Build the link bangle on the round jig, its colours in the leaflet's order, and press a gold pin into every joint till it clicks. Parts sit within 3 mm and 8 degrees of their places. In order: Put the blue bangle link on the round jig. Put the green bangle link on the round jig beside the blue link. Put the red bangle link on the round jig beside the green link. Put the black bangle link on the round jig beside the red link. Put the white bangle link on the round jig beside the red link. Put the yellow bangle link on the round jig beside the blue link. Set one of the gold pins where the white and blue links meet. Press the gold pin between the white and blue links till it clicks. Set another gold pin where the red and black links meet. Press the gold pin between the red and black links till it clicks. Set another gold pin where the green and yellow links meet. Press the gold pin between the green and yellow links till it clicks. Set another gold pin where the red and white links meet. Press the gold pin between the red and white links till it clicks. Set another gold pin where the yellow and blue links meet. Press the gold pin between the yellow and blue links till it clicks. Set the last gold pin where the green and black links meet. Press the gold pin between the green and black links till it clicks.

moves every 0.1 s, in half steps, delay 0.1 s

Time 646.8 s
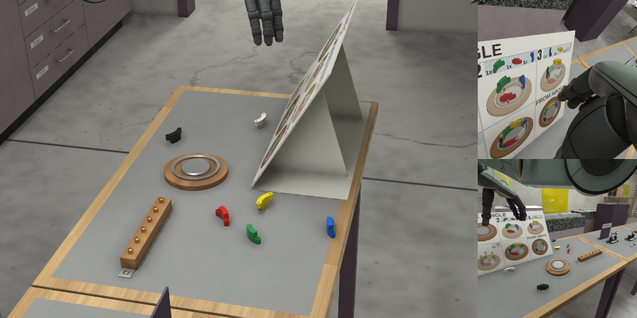C531 R507652643508600502520500402115t519487648i527625649m505626650r484626645e421618628

hold
Rm500498500
Ri497500500m500477498r500488501
Ri495500500m501448482r500451492
Ri493500499m502437455r502430465
Rm502455450r503442438
Rm502482466r503474446
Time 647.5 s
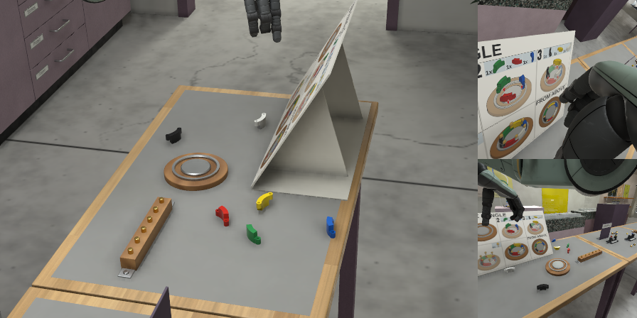C531 R507652643508600502520500402091t519487648i522623649m506571629r483574634e421618628

hold
Rm500499493
Ri500501500m500499494
R500504484499496498500t500503501i500497500
R500512462495488496500t500507501i500493500
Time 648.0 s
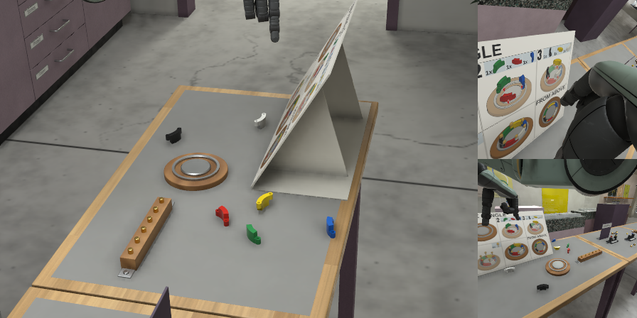C531 R507652643508600502520500402081t520487647i520621650m508553591r486548580e421618628

R501518438493482495500t500510501i500491500
R502522422493476495500t500511500i500491500
R501524413492474493500t500510500i500491500
R500526407490472494500t500510500i500490500
R498526403488472495500t500510500i500489500
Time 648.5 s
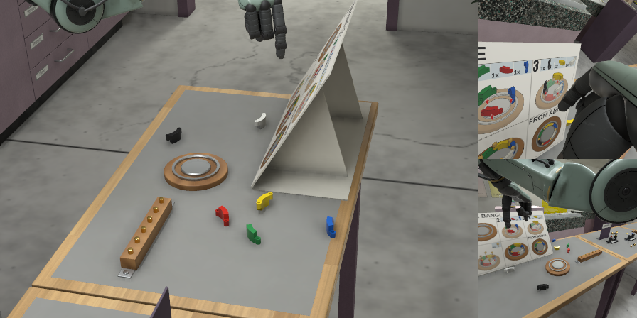C531 R508657626513599498537493407060t520501649i520607650m508552589r486548580e412631617

R497526402489472497500t500511500i500489500
R497526402489472497500t500511500i500489500
R497524402489472497500t500510500i500490500
R498526403488472499500t500510500i500490500
R502528406489472501500t500510500i500495500
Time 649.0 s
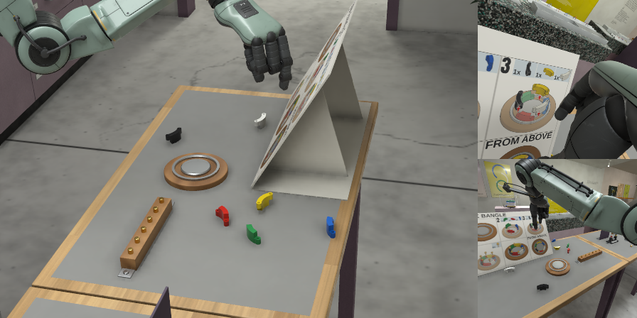C531 R507664598517598492561483422035t520517649i520590650m508552589r486548580e399644601

R508532405489472501500t500505500i500499500
R514534407490470503500t500502499i500495499r500501499
R520540410489470506500t500499500i500498500
R529544414489470506500t500503500i500498500
R537550421490468507500t500503500i500498500
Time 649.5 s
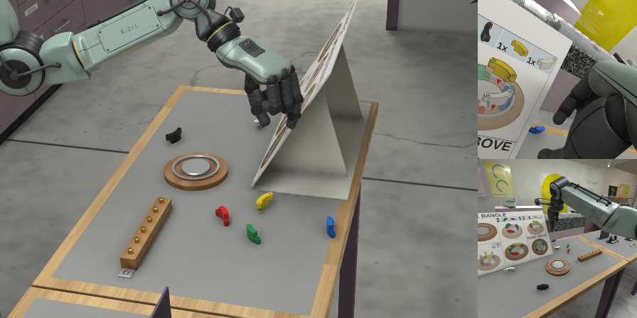C531 R510673572516598487581480445023t520525648i520583650m508552589r486549580e392647589

R546554428491468509500t501508499i501492499m500500498r500500498
R551556434491470509500t500502500i499500500m500501500r500500501
R557558440492470511500t500502500i500498500r500499500
R554554449492474511500t499498501i499504501r500500501
R550546458494478510500i500502500m500500501
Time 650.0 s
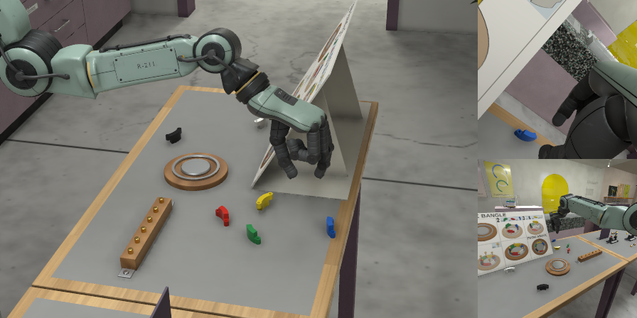C531 R523689552510598483595485473017t520530648i520581650m508553589r486549579e402642580

R545542465496480509500
R540534472498482508500
R526524481498488505500
R512510493
R503502501
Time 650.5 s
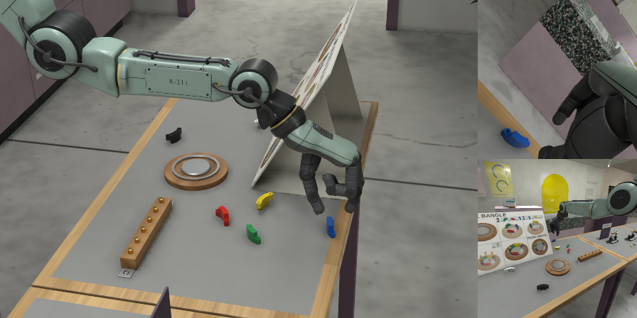C531 R533699543505598480599493491019t519529649i520582650m508553590r486549580e417631572

hold
hold
hold
R501516506t500503499i500499500
R498532513t500507499i500496500
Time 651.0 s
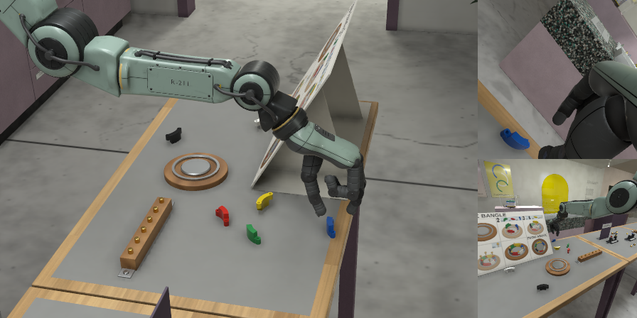C531 R534699543505598480599493491019t519529649i520582650m508553590r486549580e418631572

R498540517t500506500
R498538517500498500500i500496500
R498532513t500501500
R498524508t500506498i501493498m500500497r500500498
R500512504t499500500i500501500m499500500r501500500
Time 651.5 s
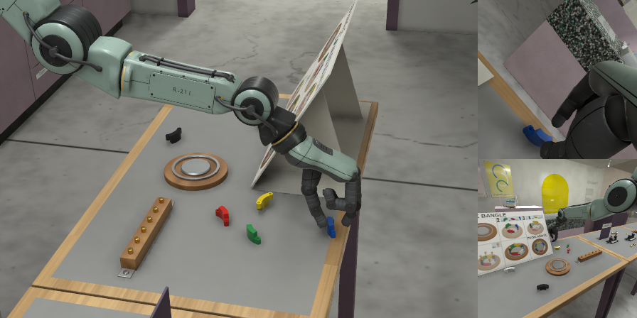C531 R533709546505598480599494492011t520535649i521578650m508553590r486549580e419630573

Rt500503499i500497499m500500499r501500500
Rt501506499i501494499m500500497r500500497
Rt501511497i501490497
Ri501492498m500500496r500500496
Rt499492502i499507502m500500503r500500503
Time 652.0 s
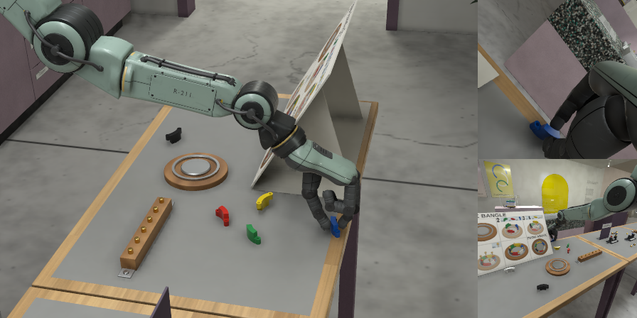C531 R533711547505598480599493492000t520543647i522570648m508553585r487549576e420629573

Rt499489503i498509503m500499504
Rt499489502i498509502r500500504
Rt500501501i500500501m500500502
R502500504500502500500t501508500i501494500
R504500503500504500500
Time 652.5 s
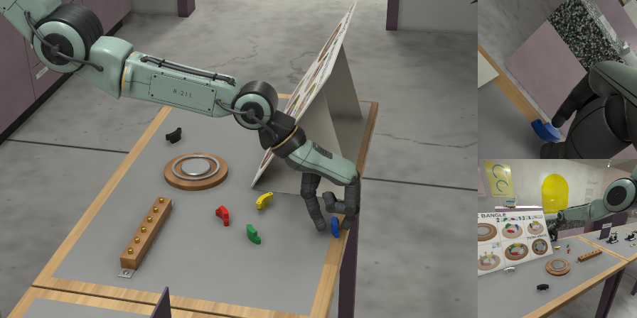C531 R533711547505598480599493492012t519534649i520578651m508552589r487549580e420629573

Rt500507499i501493499
R503502501t500506500i501494500
Ri500495500
R500500500t500501499i500498499
Rt501506497i501494497m500500498r500500498
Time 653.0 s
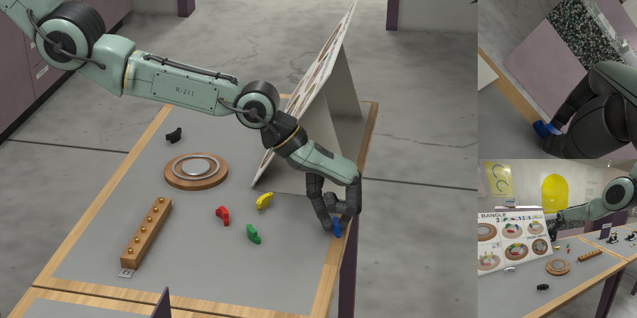C531 R534711547505598480599493490000t519544650i522570651m508552589r487549580e421628574

Rt501511496i502489496m500500496r500500496
R500500500t501512496i502489496
R500500500i502489496m500500496r500500496
R500492500i502488496m500500496r500500497
R500470500500498500500m500500496r500500497
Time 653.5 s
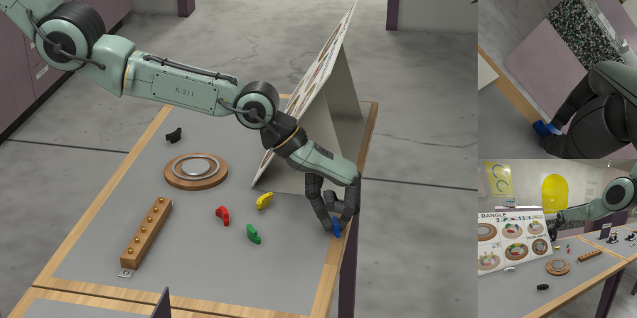C531 R534711547504598480599493490000t519545648i522568650m508552585r487549575e421629574

R495452498500490500500t502512496m500500496r500501497
R482450500500478500500
R469456505500466500500m500500496r500501497
R459468513500462500500
R452480516503462501500m500501497r500501497
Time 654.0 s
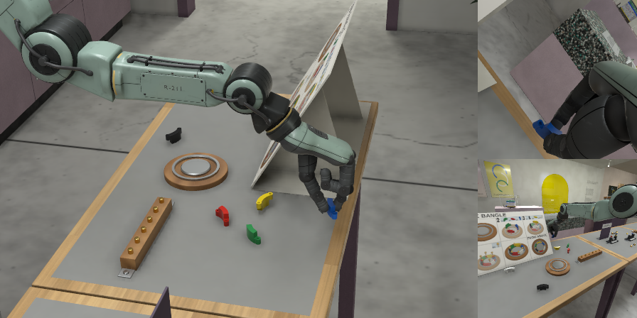C531 R530700548508598480600493506000t520545648i522568650m508553579r487550571e413635573

R449490518503462501500
R447494519501462502500
R447498519501462502500
R448498521501462502500
R448498521501462502500
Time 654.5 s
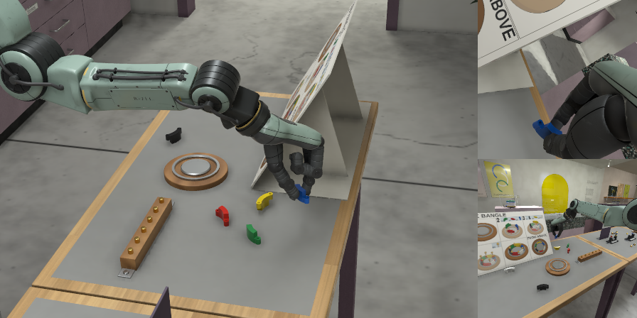C531 R517696553515598484591493541000t520545648i522568650m508554576r487551568e401642572

R448498521502464504500
R449500523502464504500
R451500524501462502500
R452500525501462502500
R453502527501462502500
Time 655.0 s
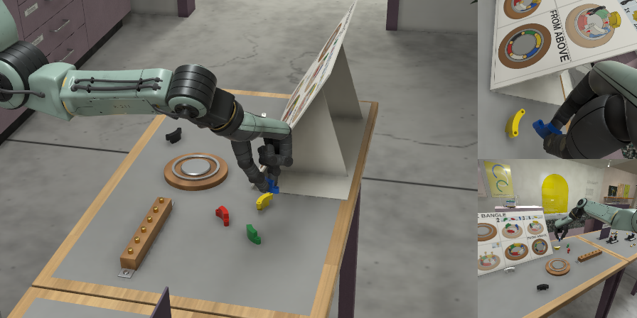C531 R503696560519598490571493570000t520545648i522568650m508554576r487551568e394645572

R457502530502462504500
R459502533502462504500
R460502535501462502500
R460504535501462502500
R461504537501462502500
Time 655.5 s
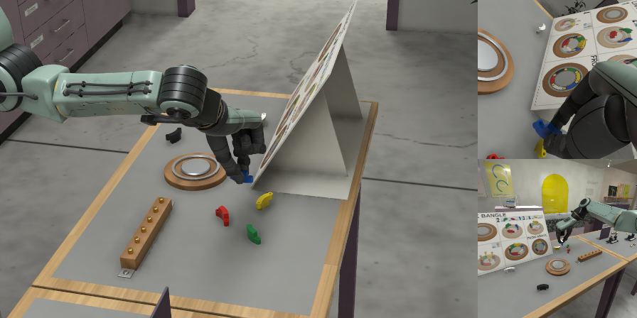C531 R491696569521598497542494590000t520545648i522568650m508554576r487551568e391647572

R462504539499462503500
R462504539499462503500
R462504539501462502500
R463506540501462502500
R464508539501462502500
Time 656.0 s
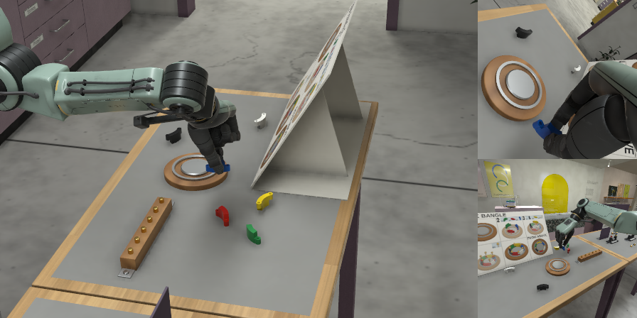C531 R480697579520598504507494600000t520545648i522568650m508554576r487551568e390647574

R466514538502464504500
R470520534499468503500
R480530522499476503500
R489530513501484502500
R496516505
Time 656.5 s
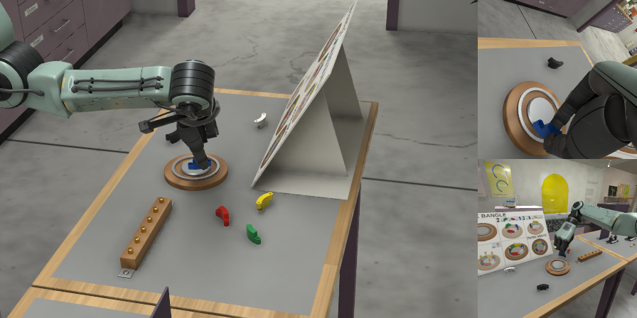C531 R472701589517598509477495597000t520545648i522568650m508554576r487551568e391647577

hold
hold
hold
R500504504506506499500t503511497m500501499r499501499
R500508509512510498500
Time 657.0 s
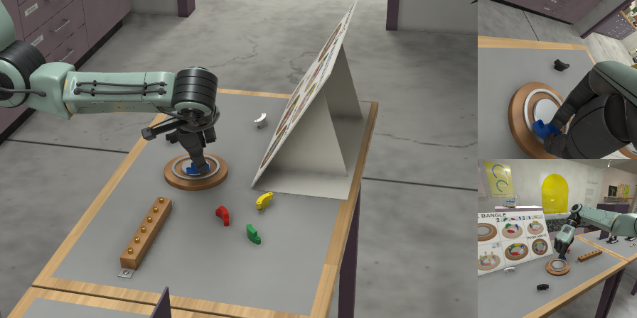C531 R471704590517598511474494596000t520545648i522568650m508554576r487551568e392647577

R498506505508508498500
hold
hold
R499504503501498497500
R499506503500498496500
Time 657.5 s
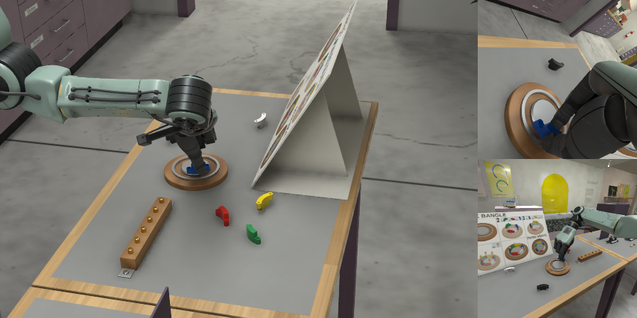C531 R471705591519597515479489597000t520544648i522568650m508555576r486552567e390648577

R499508503498498496500
R500506500
R500504500
hold
R500500500
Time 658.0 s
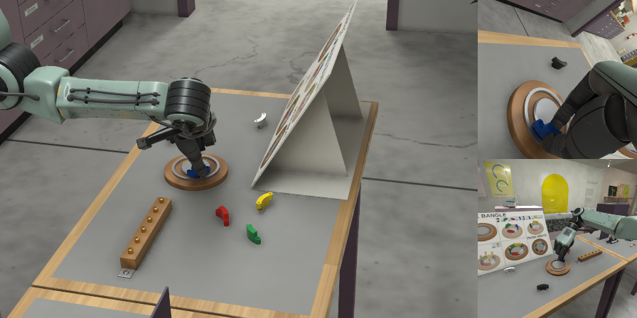C531 R471706591520597515477490597000t520544648i522568650m508555576r486552567e389648577

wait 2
R500502500t501506498i501494498
Rt499500500i500499500
R500502500t500499500i500501500
hold
Rt501499500i500501500
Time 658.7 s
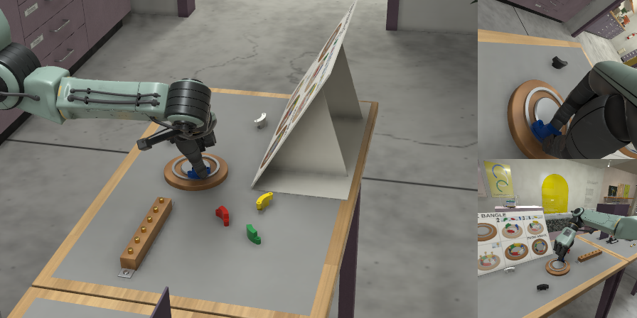C531 R471707591520597515477490597000t520543649i522570650m508555576r486552567e389648577

R500498500i500501500
R500496500t500497500i499503500
R500494500t500498500
R500488500t500498500i500501500m500500502r500499503
R500480500t500499500m500497505r500499506
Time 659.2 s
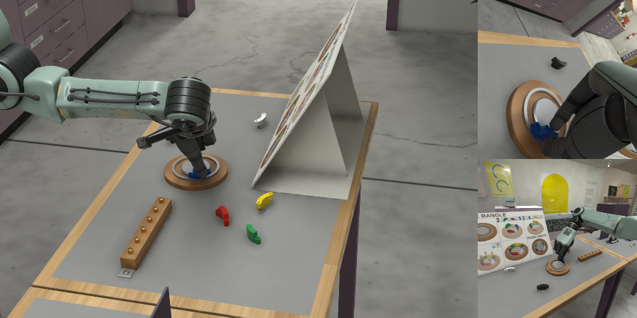C531 R471706591520597515477490597004t520540649i521573650m508555576r486552567e389648577

R500472500500504500500i500501500m500496507r501499506
R500468500500508500500t499499500m500499506r501499507
R498480501500506500500m500500504r500499506
Rm500500503r500498505
Rm500500503r500499503
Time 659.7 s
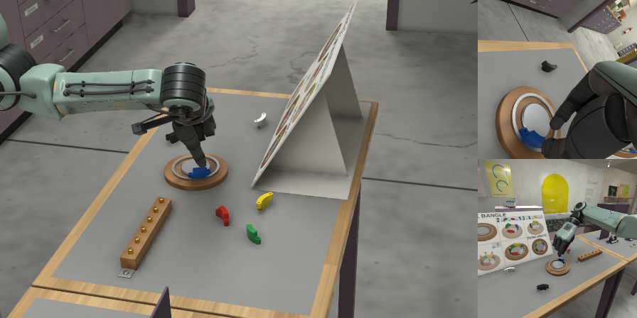C531 R471699591521597514481490598004t520539649i522574650m508552584r486549577e387649578

Rm500500503
R503500496500502500500t500498500i499501500m500500503
R509500479504514498500t500495500i499505500m500500503
R516500462507526496500t500492500i499508500m500501502
R519500456509532495500t500493500i499507500
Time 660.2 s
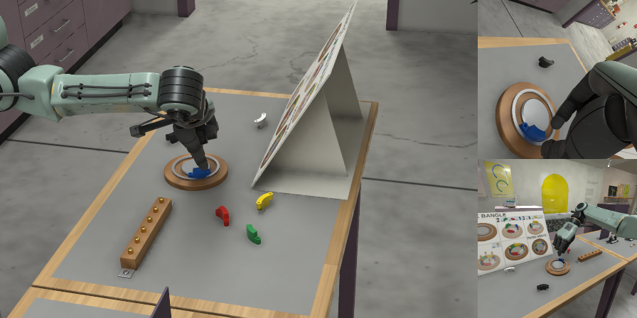C531 R473700589523596514488489599009t519536649i521577650m508551589r487549579e387649577

R522500452510534497500
R524502451509534500500t500498500
R525500453510532502500i500501500
R523500454511532503500
R523500454512532505500
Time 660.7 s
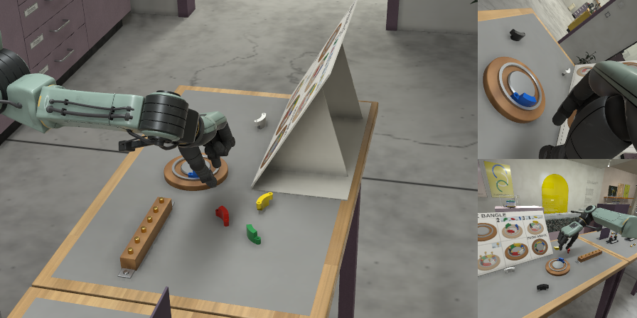C531 R479700575527595515519479596018t519530649i520582650m508552589r487549579e385649573

R523500454512530505500
R523500454511530508500
R524500456510530510500
R524500456511530512500
R522500456512530514500
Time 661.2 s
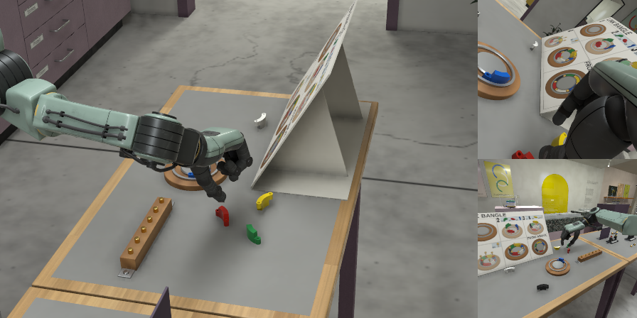C531 R485700563524595519548471583018t519530649i520582650m508552589r487549579e387647568

R523500458512528514500
R523500458511528517500
R523498458509526518500
R523500458509526520500
R521500459509526520500
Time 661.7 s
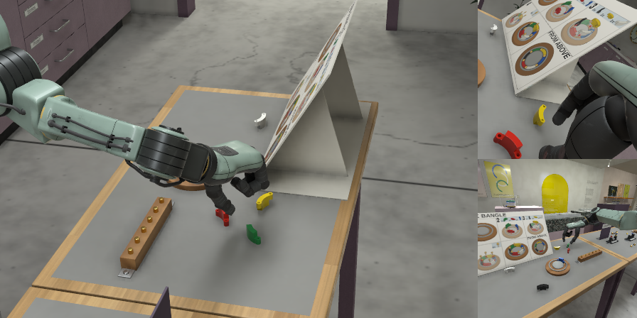C531 R492700551514596525572473563018t519530649i520582650m508552589r487549579e393643562

R522500461509524520500
R522500461508524523500
R522500461506524524500
R521500464506522524500
R521500464506520524500
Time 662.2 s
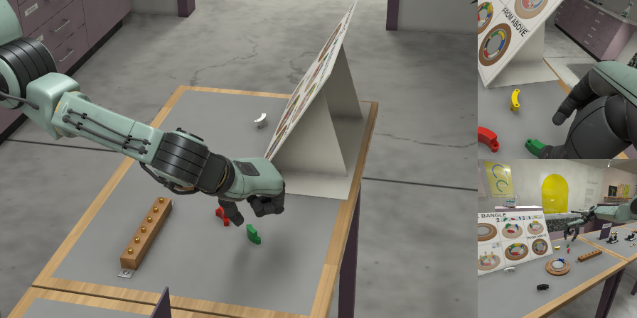C531 R497700541499595531590487543018t519530649i520582650m508552589r487549579e402636554

R519500467504520525500
R512500480501512515500
hold
hold
hold
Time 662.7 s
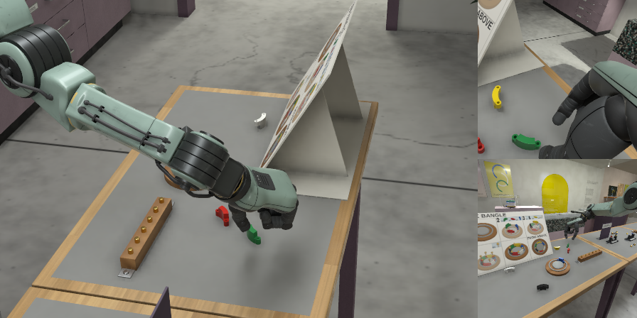C531 R500700535489593535595499532018t519530649i520582650m508552589r487549579e410628548

R500498500500500500500
R499502503t500502500i500497500
R495514512t500506500i500494500
R490524524
R488528529t500505500i501494500
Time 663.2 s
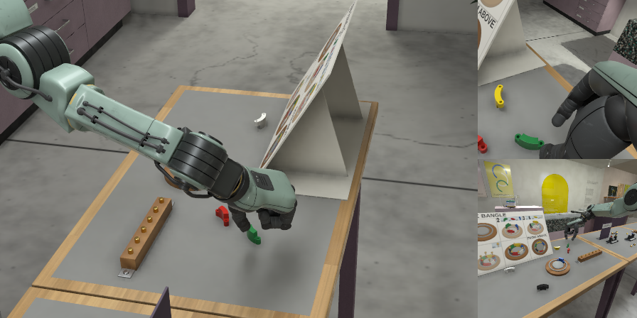C531 R499702537489593535595499532013t519534649i520578650m508552589r487549579e409629549

R489526526t500504500i501494500
R492524518t500504500i501494500
R495520512t500504500i500494500
R498516508t500505500i500494500
R498512505t500505500i501494500
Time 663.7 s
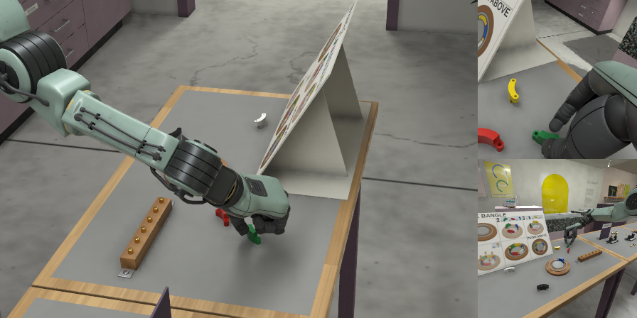C531 R497709542489593535595499532002t520540649i521570651m508552589r487549579e407633553

R499506503t500505500i501494500
Rt500503499i501495499
Rt501508497i502491496m500500497r500500498
Rt501513495i502487494m500499496r500500496
Rm500500496
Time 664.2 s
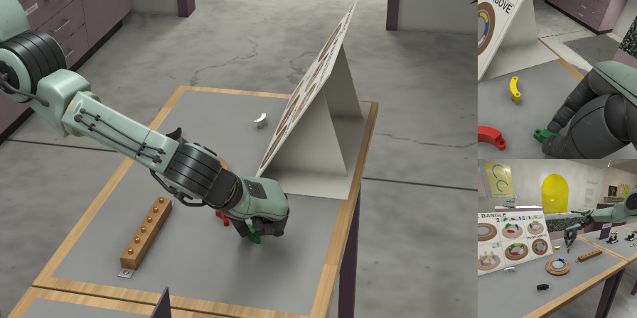C531 R497710543489593535595499532000t520542649i522566651m508552588r487549578e407633553

Rt502513496i502487495m500500496r500500497
R500498500m500500496r500500497
R498482501m500500496r500500497
R498466501500504500500m500500496r500501497
R497464504500518500500m500500496r500501497
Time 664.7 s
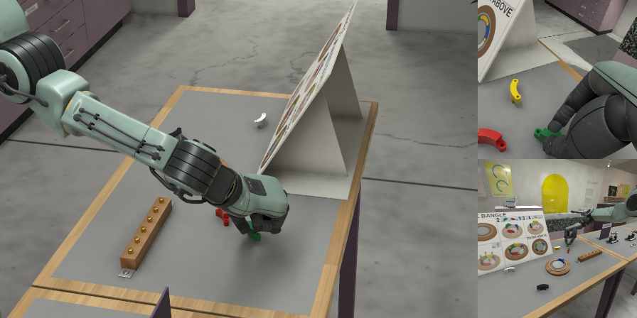C531 R497707543490593535595499532000t519543648i522566650m508552581r487549573e406634554

R495470507500530500500
R490478512500536500500m500501497r500501497
R489482517500536500500
R487488523500536500500
R486492525501536502500m500501499r500501499
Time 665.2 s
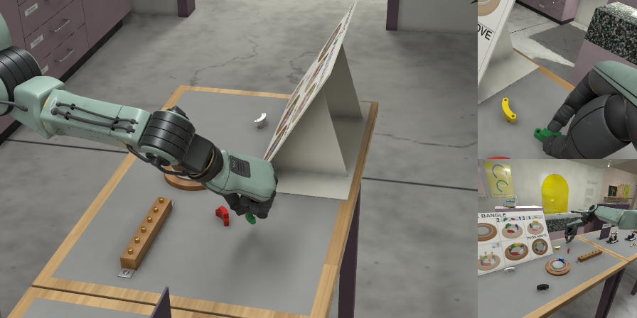C531 R495700546500593536600499503000t519543648i522566650m508553576r487551569e393644563

R486496525501536502500
R486496525500536500500
R485498526500536500500
R485500526500536500500
R486502525500536500500
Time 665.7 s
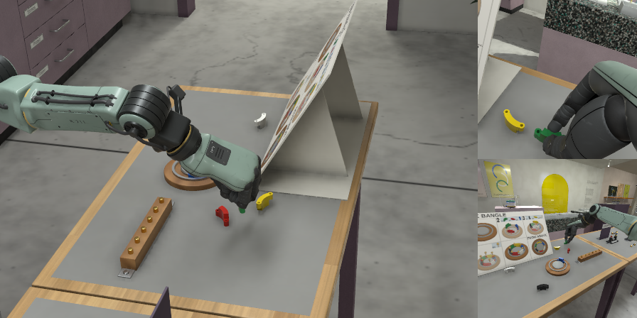C531 R491699553512593534595500468000t519543648i522566650m508554576r487551568e378651575

R487502527498536501500
R486502528498536501500
R486502528500536500500
R486502525501536502500
R486502525501536502500
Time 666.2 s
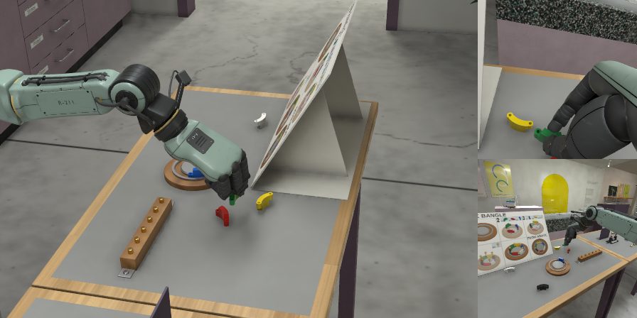C531 R488699560523593528578500437000t519543648i522566650m508554576r487551568e367654583

R486502528500536500500
R486502528500536500500
R487502527501536502500
R487502527501536502500
R487504527501536502500
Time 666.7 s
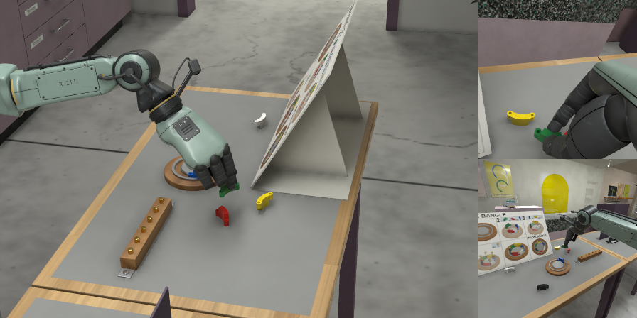C531 R484700567530594518551500414000t519543648i522566650m508554576r487551568e362654587

R487506527501536502500
R489506526501536502500
R489508526501536502500
R489514526501536502500
R490516524501534502500t504513496
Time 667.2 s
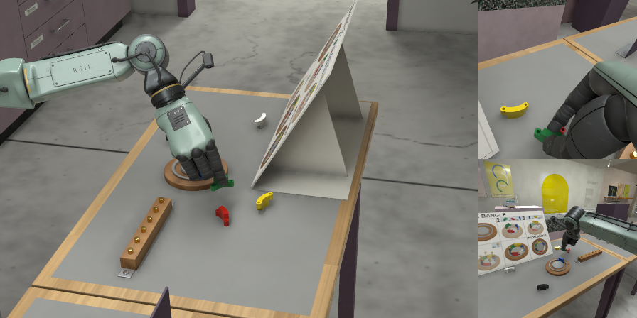C531 R481701574535594507518501402000t519543648i522566650m508554576r487551568e365654589

R493522517501534502500
R498526513503532501500
R499528507503520501500
R499526503501506502500
R497516499
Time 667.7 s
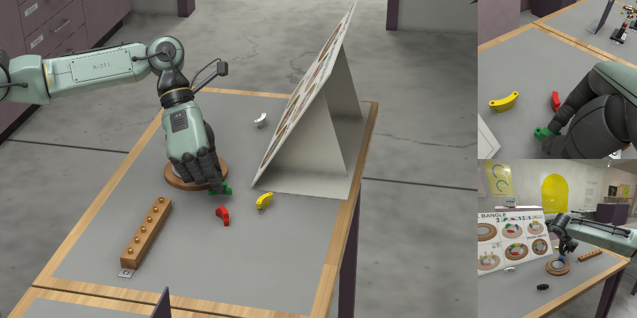C531 R480708577535593499493502400000t521543648i522566650m508554576r487551568e373653591

hold
R500500500
hold
R500500500500498500500
R500502500498492501500
R500504500496488502500
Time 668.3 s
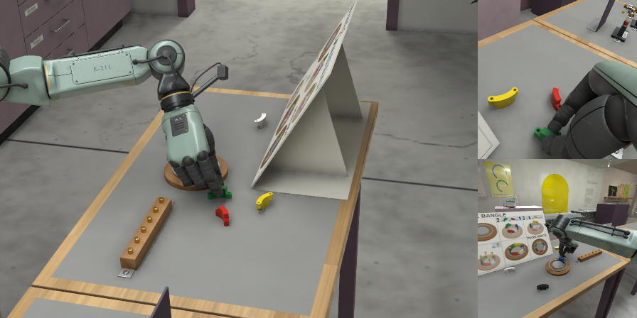C531 R479709577535594499493502400000t521543648i522566650m508554576r487551568e373653591

R500502500496492502500t502513496
hold
hold
hold
R500502500t501507498i501493498
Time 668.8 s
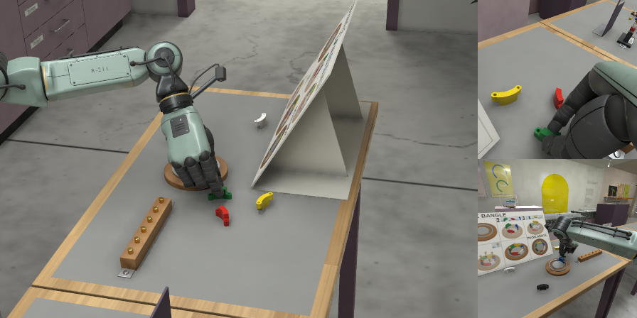C531 R480710577534594499499500400000t521543648i522566650m508554576r487551568e372653591

Rt501500500i500499500
R500502500t500499500i500501500
hold
Rt500499500i500501500
R500500500t500499500
R500498500t500495500i499505500m500500501r500500501
R500494500t499492500i498510499m500500502r500498505
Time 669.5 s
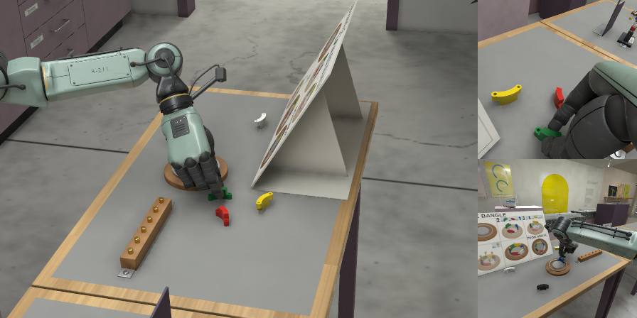C531 R480710577534594499499500400002t521541649i522569651m508554576r487551568e372653591

R500488500t499489500i498512499m500498508r500499506
R499480498i498510500m500499505r500499507
R499472498t500497500i499505500m500499508r500499506
R500468500m499500506r500498505
R500466500m499500506r500499503
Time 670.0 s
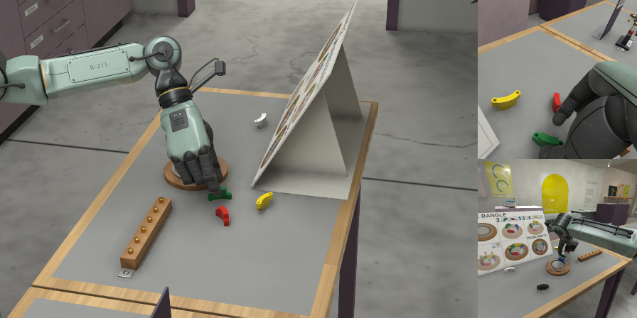C531 R479706577534594499499500400019t519529649i520582650m508552583r487549576e372653591

R500466500
R502480499r500500501
Rm500500501
R500500500
hold
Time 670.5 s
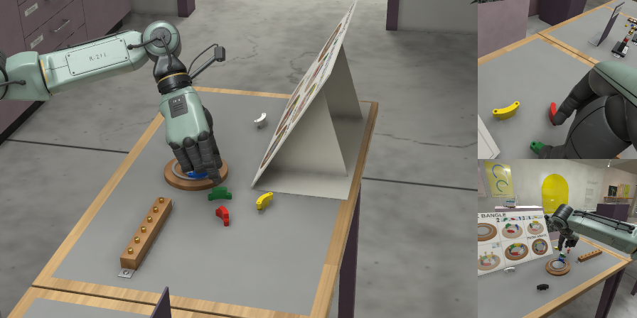C531 R480699577534594499499500400019t520530649i520583650m508552589r487548580e372653591

R500500500499496498500
R500500500491476500500
R500500500482454500500
R500500500477436499500
R497500499475426500500
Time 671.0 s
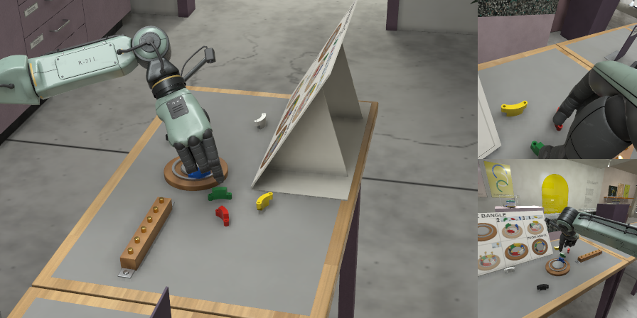C531 R480700577534594499524491403018t520530649i520583650m508552589r487548580e367654590

R497498499477430499500
R498498501478440498500
R501500502480446497500
R500502500483450498500
R499500498486456499500
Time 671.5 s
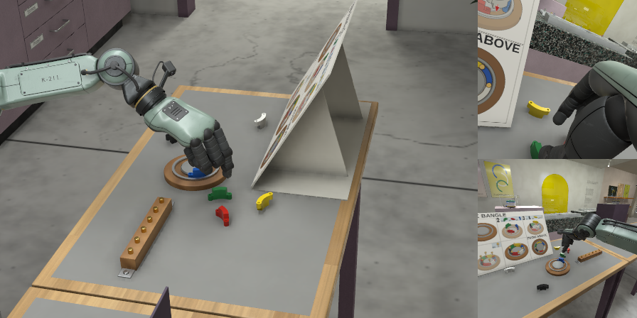C531 R480699577533594499573473438018t520530649i520583650m508552589r487548580e351655587

R500500500487462498500
R500500500488466499500
R498500501488466499500
R500500500488466499500
R499500498488466499500
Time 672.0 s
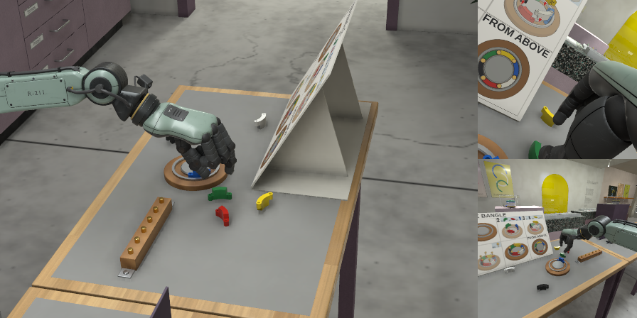C531 R479700577534594499590467471018t520530649i520583650m508552589r487548580e346654588

R500500500488466499500
R500500500488466499500
R502500499488466499500
R502500499488466499500
R500500500487464500500
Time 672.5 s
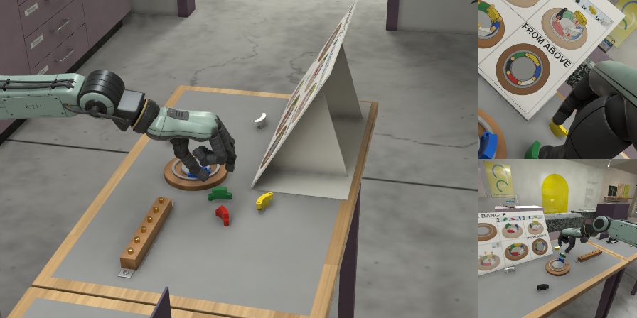C531 R480700577534594500594466505018t520530649i520583650m508552589r487548580e347655589

R497500499485462501500
R499498498485458501500
R502500499487458500500
R502500499485454501500
R500502500479444502500
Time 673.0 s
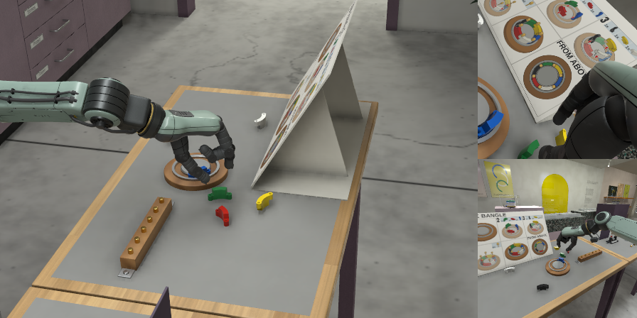C531 R480699577535594499584469545018t520530649i520583650m508552589r487548580e354655587

R500500500476436502500
R500500500476430502500
R502500499474428502500
R506500499481440503500
R509500500490456503500
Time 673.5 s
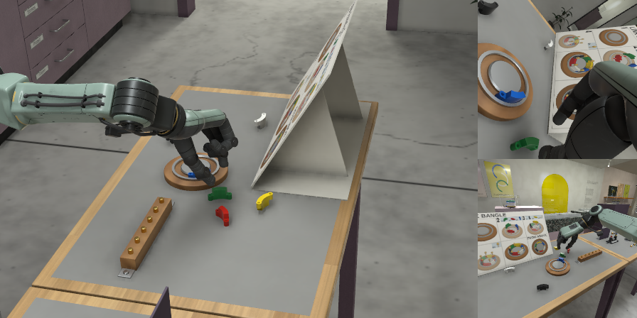C531 R480699577535594499540485591018t520530649i520583650m508552589r487548580e370653581

R511502499495464503500
R513502500495466503500
R513500500494466501500
R513500500496468500500
R509500500498478501500
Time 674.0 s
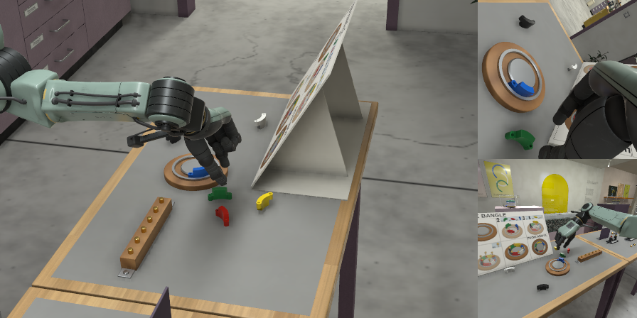C531 R483700577534594506506491599018t520530649i520583650m508552589r487548580e385649575

R503500501498490501500
hold
hold
R496512500
R489526501500502500500t500504500i501497500
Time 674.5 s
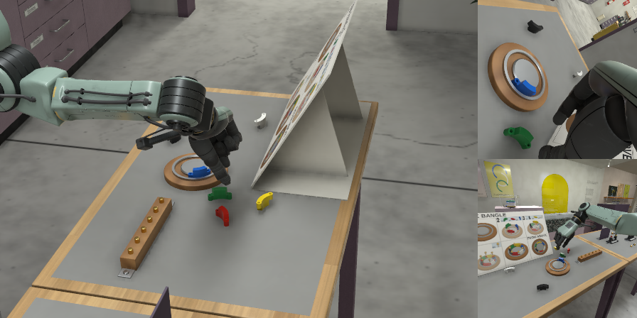C531 R484700578533594508499492600018t520530649i520583650m508552589r487548580e390647573

R488532502t500505500i501496500
R490530503500502500500i500496500
R492524502t500504500i500496500
R494520501t500504500i500496500
R496514500i500496500
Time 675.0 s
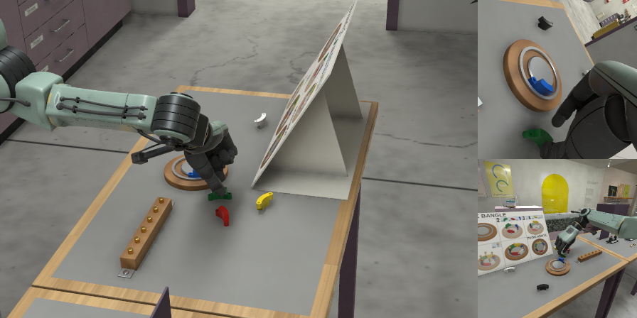C531 R481708578533594507500492600010t520536649i521578650m508552589r487548580e387648574

R498510501t499504500i500496500
R500506500t499504500i500496500
R500504500t500504500i501495500
Rt500504500i500495500
Rt500504500i500495500
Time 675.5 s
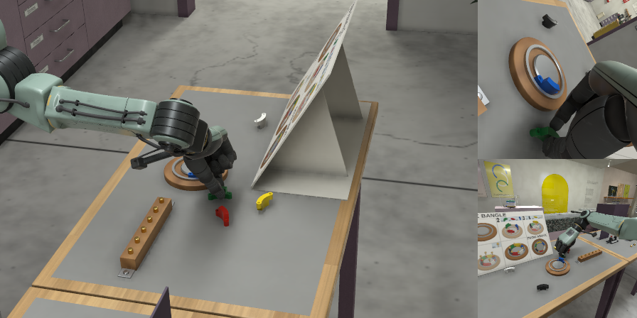C531 R481710578533594507500492600001t519542649i521571650m508552589r487548580e387648574

Rt500504500i500495500
Rt500502499i500497499
R500496500t501507497i501493497m500500498r500500498
R500480500t501512496i502489496m500500496r500500496
R499462503500504500500i502489496
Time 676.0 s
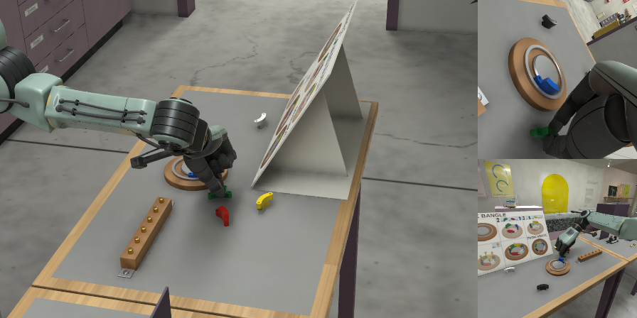C531 R481709578533594507500492600000t519544648i522568650m508552588r487548579e387648574

R498456508501516502500t502512496i502489496m500500496r500500496
R496458518501526502500m500500496r500500497
R492466532500532500500m500500496r500500497
R489480544500534500500m500500496r500501497
R491490550500532500500
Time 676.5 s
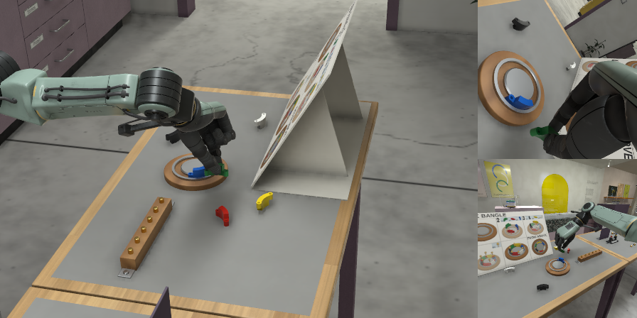C531 R479699583533594500521493597000t520544648i522568650m508552582r487548573e379651578

R491494550500532500500m500500496r500501497
R489498551502532499500
R489502551501532497500m500501497r500501497
R488504550499534498500
R488504550500534500500
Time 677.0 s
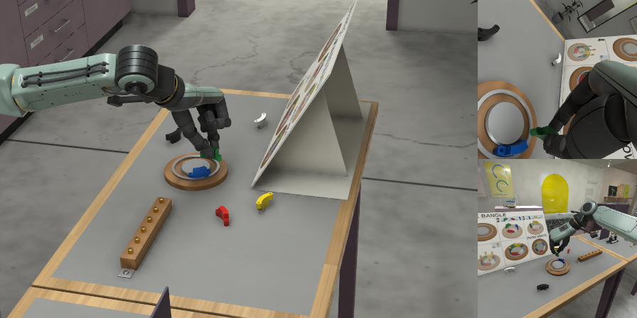C531 R477698597531594489551493586000t520545648i522568650m508553577r487550568e364654586

R490510549502532499500m500501499r500502499
R492518545501530497500
R495526532501522497500
R495528516502512499500
R498518505500506500500
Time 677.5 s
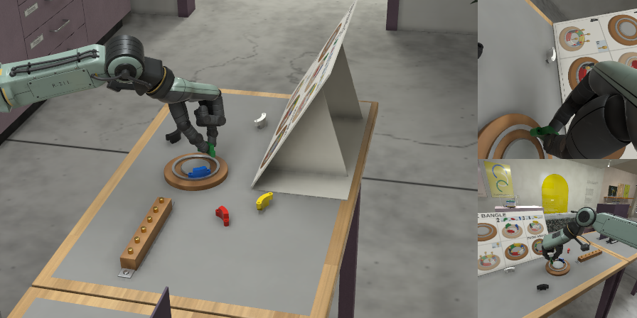C531 R474702607528594482571492570000t520545648i522568650m508554576r487552567e355655587

hold
hold
R498500501
hold
hold
R499504498503502496500
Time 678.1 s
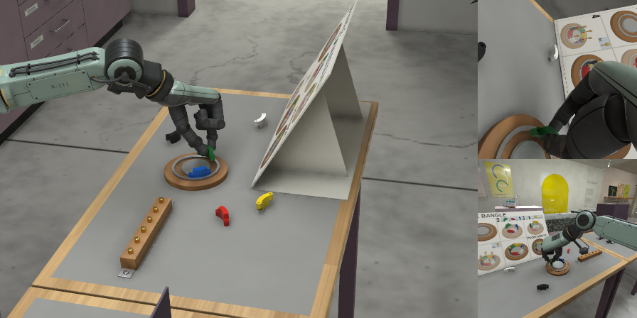C531 R474704608527594481573493568000t520545648i522568650m508554576r487552567e354655587

R498508496503506494500
R498510496
R499508498
R500506500
R500506500
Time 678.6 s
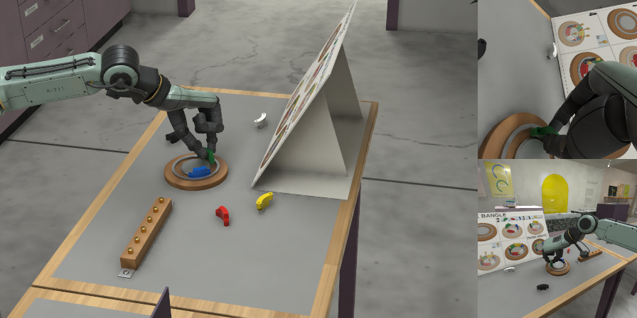C531 R474706607529594482574489566000t520545648i522568650m508554576r487552567e352655587

hold
hold
R500500500
hold
Rt501508498i501491497
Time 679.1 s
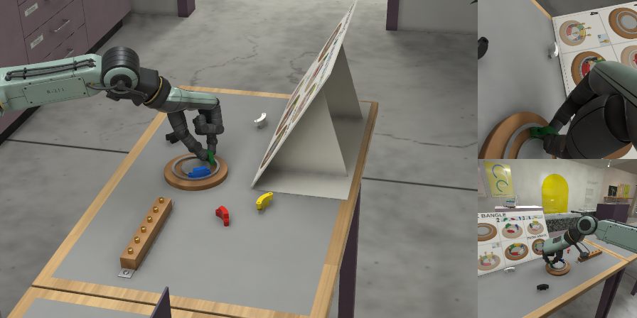C531 R474707607529594482574489566000t520545648i522568650m508554576r487552567e352655587

Rt500503499i500497499
R500500500t500499500i500501500
R500502500
Ri500501500
Rt500499500i500501500
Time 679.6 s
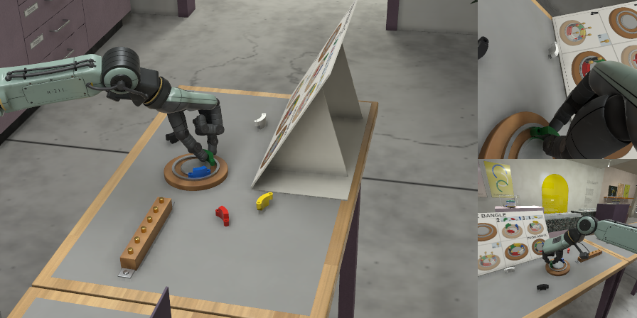C531 R474707607529594482574490566000t519543648i522570650m508554576r487552567e352655587

R500498500t501498500i500502500
R500496500
R500494500t500499500m500499502r500499502
R500488500t500499500m500500502r500498506
R500480500i499501500m500500506r500499506
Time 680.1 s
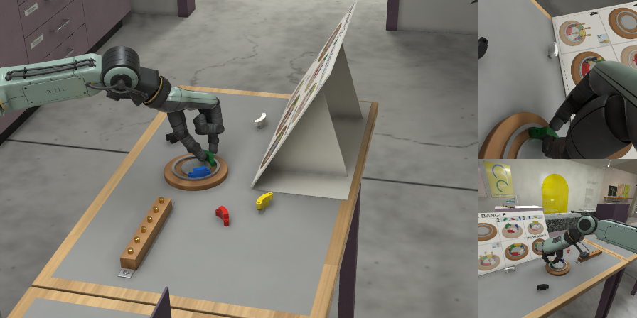C531 R474706607529594482574490566003t520541648i522572650m508554576r487552568e352655587

R500472500t499498500m500497507r500499506
R500468500t500499500m500499509r500499506
R500480500m500501505r500498505
Rm500501504r500499504
Rm500500503
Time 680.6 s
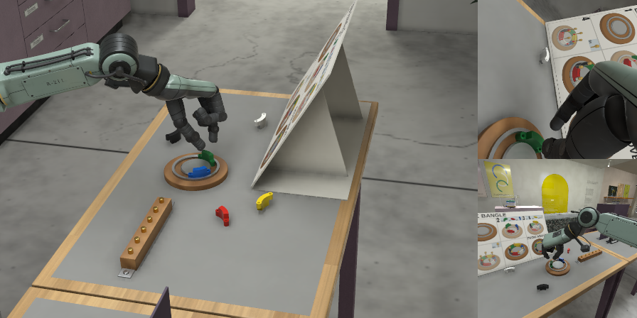C531 R474700608530594482574489566004t520539648i521573650m508553586r487549578e352655587

hold
R500500496t500497500i500502500
R506500477500506500500t500494500i499506500m500500501
R511500453500510500500t500491500i499509500
R516498432498514501500i499508500
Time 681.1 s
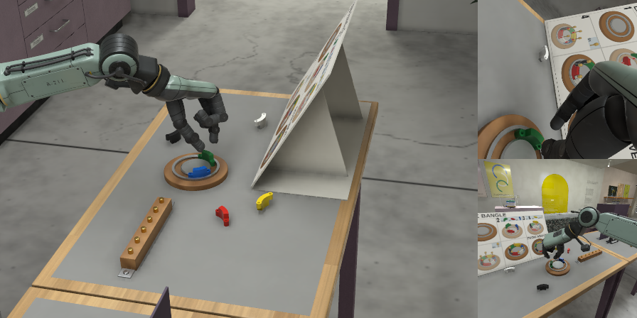C531 R474700605529594481575489565008t520537648i521575650m508553589r487549580e352655587

R519500420498516501500
R521500412499518503500
R521500407499520503500
R522498405498520501500
R521500407496518500500
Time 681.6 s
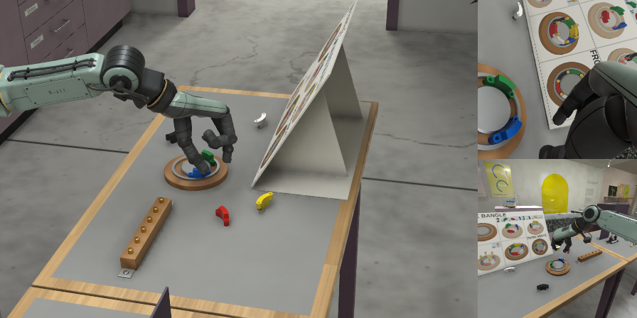C531 R479700583525594477585491553018t519530648i520583650m508553590r487549580e357655587

R520498414496518500500
R517500425496516502500
R516500437498514501500
R512500450497510499500
R506498472497506499500
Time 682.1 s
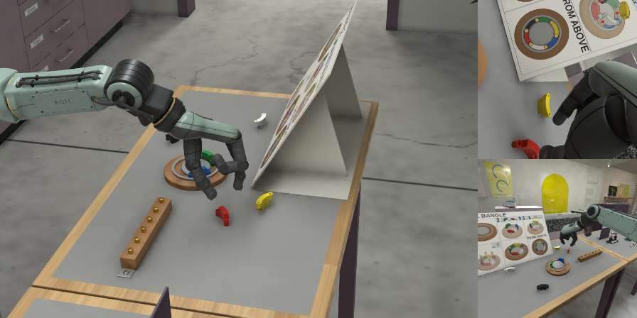C531 R484700560520594473592492539019t519530648i520583650m508553590r487549580e365654584

hold
hold
hold
R498514505t500501500i500498500
R497526511t500504500i500495500
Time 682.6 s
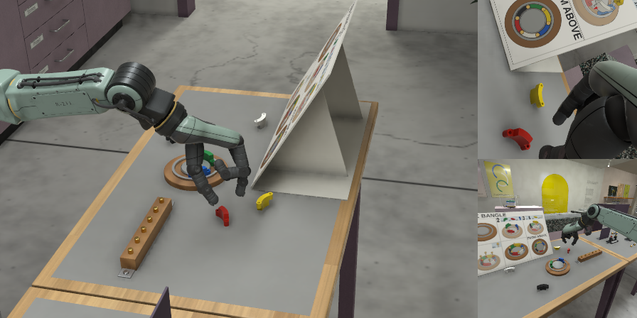C531 R485700557519594471593492537019t519530648i520583650m508553590r487549580e366654584

R495530512
R495528512t500504500i501495500
R496524509t500503500i501495500
R498520505t500503500i501495500
R499516503t500503500i500495500
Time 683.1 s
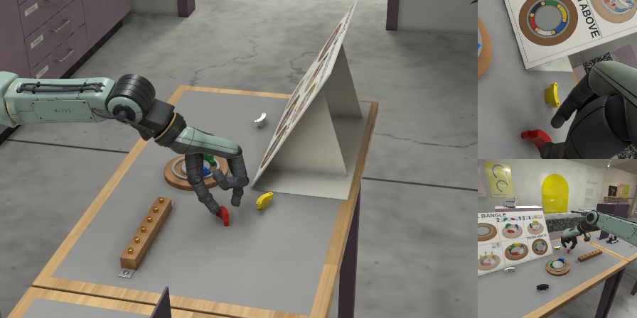C531 R484707560519594471593492536010t520535648i521576650m508553590r487549580e364654584

R499510503t500503500i500495500
R498506501t500503500i501495500
R498504501t500503500i501495500
R500502500t500503500i501495500
Rt499503500i500495500
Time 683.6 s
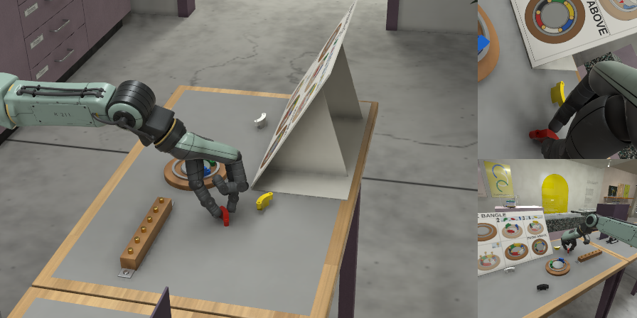C531 R484710560519594471593492537002t520539648i522568650m508553590r487549580e363654585

Rt500499500i500498499
Rt501504499i501494498m500500499r500500499
R500500500498498501500t501510497i501491496m500499496r500500496
R500496500500490500500t501513496i502489496
R499490498500480500500i502489496m500500496r500500496
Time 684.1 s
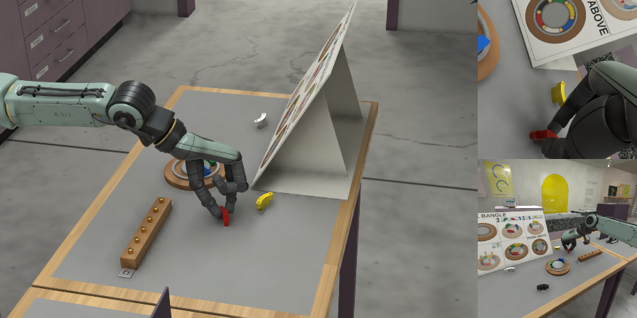C531 R484710560519594471593493537000t520540648i522565650m508552588r487549578e364654585

R498492496500472500500t501512497i502488496m500500496r500500497
R499496498500468500500m500500496r500500497
R499498498501466502500m500500496r500501497
R499498498501466502500
R499496498501466502500m500500496r500501497
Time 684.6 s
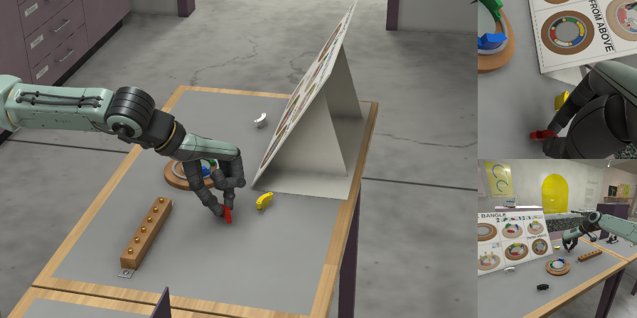C531 R484708560526594477580493560000t519541648i522565650m508552582r487549573e367654582

R499496498501466502500
R498496496503466501500m500501497r500501497
R496498497503466501500
R496498497501466502500
R497498499501466502500t502512497m500501499r500501499
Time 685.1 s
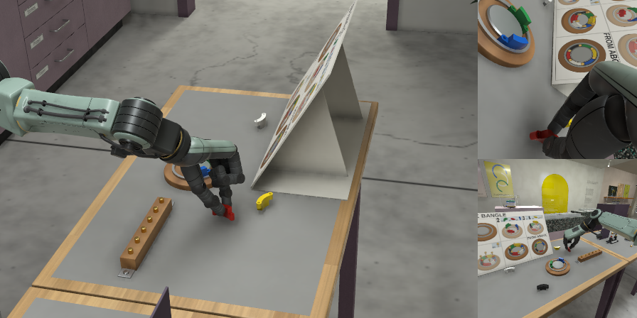C531 R483707560532594487556492583000t519541648i522565650m508553577r487551568e375652577

R499498498501466502500
R499500498499466503500
R499502498499466503500
R499502498501466502500
R499500498501466502500
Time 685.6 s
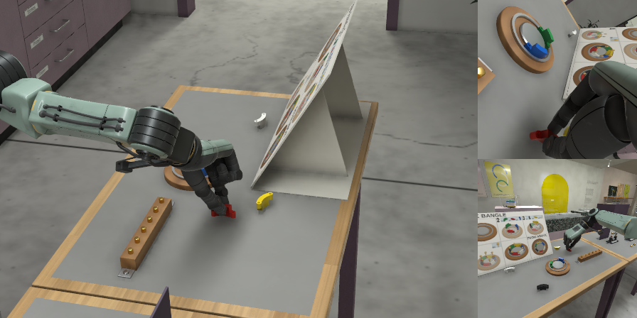C531 R483707560534594498526493596000t519542649i522565650m508554576r487552568e385649571

R499500498500466500500
R499502498500466500500
R499502498499466503500
R501502497499466503500
R501504497499466503500
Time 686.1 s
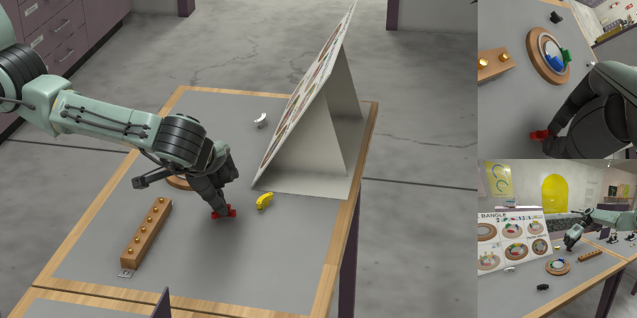C531 R482708560532594509493493599000t519542649i522565650m508554576r487552567e396643565

R499506498499472503500
R500506500500478500500
R500504500500488500500
hold
hold
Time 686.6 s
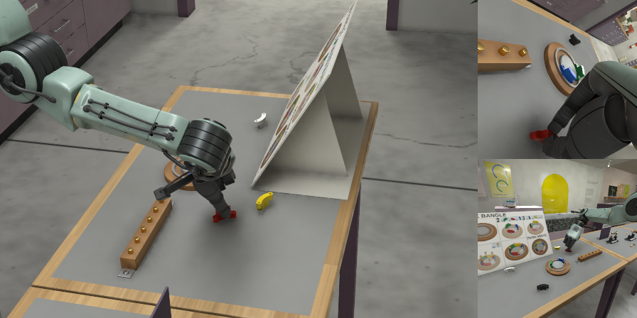C531 R482709560529594516470493595000t519542649i522565650m508554576r487552567e405637561

Rt502509497i501491497
R500504500t501503499i501497499
Rt500499500i500501500
R500504500
R500502500t500499500
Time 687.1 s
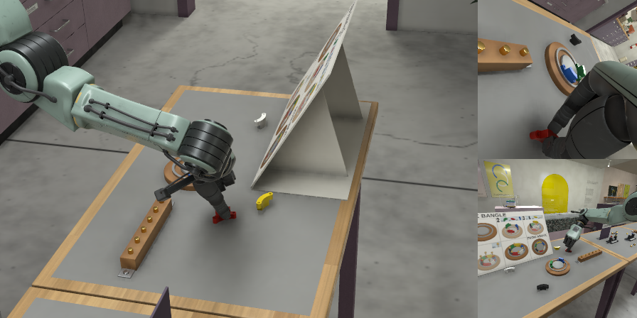C531 R482710560529594516470493595001t519541649i522566650m508554576r487552567e405637561

R500498500t500499500i500501500
R500496500t500497500i499503500
R500494500t500493500i498510499m500499503r500499503
R500488500t500491500i498512500m500499504r500499506
R498480501t500490500i498512500m500499509r500499506
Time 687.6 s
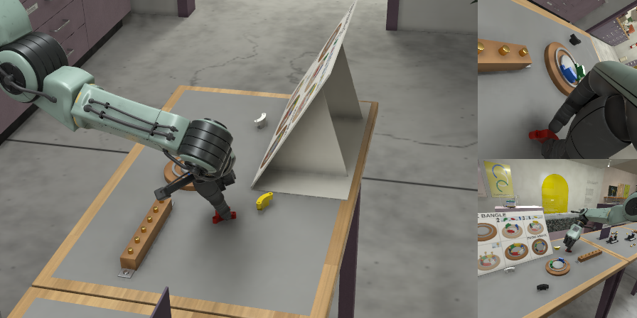C531 R482709560529594516470493595007t519536649i521570650m508554577r487551568e405637561

R498472501t500495500i499507500m500500506r500499506
R500466500t501499500m500501505r500499505
R500464500500508500500m500500503r500498505
R501468502500516500500t500501500m500500503
R498480501501512502500t500501500
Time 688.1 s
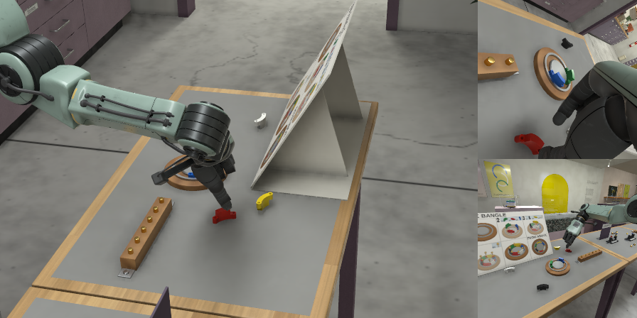C531 R482701560529594515472493596020t520529649i520582650m508553586r487549578e403639562

Rm500500502
hold
hold
Rm499500501
R500500500502504499500
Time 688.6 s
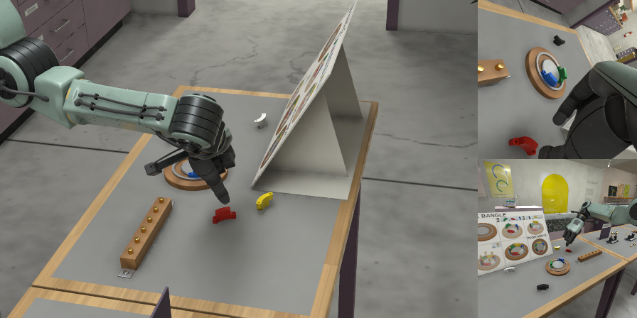C531 R482699560529595514478493597019t520530649i520583650m508553589r487548579e401640563

R500500500506522503500m500500501
R500500500513546507500
R500500500521566509500
R498500501526580511500
R498500501528588510500
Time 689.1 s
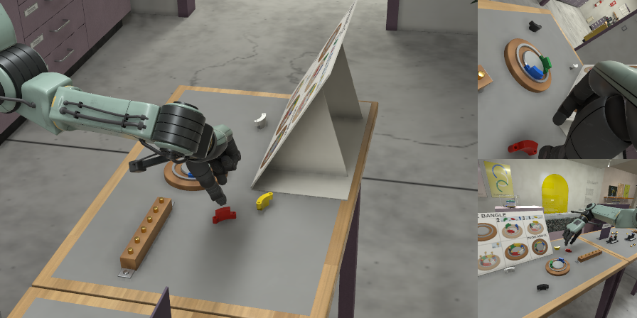C531 R482699560529595513510483598019t520530649i520583650m508553590r487548579e394644564

R498500501528588510500
R500500500525584509500
R500500500524580510500
R498500501523572508500
R498500501519564506500
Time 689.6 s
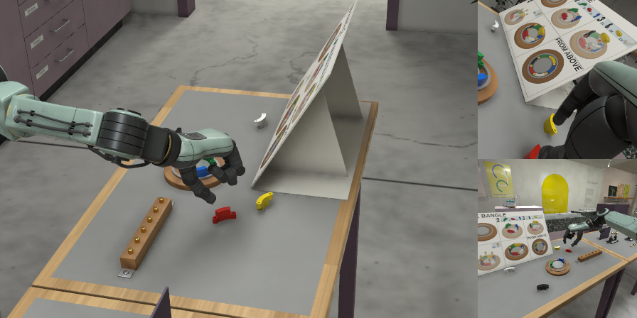C531 R482699560528595514578469554019t520530649i520583650m508553590r487548579e372653576

R500500500516558505500
R500500500514554506500
R500500500513548507500
R500500500512544505500
R500500500512542505500
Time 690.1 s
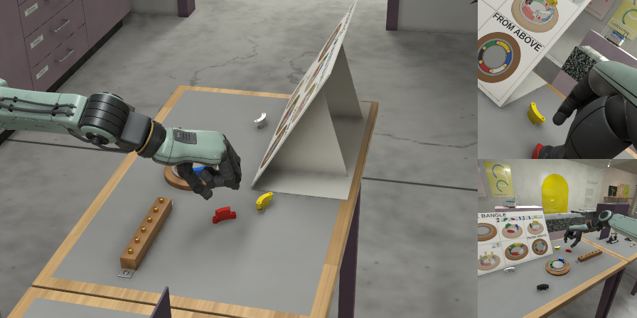C531 R482699560529595514596471500019t520530649i520583650m508553590r487548579e360655584

R501500502512540505500
R499500503512540505500
R498500501512540505500
R500500500512540505500
R502500499512540505500
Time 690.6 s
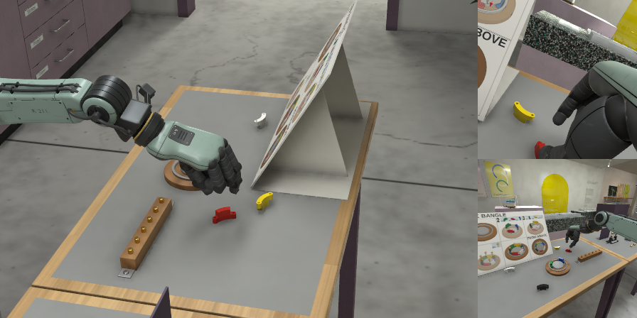C531 R482699560530594514589478460019t520530649i520583650m508553590r487548579e355655587

R500500500513542507500
R500500500513542507500
R501500502512542505500
R498502501502536499500
R495502503491530491500
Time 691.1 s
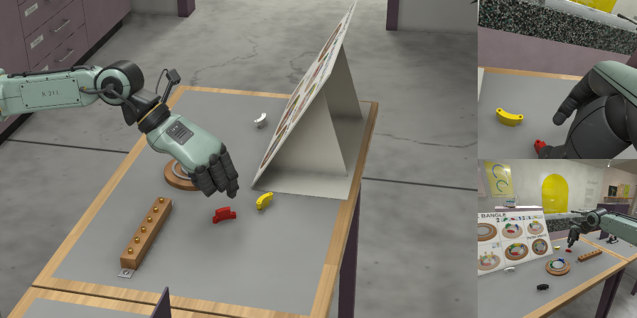C531 R482699560530594514567489427019t520530649i520583650m508553590r487548579e357655587

R493502504483526493500
R496502502481524503500
R501500502485524515500
R503502501490522524500
R504502500493518529500
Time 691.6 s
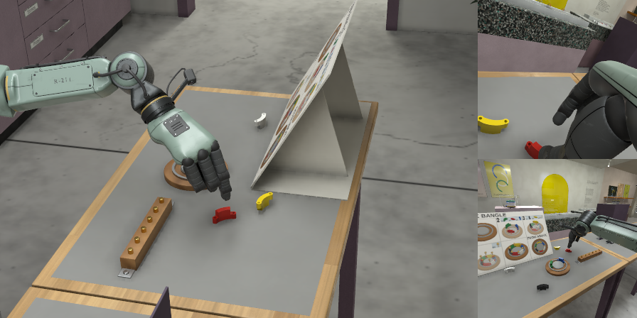C531 R481699560531595493547478414019t520530649i520583650m508553590r487548579e360655587

R504500500494516531500
R503498501495514532500
R503500501496512534500
R504502500496512536500
R506502499496512536500
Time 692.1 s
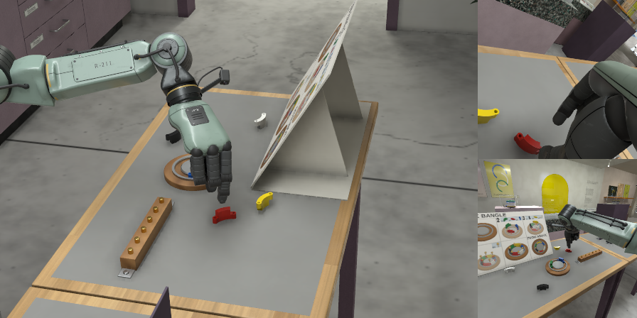C531 R480699559502599484538484409019t520530649i520583650m508553590r487548579e378652589

R506500499496510534500
R504500500497510533500
R503500501499506523500
R502498499498502510500
hold
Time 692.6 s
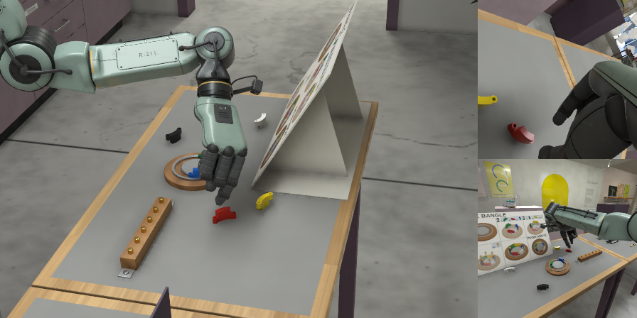C531 R480700559472594482533492406019t520530649i520583650m508553590r487548579e397645591

hold
R504514500500502500500t500501500
R510526502t500504500i501496500
R513530502500502500500t500505500i501495500
R513528502502502499500t500505500
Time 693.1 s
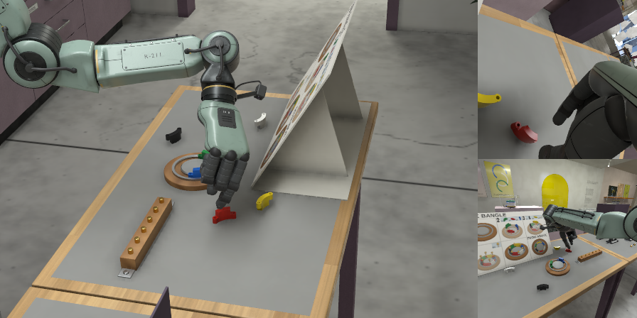C531 R481702559470594482532492406017t520531649i520582650m508553590r487548579e399644591

R507524501t500504500i500495500
R503520501t500504500i500496500
R503514501t499504500i500495500
R503510501500500500500t499504500i500495500
R502506499t500504500i501495500
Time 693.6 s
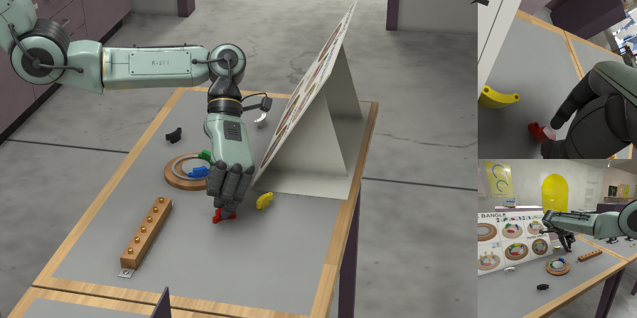C531 R483709560470594483531492405006t520538649i521574650m508553590r487548579e402642591

R500504500t500504500i500495500
Rt500505500i500495500
Rt500505500i501495500
Rt501503499i501497499m500500499
Rt501507497i501492497m500500497r500501498
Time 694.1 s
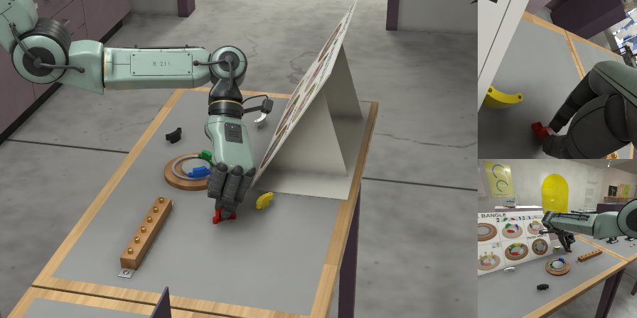C531 R483710560470594483531492405000t519543649i521569651m508553590r487548579e403642591

R500498500t502512496i502488495m500499496r500500496
R500480500t501512496m500500496
R498460501500498500500t501513496i502488496m500500496r500500497
R491450514500486500500m500500496r500500497
R484450529500472500500m500500496r500500497
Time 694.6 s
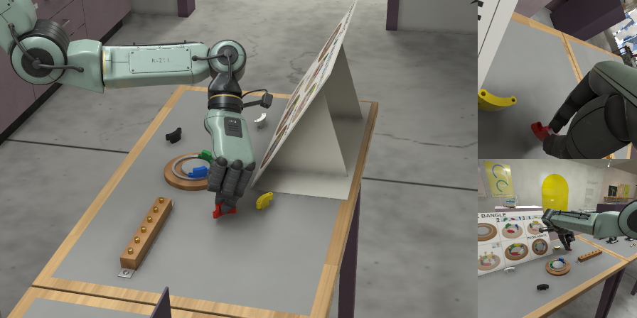C531 R483705560470594483531492405000t519544648i522567650m508553584r487548575e402643591

R473464546498466501500m500500496r500501497
R467480556498466501500m500500496r500501497
R465494562500466500500
R466500564500466500500m500501497r500501497
R465502562501466502500
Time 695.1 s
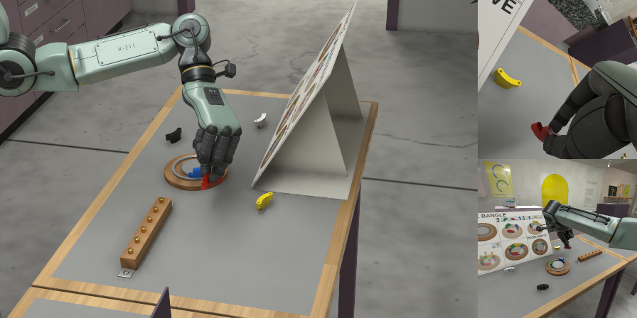C531 R477697572477594474558492419000t519544648i522567650m508553578r487550571e384650593

R465502562501466502500
R465502562500466500500t502512496m500501499r500502499
R463502563500468500500
R463502563500468500500
R464504560501466502500
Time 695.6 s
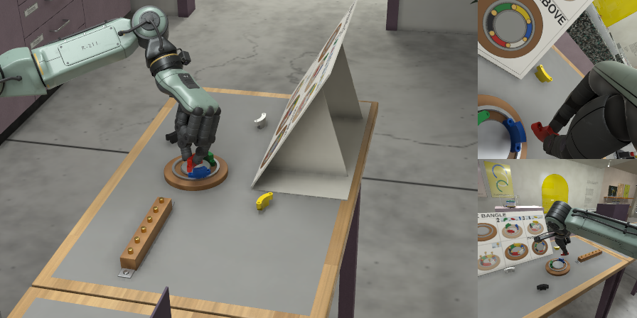C531 R467697589487594467581491442000t519544648i522567650m508554576r487552568e368654592

R467512556503468501500
R471518552502470499500
R480526535500478500500
R491530516501488502500
R497522504
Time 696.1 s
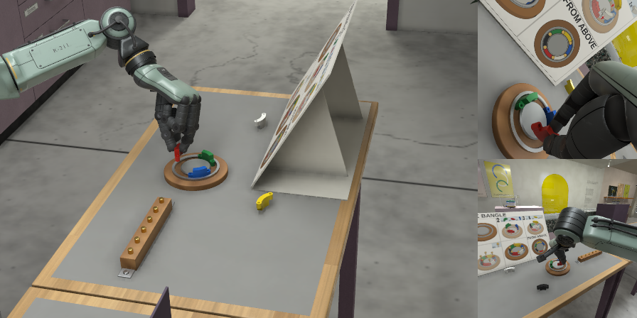C531 R459701603497593464594491467000t519544648i522567650m508555576r487552568e356655589

R500508500
hold
R500500500502500499500
hold
hold
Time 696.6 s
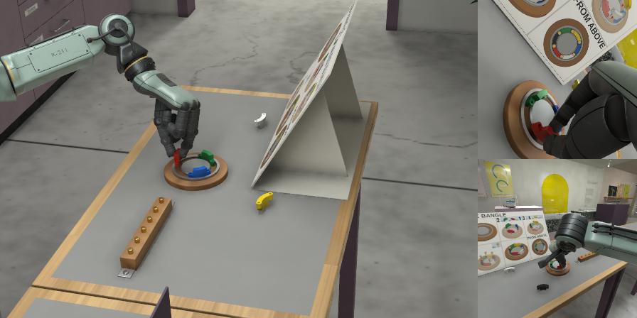C531 R459704604497594465595492469000t519544648i522567650m508555576r487552568e355655588

R500502500499502498500
R500506500500502496500
R498508501500502496500
R500508500
R500508500
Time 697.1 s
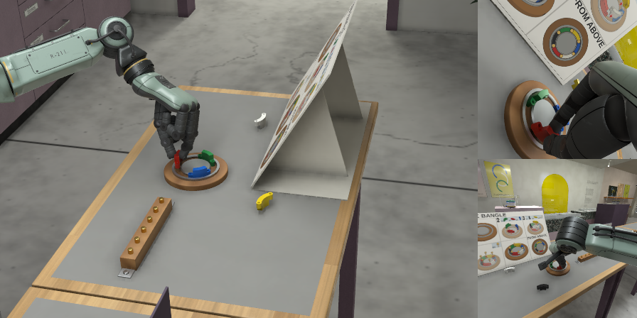C531 R459705604499594465594489467000t519544648i522567650m508555576r487552568e355655588

R500506500
R500504500
hold
hold
R500502500t502509498i502490497
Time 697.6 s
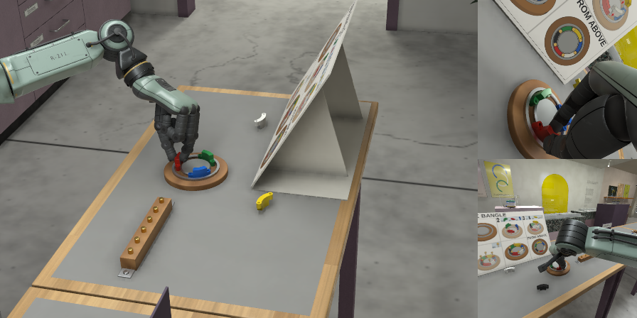C531 R459706604499594465594489467000t519544648i522567650m508555576r487552568e355655588

Rt501503499i501497499
R500502500t500499500i499500500
R500502500i499501500
hold
R500498500t500499500i500501500
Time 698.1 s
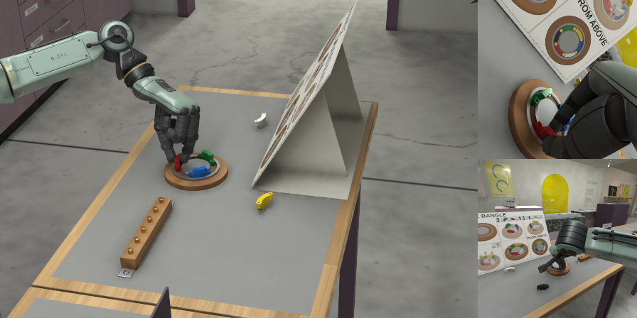C531 R459707604499594465594489467001t520542649i521569651m508555576r487552568e355655588

R500496500t500497500i500503500
R500494500i500503499
R499488498i500503500m500499502r500499502
R499480498m500498505r500498505
R500472500m500496506r500497508
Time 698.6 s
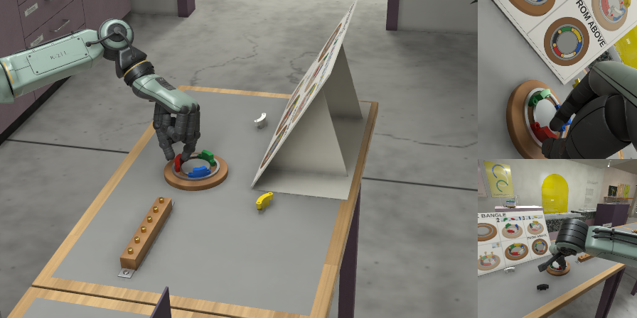C531 R459705604499594465594489467005t519539649i522572650m508554576r487552568e355655588

R500468500m500499507r500498508
R500480500r500499506
R500494500m500500504
Rm500500503r500500502
Rm500500503
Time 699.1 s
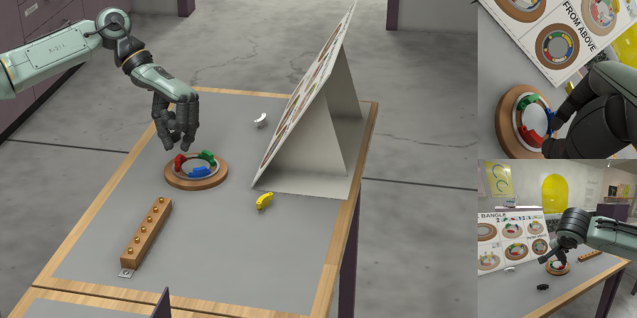C531 R459699604499594465594489467004t520539649i522573651m508551586r487549579e355655588

R500500504500502500500t500499500i499501499
R495500525501510502500t500495500i499505499m499501502
R491500548503518501500t500492500i499508500
R488500567503526501500t500492500i499508500
R486500580503532501500
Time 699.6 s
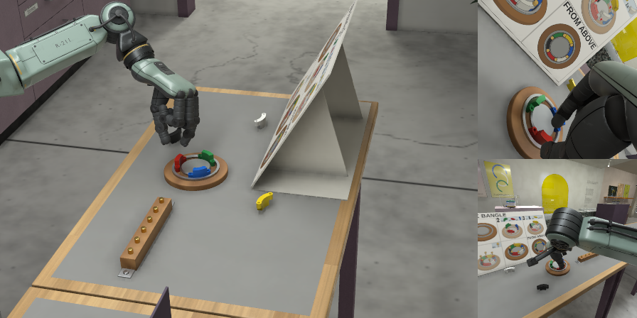C531 R458699611495594467590490458013t519533649i521579650m508553589r487549580e359655590

R487500582504532503500
R487500577504530503500
R487500566504526503500
R491500550502522504500
R494498528
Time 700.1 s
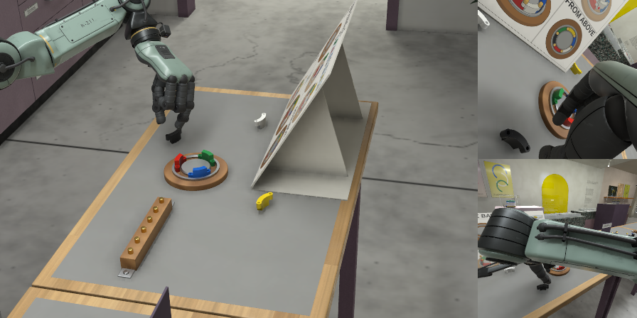C531 R454700631486595471575491435018t519530648i520582650m508553589r487549580e372652604

R498498510501504502500
hold
hold
R505514502t500502500
R508526507t500505500i500497500
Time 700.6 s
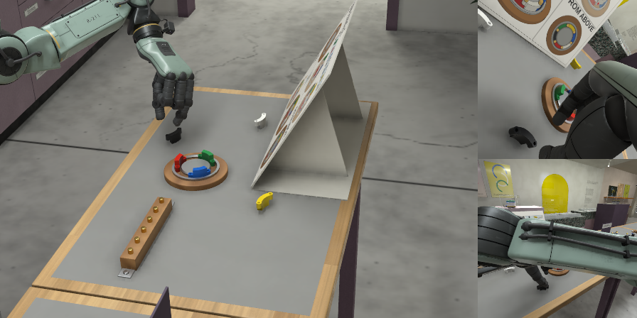C531 R453700634484595472573492432018t519530648i520582650m508553589r487549580e375650608

R509530509501498502500
R508528507t500504500i500496500
R506524503t500504500i500496500
R504520503i500496500
R501514502t500503500i500496500
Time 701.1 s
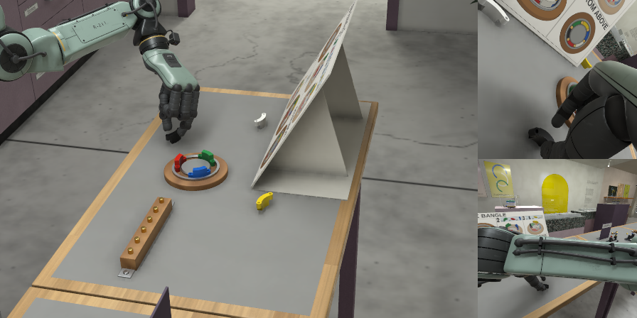C531 R455707635483595472573493432009t520537649i521577650m508553589r487549580e377650610

R501510502t500504500i501496500
Ri501496500
R500502500t500504500i501496500
Rt500504500i500496500
Rt500504500i500496500
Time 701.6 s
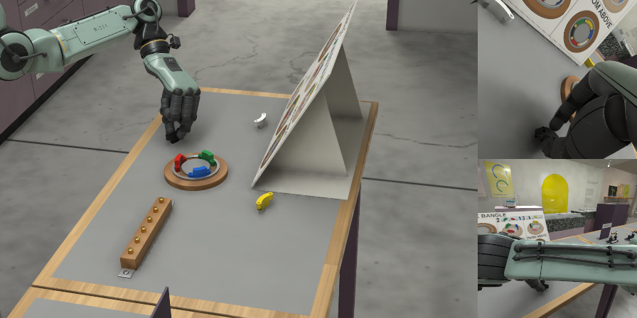C531 R456709636484595472573493432001t520542649i522571650m507553589r487549580e377649610

Rt500504500i500496500
Rt500502499i500498499
R500498500t500506498i501494498m500500498r500500498
R500480500500498500500t501511496i502489496m501500496r500500496
R500462500500494500500t501512496i502489496
R499466498500480500500t501512496i502488496m500500496r500500497
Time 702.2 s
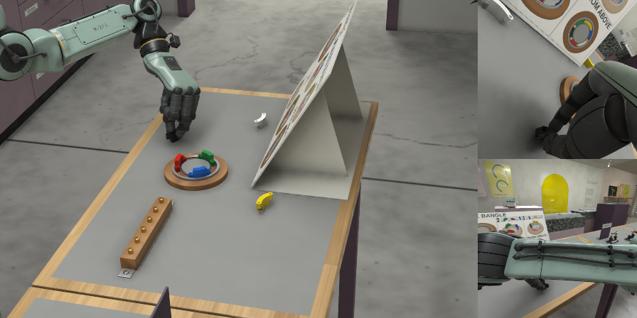C531 R456708636484595472574493433000t520544648i522569650m508553587r487549577e377650610

R499478498500468500500m500500496r500500497
R498484496499464498500m500500496r500500497
R498486496499464498500m500500496r500500497
R499488494500462500500m500500496r500501497
R502488490500462500500
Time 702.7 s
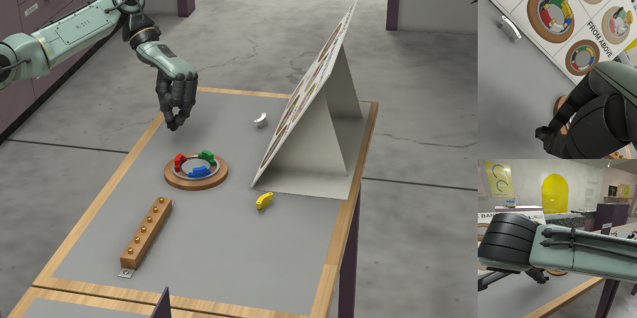C531 R456701635493595469589492456000t519545648i522568650m508553581r487549572e369652603

R502490487500464500500m500500497r500501497
R502490487502464499500
R502492487502462499500m500501498r500501498
R503494485500462500500
R505496484500464500500
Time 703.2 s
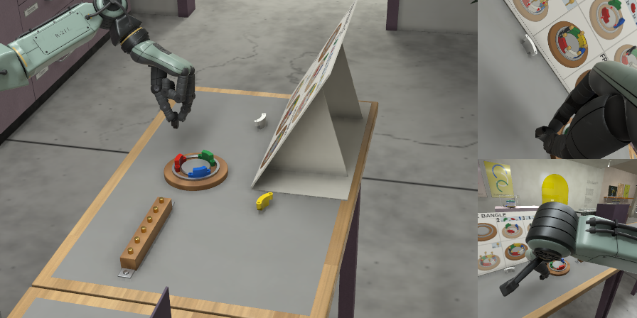C531 R457698632504595469599493491000t519545648i522568650m508553577r487550568e360654592

R504496482501464497500
R502496483501464497500
R503498485502464499500
R505498484502462499500
R504498482500462500500
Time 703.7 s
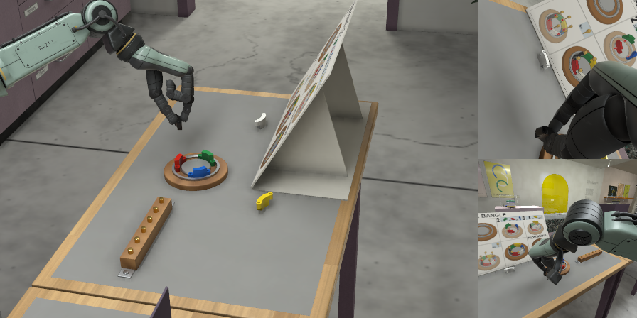C531 R459697628515595472596493526000t519545648i522568650m508554576r487551568e351655585

R505498484500464500500
R505500484500464500500
R504500482502464499500
R504500482502462499500t502511497r500501499
R504500482500462500500
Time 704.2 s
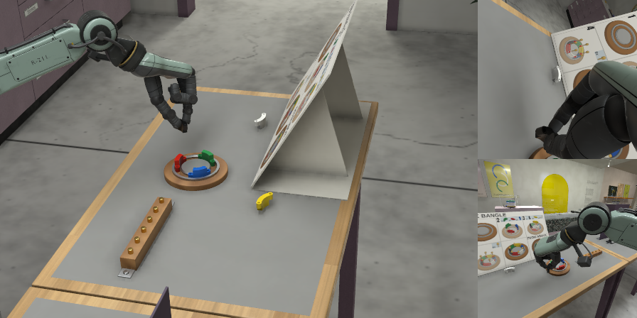C531 R460697623524595479581492558000t519545648i522568650m508554576r487551568e345654584

R504500482500464500500
R505500484500464500500
R507502483500462500500
R507502483500462500500
R506500481498464501500
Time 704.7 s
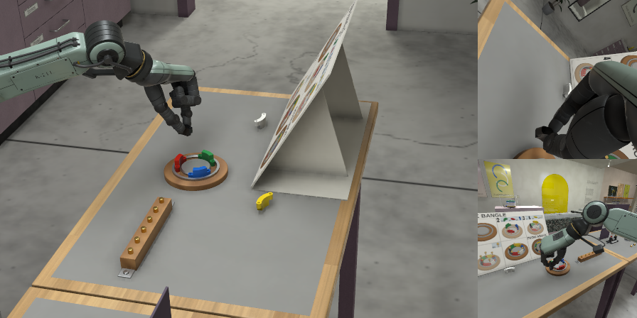C531 R462697619530595489555492583000t520545648i522568650m508554576r487552567e347655586

R506502481498464501500
R507502483501462502500
R507502483501462502500
R507504483498464501500
R507506483498464501500
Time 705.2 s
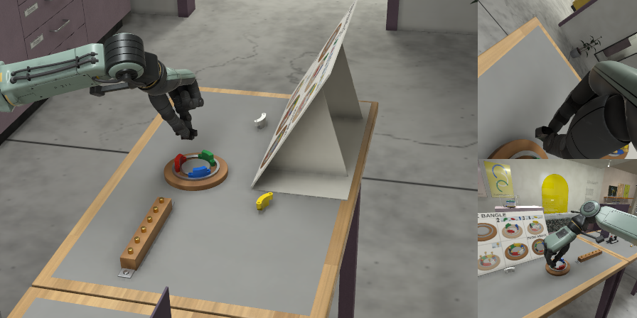C531 R463697615532595501522491597000t520545648i522568650m508554576r487552567e358655587

R508506485499462503500
R506508486499462503500
R504512486499466503500
R504518491501474502500
R503522494500482500500
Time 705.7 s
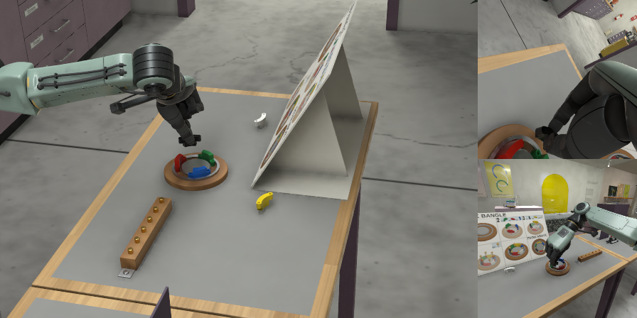C531 R465699611530595511487492599000t520545648i522568650m508554576r487552567e372653585

R501516497498490501500
hold
hold
Rt503512496i501489496
hold
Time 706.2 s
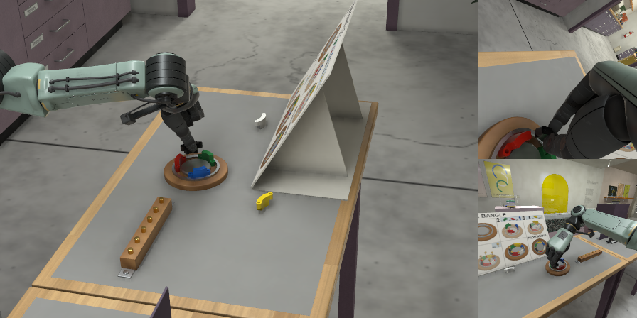C531 R465703610528595514479492597000t520545648i522568650m508554576r487552567e376652584

R499502498502506499500
R496506497502510499500
R497508499
R499508498
R503508496
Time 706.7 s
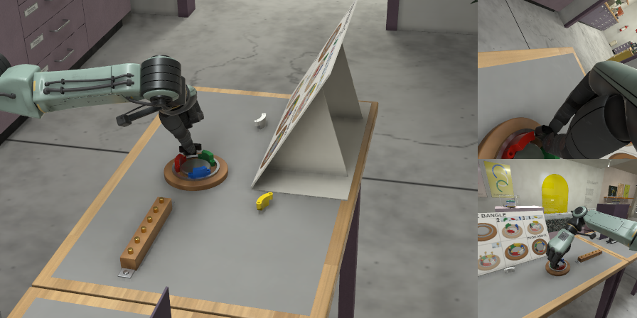C531 R465704610529595513483492598000t520545648i522568650m508554576r487552567e373653585

R502506495
R500508496
R499512498
Rt501510497i502488496
hold
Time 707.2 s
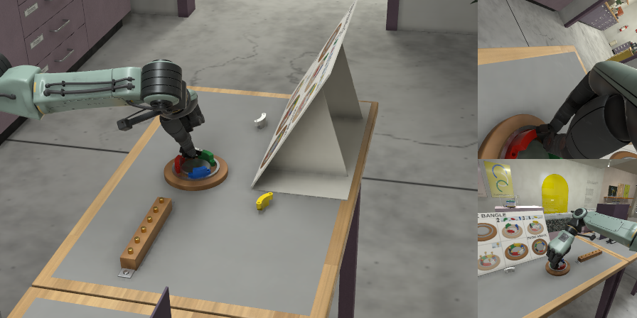C531 R465705609529595513483491598000t520546648i521569650m508554576r487552567e374653584

hold
R500500500
R498494501
R499488503
R500484504
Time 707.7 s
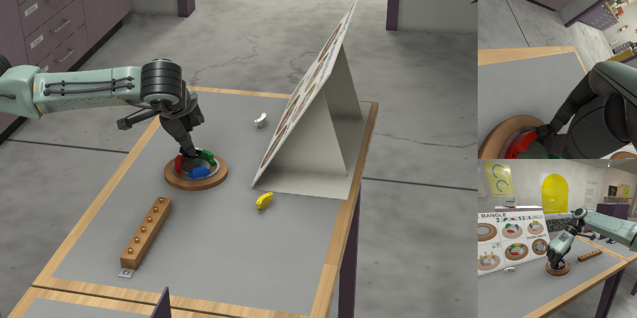C531 R465705610529595513483492598000t520545648i522569650m508554576r487552567e373653585

R499488503
hold
R500500500
hold
R500500500501500497500
R499500498504498491500
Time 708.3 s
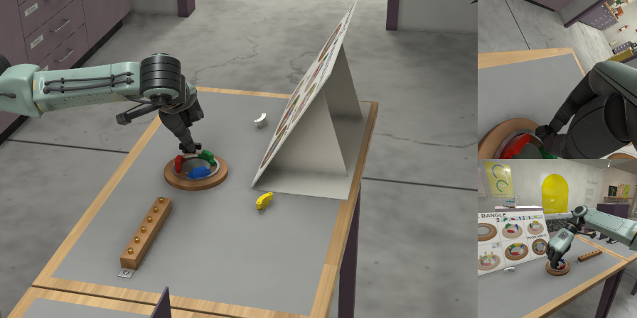C531 R465703610529595513483492598000t520545648i522569650m508554576r487552567e373653585

R498502496507496487500
R498502496508496485500
R496502497509496484500
R499500498506496490500
R499500498
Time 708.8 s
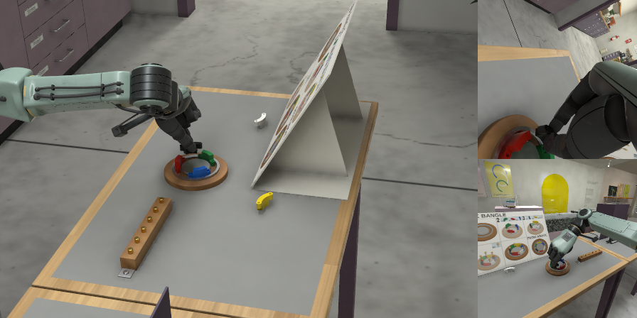C531 R465703610539590520479488597000t520545648i522569650m508554576r487552567e369654585

R500500500499500498500
hold
hold
R500502500501498502500
R500506500
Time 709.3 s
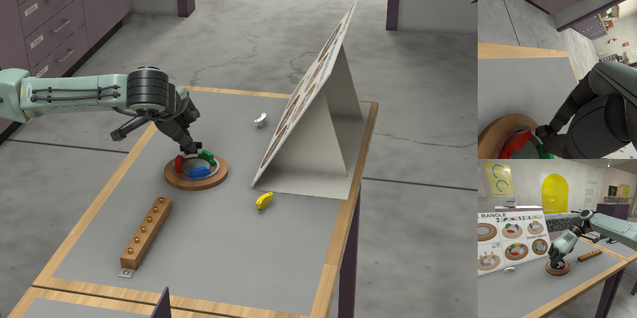C531 R465703610541589521478488597000t520545648i522569650m508554576r487552567e368654585

R500510500498498501500
R500510500
R501506497500500500500
R500504496
R500506496
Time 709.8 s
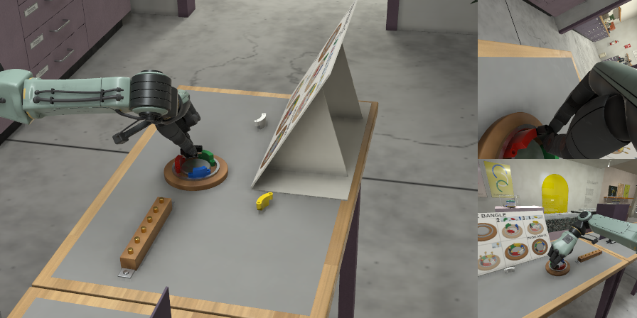C531 R465705610540589521477488596000t520545648i522569650m508554576r487552567e370654584

R501510497
hold
hold
hold
R500502500t501505498i501494498
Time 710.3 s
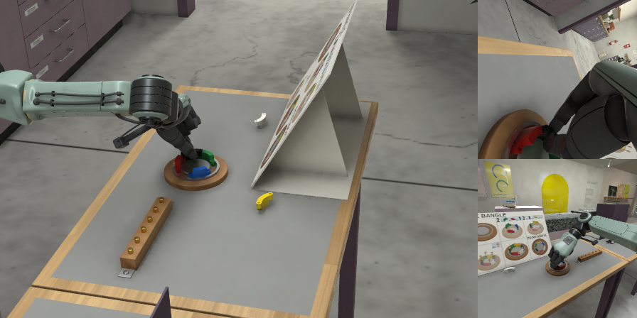C531 R465706609540589521477488596000t520545648i522569650m508554576r487552567e370653584

Rt501500500i500499500
R500502500t500499500i500501500
hold
Rt500499500i500501500
Ri500501500
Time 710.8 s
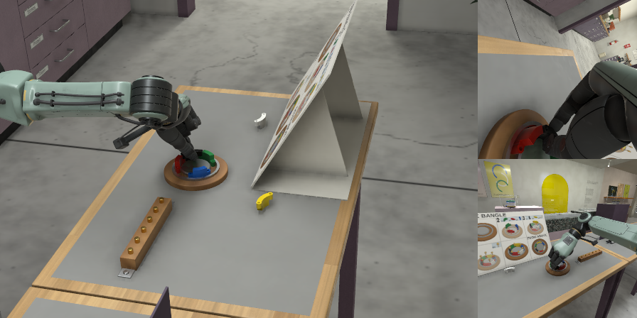C531 R465707609540589521477488596000t520543648i522570650m508554576r487552567e370653584

R500498500t500498500i500502500
R500494500
R500486500t500498500m500500502r500499502
R500480500t500498500m500497505r500497507
R498472501m500499509r500497508
R500468500m500500505r500498508
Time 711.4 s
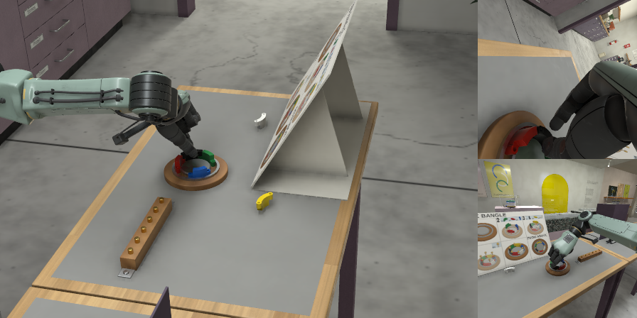C531 R465704609540589521477488596003t520540648i522573650m508553578r487550570e370653584

R500480500m500500503r500500505
Rm500500503r500500504
hold
Rm500500503
R504498503t500498500i499502500m500500503
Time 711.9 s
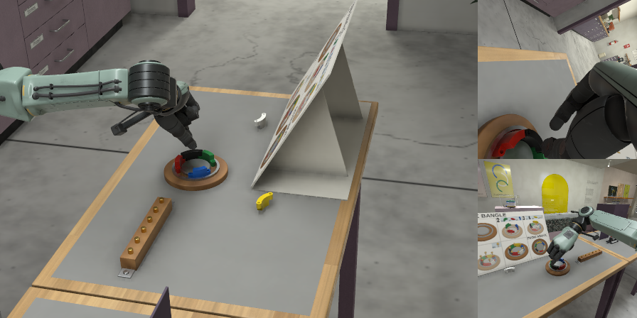C531 R465700609540589521477488596004t520540648i522573650m508552586r487548579e370654584

R517484518495494503500t500494500i499506500
R532468535490488507500t500491500i499509500
R549456549489482508500t500492500i499508500
R558448558487478509500
R562440562489476508500
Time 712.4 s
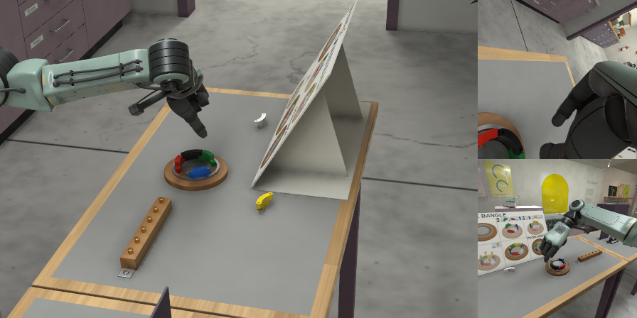C531 R471694616535592519469492595016t520531648i520581650m508552589r487548580e381651585

R562438565493476508500
R563438566497474506500
R563440564498474505500
R563440564501474502500
R561440563504474500500
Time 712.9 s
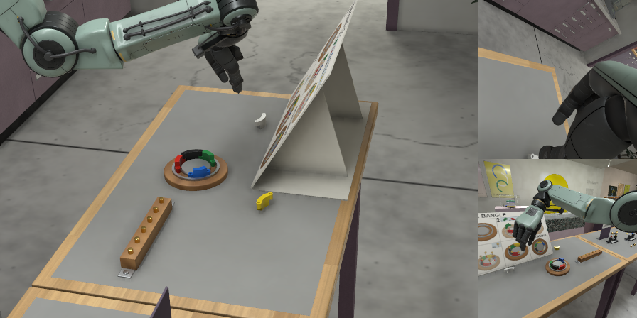C531 R488677634524595519447496585019t519530648i520583650m508552589r487548580e411637592

R556444559506476499500
R551450552508480498500
R542458541509482495500
R533466532509486495500
R518482517505494497500
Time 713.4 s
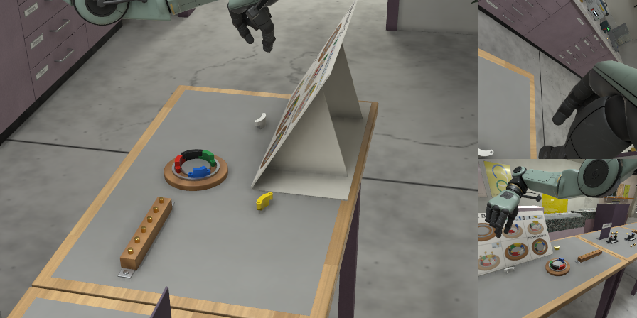C531 R503663649519594529430492571019t519530648i520583650m508552589r487548580e433617600

R505494504
hold
hold
hold
R500508500e500506500
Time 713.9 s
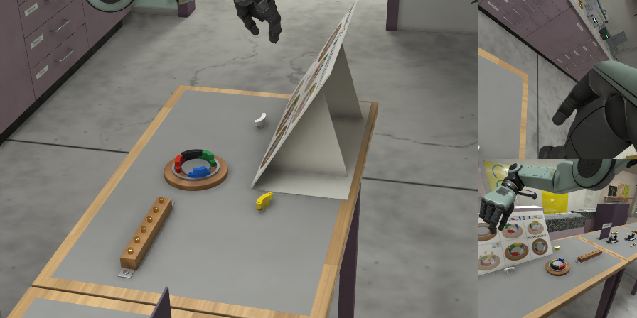C531 R505661652519593532428492569019t519530648i520583650m508552589r487548580e435613601

R500518500e500518500
R500530500e500532500
R500540500e500540500
R500550500e500542500
R500548500e500540500
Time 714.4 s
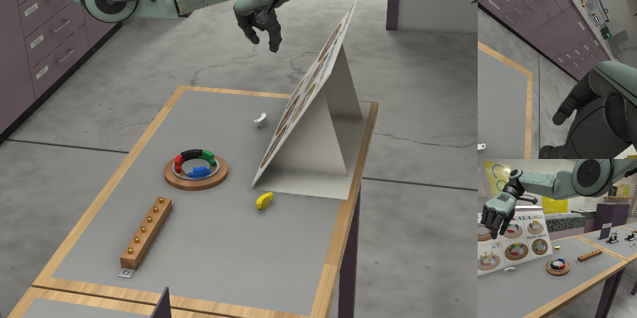C531 R505667652519593532428492569019t519530648i520583650m508552589r487548580e435619601

R500542500e500538500
R500538500e500538500
R499540498e500540500
R499536498e500540500
R500536500e500538500
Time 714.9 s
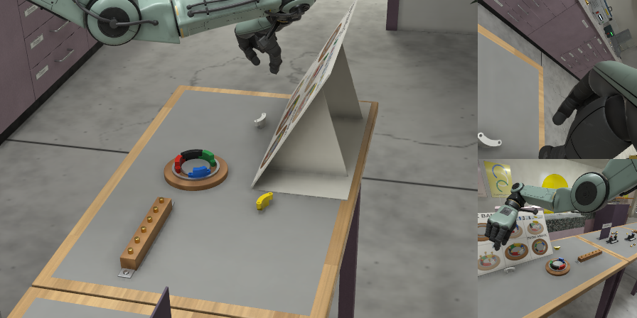C531 R505680652519593532428492569019t519530648i520583650m508552589r487548580e435630601

R500538500e501538502
R500538500e501538502
R500536500e500538500
R500536500e500538500
R500538500e500538500
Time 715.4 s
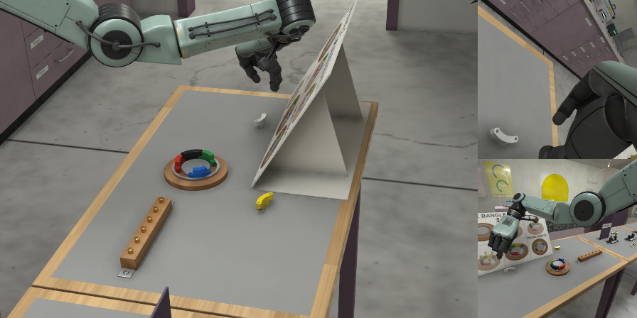C531 R505690652519593532428492569019t519530648i520583650m508552589r487548580e435641601

R500538500e500538500
R500532500e500538500
R500522500e500536500
Re500520500
hold
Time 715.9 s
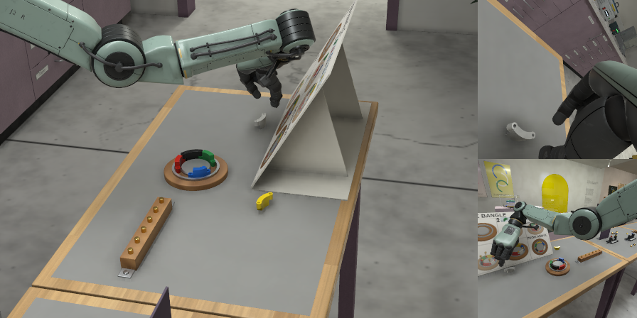C531 R505699652519593532428492569019t519530648i520583650m508552589r487548580e435651601

R499500498
hold
hold
R497514495500488500500t500501500i500498500
R493528490499476498500t500505500i500495500
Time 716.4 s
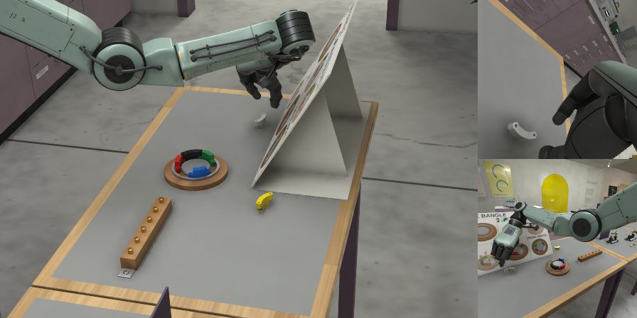C531 R505699652520593532428492569019t519530648i520583650m508552589r487548580e435652601

R494530489499472498500i500494500
R495528491498476501500t500504500i501494500
R494524494498484501500t500503500i501494500
R494520494t500503500i501494500
R495514496t500503500i501494500
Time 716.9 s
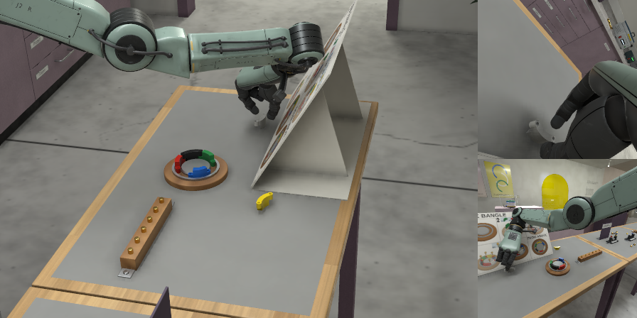C531 R503707650513593535415492552009t520535648i521575650m508552589r487548580e441642603

R499510498t500504500i501494500
R500506500t500504500i501494500
R500504500t499504500i500494500
Rt499504500i500494500
Rt500502499i500496498
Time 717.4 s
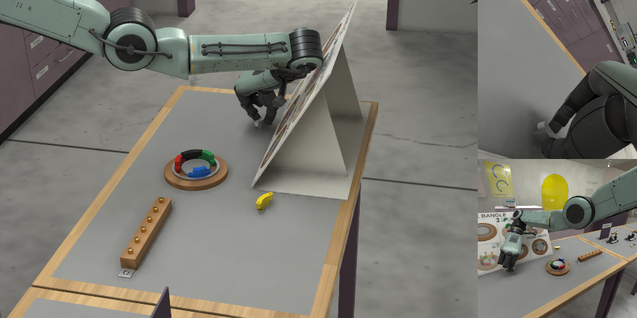C531 R503710649513593534415492552000t520540649i522567651m508552589r487548580e441642603

Rt502507498i502492497m500500498r500500498
Rt502513496i502489495m500500496r500500496
R500498500t502516495i501492496
R500478500500502500500t502515495m500500496r500500496
R499458498500506500500t503515496m500500496r500500497
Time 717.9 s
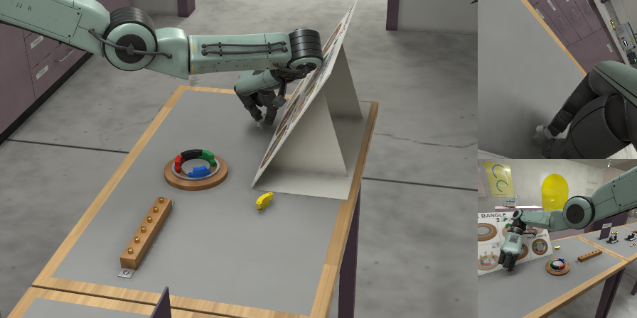C531 R503710649513593534415492552000t519539649i522563650m508552586r487549576e441642603

R494458494500512500500t503511497i502488495m500500496r500500497
R491468491502520499500m500500496r500501497
R489474488500522500500
R483480482501524502500m500500496r500501497
R478486476501528502500
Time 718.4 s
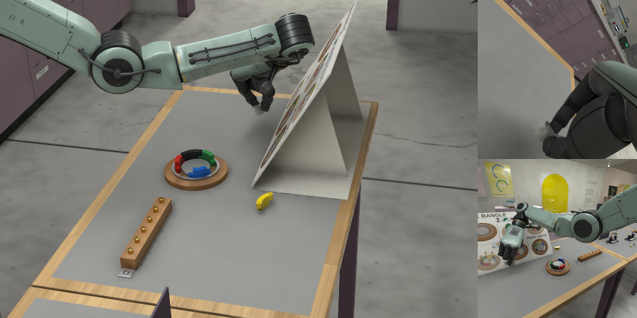C531 R502700647518593532423493563000t519542648i522565650m508552580r487549571e434654600

R472490469500532500500m500501498r500501497
R469492462500534500500
R465496460502536499500
R467500459500536500500
R467502459501536502500
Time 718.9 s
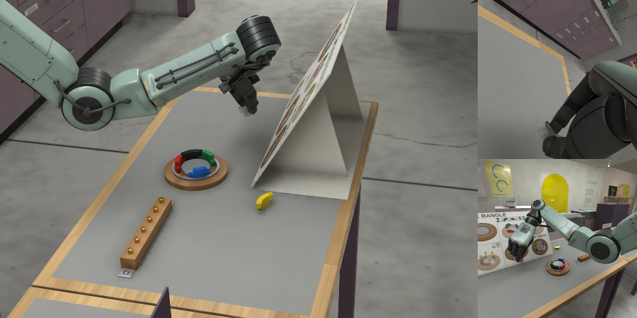C531 R494697638527593525446493584000t519542648i522565650m508553577r487551568e418670593

R468502461501538502500
R468500461500538500500
R467500459500536500500
R468502461500536500500
R468502461498538501500
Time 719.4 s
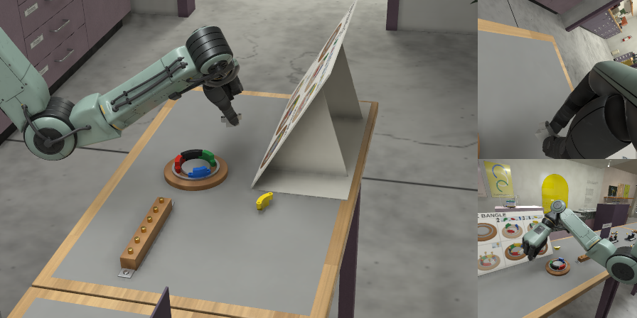C531 R485697626534593514479493597000t519542648i522565650m508553577r487551568e401682588

R468500461498538501500
R468500461500536500500
R468502461500536500500
R468502461498538501500
R469500460498538501500
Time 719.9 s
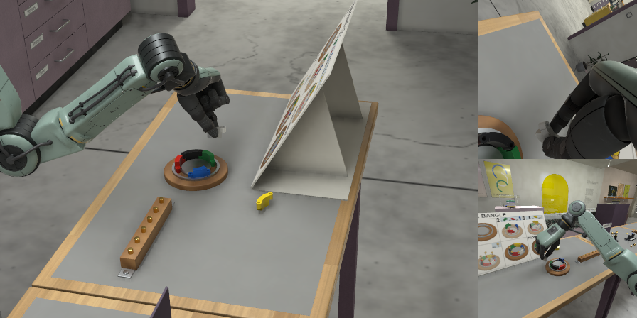C531 R477697614536593501515493599000t519542648i522565650m508553577r487551568e383689586

R469500460500536500500
R470500461500536500500
R470502461498538501500
R469504460498538501500
R470508461497536499500
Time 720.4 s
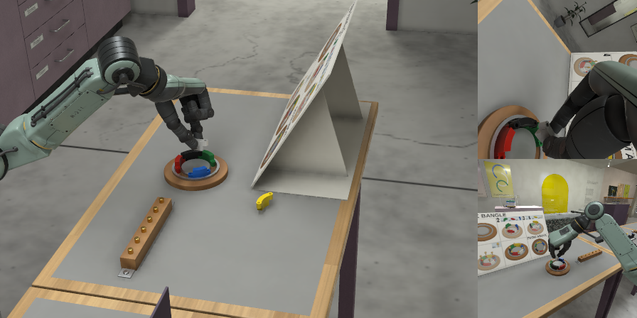C531 R468697603534593488549493587000t519542648i522565650m508553577r487551568e368693586

R473516467497534499500
R481526476498526501500
R491530487498516501500
R497520495
R500506500500502500500
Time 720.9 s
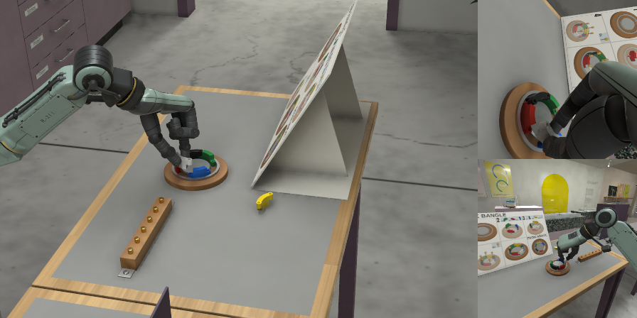C531 R462702594529593479571494571000t519542648i522565650m508553577r487551568e354694587

hold
hold
R496502497500502496500
R494506497498504492500
R494508497
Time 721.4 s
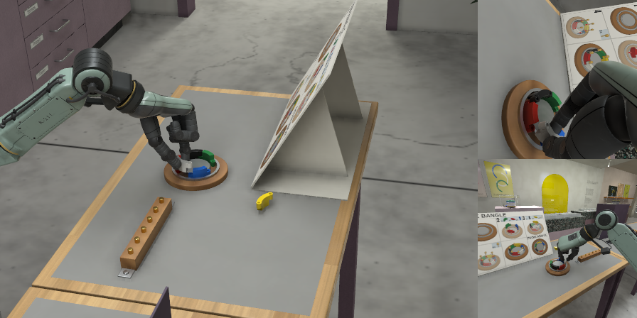C531 R462703594529593478572494569000t519542648i522565650m508553577r487551568e352694587

R497508499
R504506503
R505504504
R505502504
R502500504
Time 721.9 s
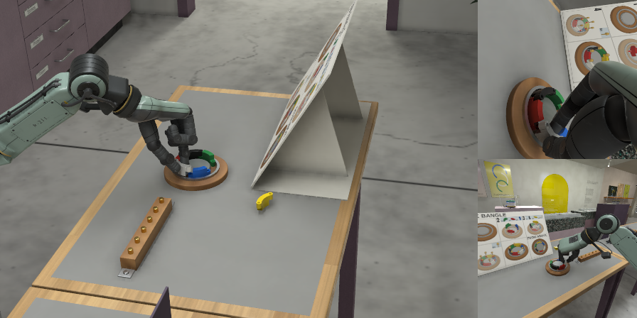C531 R461705594531592477572493569000t519542648i522565650m508553577r487551568e349693588

R502502504
R501504502
hold
hold
hold
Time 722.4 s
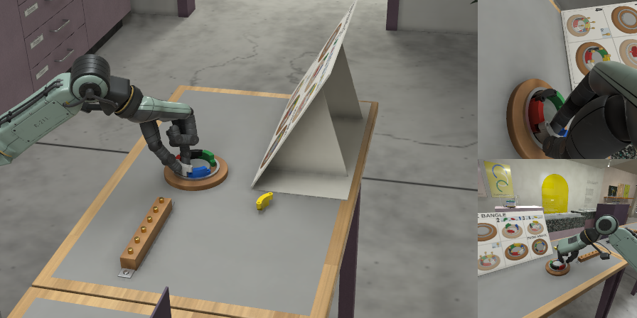C531 R462706595531592477572492569000t519542648i522565650m508553577r487551568e349693588

R499498498
R498494496
R498488496
R498484496
R499488498
hold
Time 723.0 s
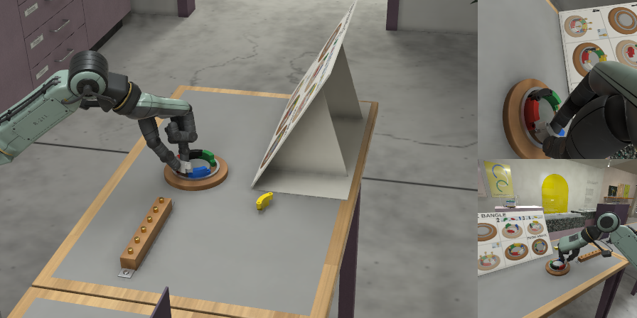C531 R461703594531592477572492569000t519542648i522565650m508553577r487551568e350693588

hold
R498504501502502499500
R497508499502506499500
R497510499
R500508500
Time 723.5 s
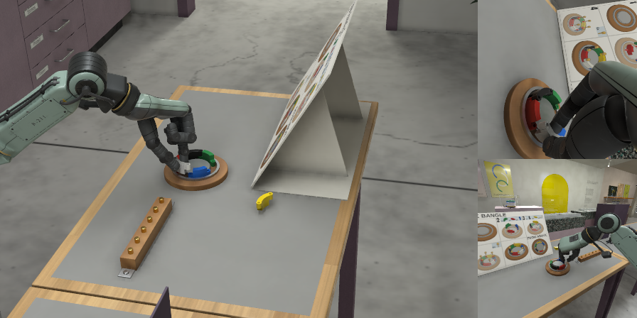C531 R461704594531592477574492567000t519542648i522565650m508553577r487551568e349693588

R503506501
R504504503
R505502504
R504502503
R501502502
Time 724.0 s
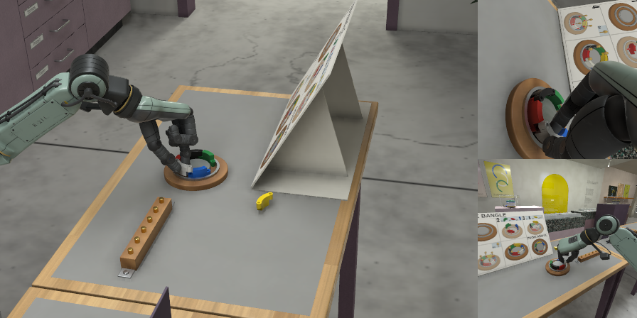C531 R462706595531592477574492567000t519542648i522565650m508553577r487551568e349693588

R501504502
hold
hold
hold
R500500500t501505499i501494498r500501500
R500502500t500501500i500499500r500500501
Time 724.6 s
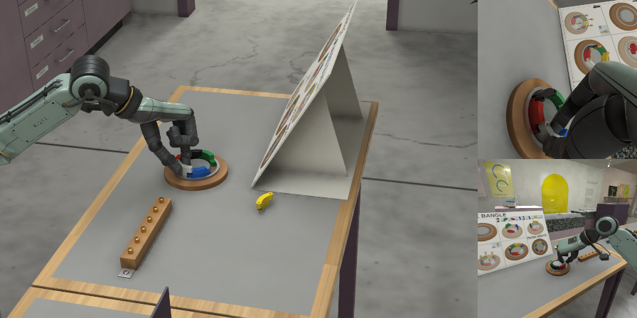C531 R462706595531592477574492567000t519542648i522565650m508553577r487551568e348693588

Rt500499500i500501500r500499500
R500502500r500499500
Rt500499500i500501500
R500498500i500501500
R500496500t501497500i500503500
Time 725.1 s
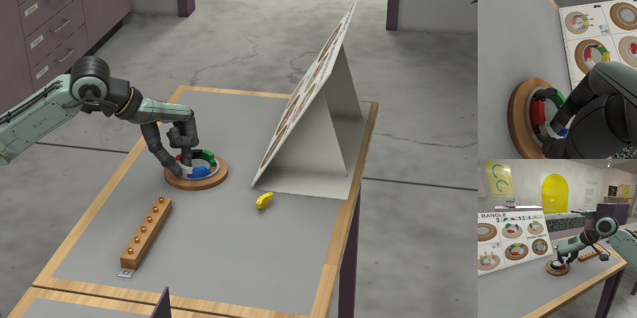C531 R462707595531592477574492567002t519539648i522567651m508553577r487550568e348693588

R500494500
R500488500t500498500i499503500m500500502r500500502
R500480500i499504500m500499506r500499506
R500472500t500501500m500499504r500498507
R500468500t500502500m500497506r500499507
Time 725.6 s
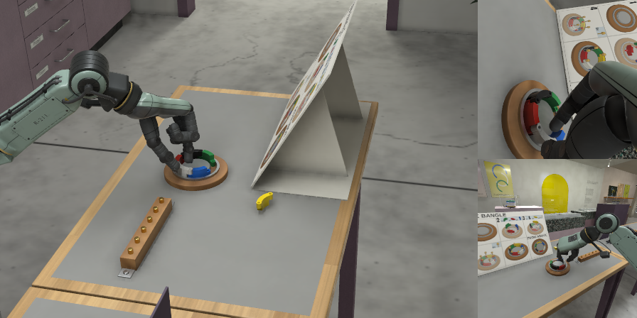C531 R462703595531592477574492567006t520537648i521572650m508553581r487549572e350693588

R500480500m500498505r500500506
Rr500500504
Rm500500503
Rm500501502r500500501
R500498500
R500488500m499501502e500490500
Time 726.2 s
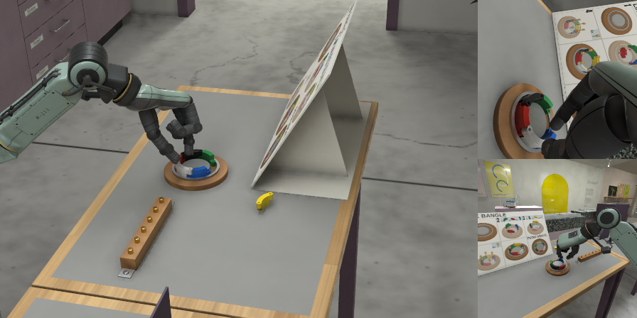C531 R462699595531592477574492567004t520539648i521573650m509551587r487548579e352694587

R500474500m499501502e498474501
R500460500e500462500
R500452500m500501501e503458501
R500450500e504458500
R500458500e500458500
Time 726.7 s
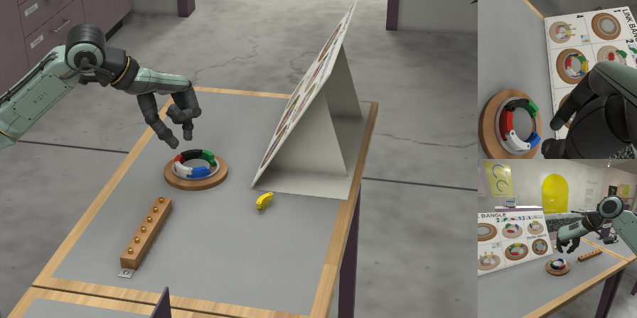C531 R462689595531592477574491567005t520539648i521573650m508552590r487549580e353686587

R500472500e491460500
R500488500e491476500
Re496494500
hold
R500498500
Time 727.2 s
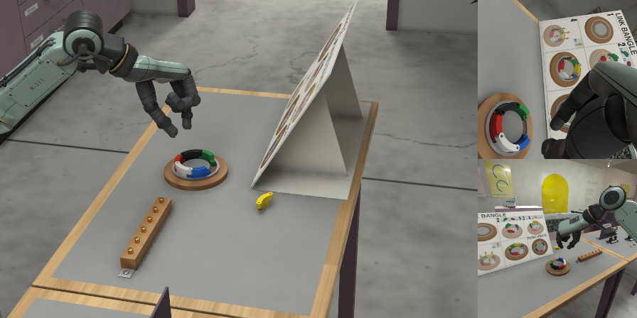C531 R462685595531592477574492567005t520539648i521573650m508552590r487549580e352678587

hold
R501500497500498500500t500498501i500502500
R517506489500484504500t500495500i500505499
R532510479500472509500t500492500i499509500
R540514474500466509500t500493500
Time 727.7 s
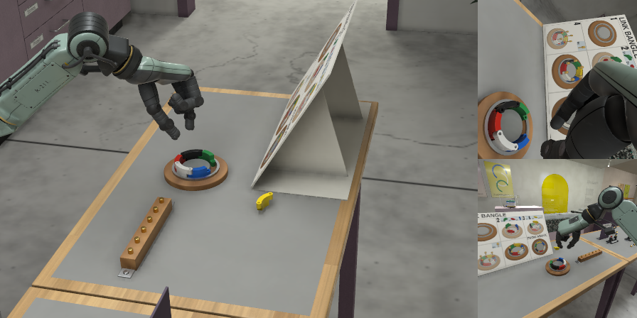C531 R464685593531593480568493573010t520536649i521576650m508552590r487549580e355678587

R540514474502464508500
R538512473501464506500
R536510474503464505500
R536512474504464503500
R538514473503464501500
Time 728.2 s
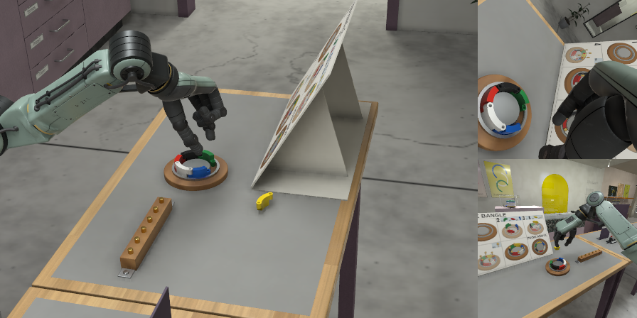C531 R475689587530595492540495592018t519530649i520582650m508552590r487549580e375676582

R539514475503464501500
R537512476504464500500
R536512474504464498500
R536512474503464494500
R536512474504466491500
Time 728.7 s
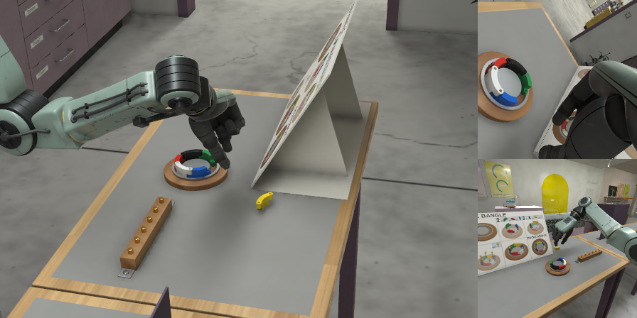C531 R485693580532594506505492600018t519530649i520582650m508552590r487549580e393670574

R534514475504466491500
R534514475504466491500
R534514475503466489500
R534512475503468485500
R535512477503468485500
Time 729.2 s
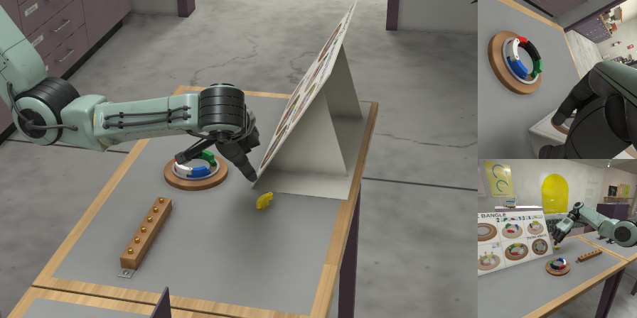C531 R495697574537590523471488595018t519530649i520582650m508552590r487549580e408660566

R535512477502468483500
R531512477502472483500
R518508486501484488500
hold
hold
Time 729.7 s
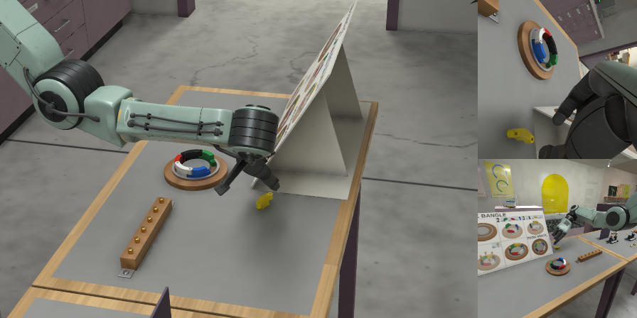C531 R503700570541584534448491585018t519530649i520582650m508552590r487549580e420649559

R500498500500500500500
hold
hold
hold
R498500501
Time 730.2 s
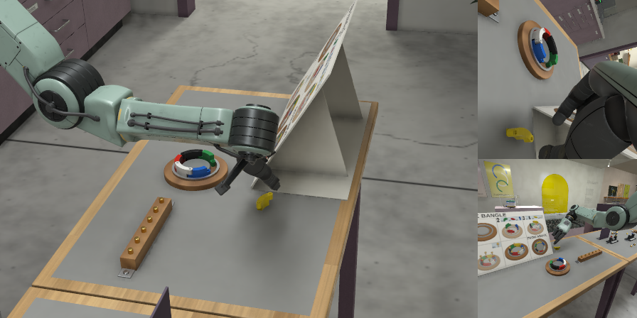C531 R503699569542584534448491585018t519530649i520582650m508552590r487549580e420649559

R497508499498494501500t500505500i500495500
R495520496498482501500t500507500i500494500
R497528495500476500500i501493500
R497528495498474501500t500505500i501493500
R495526496498480501500t500505500i501494500
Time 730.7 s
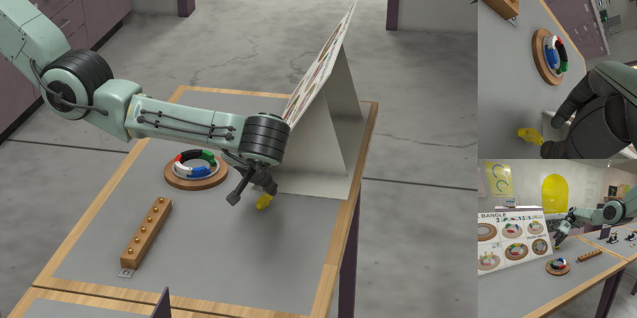C531 R502704569536584539437491577008t520536649i521575651m508552590r487549580e424644558

R495520496498490501500t500505500i501494500
R496516497t500505500i501494500
R497512499t500505500i501494500
R500508500t500505500i501493500
R500506500t501504499i500495498m500500499
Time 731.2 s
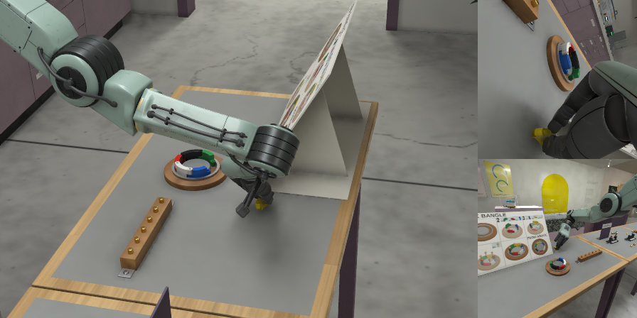C531 R501709568533585541432491573000t519542649i522568651m508552590r487549580e430637556

Rt502508497i501491496m500500497r500500497
Rt503513495i502486494m500499496r500500496
Rm500500496
R500502500m500500496r500500497
Rm500500496r500500497
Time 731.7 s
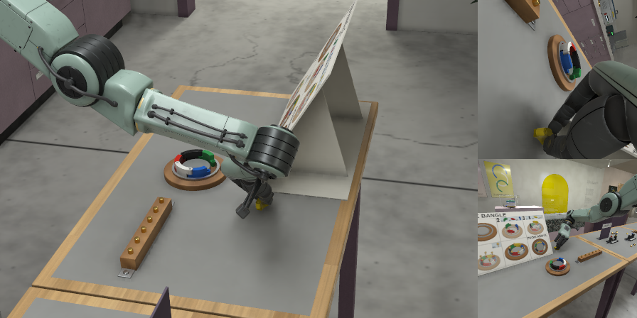C531 R501709568533585541432491573000t519543648i522567650m508552585r487549576e430637556

Rm500500496r500500497
R500490500m500500496r500501497
R500470500500504500500m500500496r500501497
R501462502500512500500t502508497i502491497m500500496r500501497
R497472504500522500500t501507498i501492498m500501497r500501497
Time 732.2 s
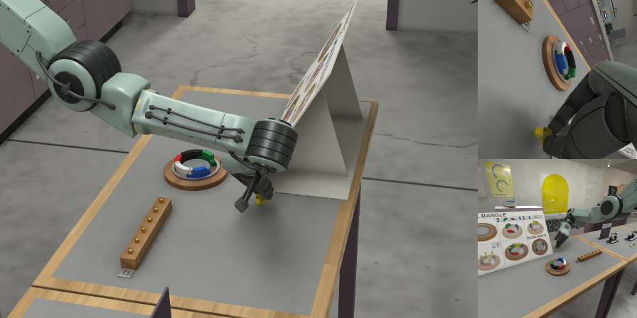C531 R501705568534585540434492575000t519543648i522567650m508552579r487550571e428639557

R496480505502530499500t501509498i501491497
R492482506502534499500t502510497i502490496m500501499r500501498
R490482510502536499500t502512497i502488496r500501499
R490484515502538499500t502513496i502488496
R487488518502538499500
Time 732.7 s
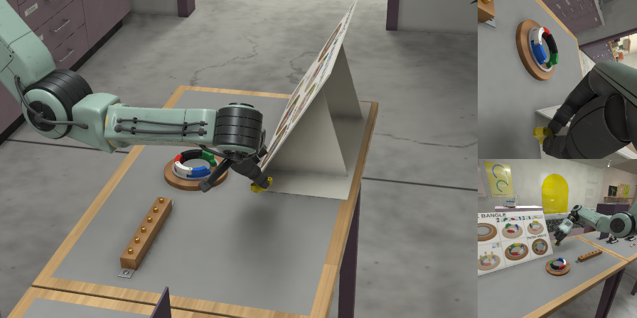C531 R500700570545585528459492591000t520543649i522567650m508554576r487551568e414654561

R487490518502538499500i502487495
R487492518502538499500
R486494521502536499500
R486496521502536499500
R487496518500538500500
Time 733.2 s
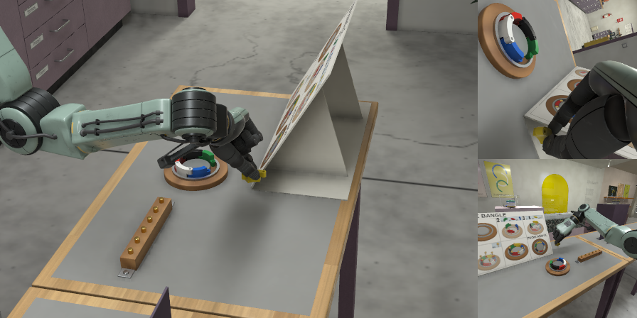C531 R497697574551585510494491599000t520543649i522566650m508554576r487551567e398667569

R485496519500538500500
R486498521501536497500
R488500520499536498500
R488500520500538500500
R488498520500538500500
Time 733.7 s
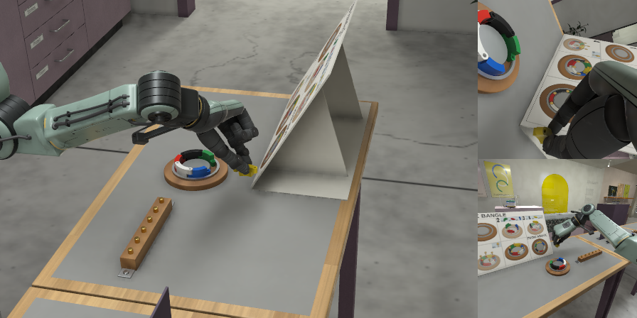C531 R493697579551585491530492595000t520543649i522566650m508554576r487551567e382674578

R488498520499536498500
R487500523499536498500
R489500522499536498500
R488500520499536498500
R488500520500538500500
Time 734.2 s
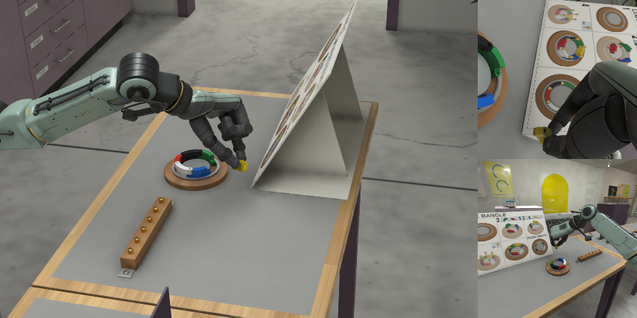C531 R490696584545585473562492578000t520543649i522566650m508554576r487551567e370677584

R490498519502538499500
R490498519499536498500
R490500519499536498500
R491500521500538500500
R490500519500538500500
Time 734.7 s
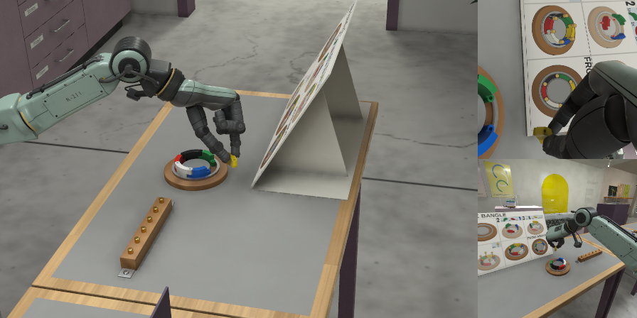C531 R486696588533585459585491551000t520543649i522566650m508554576r487551567e363678588

R490500519500536500500
R490500519500536500500
R492500518500538500500
R492500518500538500500
R492502518498538501500
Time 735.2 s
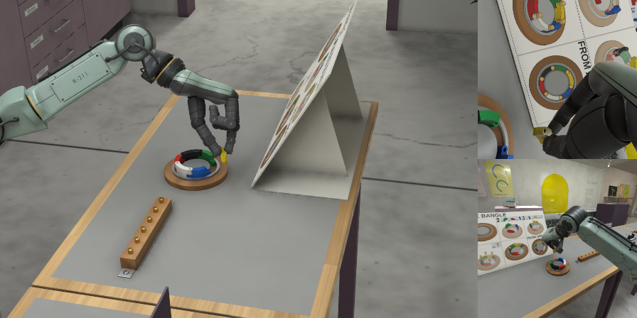C531 R483696593517585450598491518000t520543649i522566650m508554576r487551567e366678590

R492504518498536501500
R492504518500536500500
R491506516501538502500
R492508515501538502500
R496512514498534501500
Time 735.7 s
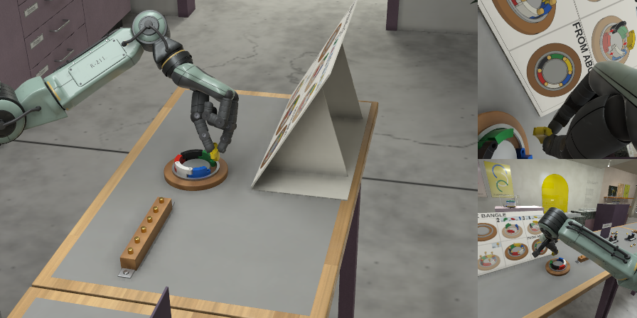C531 R479697597498585448598491482000t520543649i522566650m508554576r487551567e374676596

R498520508498526501500
R498524505501518502500
R498514501
R498504501500502500500
hold
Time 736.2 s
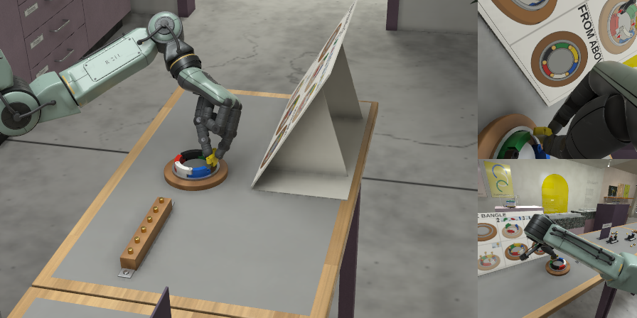C531 R478702599488585449593492464000t520543649i522566650m508554576r487551567e380674600

R500500500
R502502499501498502500
R504506498502496508500
R505508497502494512500
R504508498503496510500
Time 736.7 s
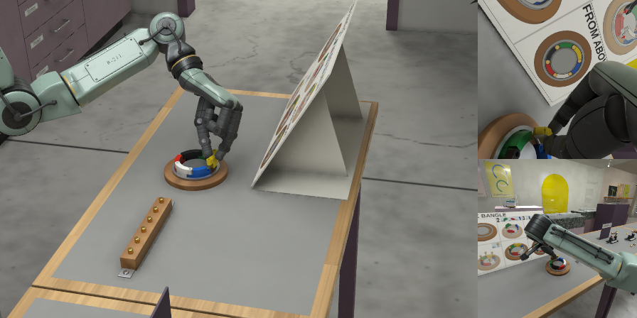C531 R479703599486585449594495466000t520543649i522566650m508554576r487551567e381674600

R500508500502498504500
R496506500
R494504501
R495500503
R496502502
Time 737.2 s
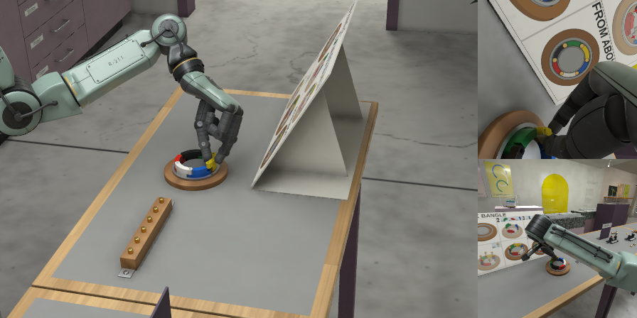C531 R478704599484585450595499467000t520543649i522566650m508554576r487551567e381674600

R498506501
R498510501
hold
hold
Ri502488496
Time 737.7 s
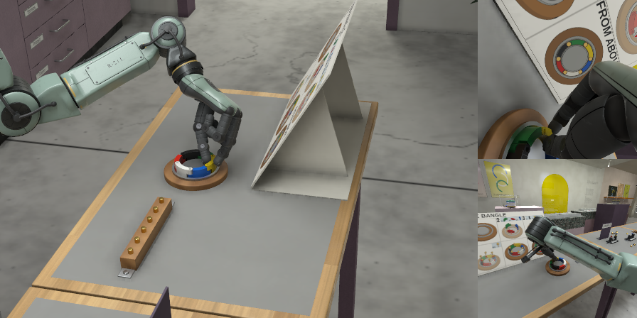C531 R477706599484585450595499467000t520543649i522566650m508554576r487551567e380674600

Rt501506498i501494498
R500502500t500499500i500500499
Ri500501500
R499502498
Rt500499500i500501500
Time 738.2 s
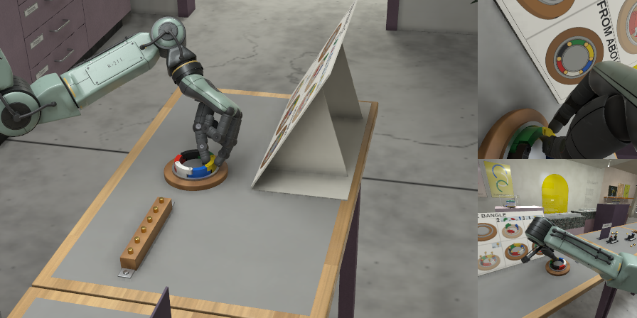C531 R477706599484585450595499467001t519541649i522568650m508554576r487551567e380674600

R500498500i500501500
Rt500496500i499503500
R500494500
R500488500t500499500i499504500m500500502r500499504
R500480500m500500505r500499506
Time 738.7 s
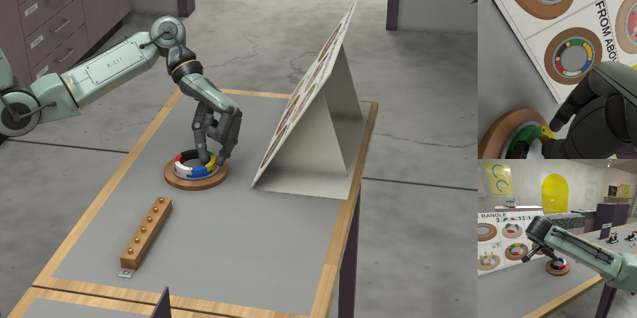C531 R477705599484585450595498467005t519538649i521571650m508554576r487551568e380674600

R500472500m500499505r500499506
R500468500m500499508r500499506
R500478500m500500505r500499506
Rm500502504r500499505
Rm500500503
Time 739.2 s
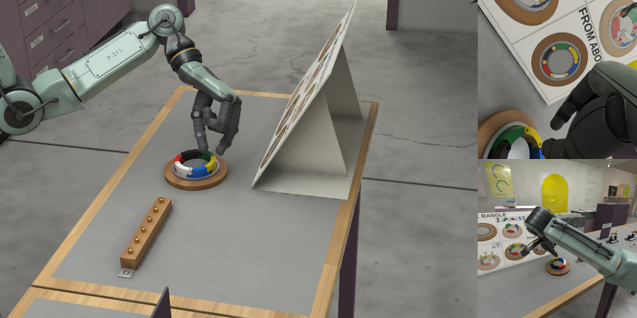C531 R477699599484585450595498468006t519539649i521574650m508553585r487549578e382674600

Rm500500502
R498500496501500497500m500500502
R484500479510498490500m500500502
R469498455520496482500
R455498436524496481500m500499501
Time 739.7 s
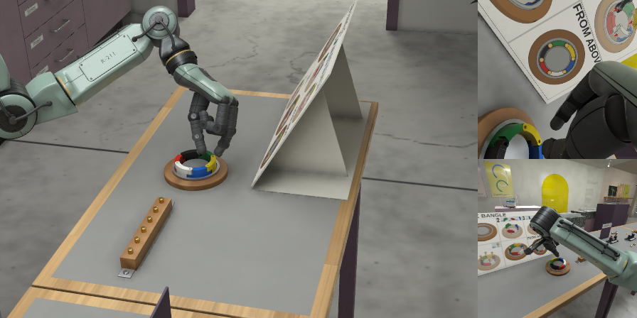C531 R476699597489588454595495468006t519539649i521574650m508553589r487549580e379675598

R447498426524498481500
R444498421518498483500
R444500421511498492500
R448500428
R455500438496502505500
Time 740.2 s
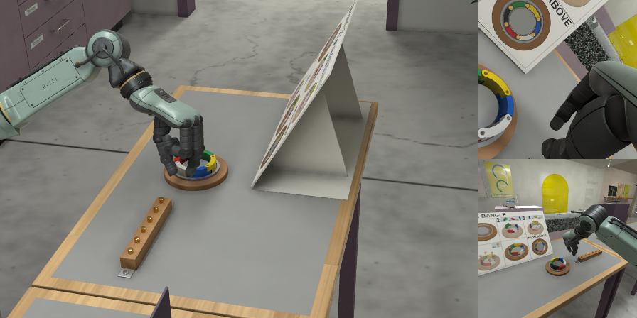C531 R461699577502595470594488469005t519539649i521574650m508553590r487549580e353678587

R467502450491504509500
R476502463491502509500
R486502478494502506500
hold
R500500500498500501500
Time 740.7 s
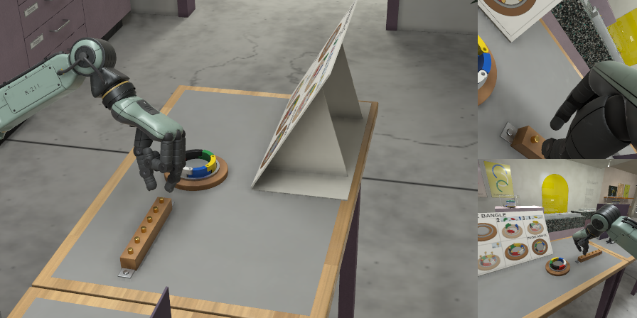C531 R454699566497594466594492468005t519539649i521574650m508553590r487549580e346678587

hold
hold
R501510502
R501522502
R500528500
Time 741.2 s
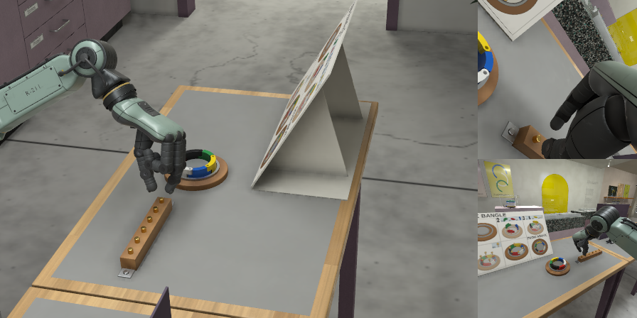C531 R454701566496594465595492468005t519539649i521574650m508552590r487549580e346678587

R500526500
R500520500
R498514501
R498508501500500500500
hold
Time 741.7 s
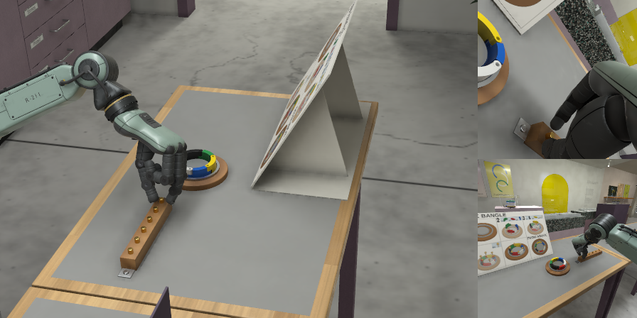C531 R454706566496594465595492468005t519539649i521574650m508552590r487549580e344678587

hold
Rt501501500i501497500
R500502500t501505500i501494500
R500504500
Ri500494500
Rt501505500i501493500
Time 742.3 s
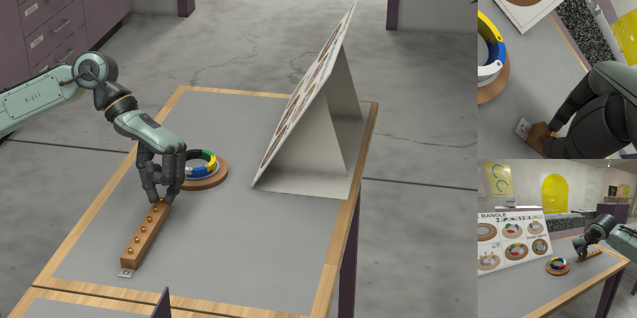C531 R454706566496594465595492468001t519541649i522570651m508552590r487549580e344678587

R502504499t501503500i501495500
Rt501504499i501495498m500500499r500500499
Rt502509497i501492496m500500497r500500497
Rt502512496i501489495m500500496r500500496
Ri502489496m500500496
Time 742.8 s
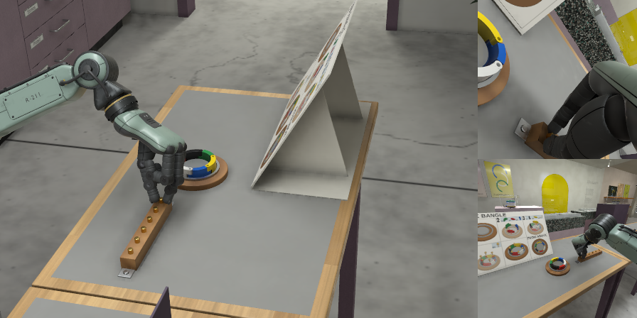C531 R454706566496594465595492468000t518543649i522567651m508553588r487549578e344678587

R499500498t503509497m500500496r500500497
R499488498t503508498i502490497m500500496r500500497
R500470500t502506498i501492497m500500496r500500497
R504452507t501503499i500495498m500500496r500501497
R508446519i500496499
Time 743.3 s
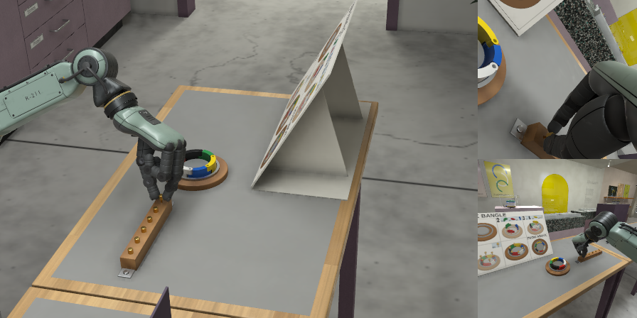C531 R454703566496594465595492468000t519543649i522567650m508553582r487549573e345678587

R521456543m500501500
R533474566t502505499m500500502
R536490576t502506499i501494498m500500501
R535500574i501493498
R529506564500500500500t501507498m500500498r500501499
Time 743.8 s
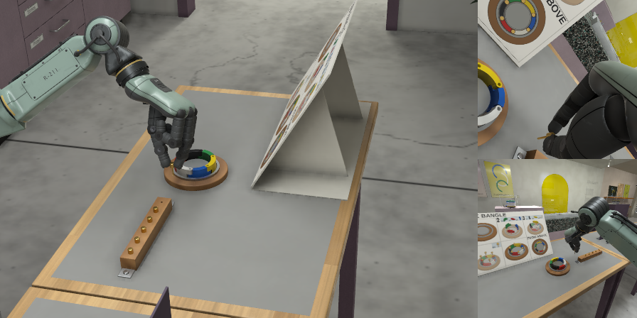C531 R460694580496594465595492468000t519543649i522567651m508553581r487550571e357678588

R525508550t501508498i501492498r500501498
R516516534m500501497
R508522519
R504516507t501506498i501493497
Rt501504499i501496498m500500501
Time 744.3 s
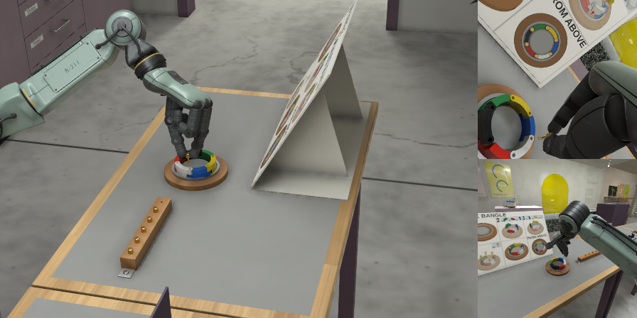C531 R466697592496593464594492468000t519543649i522567651m508554577r487551569e364678591

Rm500499503r500499502
Rt501505499m500499503
Rm500499503r500499503
R500502500498500501500
R501504502495500503500
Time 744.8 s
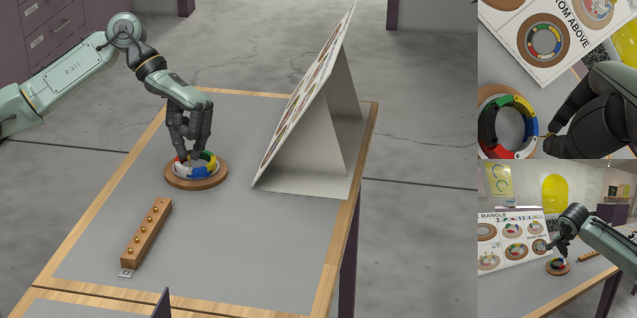C531 R466698592496594465595492468000t519543649i522567650m508553581r487550571e363678591

R501506502
R501508502
R500508500
R500506500
R499506498
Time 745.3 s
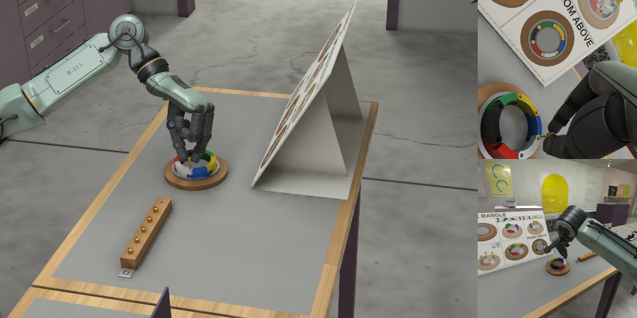C531 R466700592495593463595492469000t519543649i522567650m508553582r487550573e364678591

R500506500
R500506500
R500506500
hold
hold
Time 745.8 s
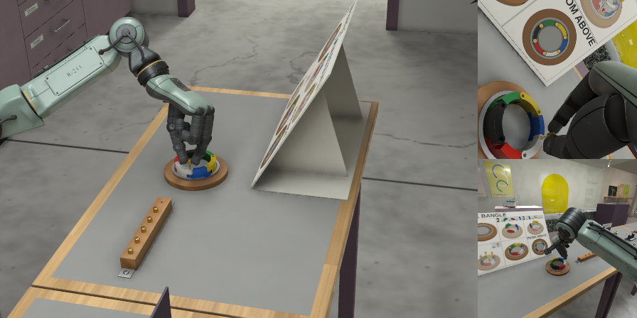C531 R466701592495593463595492469000t519543649i522567650m508553582r487550573e363678591

Rt502507498i501493498
R500504500t502509497i501491497m500501498r500501498
R499506498t502510497i501490497m500500497r500501497
R499506498t502510497i502489497m500500496r500501497
R500506500m500500497r500501497
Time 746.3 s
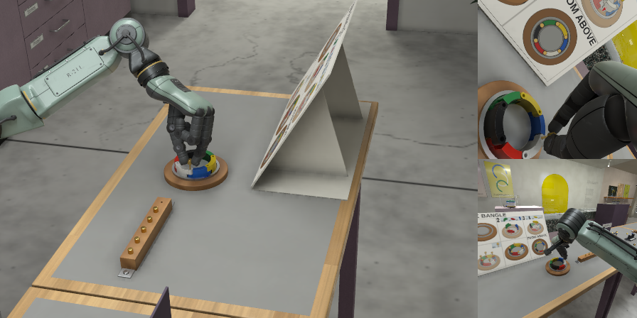C531 R466702592495593463595492469000t519544648i522567650m508553579r487550570e363678591

R500508500m500501498
R500508500501500502500m500501498
hold
R499502498t502507498i501492497
R497504499t502506499i500493498m500500501
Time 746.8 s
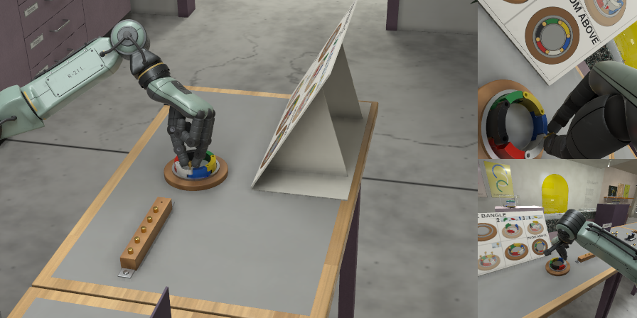C531 R467703592495593463595493469000t519544648i522567651m508554576r487551568e363678591

Rt502505499i500494498m500499502r500500501
R500502500t502507498r500499502
Ri501492497m500500501r500500501
Rt502509497i502491497m500501500
Rt501507498i501493498
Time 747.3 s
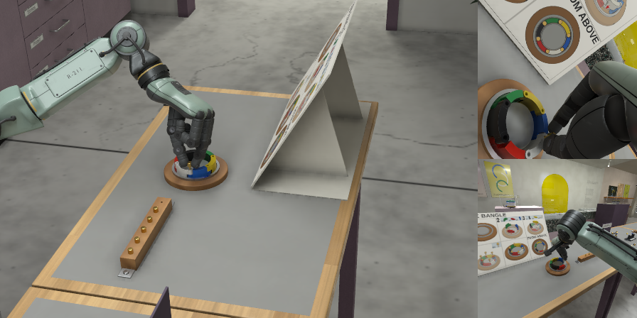C531 R466703592495593463595493469000t519543649i522567650m508553578r487551569e363678591

Rt500502500i500498500m500499500
Rt500499500i500501500m500499500r500499500
hold
Rt501499500i500501500
hold
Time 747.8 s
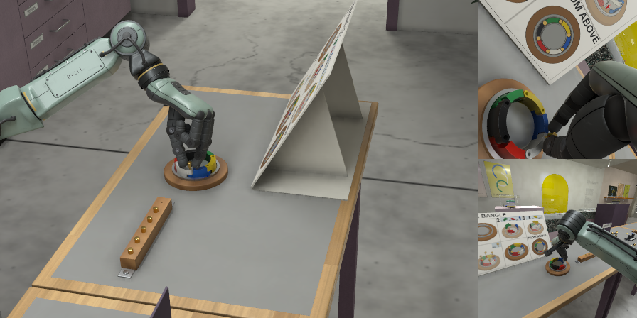C531 R466703592495593463595493469000t519542649i522568651m508553578r487550569e363678591

Rt500497500i499503500
Rt500494500i499506499m500500502r500499503
Ri499505499m500499506r500499506
Rt501497500i500503500m500500505r500499507
R500498500t501500500m500497505r500499506
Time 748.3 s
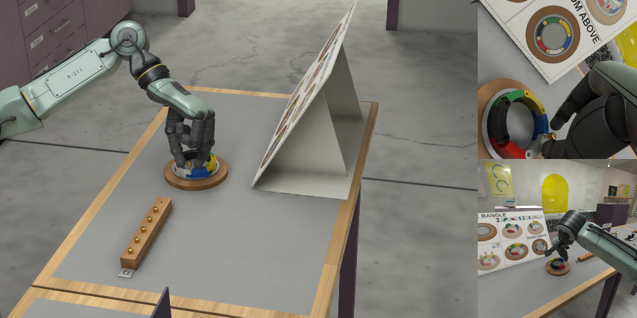C531 R466703592495593463595493469007t519537649i521574650m508552582r487549574e363678591

R500488500t500502500i500499500m500498505r500499504
R498478501t500502500m500499504r500500503
R492478502t500502500
R485484506m499501502
R479492507
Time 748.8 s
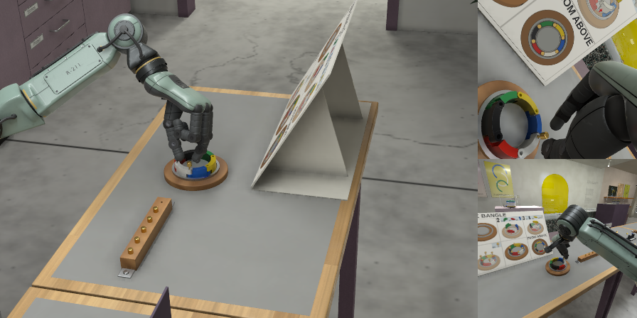C531 R465699593495593463595493469004t519539649i521573650m508551587r487549579e363678591

R479500507m500501502
R487506505m500501501
R496510502m500501501
R500514500
R499516498
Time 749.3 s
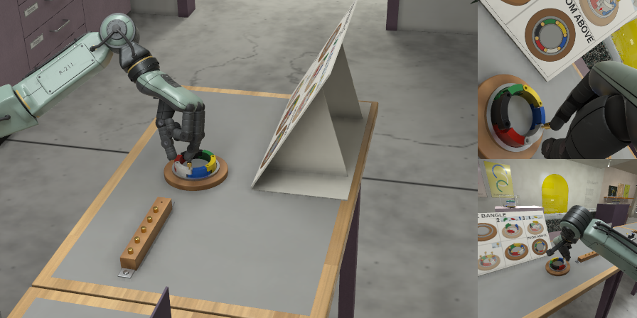C531 R462700594495593463595493469005t519539649i521573650m508552590r487549580e360678590

R497522499
R497526499
Ri500501500
R497516499
hold
hold
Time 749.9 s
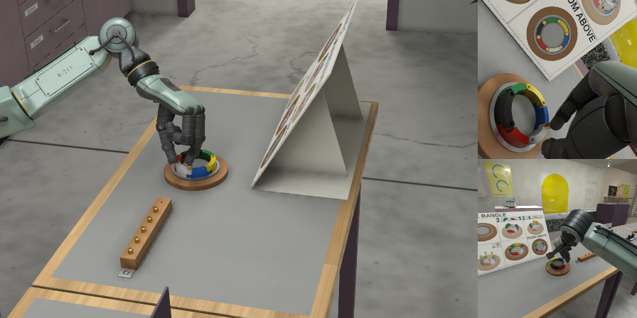C531 R462702594496593463594491468005t519539649i521574650m508552590r487549580e359678590

R499506498
R498496496i500500501
R497482486
R494470472
R485478447502500499500
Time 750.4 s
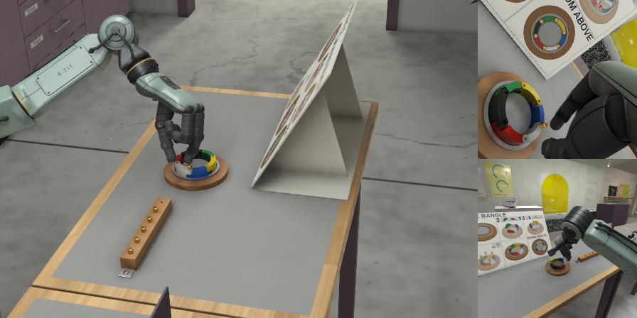C531 R461699592495593463595493469005t519539649i521574651m508552590r487549580e360678590

R477494424
R475502411
R476504408502500499500i500500499
R476508413
R479512423
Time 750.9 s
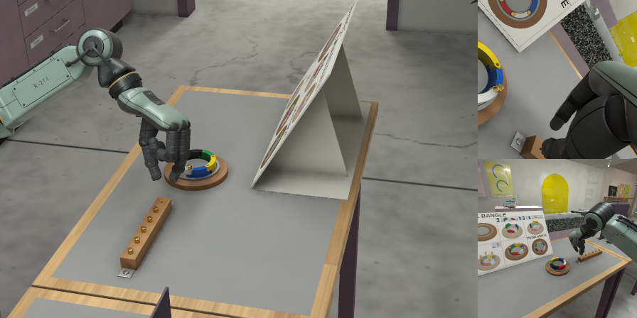C531 R455698570495594465595493469005t519539649i521573650m508552590r487549580e350678587

R483524443499500498500
R489534463
R495534482
R498528496
R500516500
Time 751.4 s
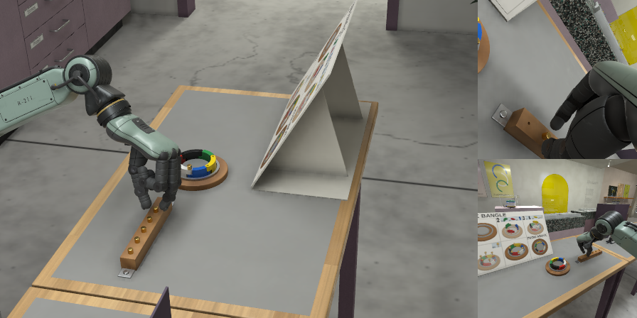C531 R452705558496594465595493469005t519539649i521573650m508552590r487549580e343678588

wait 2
R500502500t500502500
R502504499t500505500i500497501
hold
R500504500t501506500i501495500
Rt501506500i501493500
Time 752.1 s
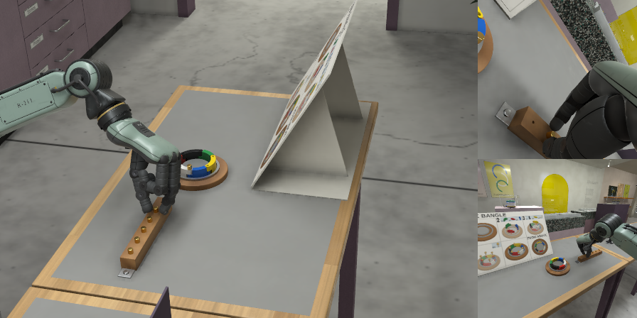C531 R452706558496594465595492469002t518541649i521572651m508552590r487549580e342678588

R502504499t501506500i501493500
Rt502503499i501496499
Rt502507497i501494497m500500498r500500499
Rt503511496i502491496m500499496r500500496
Rt503512496i502489496
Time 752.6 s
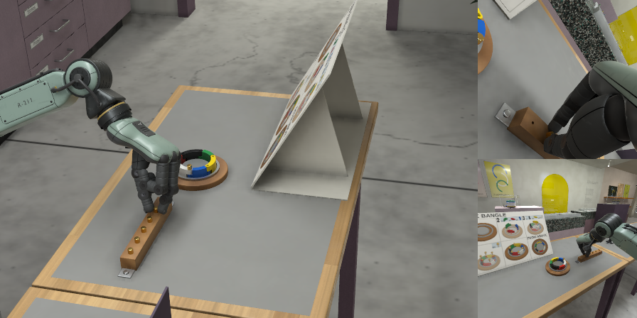C531 R452706558496594465595492469000t518544649i522568651m508552589r487549579e342678588

R500500500t503511497m500500496r500500496
R500484500t503510497i501490497m500500496r500500497
R501464502i501491497m500500496r500500497
R504446516t502506498i501494498m500500496r500500497
R508440536t501504499i500496498r500501497
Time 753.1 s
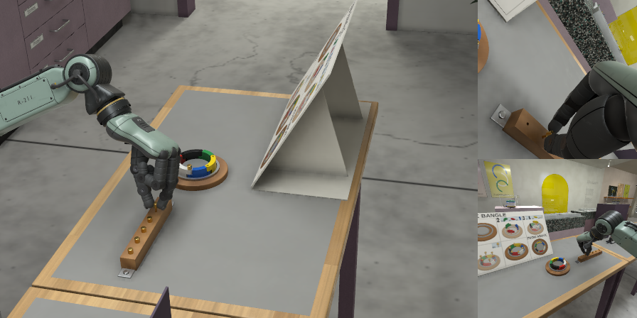C531 R452703559496594465595492469000t518545649i522568651m508552583r487549573e343678588

R512458566i500495498m500501499r500501499
R518482590498500501500t501506498i500494498
R521496602t502507498m500501500
R522500606499500503500t502508498i501493498m500501499r500501499
R522504606i501492498m500501498
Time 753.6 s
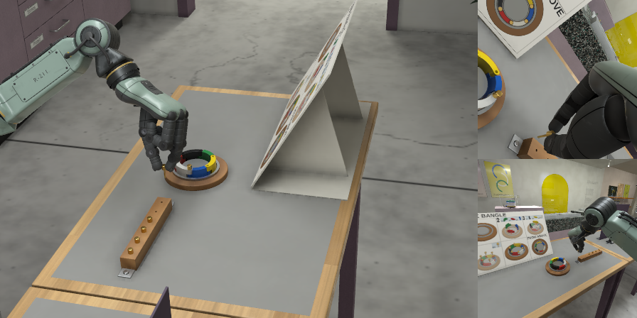C531 R456694578496593464595492469000t519545648i522568650m508553580r487550571e352678587

R521504602499500503500m500500497r500501498
R519504592t501507498m500500498
R515506576
R509516552
R507524530
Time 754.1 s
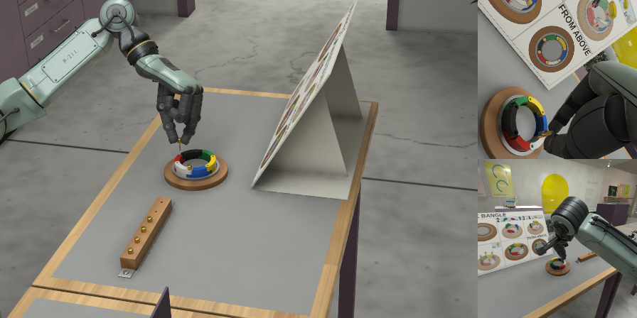C531 R461695604495592462595492469000t519545649i522568651m508554577r487551569e365678593

R504516512
Rt501506499i501493498
R500500500500500500500i501494498
Rt501505499i501495499m500500502r500499501
Rm500499503r500499502
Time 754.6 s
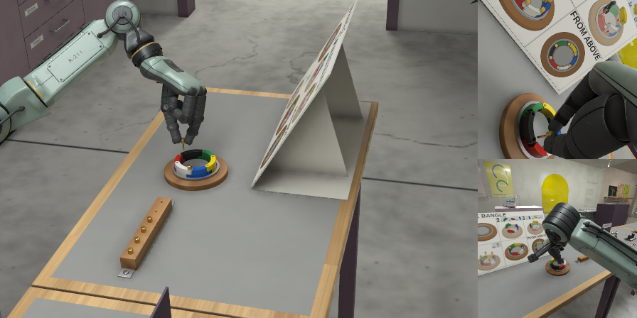C531 R462698608495593462595493469000t518544649i522568651m508554577r487551569e366677594

R496502500503500496500m500499503r500499503
R494506501503500494500m500500502
R494508501
R497508499
R500508500
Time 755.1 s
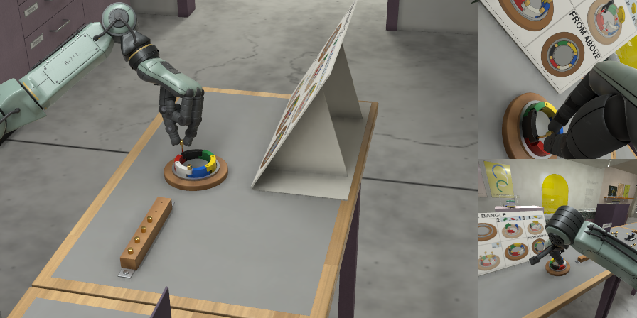C531 R461699608497593464594491469000t518544649i522568651m508553581r487550572e364678593

R500508500
R500508500
R500506500
R499504498
R500504500
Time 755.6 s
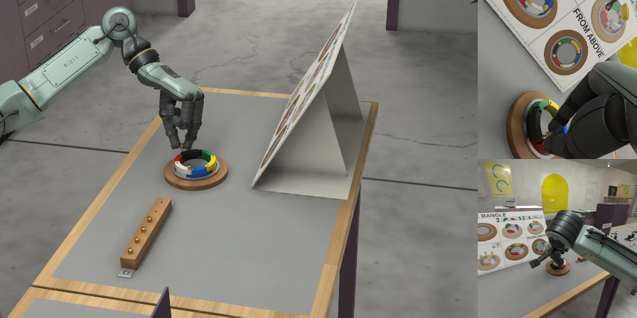C531 R461701608497593464595491469000t518544649i522568651m508553581r487550572e363678593

R500504500
hold
hold
hold
R499500498
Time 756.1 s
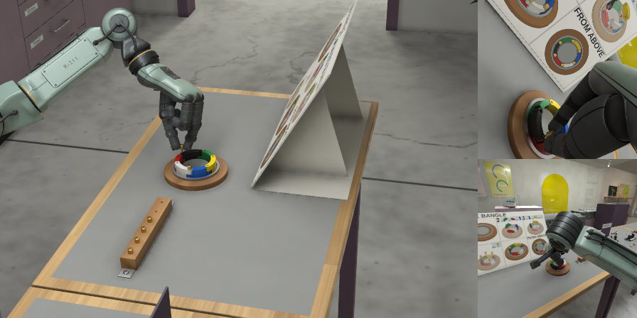C531 R461702608497593464594490469000t518544649i522568651m508553581r487550572e363678593

hold
R499502498
hold
R500504500
hold
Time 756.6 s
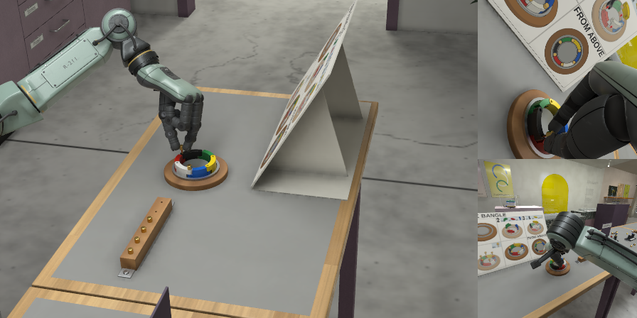C531 R461702607497593464594490469000t518544649i522568651m508553581r487550572e363678592

R500504500
R500504500
R499504498
R499504498
hold
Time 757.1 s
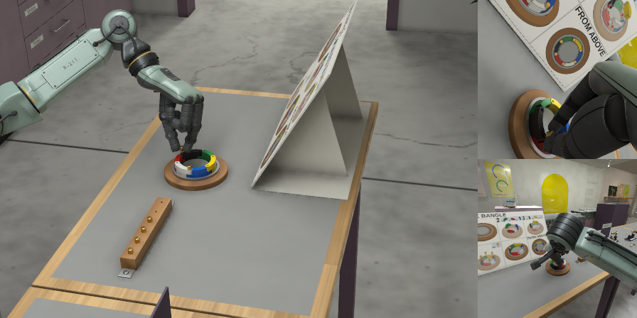C531 R461703607497593464594490469000t518544649i522568651m508553581r487550572e362678592

hold
Rt500502499i500497499
Rt500499500i500499500
Ri500501500
hold
Rt500499500i500501500
Ri500502500
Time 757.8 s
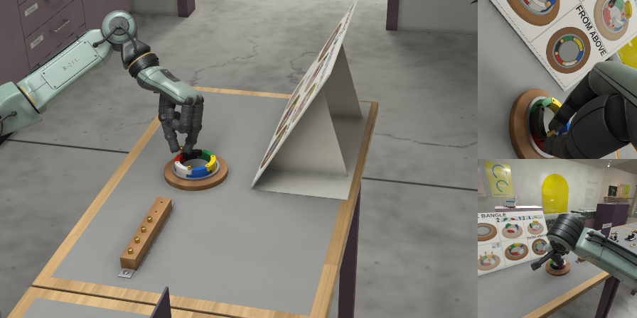C531 R461703607497593464594491469000t518543649i522570651m508553581r487550572e362678592

Rt500495500i499506500
Rt501496500i499505499m500499504r500499504
Ri499502499m500499506r500499505
Rm500500506r500499505
R500494500i500499500m500500503r500500504
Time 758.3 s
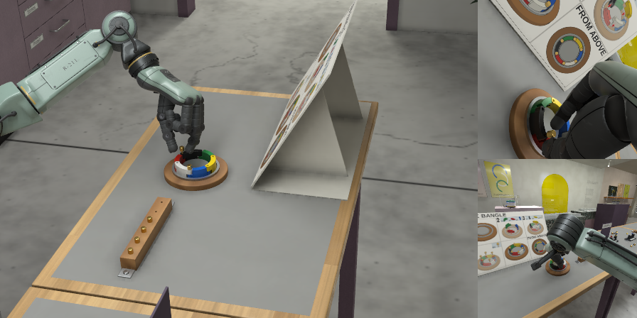C531 R461703607497593464594491469005t519539649i521574650m508552586r487549576e362678592

R500484500m500500502
R495478503m500500502
R489480506
R483488507t501500500
R480496509
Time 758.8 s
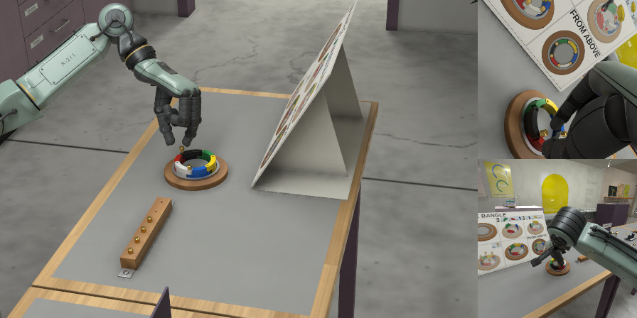C531 R459699608497593464594490469005t519539649i521573650m508552590r487549580e363678593

R483504507
R493508504
R500512500
R500516500500500500500
R497518499
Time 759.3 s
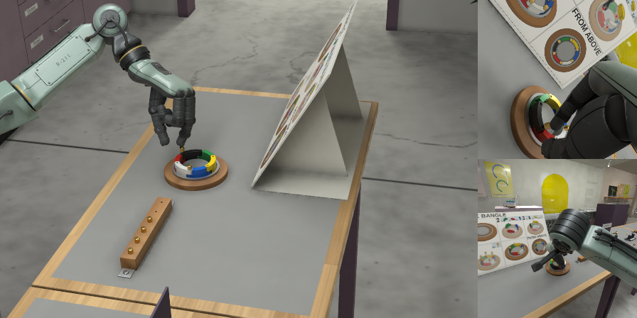C531 R457700609498593464594490469005t520539649i521573650m508552590r487549580e361678592

R497524499
R499524498
R499516498
hold
hold
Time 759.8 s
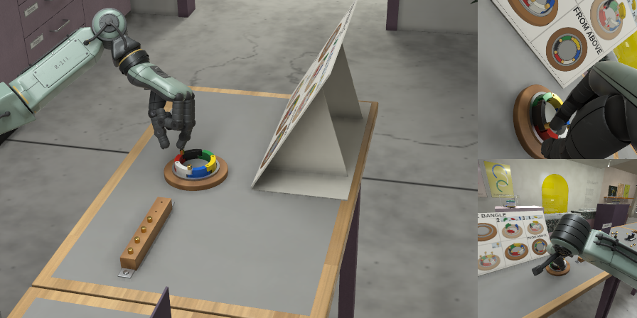C531 R457702609499593463594489469005t520539649i521573650m508552590r487549580e360678591

R500506500
R501496497
R500482484
R497470470
R493478445
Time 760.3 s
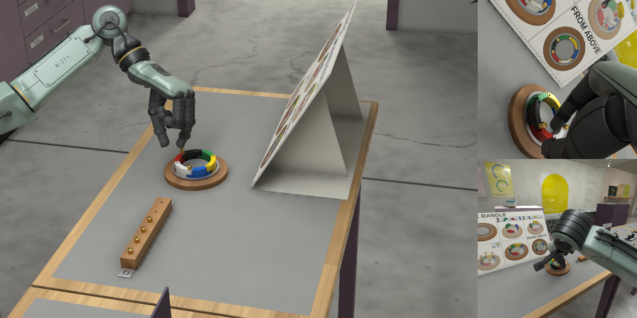C531 R457699607498593464594490469005t520539649i521573650m508552590r487549580e360678591

R490494422
R490502408
R491502403500500500500
R491500403
R489500402500500500500
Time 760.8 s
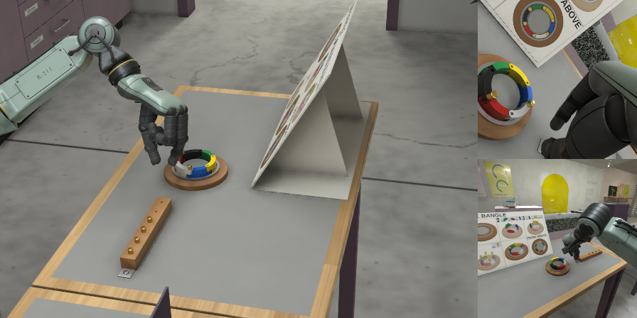C531 R454698584497594465595491469005t520539649i521573650m508552590r487549580e351678586

R489502402
R489502404
R491506410
R491512419498502501500
R493524440
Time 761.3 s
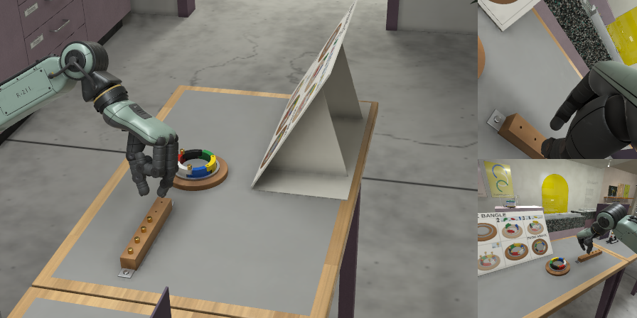C531 R451699558496594466595492469005t520539649i521573650m508552590r487549580e344678588

R497532461
R499534480
R499528494
R500518500
hold
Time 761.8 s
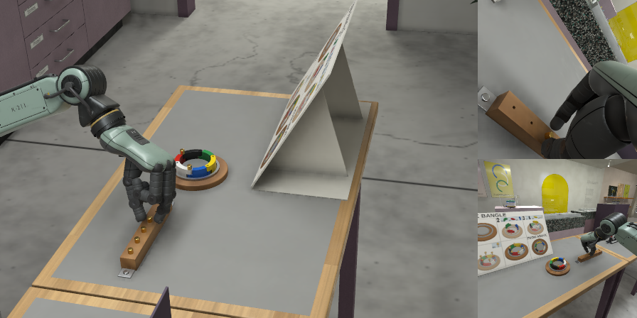C531 R450706551496594465594492468005t520539649i521573650m508552590r487549580e341678589

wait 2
Rt500505500i500496500
R500504500t501506500i501495500
Rt501506500i501494500
R500506500t501507499i501494500
Rt501503499i500499499
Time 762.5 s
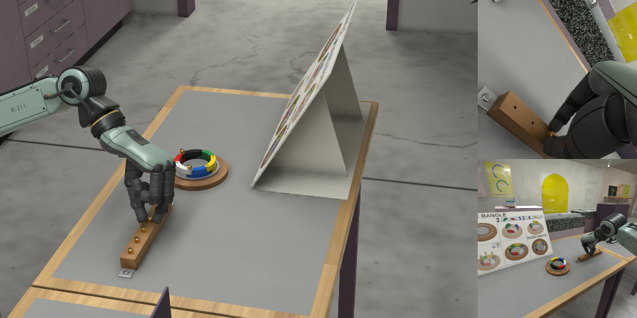C531 R450706551496593465594492468000t518543649i522569651m508552590r487549580e341678589

Rt502506498i501495498m500500499r500500499
R500504500t502509497i501492497m500500496r500500497
Rt503511497i502489497r500500496
Rm500500496
Rm500500496r500500497
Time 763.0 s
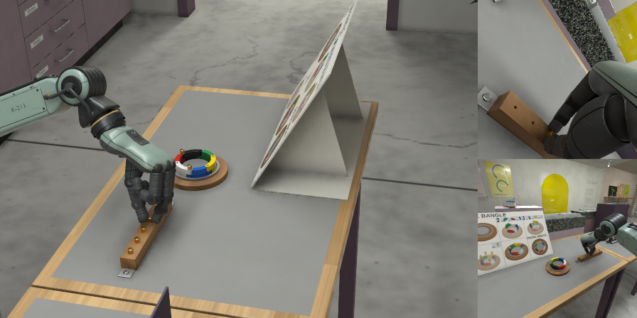C531 R450706551496593465594492468000t518544649i522568650m508553586r487549577e341678589

R500502500m500500496r500500497
R500486500t503509497i501492497m500500496r500500497
R501466502m500500496r500501497
R507446512t502506498i501495498m500500496r500501497
R515440528t501504499i500497499m500501498
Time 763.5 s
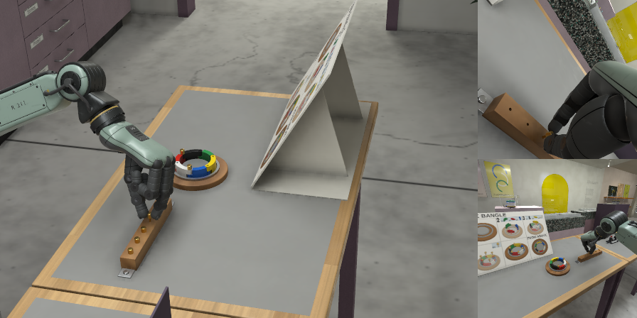C531 R450703551496593465594492468000t519544648i522567650m508553580r487549572e342678589

R530458556i500496499m500500501r500501500
R541480582t501505499
R547494593i501494498
R551500595500498500500t501506499i501493498
R548502595500498500500t501507498i501492498m500501499r500500499
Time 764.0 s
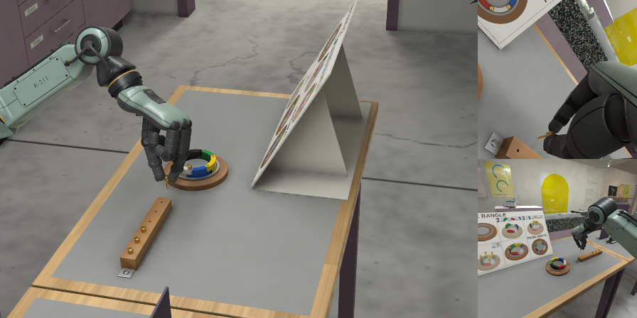C531 R459694568496593464594492468000t519544649i522568650m508553580r487551571e354678587

R547502593500500500500t501508498m500501498r499500498
R546502591500500500500
R544502587m500500498
R539504577r500501499
R531506563500500500500
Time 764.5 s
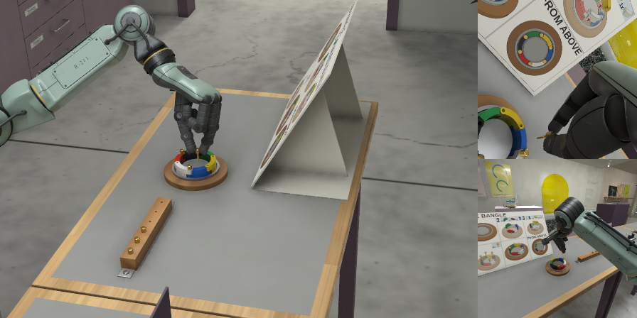C531 R472694593496593463594491468000t519544649i522568651m508554578r486551569e370677593

R523514542
R512522523
R505516509
Rt501506498i501494497
Rt501504499i501496498m500500502r500499501
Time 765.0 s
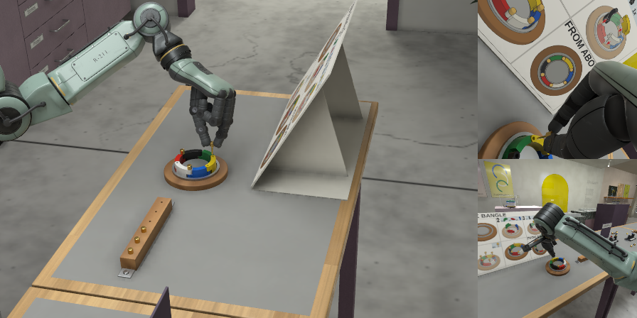C531 R477698604496593462594491468000t519544649i522568651m508554577r486552568e376675597

Rm500499503r500499503
Rm500499504r500499503
R499502498503500496500t500504499r500499503
R497504499502500492500
R497506499
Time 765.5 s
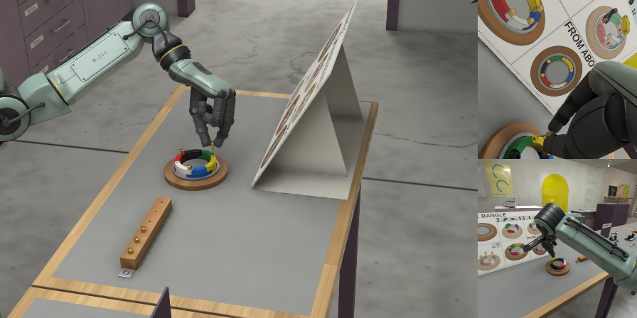C531 R477698604497593463594490468000t519544649i522568650m508553581r486550572e375676597

R497508499501500497500
R500508500
R500508500
R500506500
R500506500
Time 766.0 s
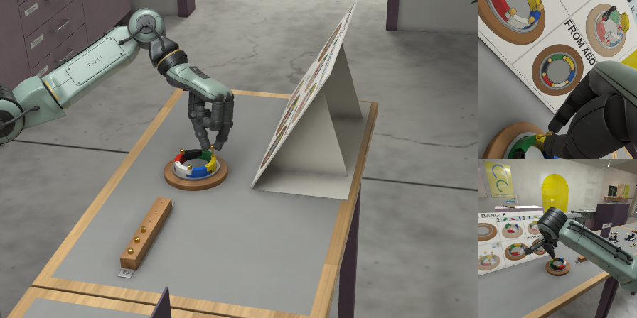C531 R477700604500593464594488468000t519544649i522568650m508553581r486550572e373676596

R500506500
R500506500
hold
hold
Rt502506499i500495499
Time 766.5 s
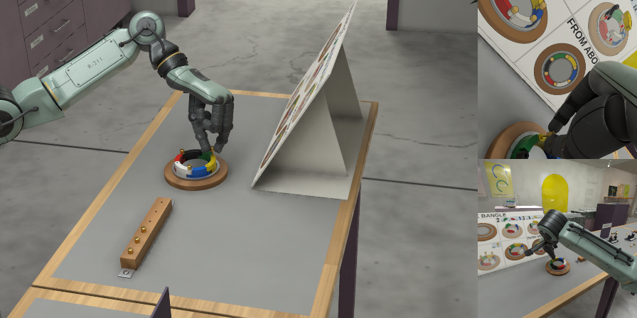C531 R477701604500593464594488468000t518544649i522568650m508553581r486550572e373676596

Rt502506498i500494498r500500499
Rt502508498i501492498m500501498r500501498
Rt503510497i502489497m500501497r500501497
R500504500m500500497r500501497
R500506500m500500497
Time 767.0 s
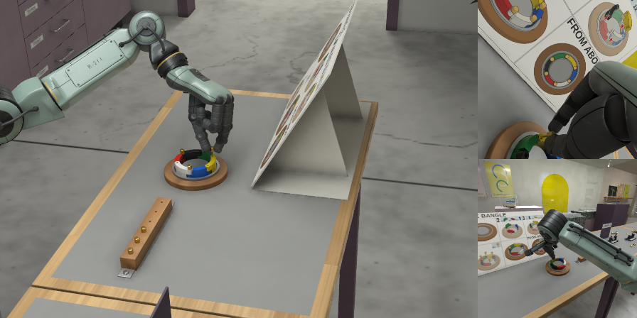C531 R477701604500593464594488468000t518544649i522568650m508553579r486551570e373676596

Rt502511497r500501498
R499506498
R499508498
hold
R500504500
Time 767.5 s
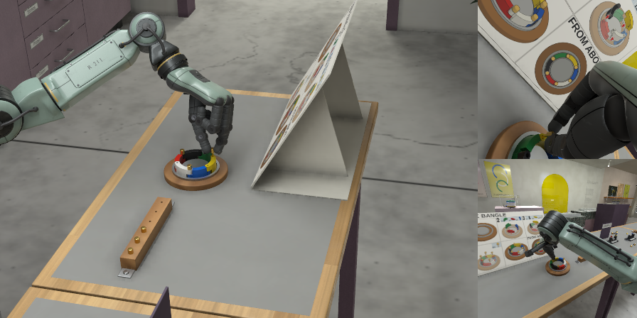C531 R477702604500593464594488468000t518545649i522567651m508553577r486552568e372676596

R500504500t503507498i501493497m500501499
Rt503508498i501492497
Rt503507498i501493497
R500502500t502506498m500499501r500499501
Rt502507498
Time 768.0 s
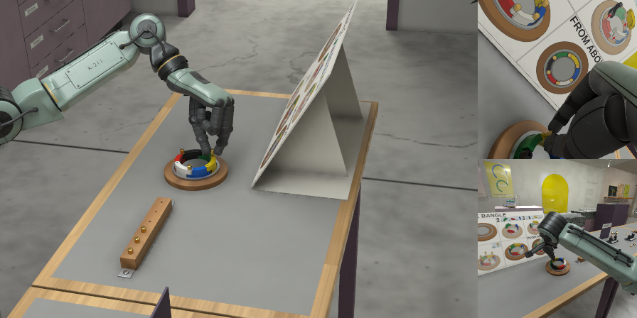C531 R477703604500593464594488468000t518544649i522568650m508554576r486552568e372676596

Rt502506498i500494498m500499502
Rt502505499i501495499m500500501
Rt501502500i501498500m500501500
Rt500499500i501500500m500500499
Ri500500499m500500499
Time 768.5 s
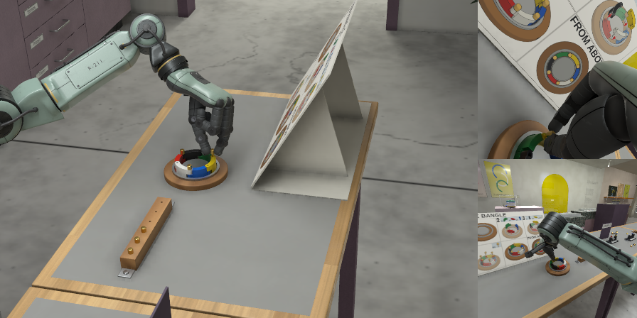C531 R477703604500593464594488468000t518544649i522568650m508554577r486551568e372676596

Rt500499500i499501500
Rt500499500i499501500
Rt500497500i499503500
Rt500497500
Rt501497500m500500502r500499502
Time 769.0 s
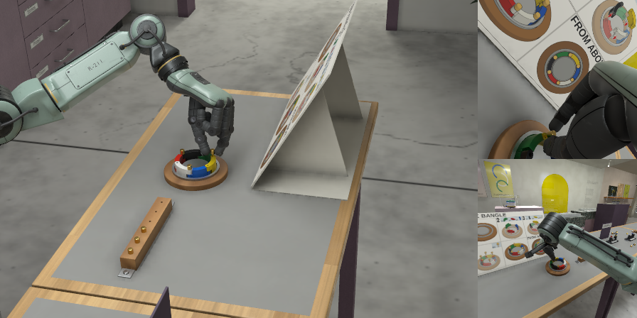C531 R477703604500593464594488468001t518542649i521570650m508554576r486551568e372676596

Rr500498506
R500498500i500501500m500499508r501498507
R500490500i500501500m500499505r500499507
R498480501r500500505
R490478503m500499505
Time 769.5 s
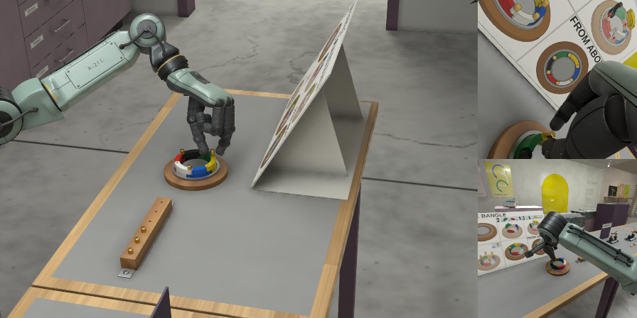C531 R477702604500593464594488468005t519539649i521573650m508552583r487548576e372676596

R485482506r500500502
R480492509
R479500507m499501502
R487508505m499501502
R496510502
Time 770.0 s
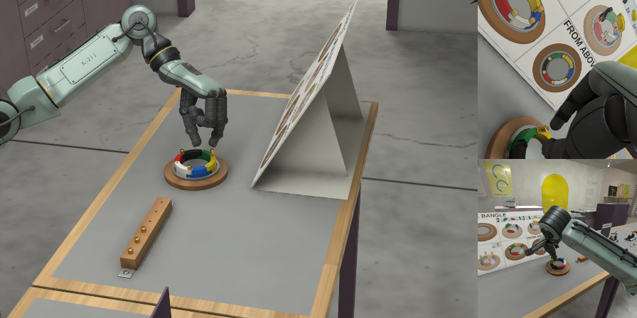C531 R473699605500593464594488468004t519539649i521573650m508552588r486549580e370677596

R500514500
R500516500
R497522499
R497526499
hold
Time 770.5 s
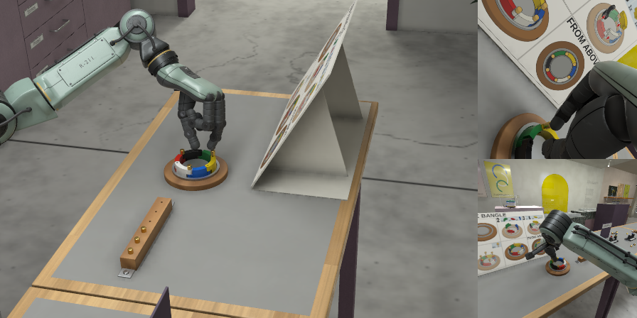C531 R472701606501593464594487468005t519539649i521573650m508552589r486549580e369677595

hold
R499506498i500501501
R498496496
R496480484
R489470467
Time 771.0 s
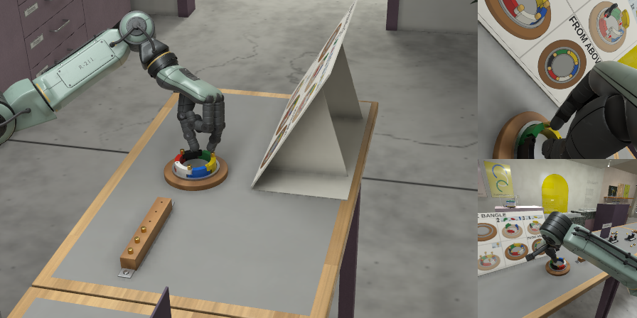C531 R472701605501593464594487468005t519539649i521574651m508552589r486549580e369677595

R477478440501500502500
R466492414
R462500403501500502500
R463502400499500503500
R463502400
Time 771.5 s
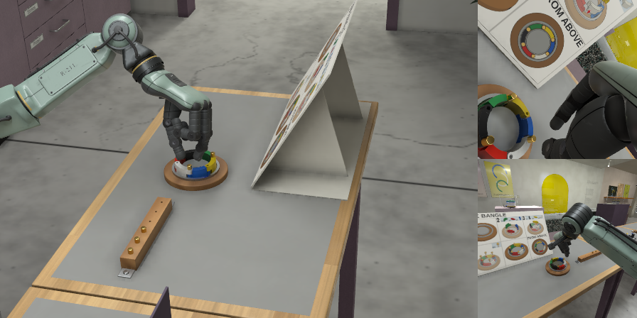C531 R465697587499594465594489468005t519539649i521574651m508552589r486549580e360678589

R462502403498500501500
R461502401499500503500
R463502400
R464504403
R466508411
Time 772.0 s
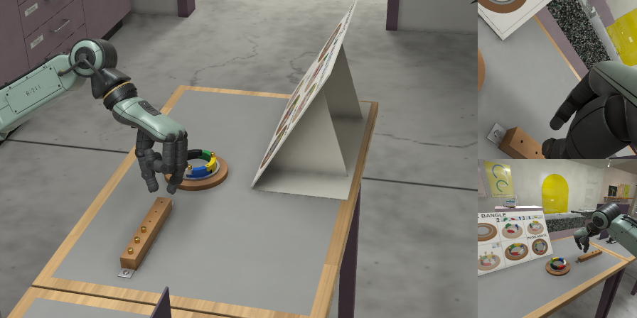C531 R455698560497594466595491469005t519539649i521574651m508552589r486549580e347678588

R474522430498502501500
R482534453
R492536477498500501500
R496530493
R498520501
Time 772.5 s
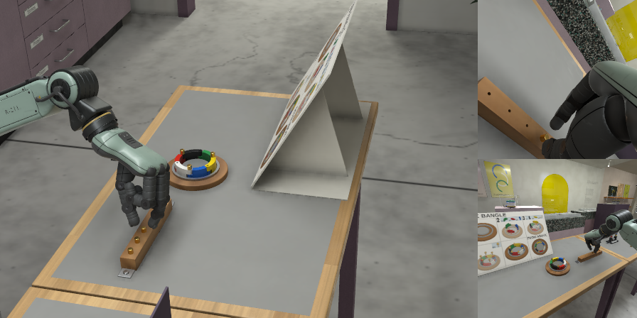C531 R448704543496594466595492468005t519539649i521574651m508552589r486549580e342678591

hold
Rt501500500i500499499
hold
Rt501502500i500497500
Rt501505500i500496500
R502502499i500495500
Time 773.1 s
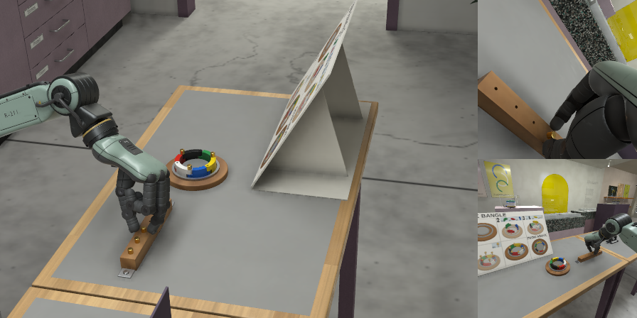C531 R448707543496594465595492468004t518539649i521573650m508552590r486549580e341677591

R502504499t501506500i501494500
Rt501506500
Rt502504500i501494500
Rt502504498i501495498
Rt502508497i501492497m500500497r500500497
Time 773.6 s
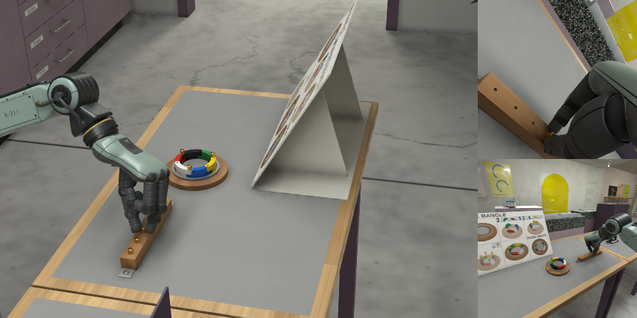C531 R448706543496594465595492468000t518543650i522568651m508552590r486549580e341677591

Rt503512496i502489495m501500496r500500496
R499504498
Rm500500496r500500497
R500502500t503510497i502490496m500500496r500500497
R500486500t503509498i501491497m500500496r500500497
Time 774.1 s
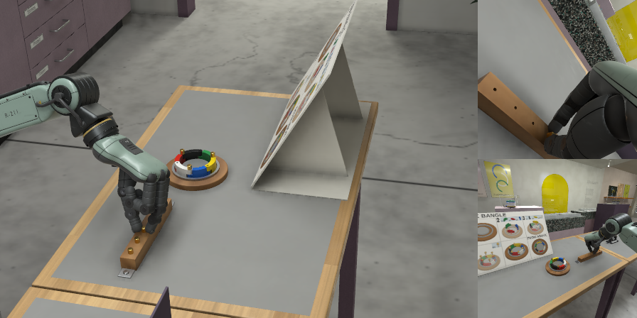C531 R448706543496594465595492468000t518544648i522567650m508553585r486549575e341677591

R498468501m500500496r500501497
R501448511t502505499i501494499m500500496r500501497
R505442527t502504499i501496499m500501498r500501498
R511456555t501504499m500500501r500501500
R518476581500500500500i501494498
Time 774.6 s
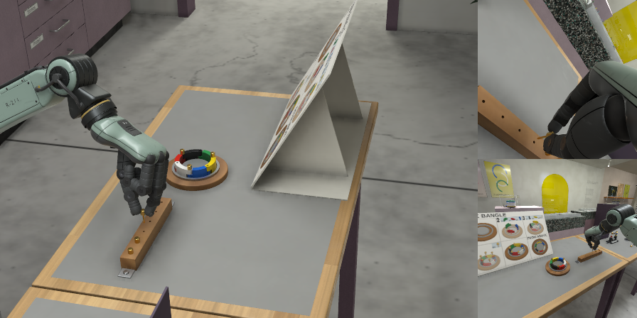C531 R449697546497594465595492468000t519544649i522568651m508553579r486550571e344678590

R520492593t501506498
R519500596500500500500t501507498i501493498m500500499
R519504599500500500500t501508498i501491497m500501498r500500499
R520504601500500500500r500501498
R520504598m500501498
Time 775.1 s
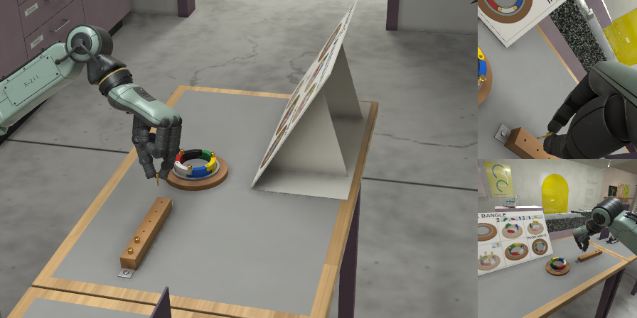C531 R454694571497593464594490468000t519544649i522567651m508553579r486550571e348678587

R521502595500500500500r500501498
R517504584
R513508570502498499500
R510514549
R506522528
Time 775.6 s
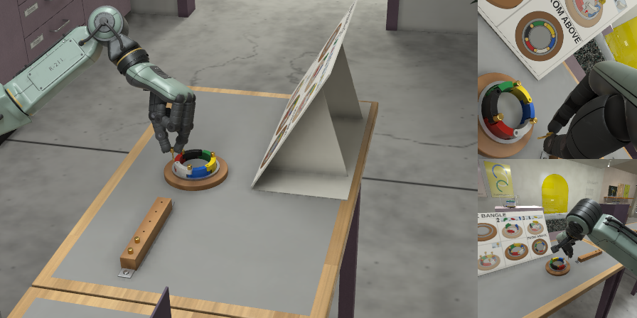C531 R458695595498593463594489469000t518544649i522567650m508554577r486552568e358678589

R502518512
Rt501506498i500494498
R500500500t501505499i500495499m500499502r500499502
Rm500499503r500498503
Rm500499503r500499503
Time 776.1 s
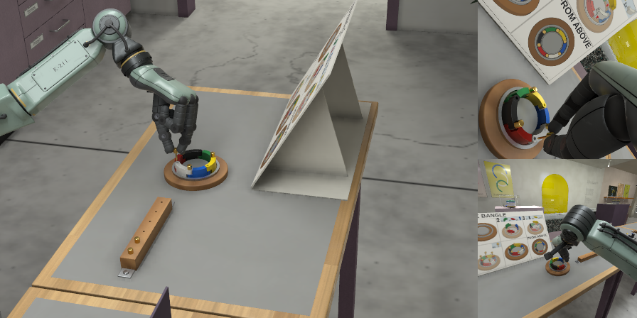C531 R459698599498593463594490469000t518543649i522567651m508554578r486551569e359678590

R501502502m500500502r500499502
R503504501499500503500
R503506501
R501506502
R498508501
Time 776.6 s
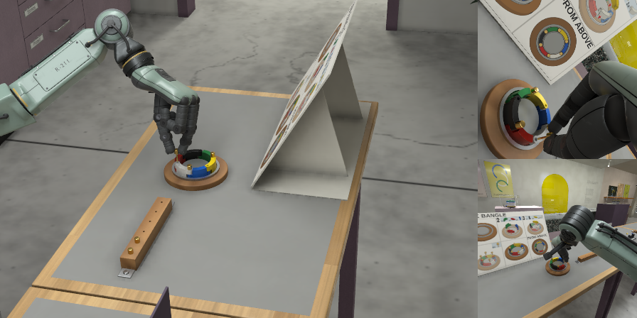C531 R460699599497593463595491469000t518543649i522567651m508553581r486549572e359678590

R499508498
R500508500
R500506500
R500506500
R500506500
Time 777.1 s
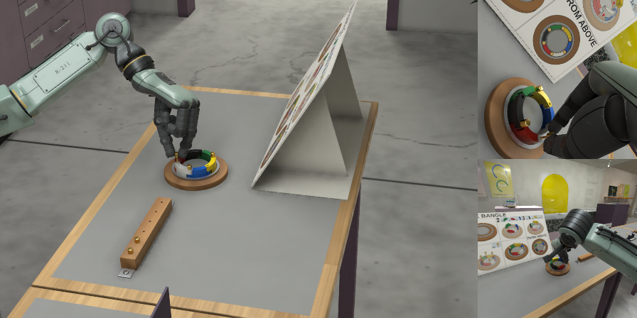C531 R459701599497593463595491469000t518543649i522567651m508553581r486549572e359678590

hold
Ri501494498m500499501r500500501
Rt501506498i501493497
Rt501507498m500500499r500501499
Rt502509497i502492497m500501497r500501498
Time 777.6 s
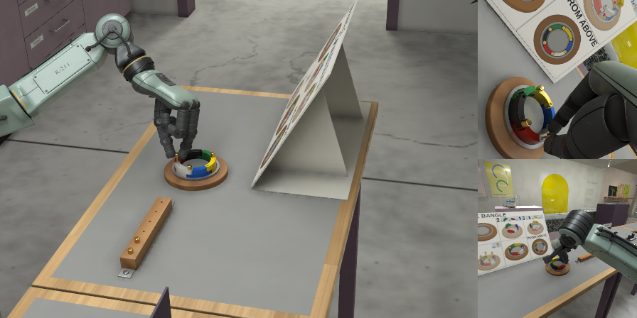C531 R459701599497593463595491469000t518543649i522567651m508552582r486549573e358678590

R500504500t502511497i502489497r500501497
Rm500500497r500501497
R500504500i501488496m500500497
R499506498t503510497r500501498
R499506498
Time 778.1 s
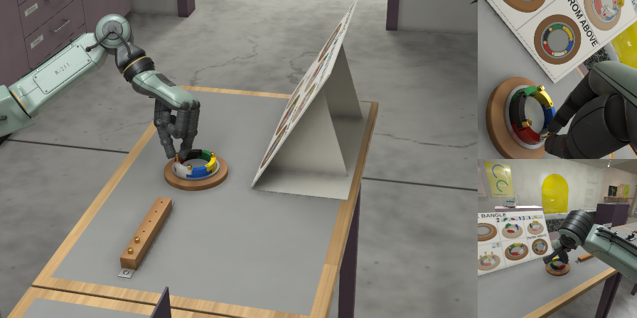C531 R460701599497593463595490469000t517544649i522567651m508553578r486551569e358678590

R500506500
R500504500t503509497i502491497m500501499
R500504500i501492497
R500504500t502507498i501493498
R500504500t502508498i501492497
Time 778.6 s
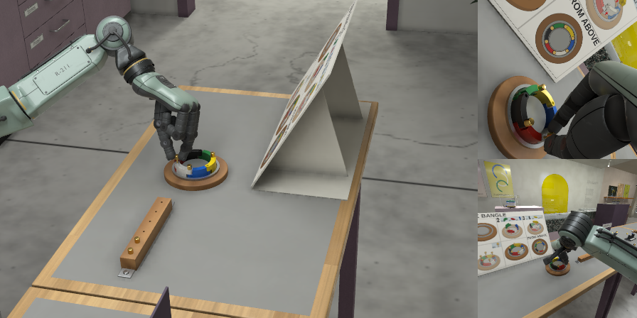C531 R460702599497593463595491469000t518544649i522567650m508554576r486552568e358678589

Rt502505499i501494498m500499501r500499501
Rt502506499i501493498m500499502r500499502
Rt502508498i501493498
Ri501491497
R500502500498500501500i501492498m500500499r500500499
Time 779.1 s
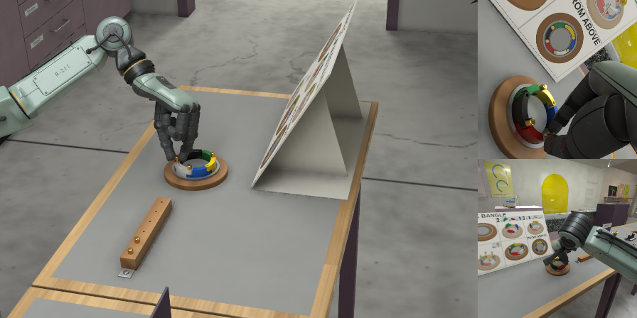C531 R459703599497593463595491469000t518544649i522567651m508553577r486551569e358678589

Rt501503499i501497499m500500499r500500499
Rt500499500i500501500m500500499
Rm500500501r500500501
Rt500499500
Rt500499500i499501500
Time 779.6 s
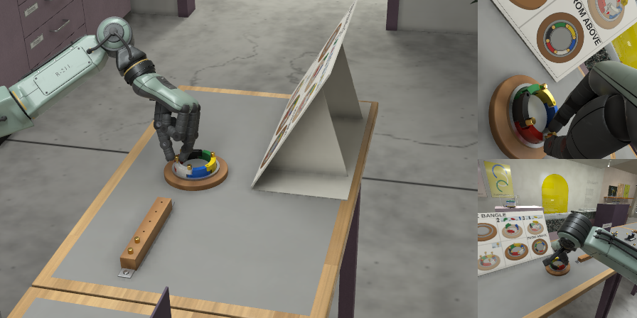C531 R459703599497593462595491469000t518542649i522569651m508553577r486551569e358678590

Rt500497500i499502500
Rt501495500i499506500m500500502r500499502
Rt501497500i499505500m500498505r500498505
Ri500503500m500498505r500499506
Rt501501500m500500503r500499506
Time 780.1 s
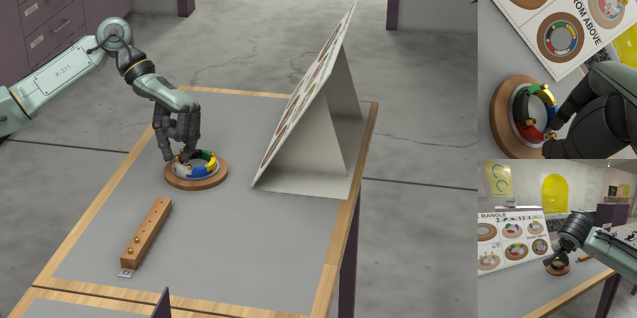C531 R459703599497593462595491469006t518538649i521574651m508552581r486549573e358678589

R500490500m500500503r500499505
R499480498
R494478501m500500503r500500502
R487482505m500500503
R479490507
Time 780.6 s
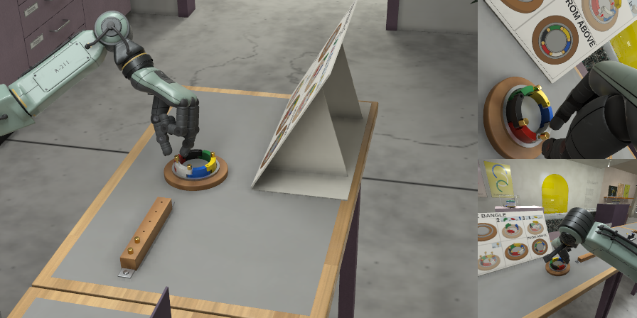C531 R459699599497593462595491469005t519539649i521574651m508552586r486548579e359678590

R478498505m499500503
R486506503m499501502
R494512501
R498514501
R500516500
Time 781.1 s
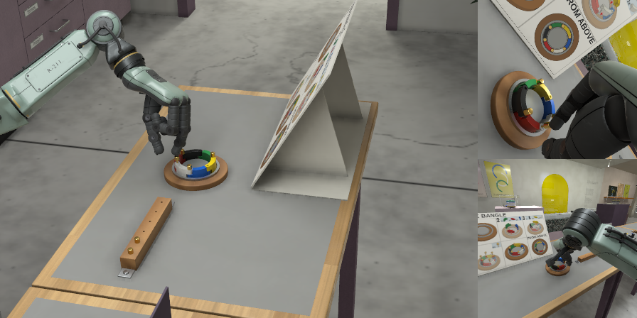C531 R455700600497593462595490469005t519539649i521574651m508553589r486549580e356678588

R499520498
R497524499i500499499
R499522498
hold
Ri500499500
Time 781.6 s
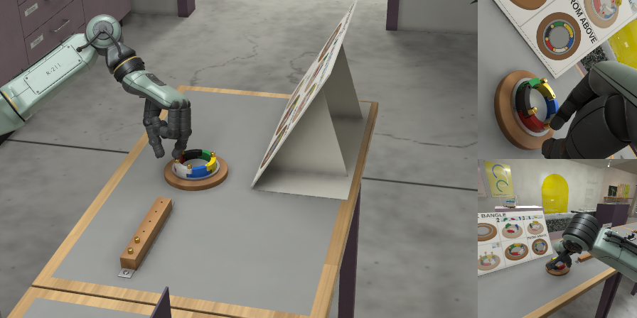C531 R455702600498592462594489469005t519539649i521574650m508553589r486549580e355678588

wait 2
R499508498
R499498498i500499501
R499484485
R497470470
R492476443503500501500
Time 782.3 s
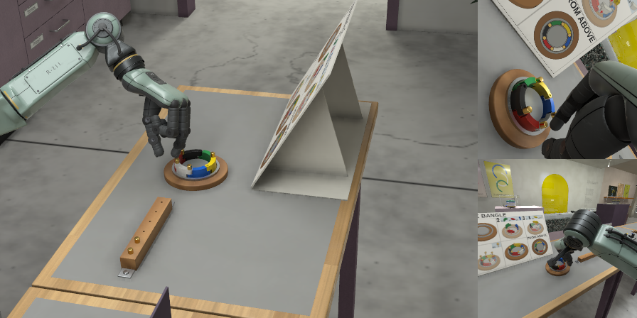C531 R455699598497593462595490469005t519539649i521573651m508553589r486549580e355678588

R489490415i500501500
R486500401
R486502397
R487502398500500500500
R487502403
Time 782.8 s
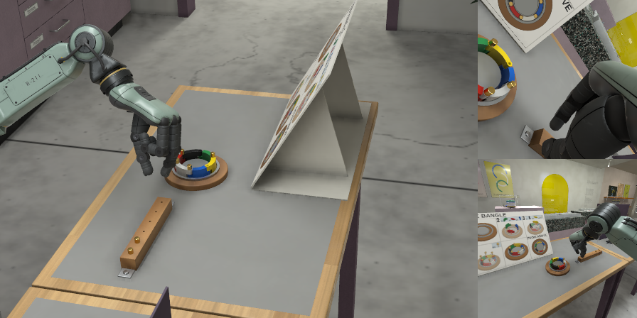C531 R451698574496593464595492469005t519539649i521573651m508553589r486549580e346678586

R488500405
R488502405
R489502404499502498500
R489506406500502500500
R490514417
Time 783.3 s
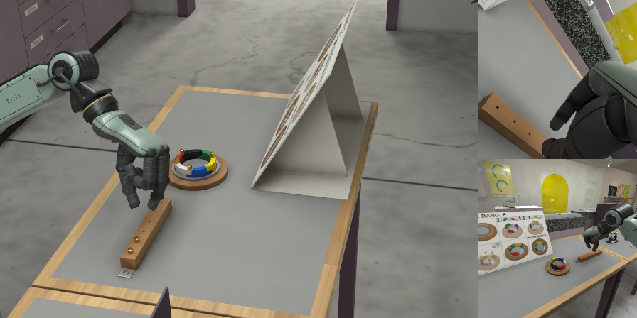C531 R448698547496594465595492468005t519539649i521573651m508553589r486549580e342678590

R493526436
R496534459
R498534483
R499526498
R501514502
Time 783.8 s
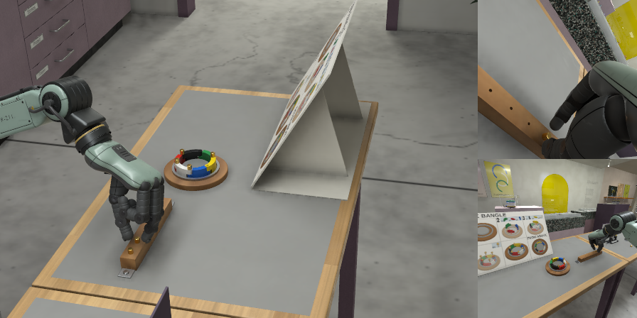C531 R446706535496594465595493468005t519539649i521573651m508553589r486549580e343678592

R500504500
R500502500
Rt501500500
Rt501504500i501495500
R500504500t501506500i501493500
Ri501493500
R500506500t501506499i501492499
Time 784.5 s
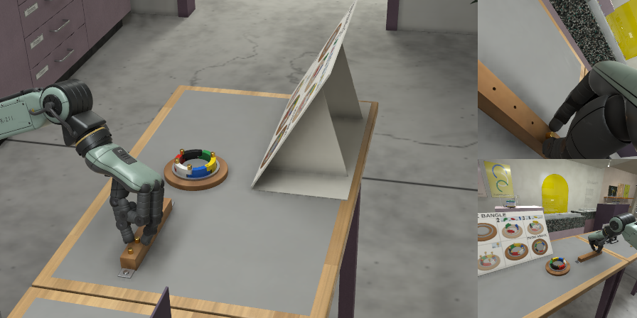C531 R446706535496593465594492468002t518541649i522570651m507553589r486549580e342678592

Rt501502499i500496498
R500506500t502506498i501493497m500500499r500500499
Rt502510497i501490496m501500496r500500496
R500504500t503512497i502489497
Rm500500496r500500496
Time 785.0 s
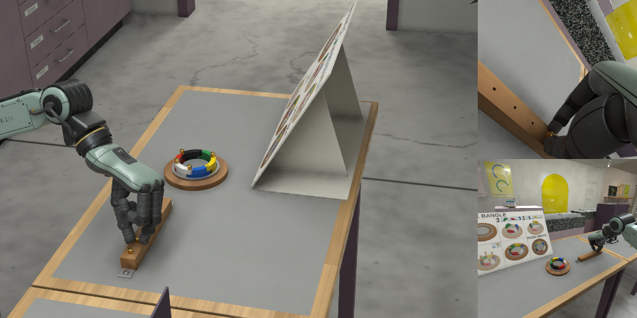C531 R446706535496593465594492468000t518543648i522567650m508553588r486549578e342678592

Rt503510497i502489496m500500496r500500497
Rm500500496r500500497
R500496500m500500496r500501497
R500480500t502509497i501491497m500500496r500501497
R502460504t502507498i501492498r500501497
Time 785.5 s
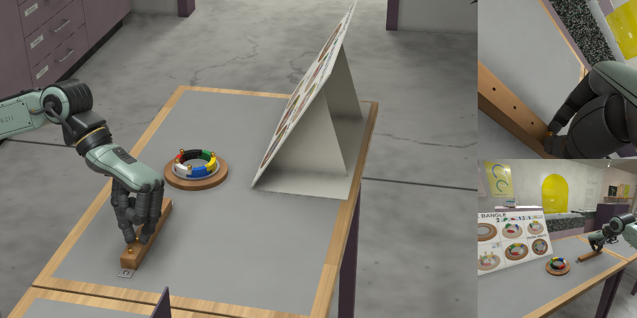C531 R446706535496594465595492468000t518544648i522566650m508553581r486549572e342678592

R507444512t502504499i501495499m500501497
R515446533i501495499m500501500r500501500
R531464563500500500500m500500502r500500502
R541482582t501505499i501494498m500499503
R543494590t501506499i501493498r500500501
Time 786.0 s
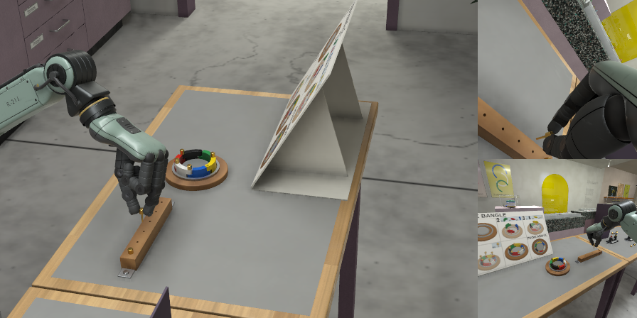C531 R450694543496593465594492468000t519543649i522567651m508554579r486550571e347678589

R542502591500500500500t501507498m500500499r500500499
R543502590t501508498i501493498r500501498
R543502590i501492497m500501498
R544502592500498500500t500508498m500500498r500501498
R543502590m500500498
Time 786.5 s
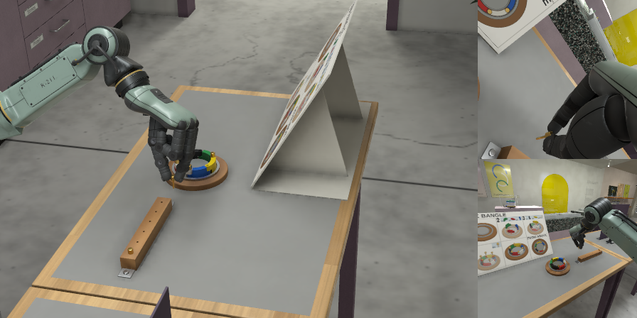C531 R462694568496593464594491468000t519543649i522566651m508553579r486551570e357678588

R542502587t501508498
R537504578502500499500
R531504567
R523510551
R514518531
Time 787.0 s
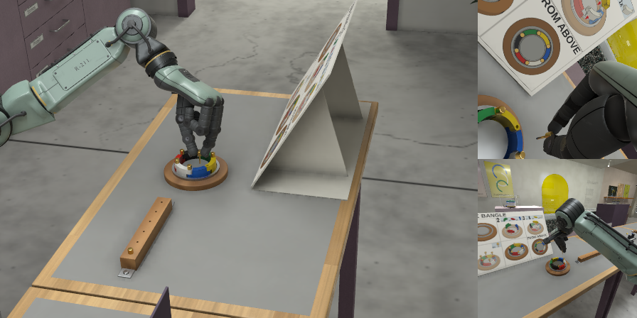C531 R473695591497593463594491468000t518543649i522566650m508553577r486551569e370677593

R508520514
R503510505499500498500t501507498i501494498
R500502500t501504499i501496499m500500501r500500501
Rm500500503r500499502
Rt501505499m500499504r500499503
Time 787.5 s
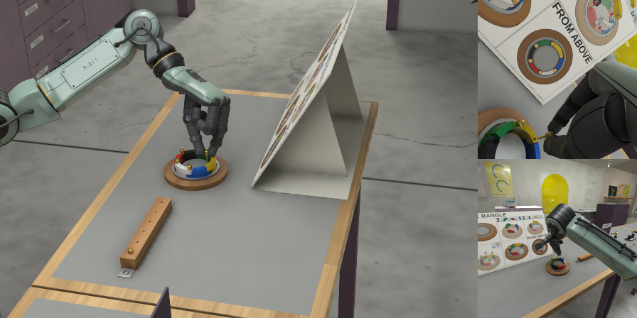C531 R475698595497593462594490468000t518543649i522567651m508553577r486551569e371677594

R499502498502500499500r500499503
hold
R501504497502500499500
R502506499
R500508500
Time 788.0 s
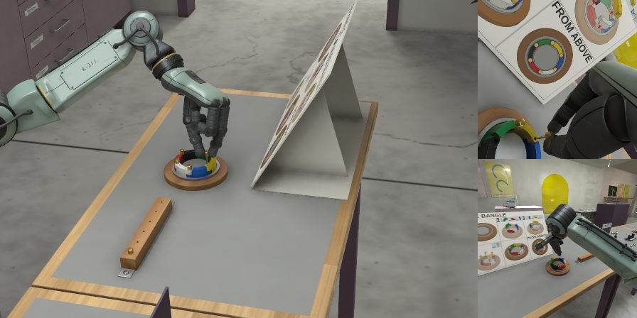C531 R475699595498593463594490468000t518543649i522567651m508552581r486550572e370677593

R500508500
R500508500
R500506500
R500504500
R500506500
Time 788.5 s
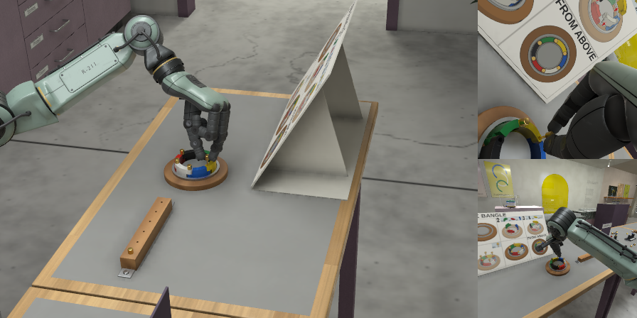C531 R475701595498593464594490468000t518543649i522567651m508552581r486550572e370677593

hold
hold
R499504498i501494498m500500501
R499506498t502508497i501492497m500500499r500500499
R500506500t502509497i501490497m500501497r500501497
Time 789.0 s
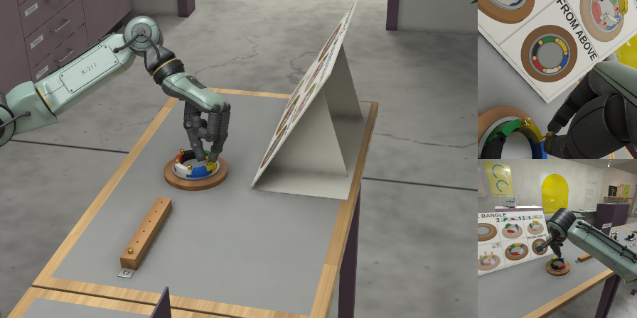C531 R475701595498593464594490468000t518543649i522567651m508552581r486550572e370677593

R500506500t502510497i501490497m500500497
R500506500i502489496m500501497r500501497
Rt503510497m500501497
R497508499
hold
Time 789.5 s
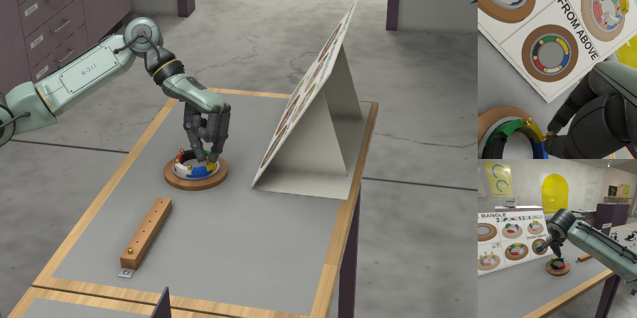C531 R475702595498593464594490468000t518544648i522566650m508554577r486551568e370677593

R500508500
Rt502509497i501491497r500501499
Ri501490497
Rt502507498i500493498
Rt502504499i501495498m500500501r500499501
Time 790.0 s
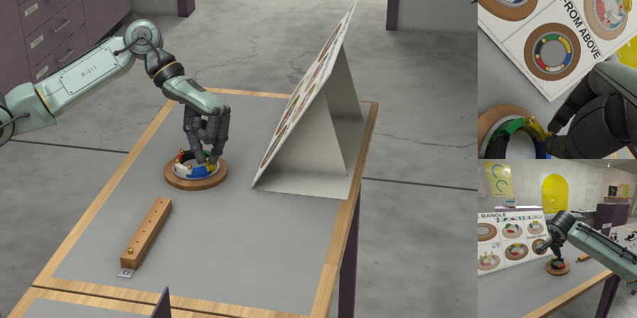C531 R475703595498593464594490468000t518544648i522567650m508554576r486552567e369677593

Rm500499503r500498503
hold
Ri500495499m500499503r500499502
Rt501503499i500497499m500500501
Rt500501500i500499500m500501499r500500499
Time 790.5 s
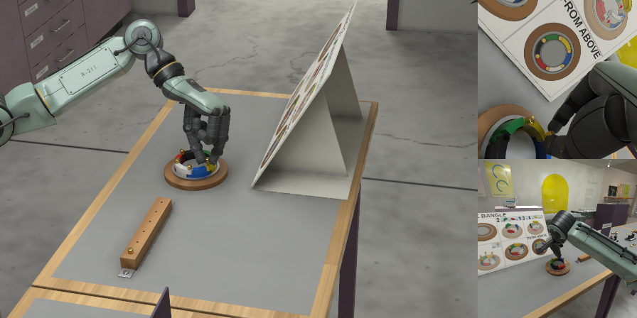C531 R475703595498593464594490468000t519544648i522567650m508553579r486550570e369677593

Rt500499500i501500500r500501499
Ri500501500
Rt500499500
Rt500499500i500501500
Rt501496500i500504500
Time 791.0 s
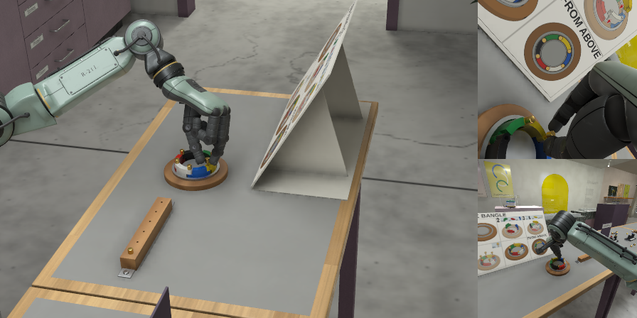C531 R475703595498593464594490468000t518542648i522569651m508554578r486551569e369677593

Ri500503500
Rt500498500i499503500m500499503r500499503
Rm500498505r500499506
R500496500t500501500m500500504r500498507
R500486500m500500503r500499506
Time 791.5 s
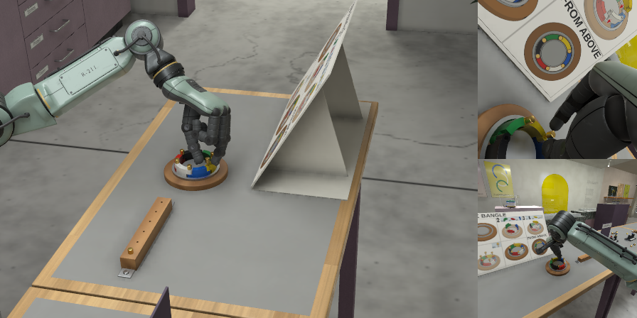C531 R475703595498593464594490468005t519539648i521573651m508552582r486550574e369677593

R496480500m500500503r500499504
R488480504m500500503
R483486507m500500503
R480494509m500500503r500500501
R481502508
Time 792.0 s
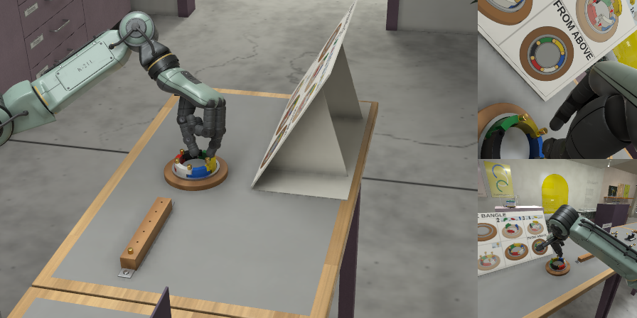C531 R472699596498593464594490468004t519539648i521573651m508553587r486548579e369677593

R488508504m500500502
R496512502
R500514500
R500518500
R499524498i500501499
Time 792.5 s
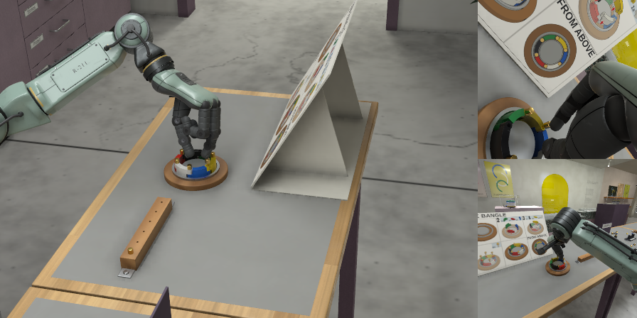C531 R470700597499593463594489468004t519539648i521572650m508553589r486548580e366677592

R497526499
hold
Ri500501501
Ri500501501
hold
R500512500
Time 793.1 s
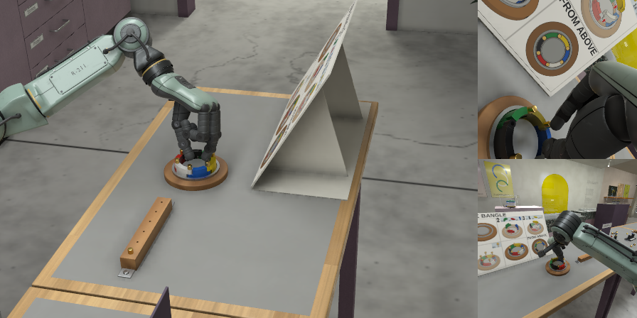C531 R470702597499593463594488468004t519539648i521573650m508553589r486548580e365678592

R502504499i500501501
R500492496
R495476482
R486470462
R475484436i500499499
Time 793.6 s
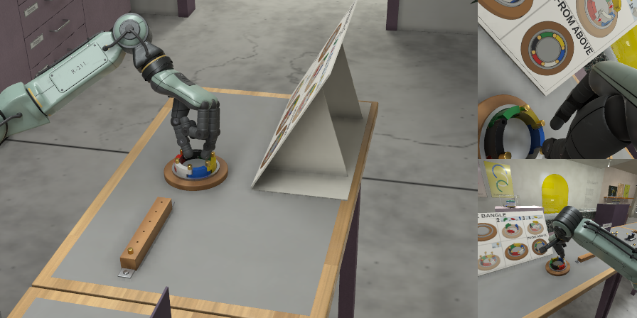C531 R469698594498593464594490468005t519539648i521574651m508553589r486548580e366678592

R468496415501500502500
R466500407
R465502405
R465502405500500500500
R463500404
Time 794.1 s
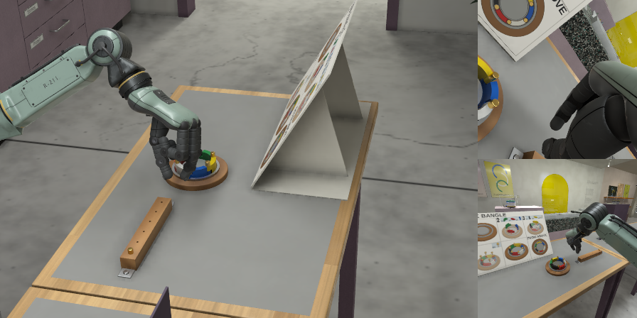C531 R460698570497594465595491469004t519539648i521573650m508553589r486548580e354678587

R463502404
R464502403498500501500
R465500405
R466504407
R466506411
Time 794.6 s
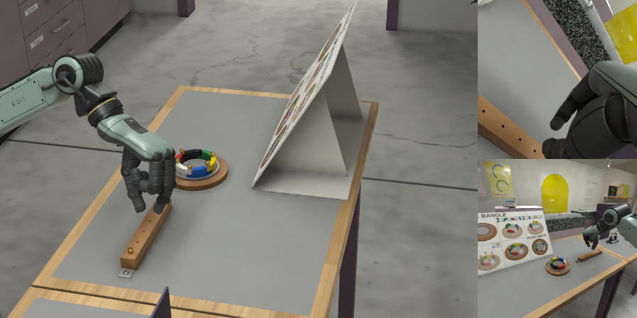C531 R450698544497594465595492469004t519539648i521573650m508553589r486548580e346678589

R470512423
R479526443
R487536464
R494534485
R499526498
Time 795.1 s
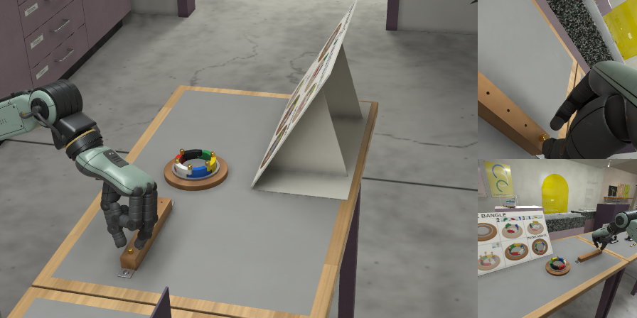C531 R444704527497594465595492469004t519539648i521573650m508553589r486548580e345678592

R501514502501500502500
hold
R500502500500500500500
hold
R500500500t502499501
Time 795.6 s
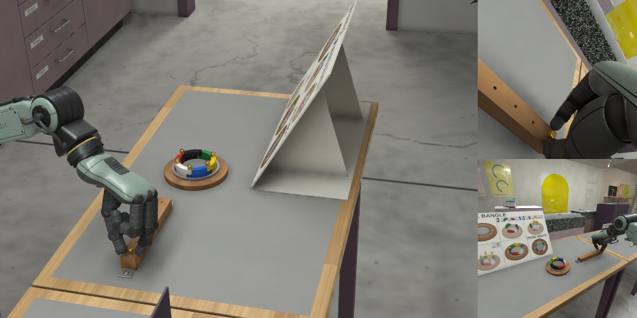C531 R444707527496594465595492469004t518540648i521573650m508553589r486548580e344678593

Rt501501501i500499501
R502502499t501504500i500497500
R502504499t501505500i501496500
R500506500t501506500i501495500
Rt501506500i500496500
Rt501503500i500495500
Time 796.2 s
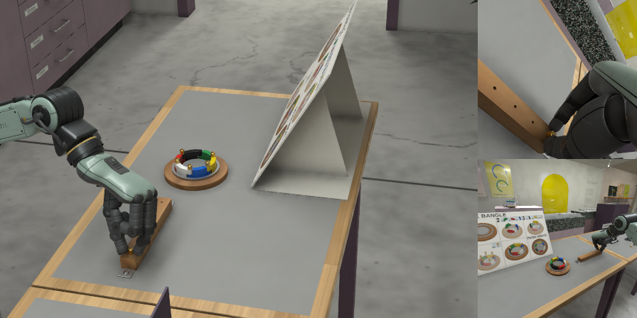C531 R444706527496594465595492469000t518543649i522570650m508553589r486548580e344678593

R502504499t502504499i501496499
Rt502508497i501493497m500500498r500500497
Rt503512496i502490496m500500496r500500496
hold
Rm500500496r500500497
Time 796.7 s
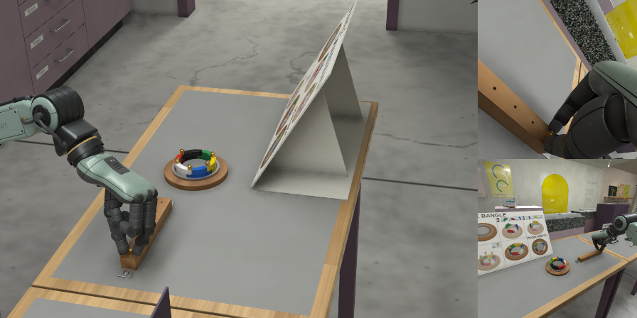C531 R444706527496594465595492469000t518544649i522568650m508553587r486549577e344678593

R500498500t502510497m500500496r500500497
R500480500i501492497m500500496r500500497
R503458505t502508498i501493498m500500496r500501497
R506442520t502505499i500496499m500500496r500501497
R514444543t502504499m500500498r500501498
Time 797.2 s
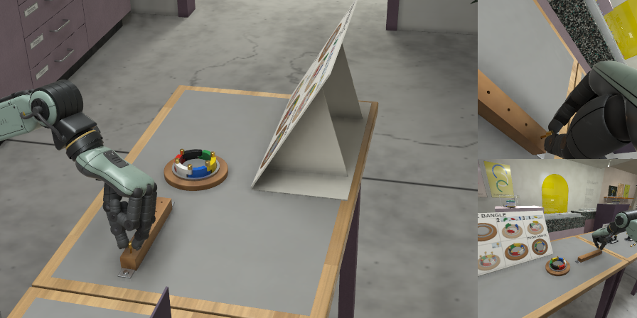C531 R444702528496594465595492469000t518545649i522568650m508553581r486549572e345678592

R522464567m500500501r500501500
R528484587500500500500t501505498i501494498
R530496595t501506498
R530502595499500498500t501507498i501493498m500500499r500500499
R530502595t501508498i501493498
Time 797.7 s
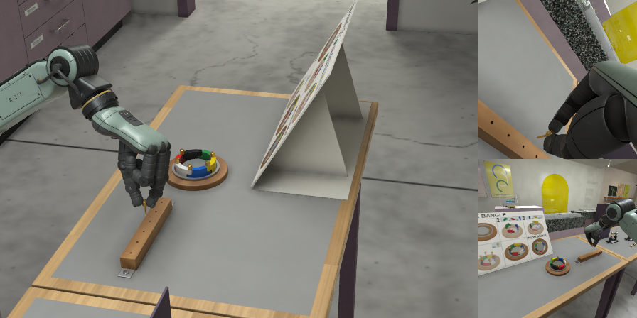C531 R450693547497593464595492469000t519544649i522568650m508553580r486550571e347678589

R531502597m500501498r500501498
R533504600m500501498r500501498
R533504605
R533502605500500500500
R533502605
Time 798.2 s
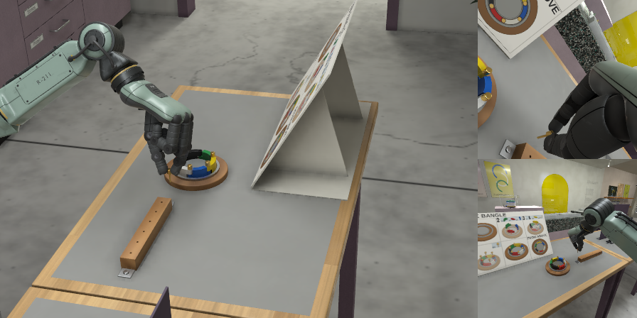C531 R459694574497593463594490469000t519545649i522568650m508554578r486551569e354678587

R533502600
R532502598
R529502589
R523504574
R517512552
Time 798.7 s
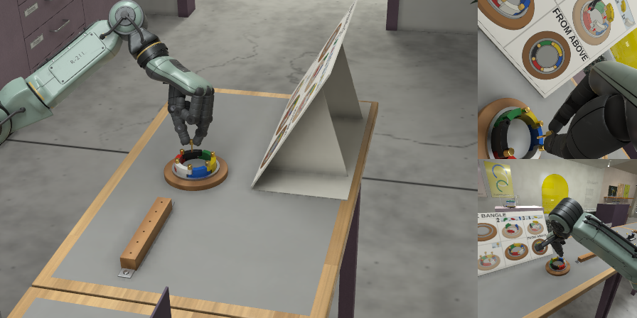C531 R468694602497593463594490468000t519545649i522568650m508554578r486551569e368677594

R510522531
R504518512
R501506502t500506498m500500499
Ri501494498
Rt500504499i501496499m500499502r500499501
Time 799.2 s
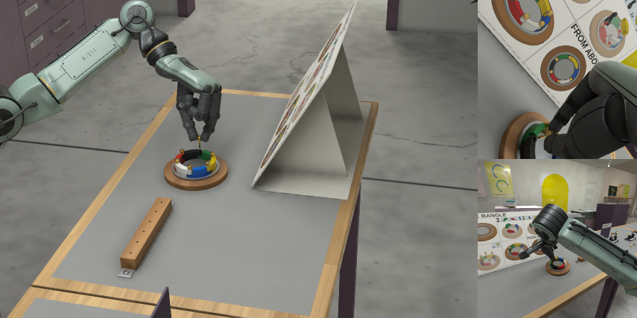C531 R470698610497593463594490469000t519545649i522568650m508554577r486551569e372676597

Rm500499503r500499503
R499502498501500497500m500499504
R499504498502500495500r500499503
R497506499
R497508499
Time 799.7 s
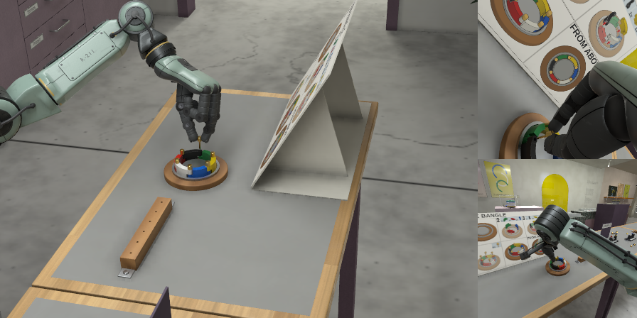C531 R470698610499593464594489468000t518544649i522569650m509553581r486550572e370677597

R500510500
R500508500
R500506500
R500506500
R500506500
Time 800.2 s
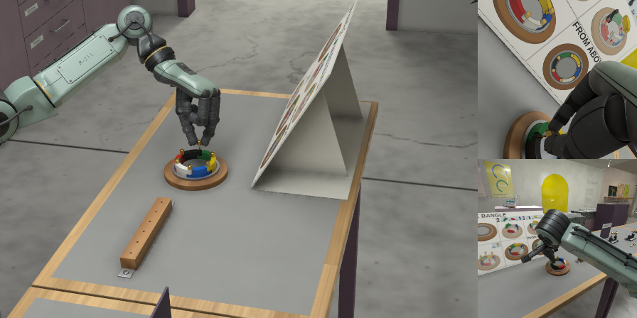C531 R470701610500593464594488468000t518544649i522569650m508553581r486549573e369677596

R500506500
hold
hold
R499504498t502506499i501494498r500501499
R499506498t502508498i501491497m500500498r500501498
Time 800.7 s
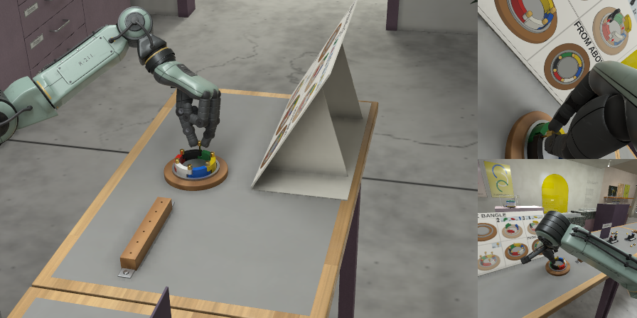C531 R470701610500593464594488468000t517545649i522569650m508553581r486549573e369677596

R500506500t502510497i501490496m500501497r500501497
R500506500i501489497m500500497r500501497
R500506500t503510497m500501497r500501497
R499506498
R499506498
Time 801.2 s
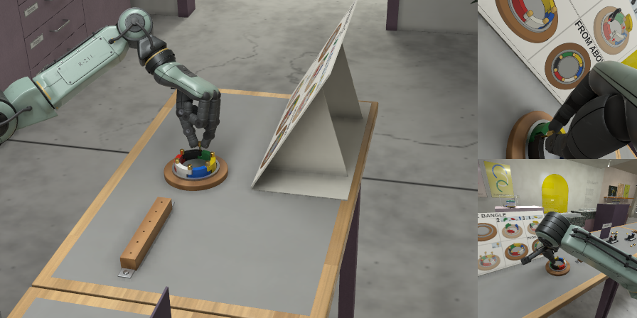C531 R470702610500593464594488468000t517546648i522568651m509553578r486551569e369677596

R500504500
R500504500
Rt502506498i501493497
Rt502505499i501494498m500500501r500500501
hold
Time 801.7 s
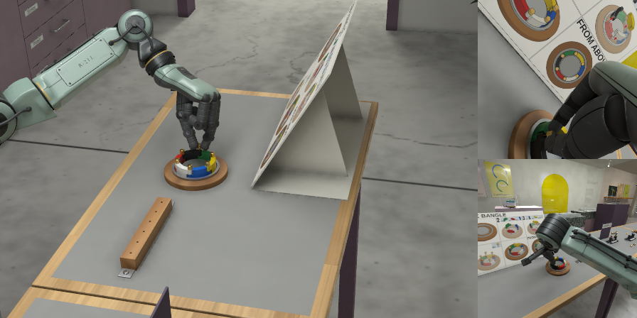C531 R470703610500593464594488469000t518545649i522568650m509554577r486551568e369677596

Rt502508498i501493498
Rt502509497i501492497
Rt502507498i501493498m500500499
Rt500502499i500498499m500500499
R500502500t500499500i500501500m500500501
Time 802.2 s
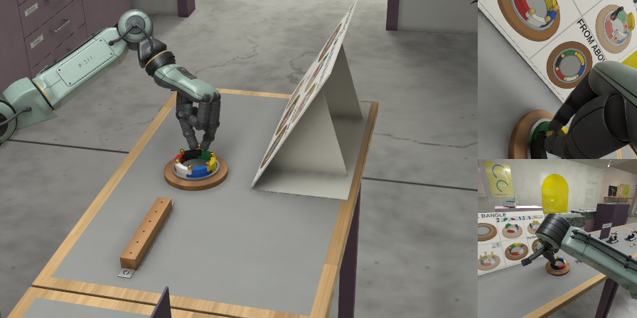C531 R470703610500593464594488469000t518545649i522568650m509554577r486551569e369677596

Rt500499500m500500501
Rt500499500i500501500
Rt501499500i500501500
Rt501496500i500503500
Rt501494500i499504500m500500502r500499503
Rt502494500m499501504r500499506
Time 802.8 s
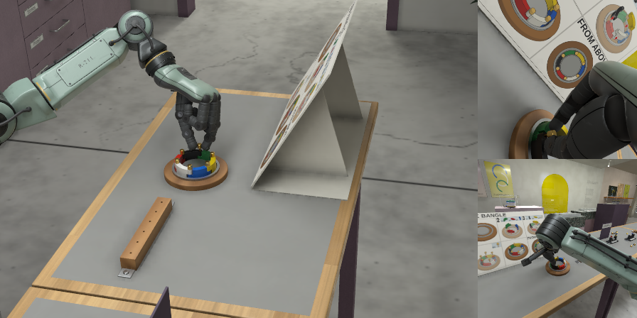C531 R470703610499593464594488469001t517543648i522571650m509554578r486551569e369677596

Rm499499507r500498508
R500500500t503497501m500500505
R500490500i500499500m500500503r500499504
R498480501m500500503r500499503
R492478502t500501500
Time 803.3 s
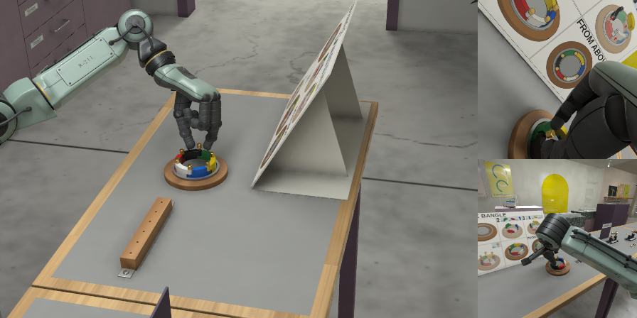C531 R470702610499593464594488469008t520537649i521574650m508554585r486549578e369677596

R485484506t499502500m500500502
R481492508m500500502
R481498508
R487506505t500501500m500499501
R496510500m500499501
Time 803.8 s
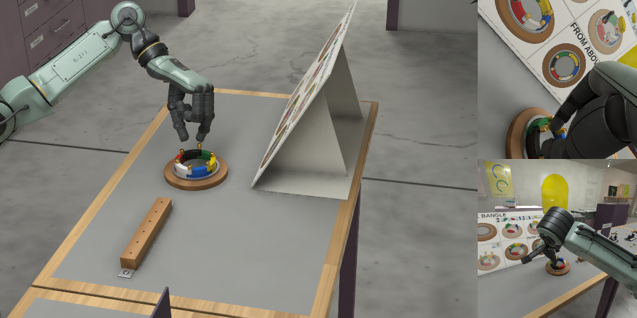C531 R466699611500593464594488469006t520538649i521573650m508553588r487548580e367677596

R500514500
R500516500
R497522499
R497526499
R497526499
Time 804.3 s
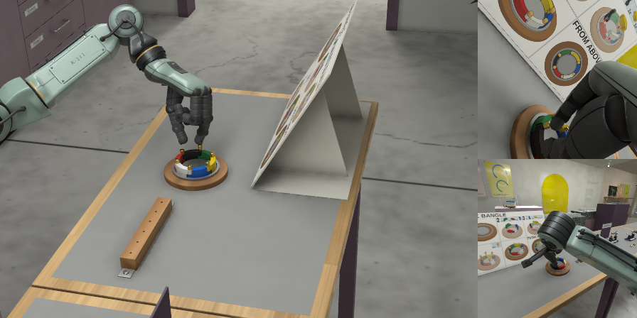C531 R466701611501593464594487468005t520539649i521574650m508553589r487548580e366677595

R500516500
hold
hold
R500506500t500497500i500503500
R499494498t500494499i500507499
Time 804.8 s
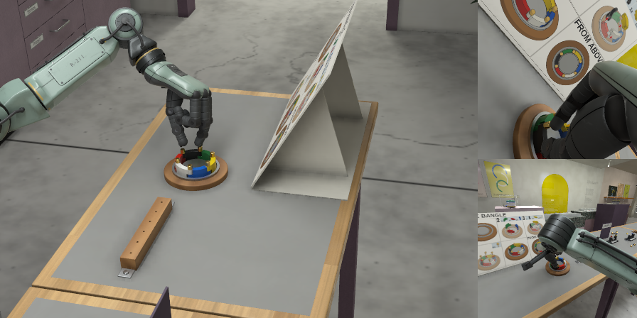C531 R466702612501593464594487468005t520539649i521574650m508553589r487548580e366677595

R498472492t500491500i499511499
R492448484t500489500i498512500
R480440467t500489500i499510500
R469444451t500489500i499509500
R468452449t500489500i500510500
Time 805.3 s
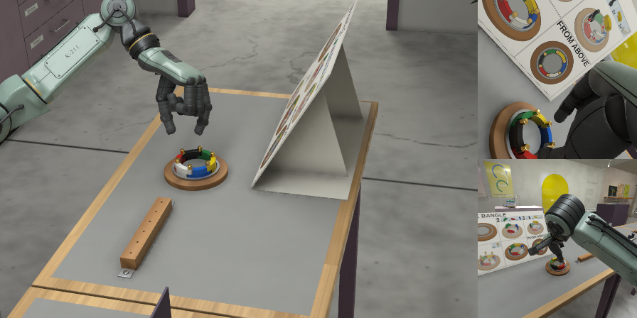C531 R462691606500593464594488469027t520525649i520589650m508553589r487548580e366677594

R476462459t500489500i500510500
R488480477t500489500i500511500
Rt500489500i500511500
R500500500t500489500i500511500
Rt500489500i500510500
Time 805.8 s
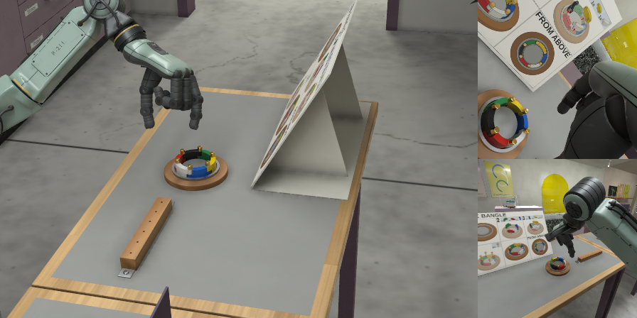C531 R458684599500593464594488469053t519507649i519606650m508553589r487548580e363678592

Rt500489500i500510500
Rt500489500i500510500
Rt500489499i500510499
hold
hold
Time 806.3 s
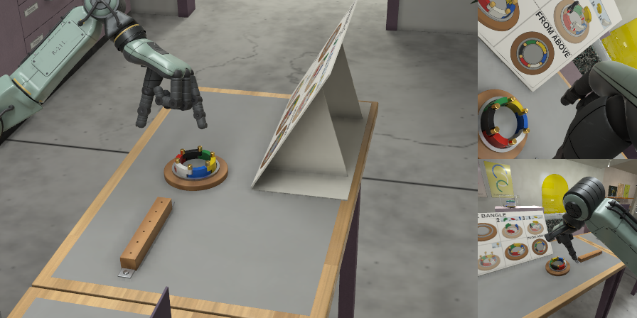C531 R458684599500593464594488469080t519489648i519623649m508553589r487548580e363678592

hold
Rt500499500
hold
hold
hold
hold
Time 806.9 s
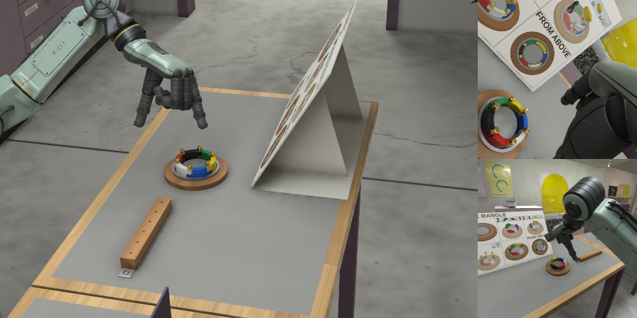C531 R458684599500593464594488469082t519487647i519623649m508553589r487548580e363678592

hold
hold
hold
hold
hold
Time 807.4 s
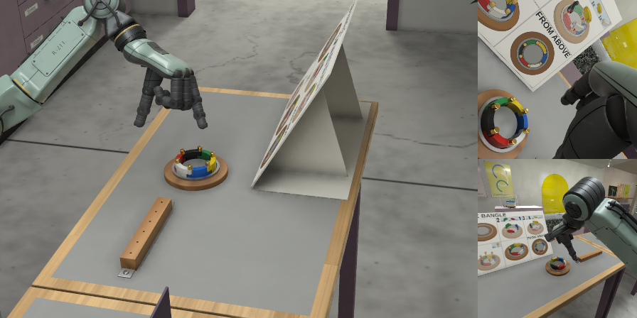C531 R458684599500593464594488469082t519487647i519623649m508553589r487548580e363678592

hold
hold
hold
hold
hold
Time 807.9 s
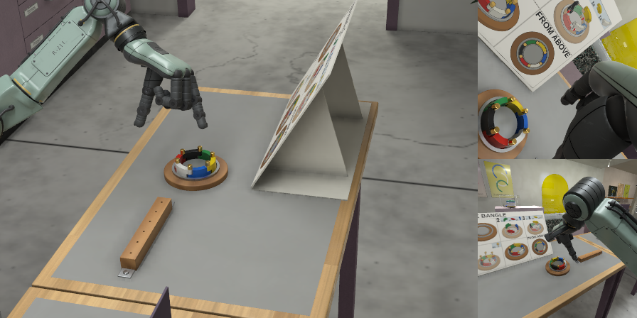C531 R458684599500593464594488469082t519487647i519623649m508553589r487548580e363678592

done
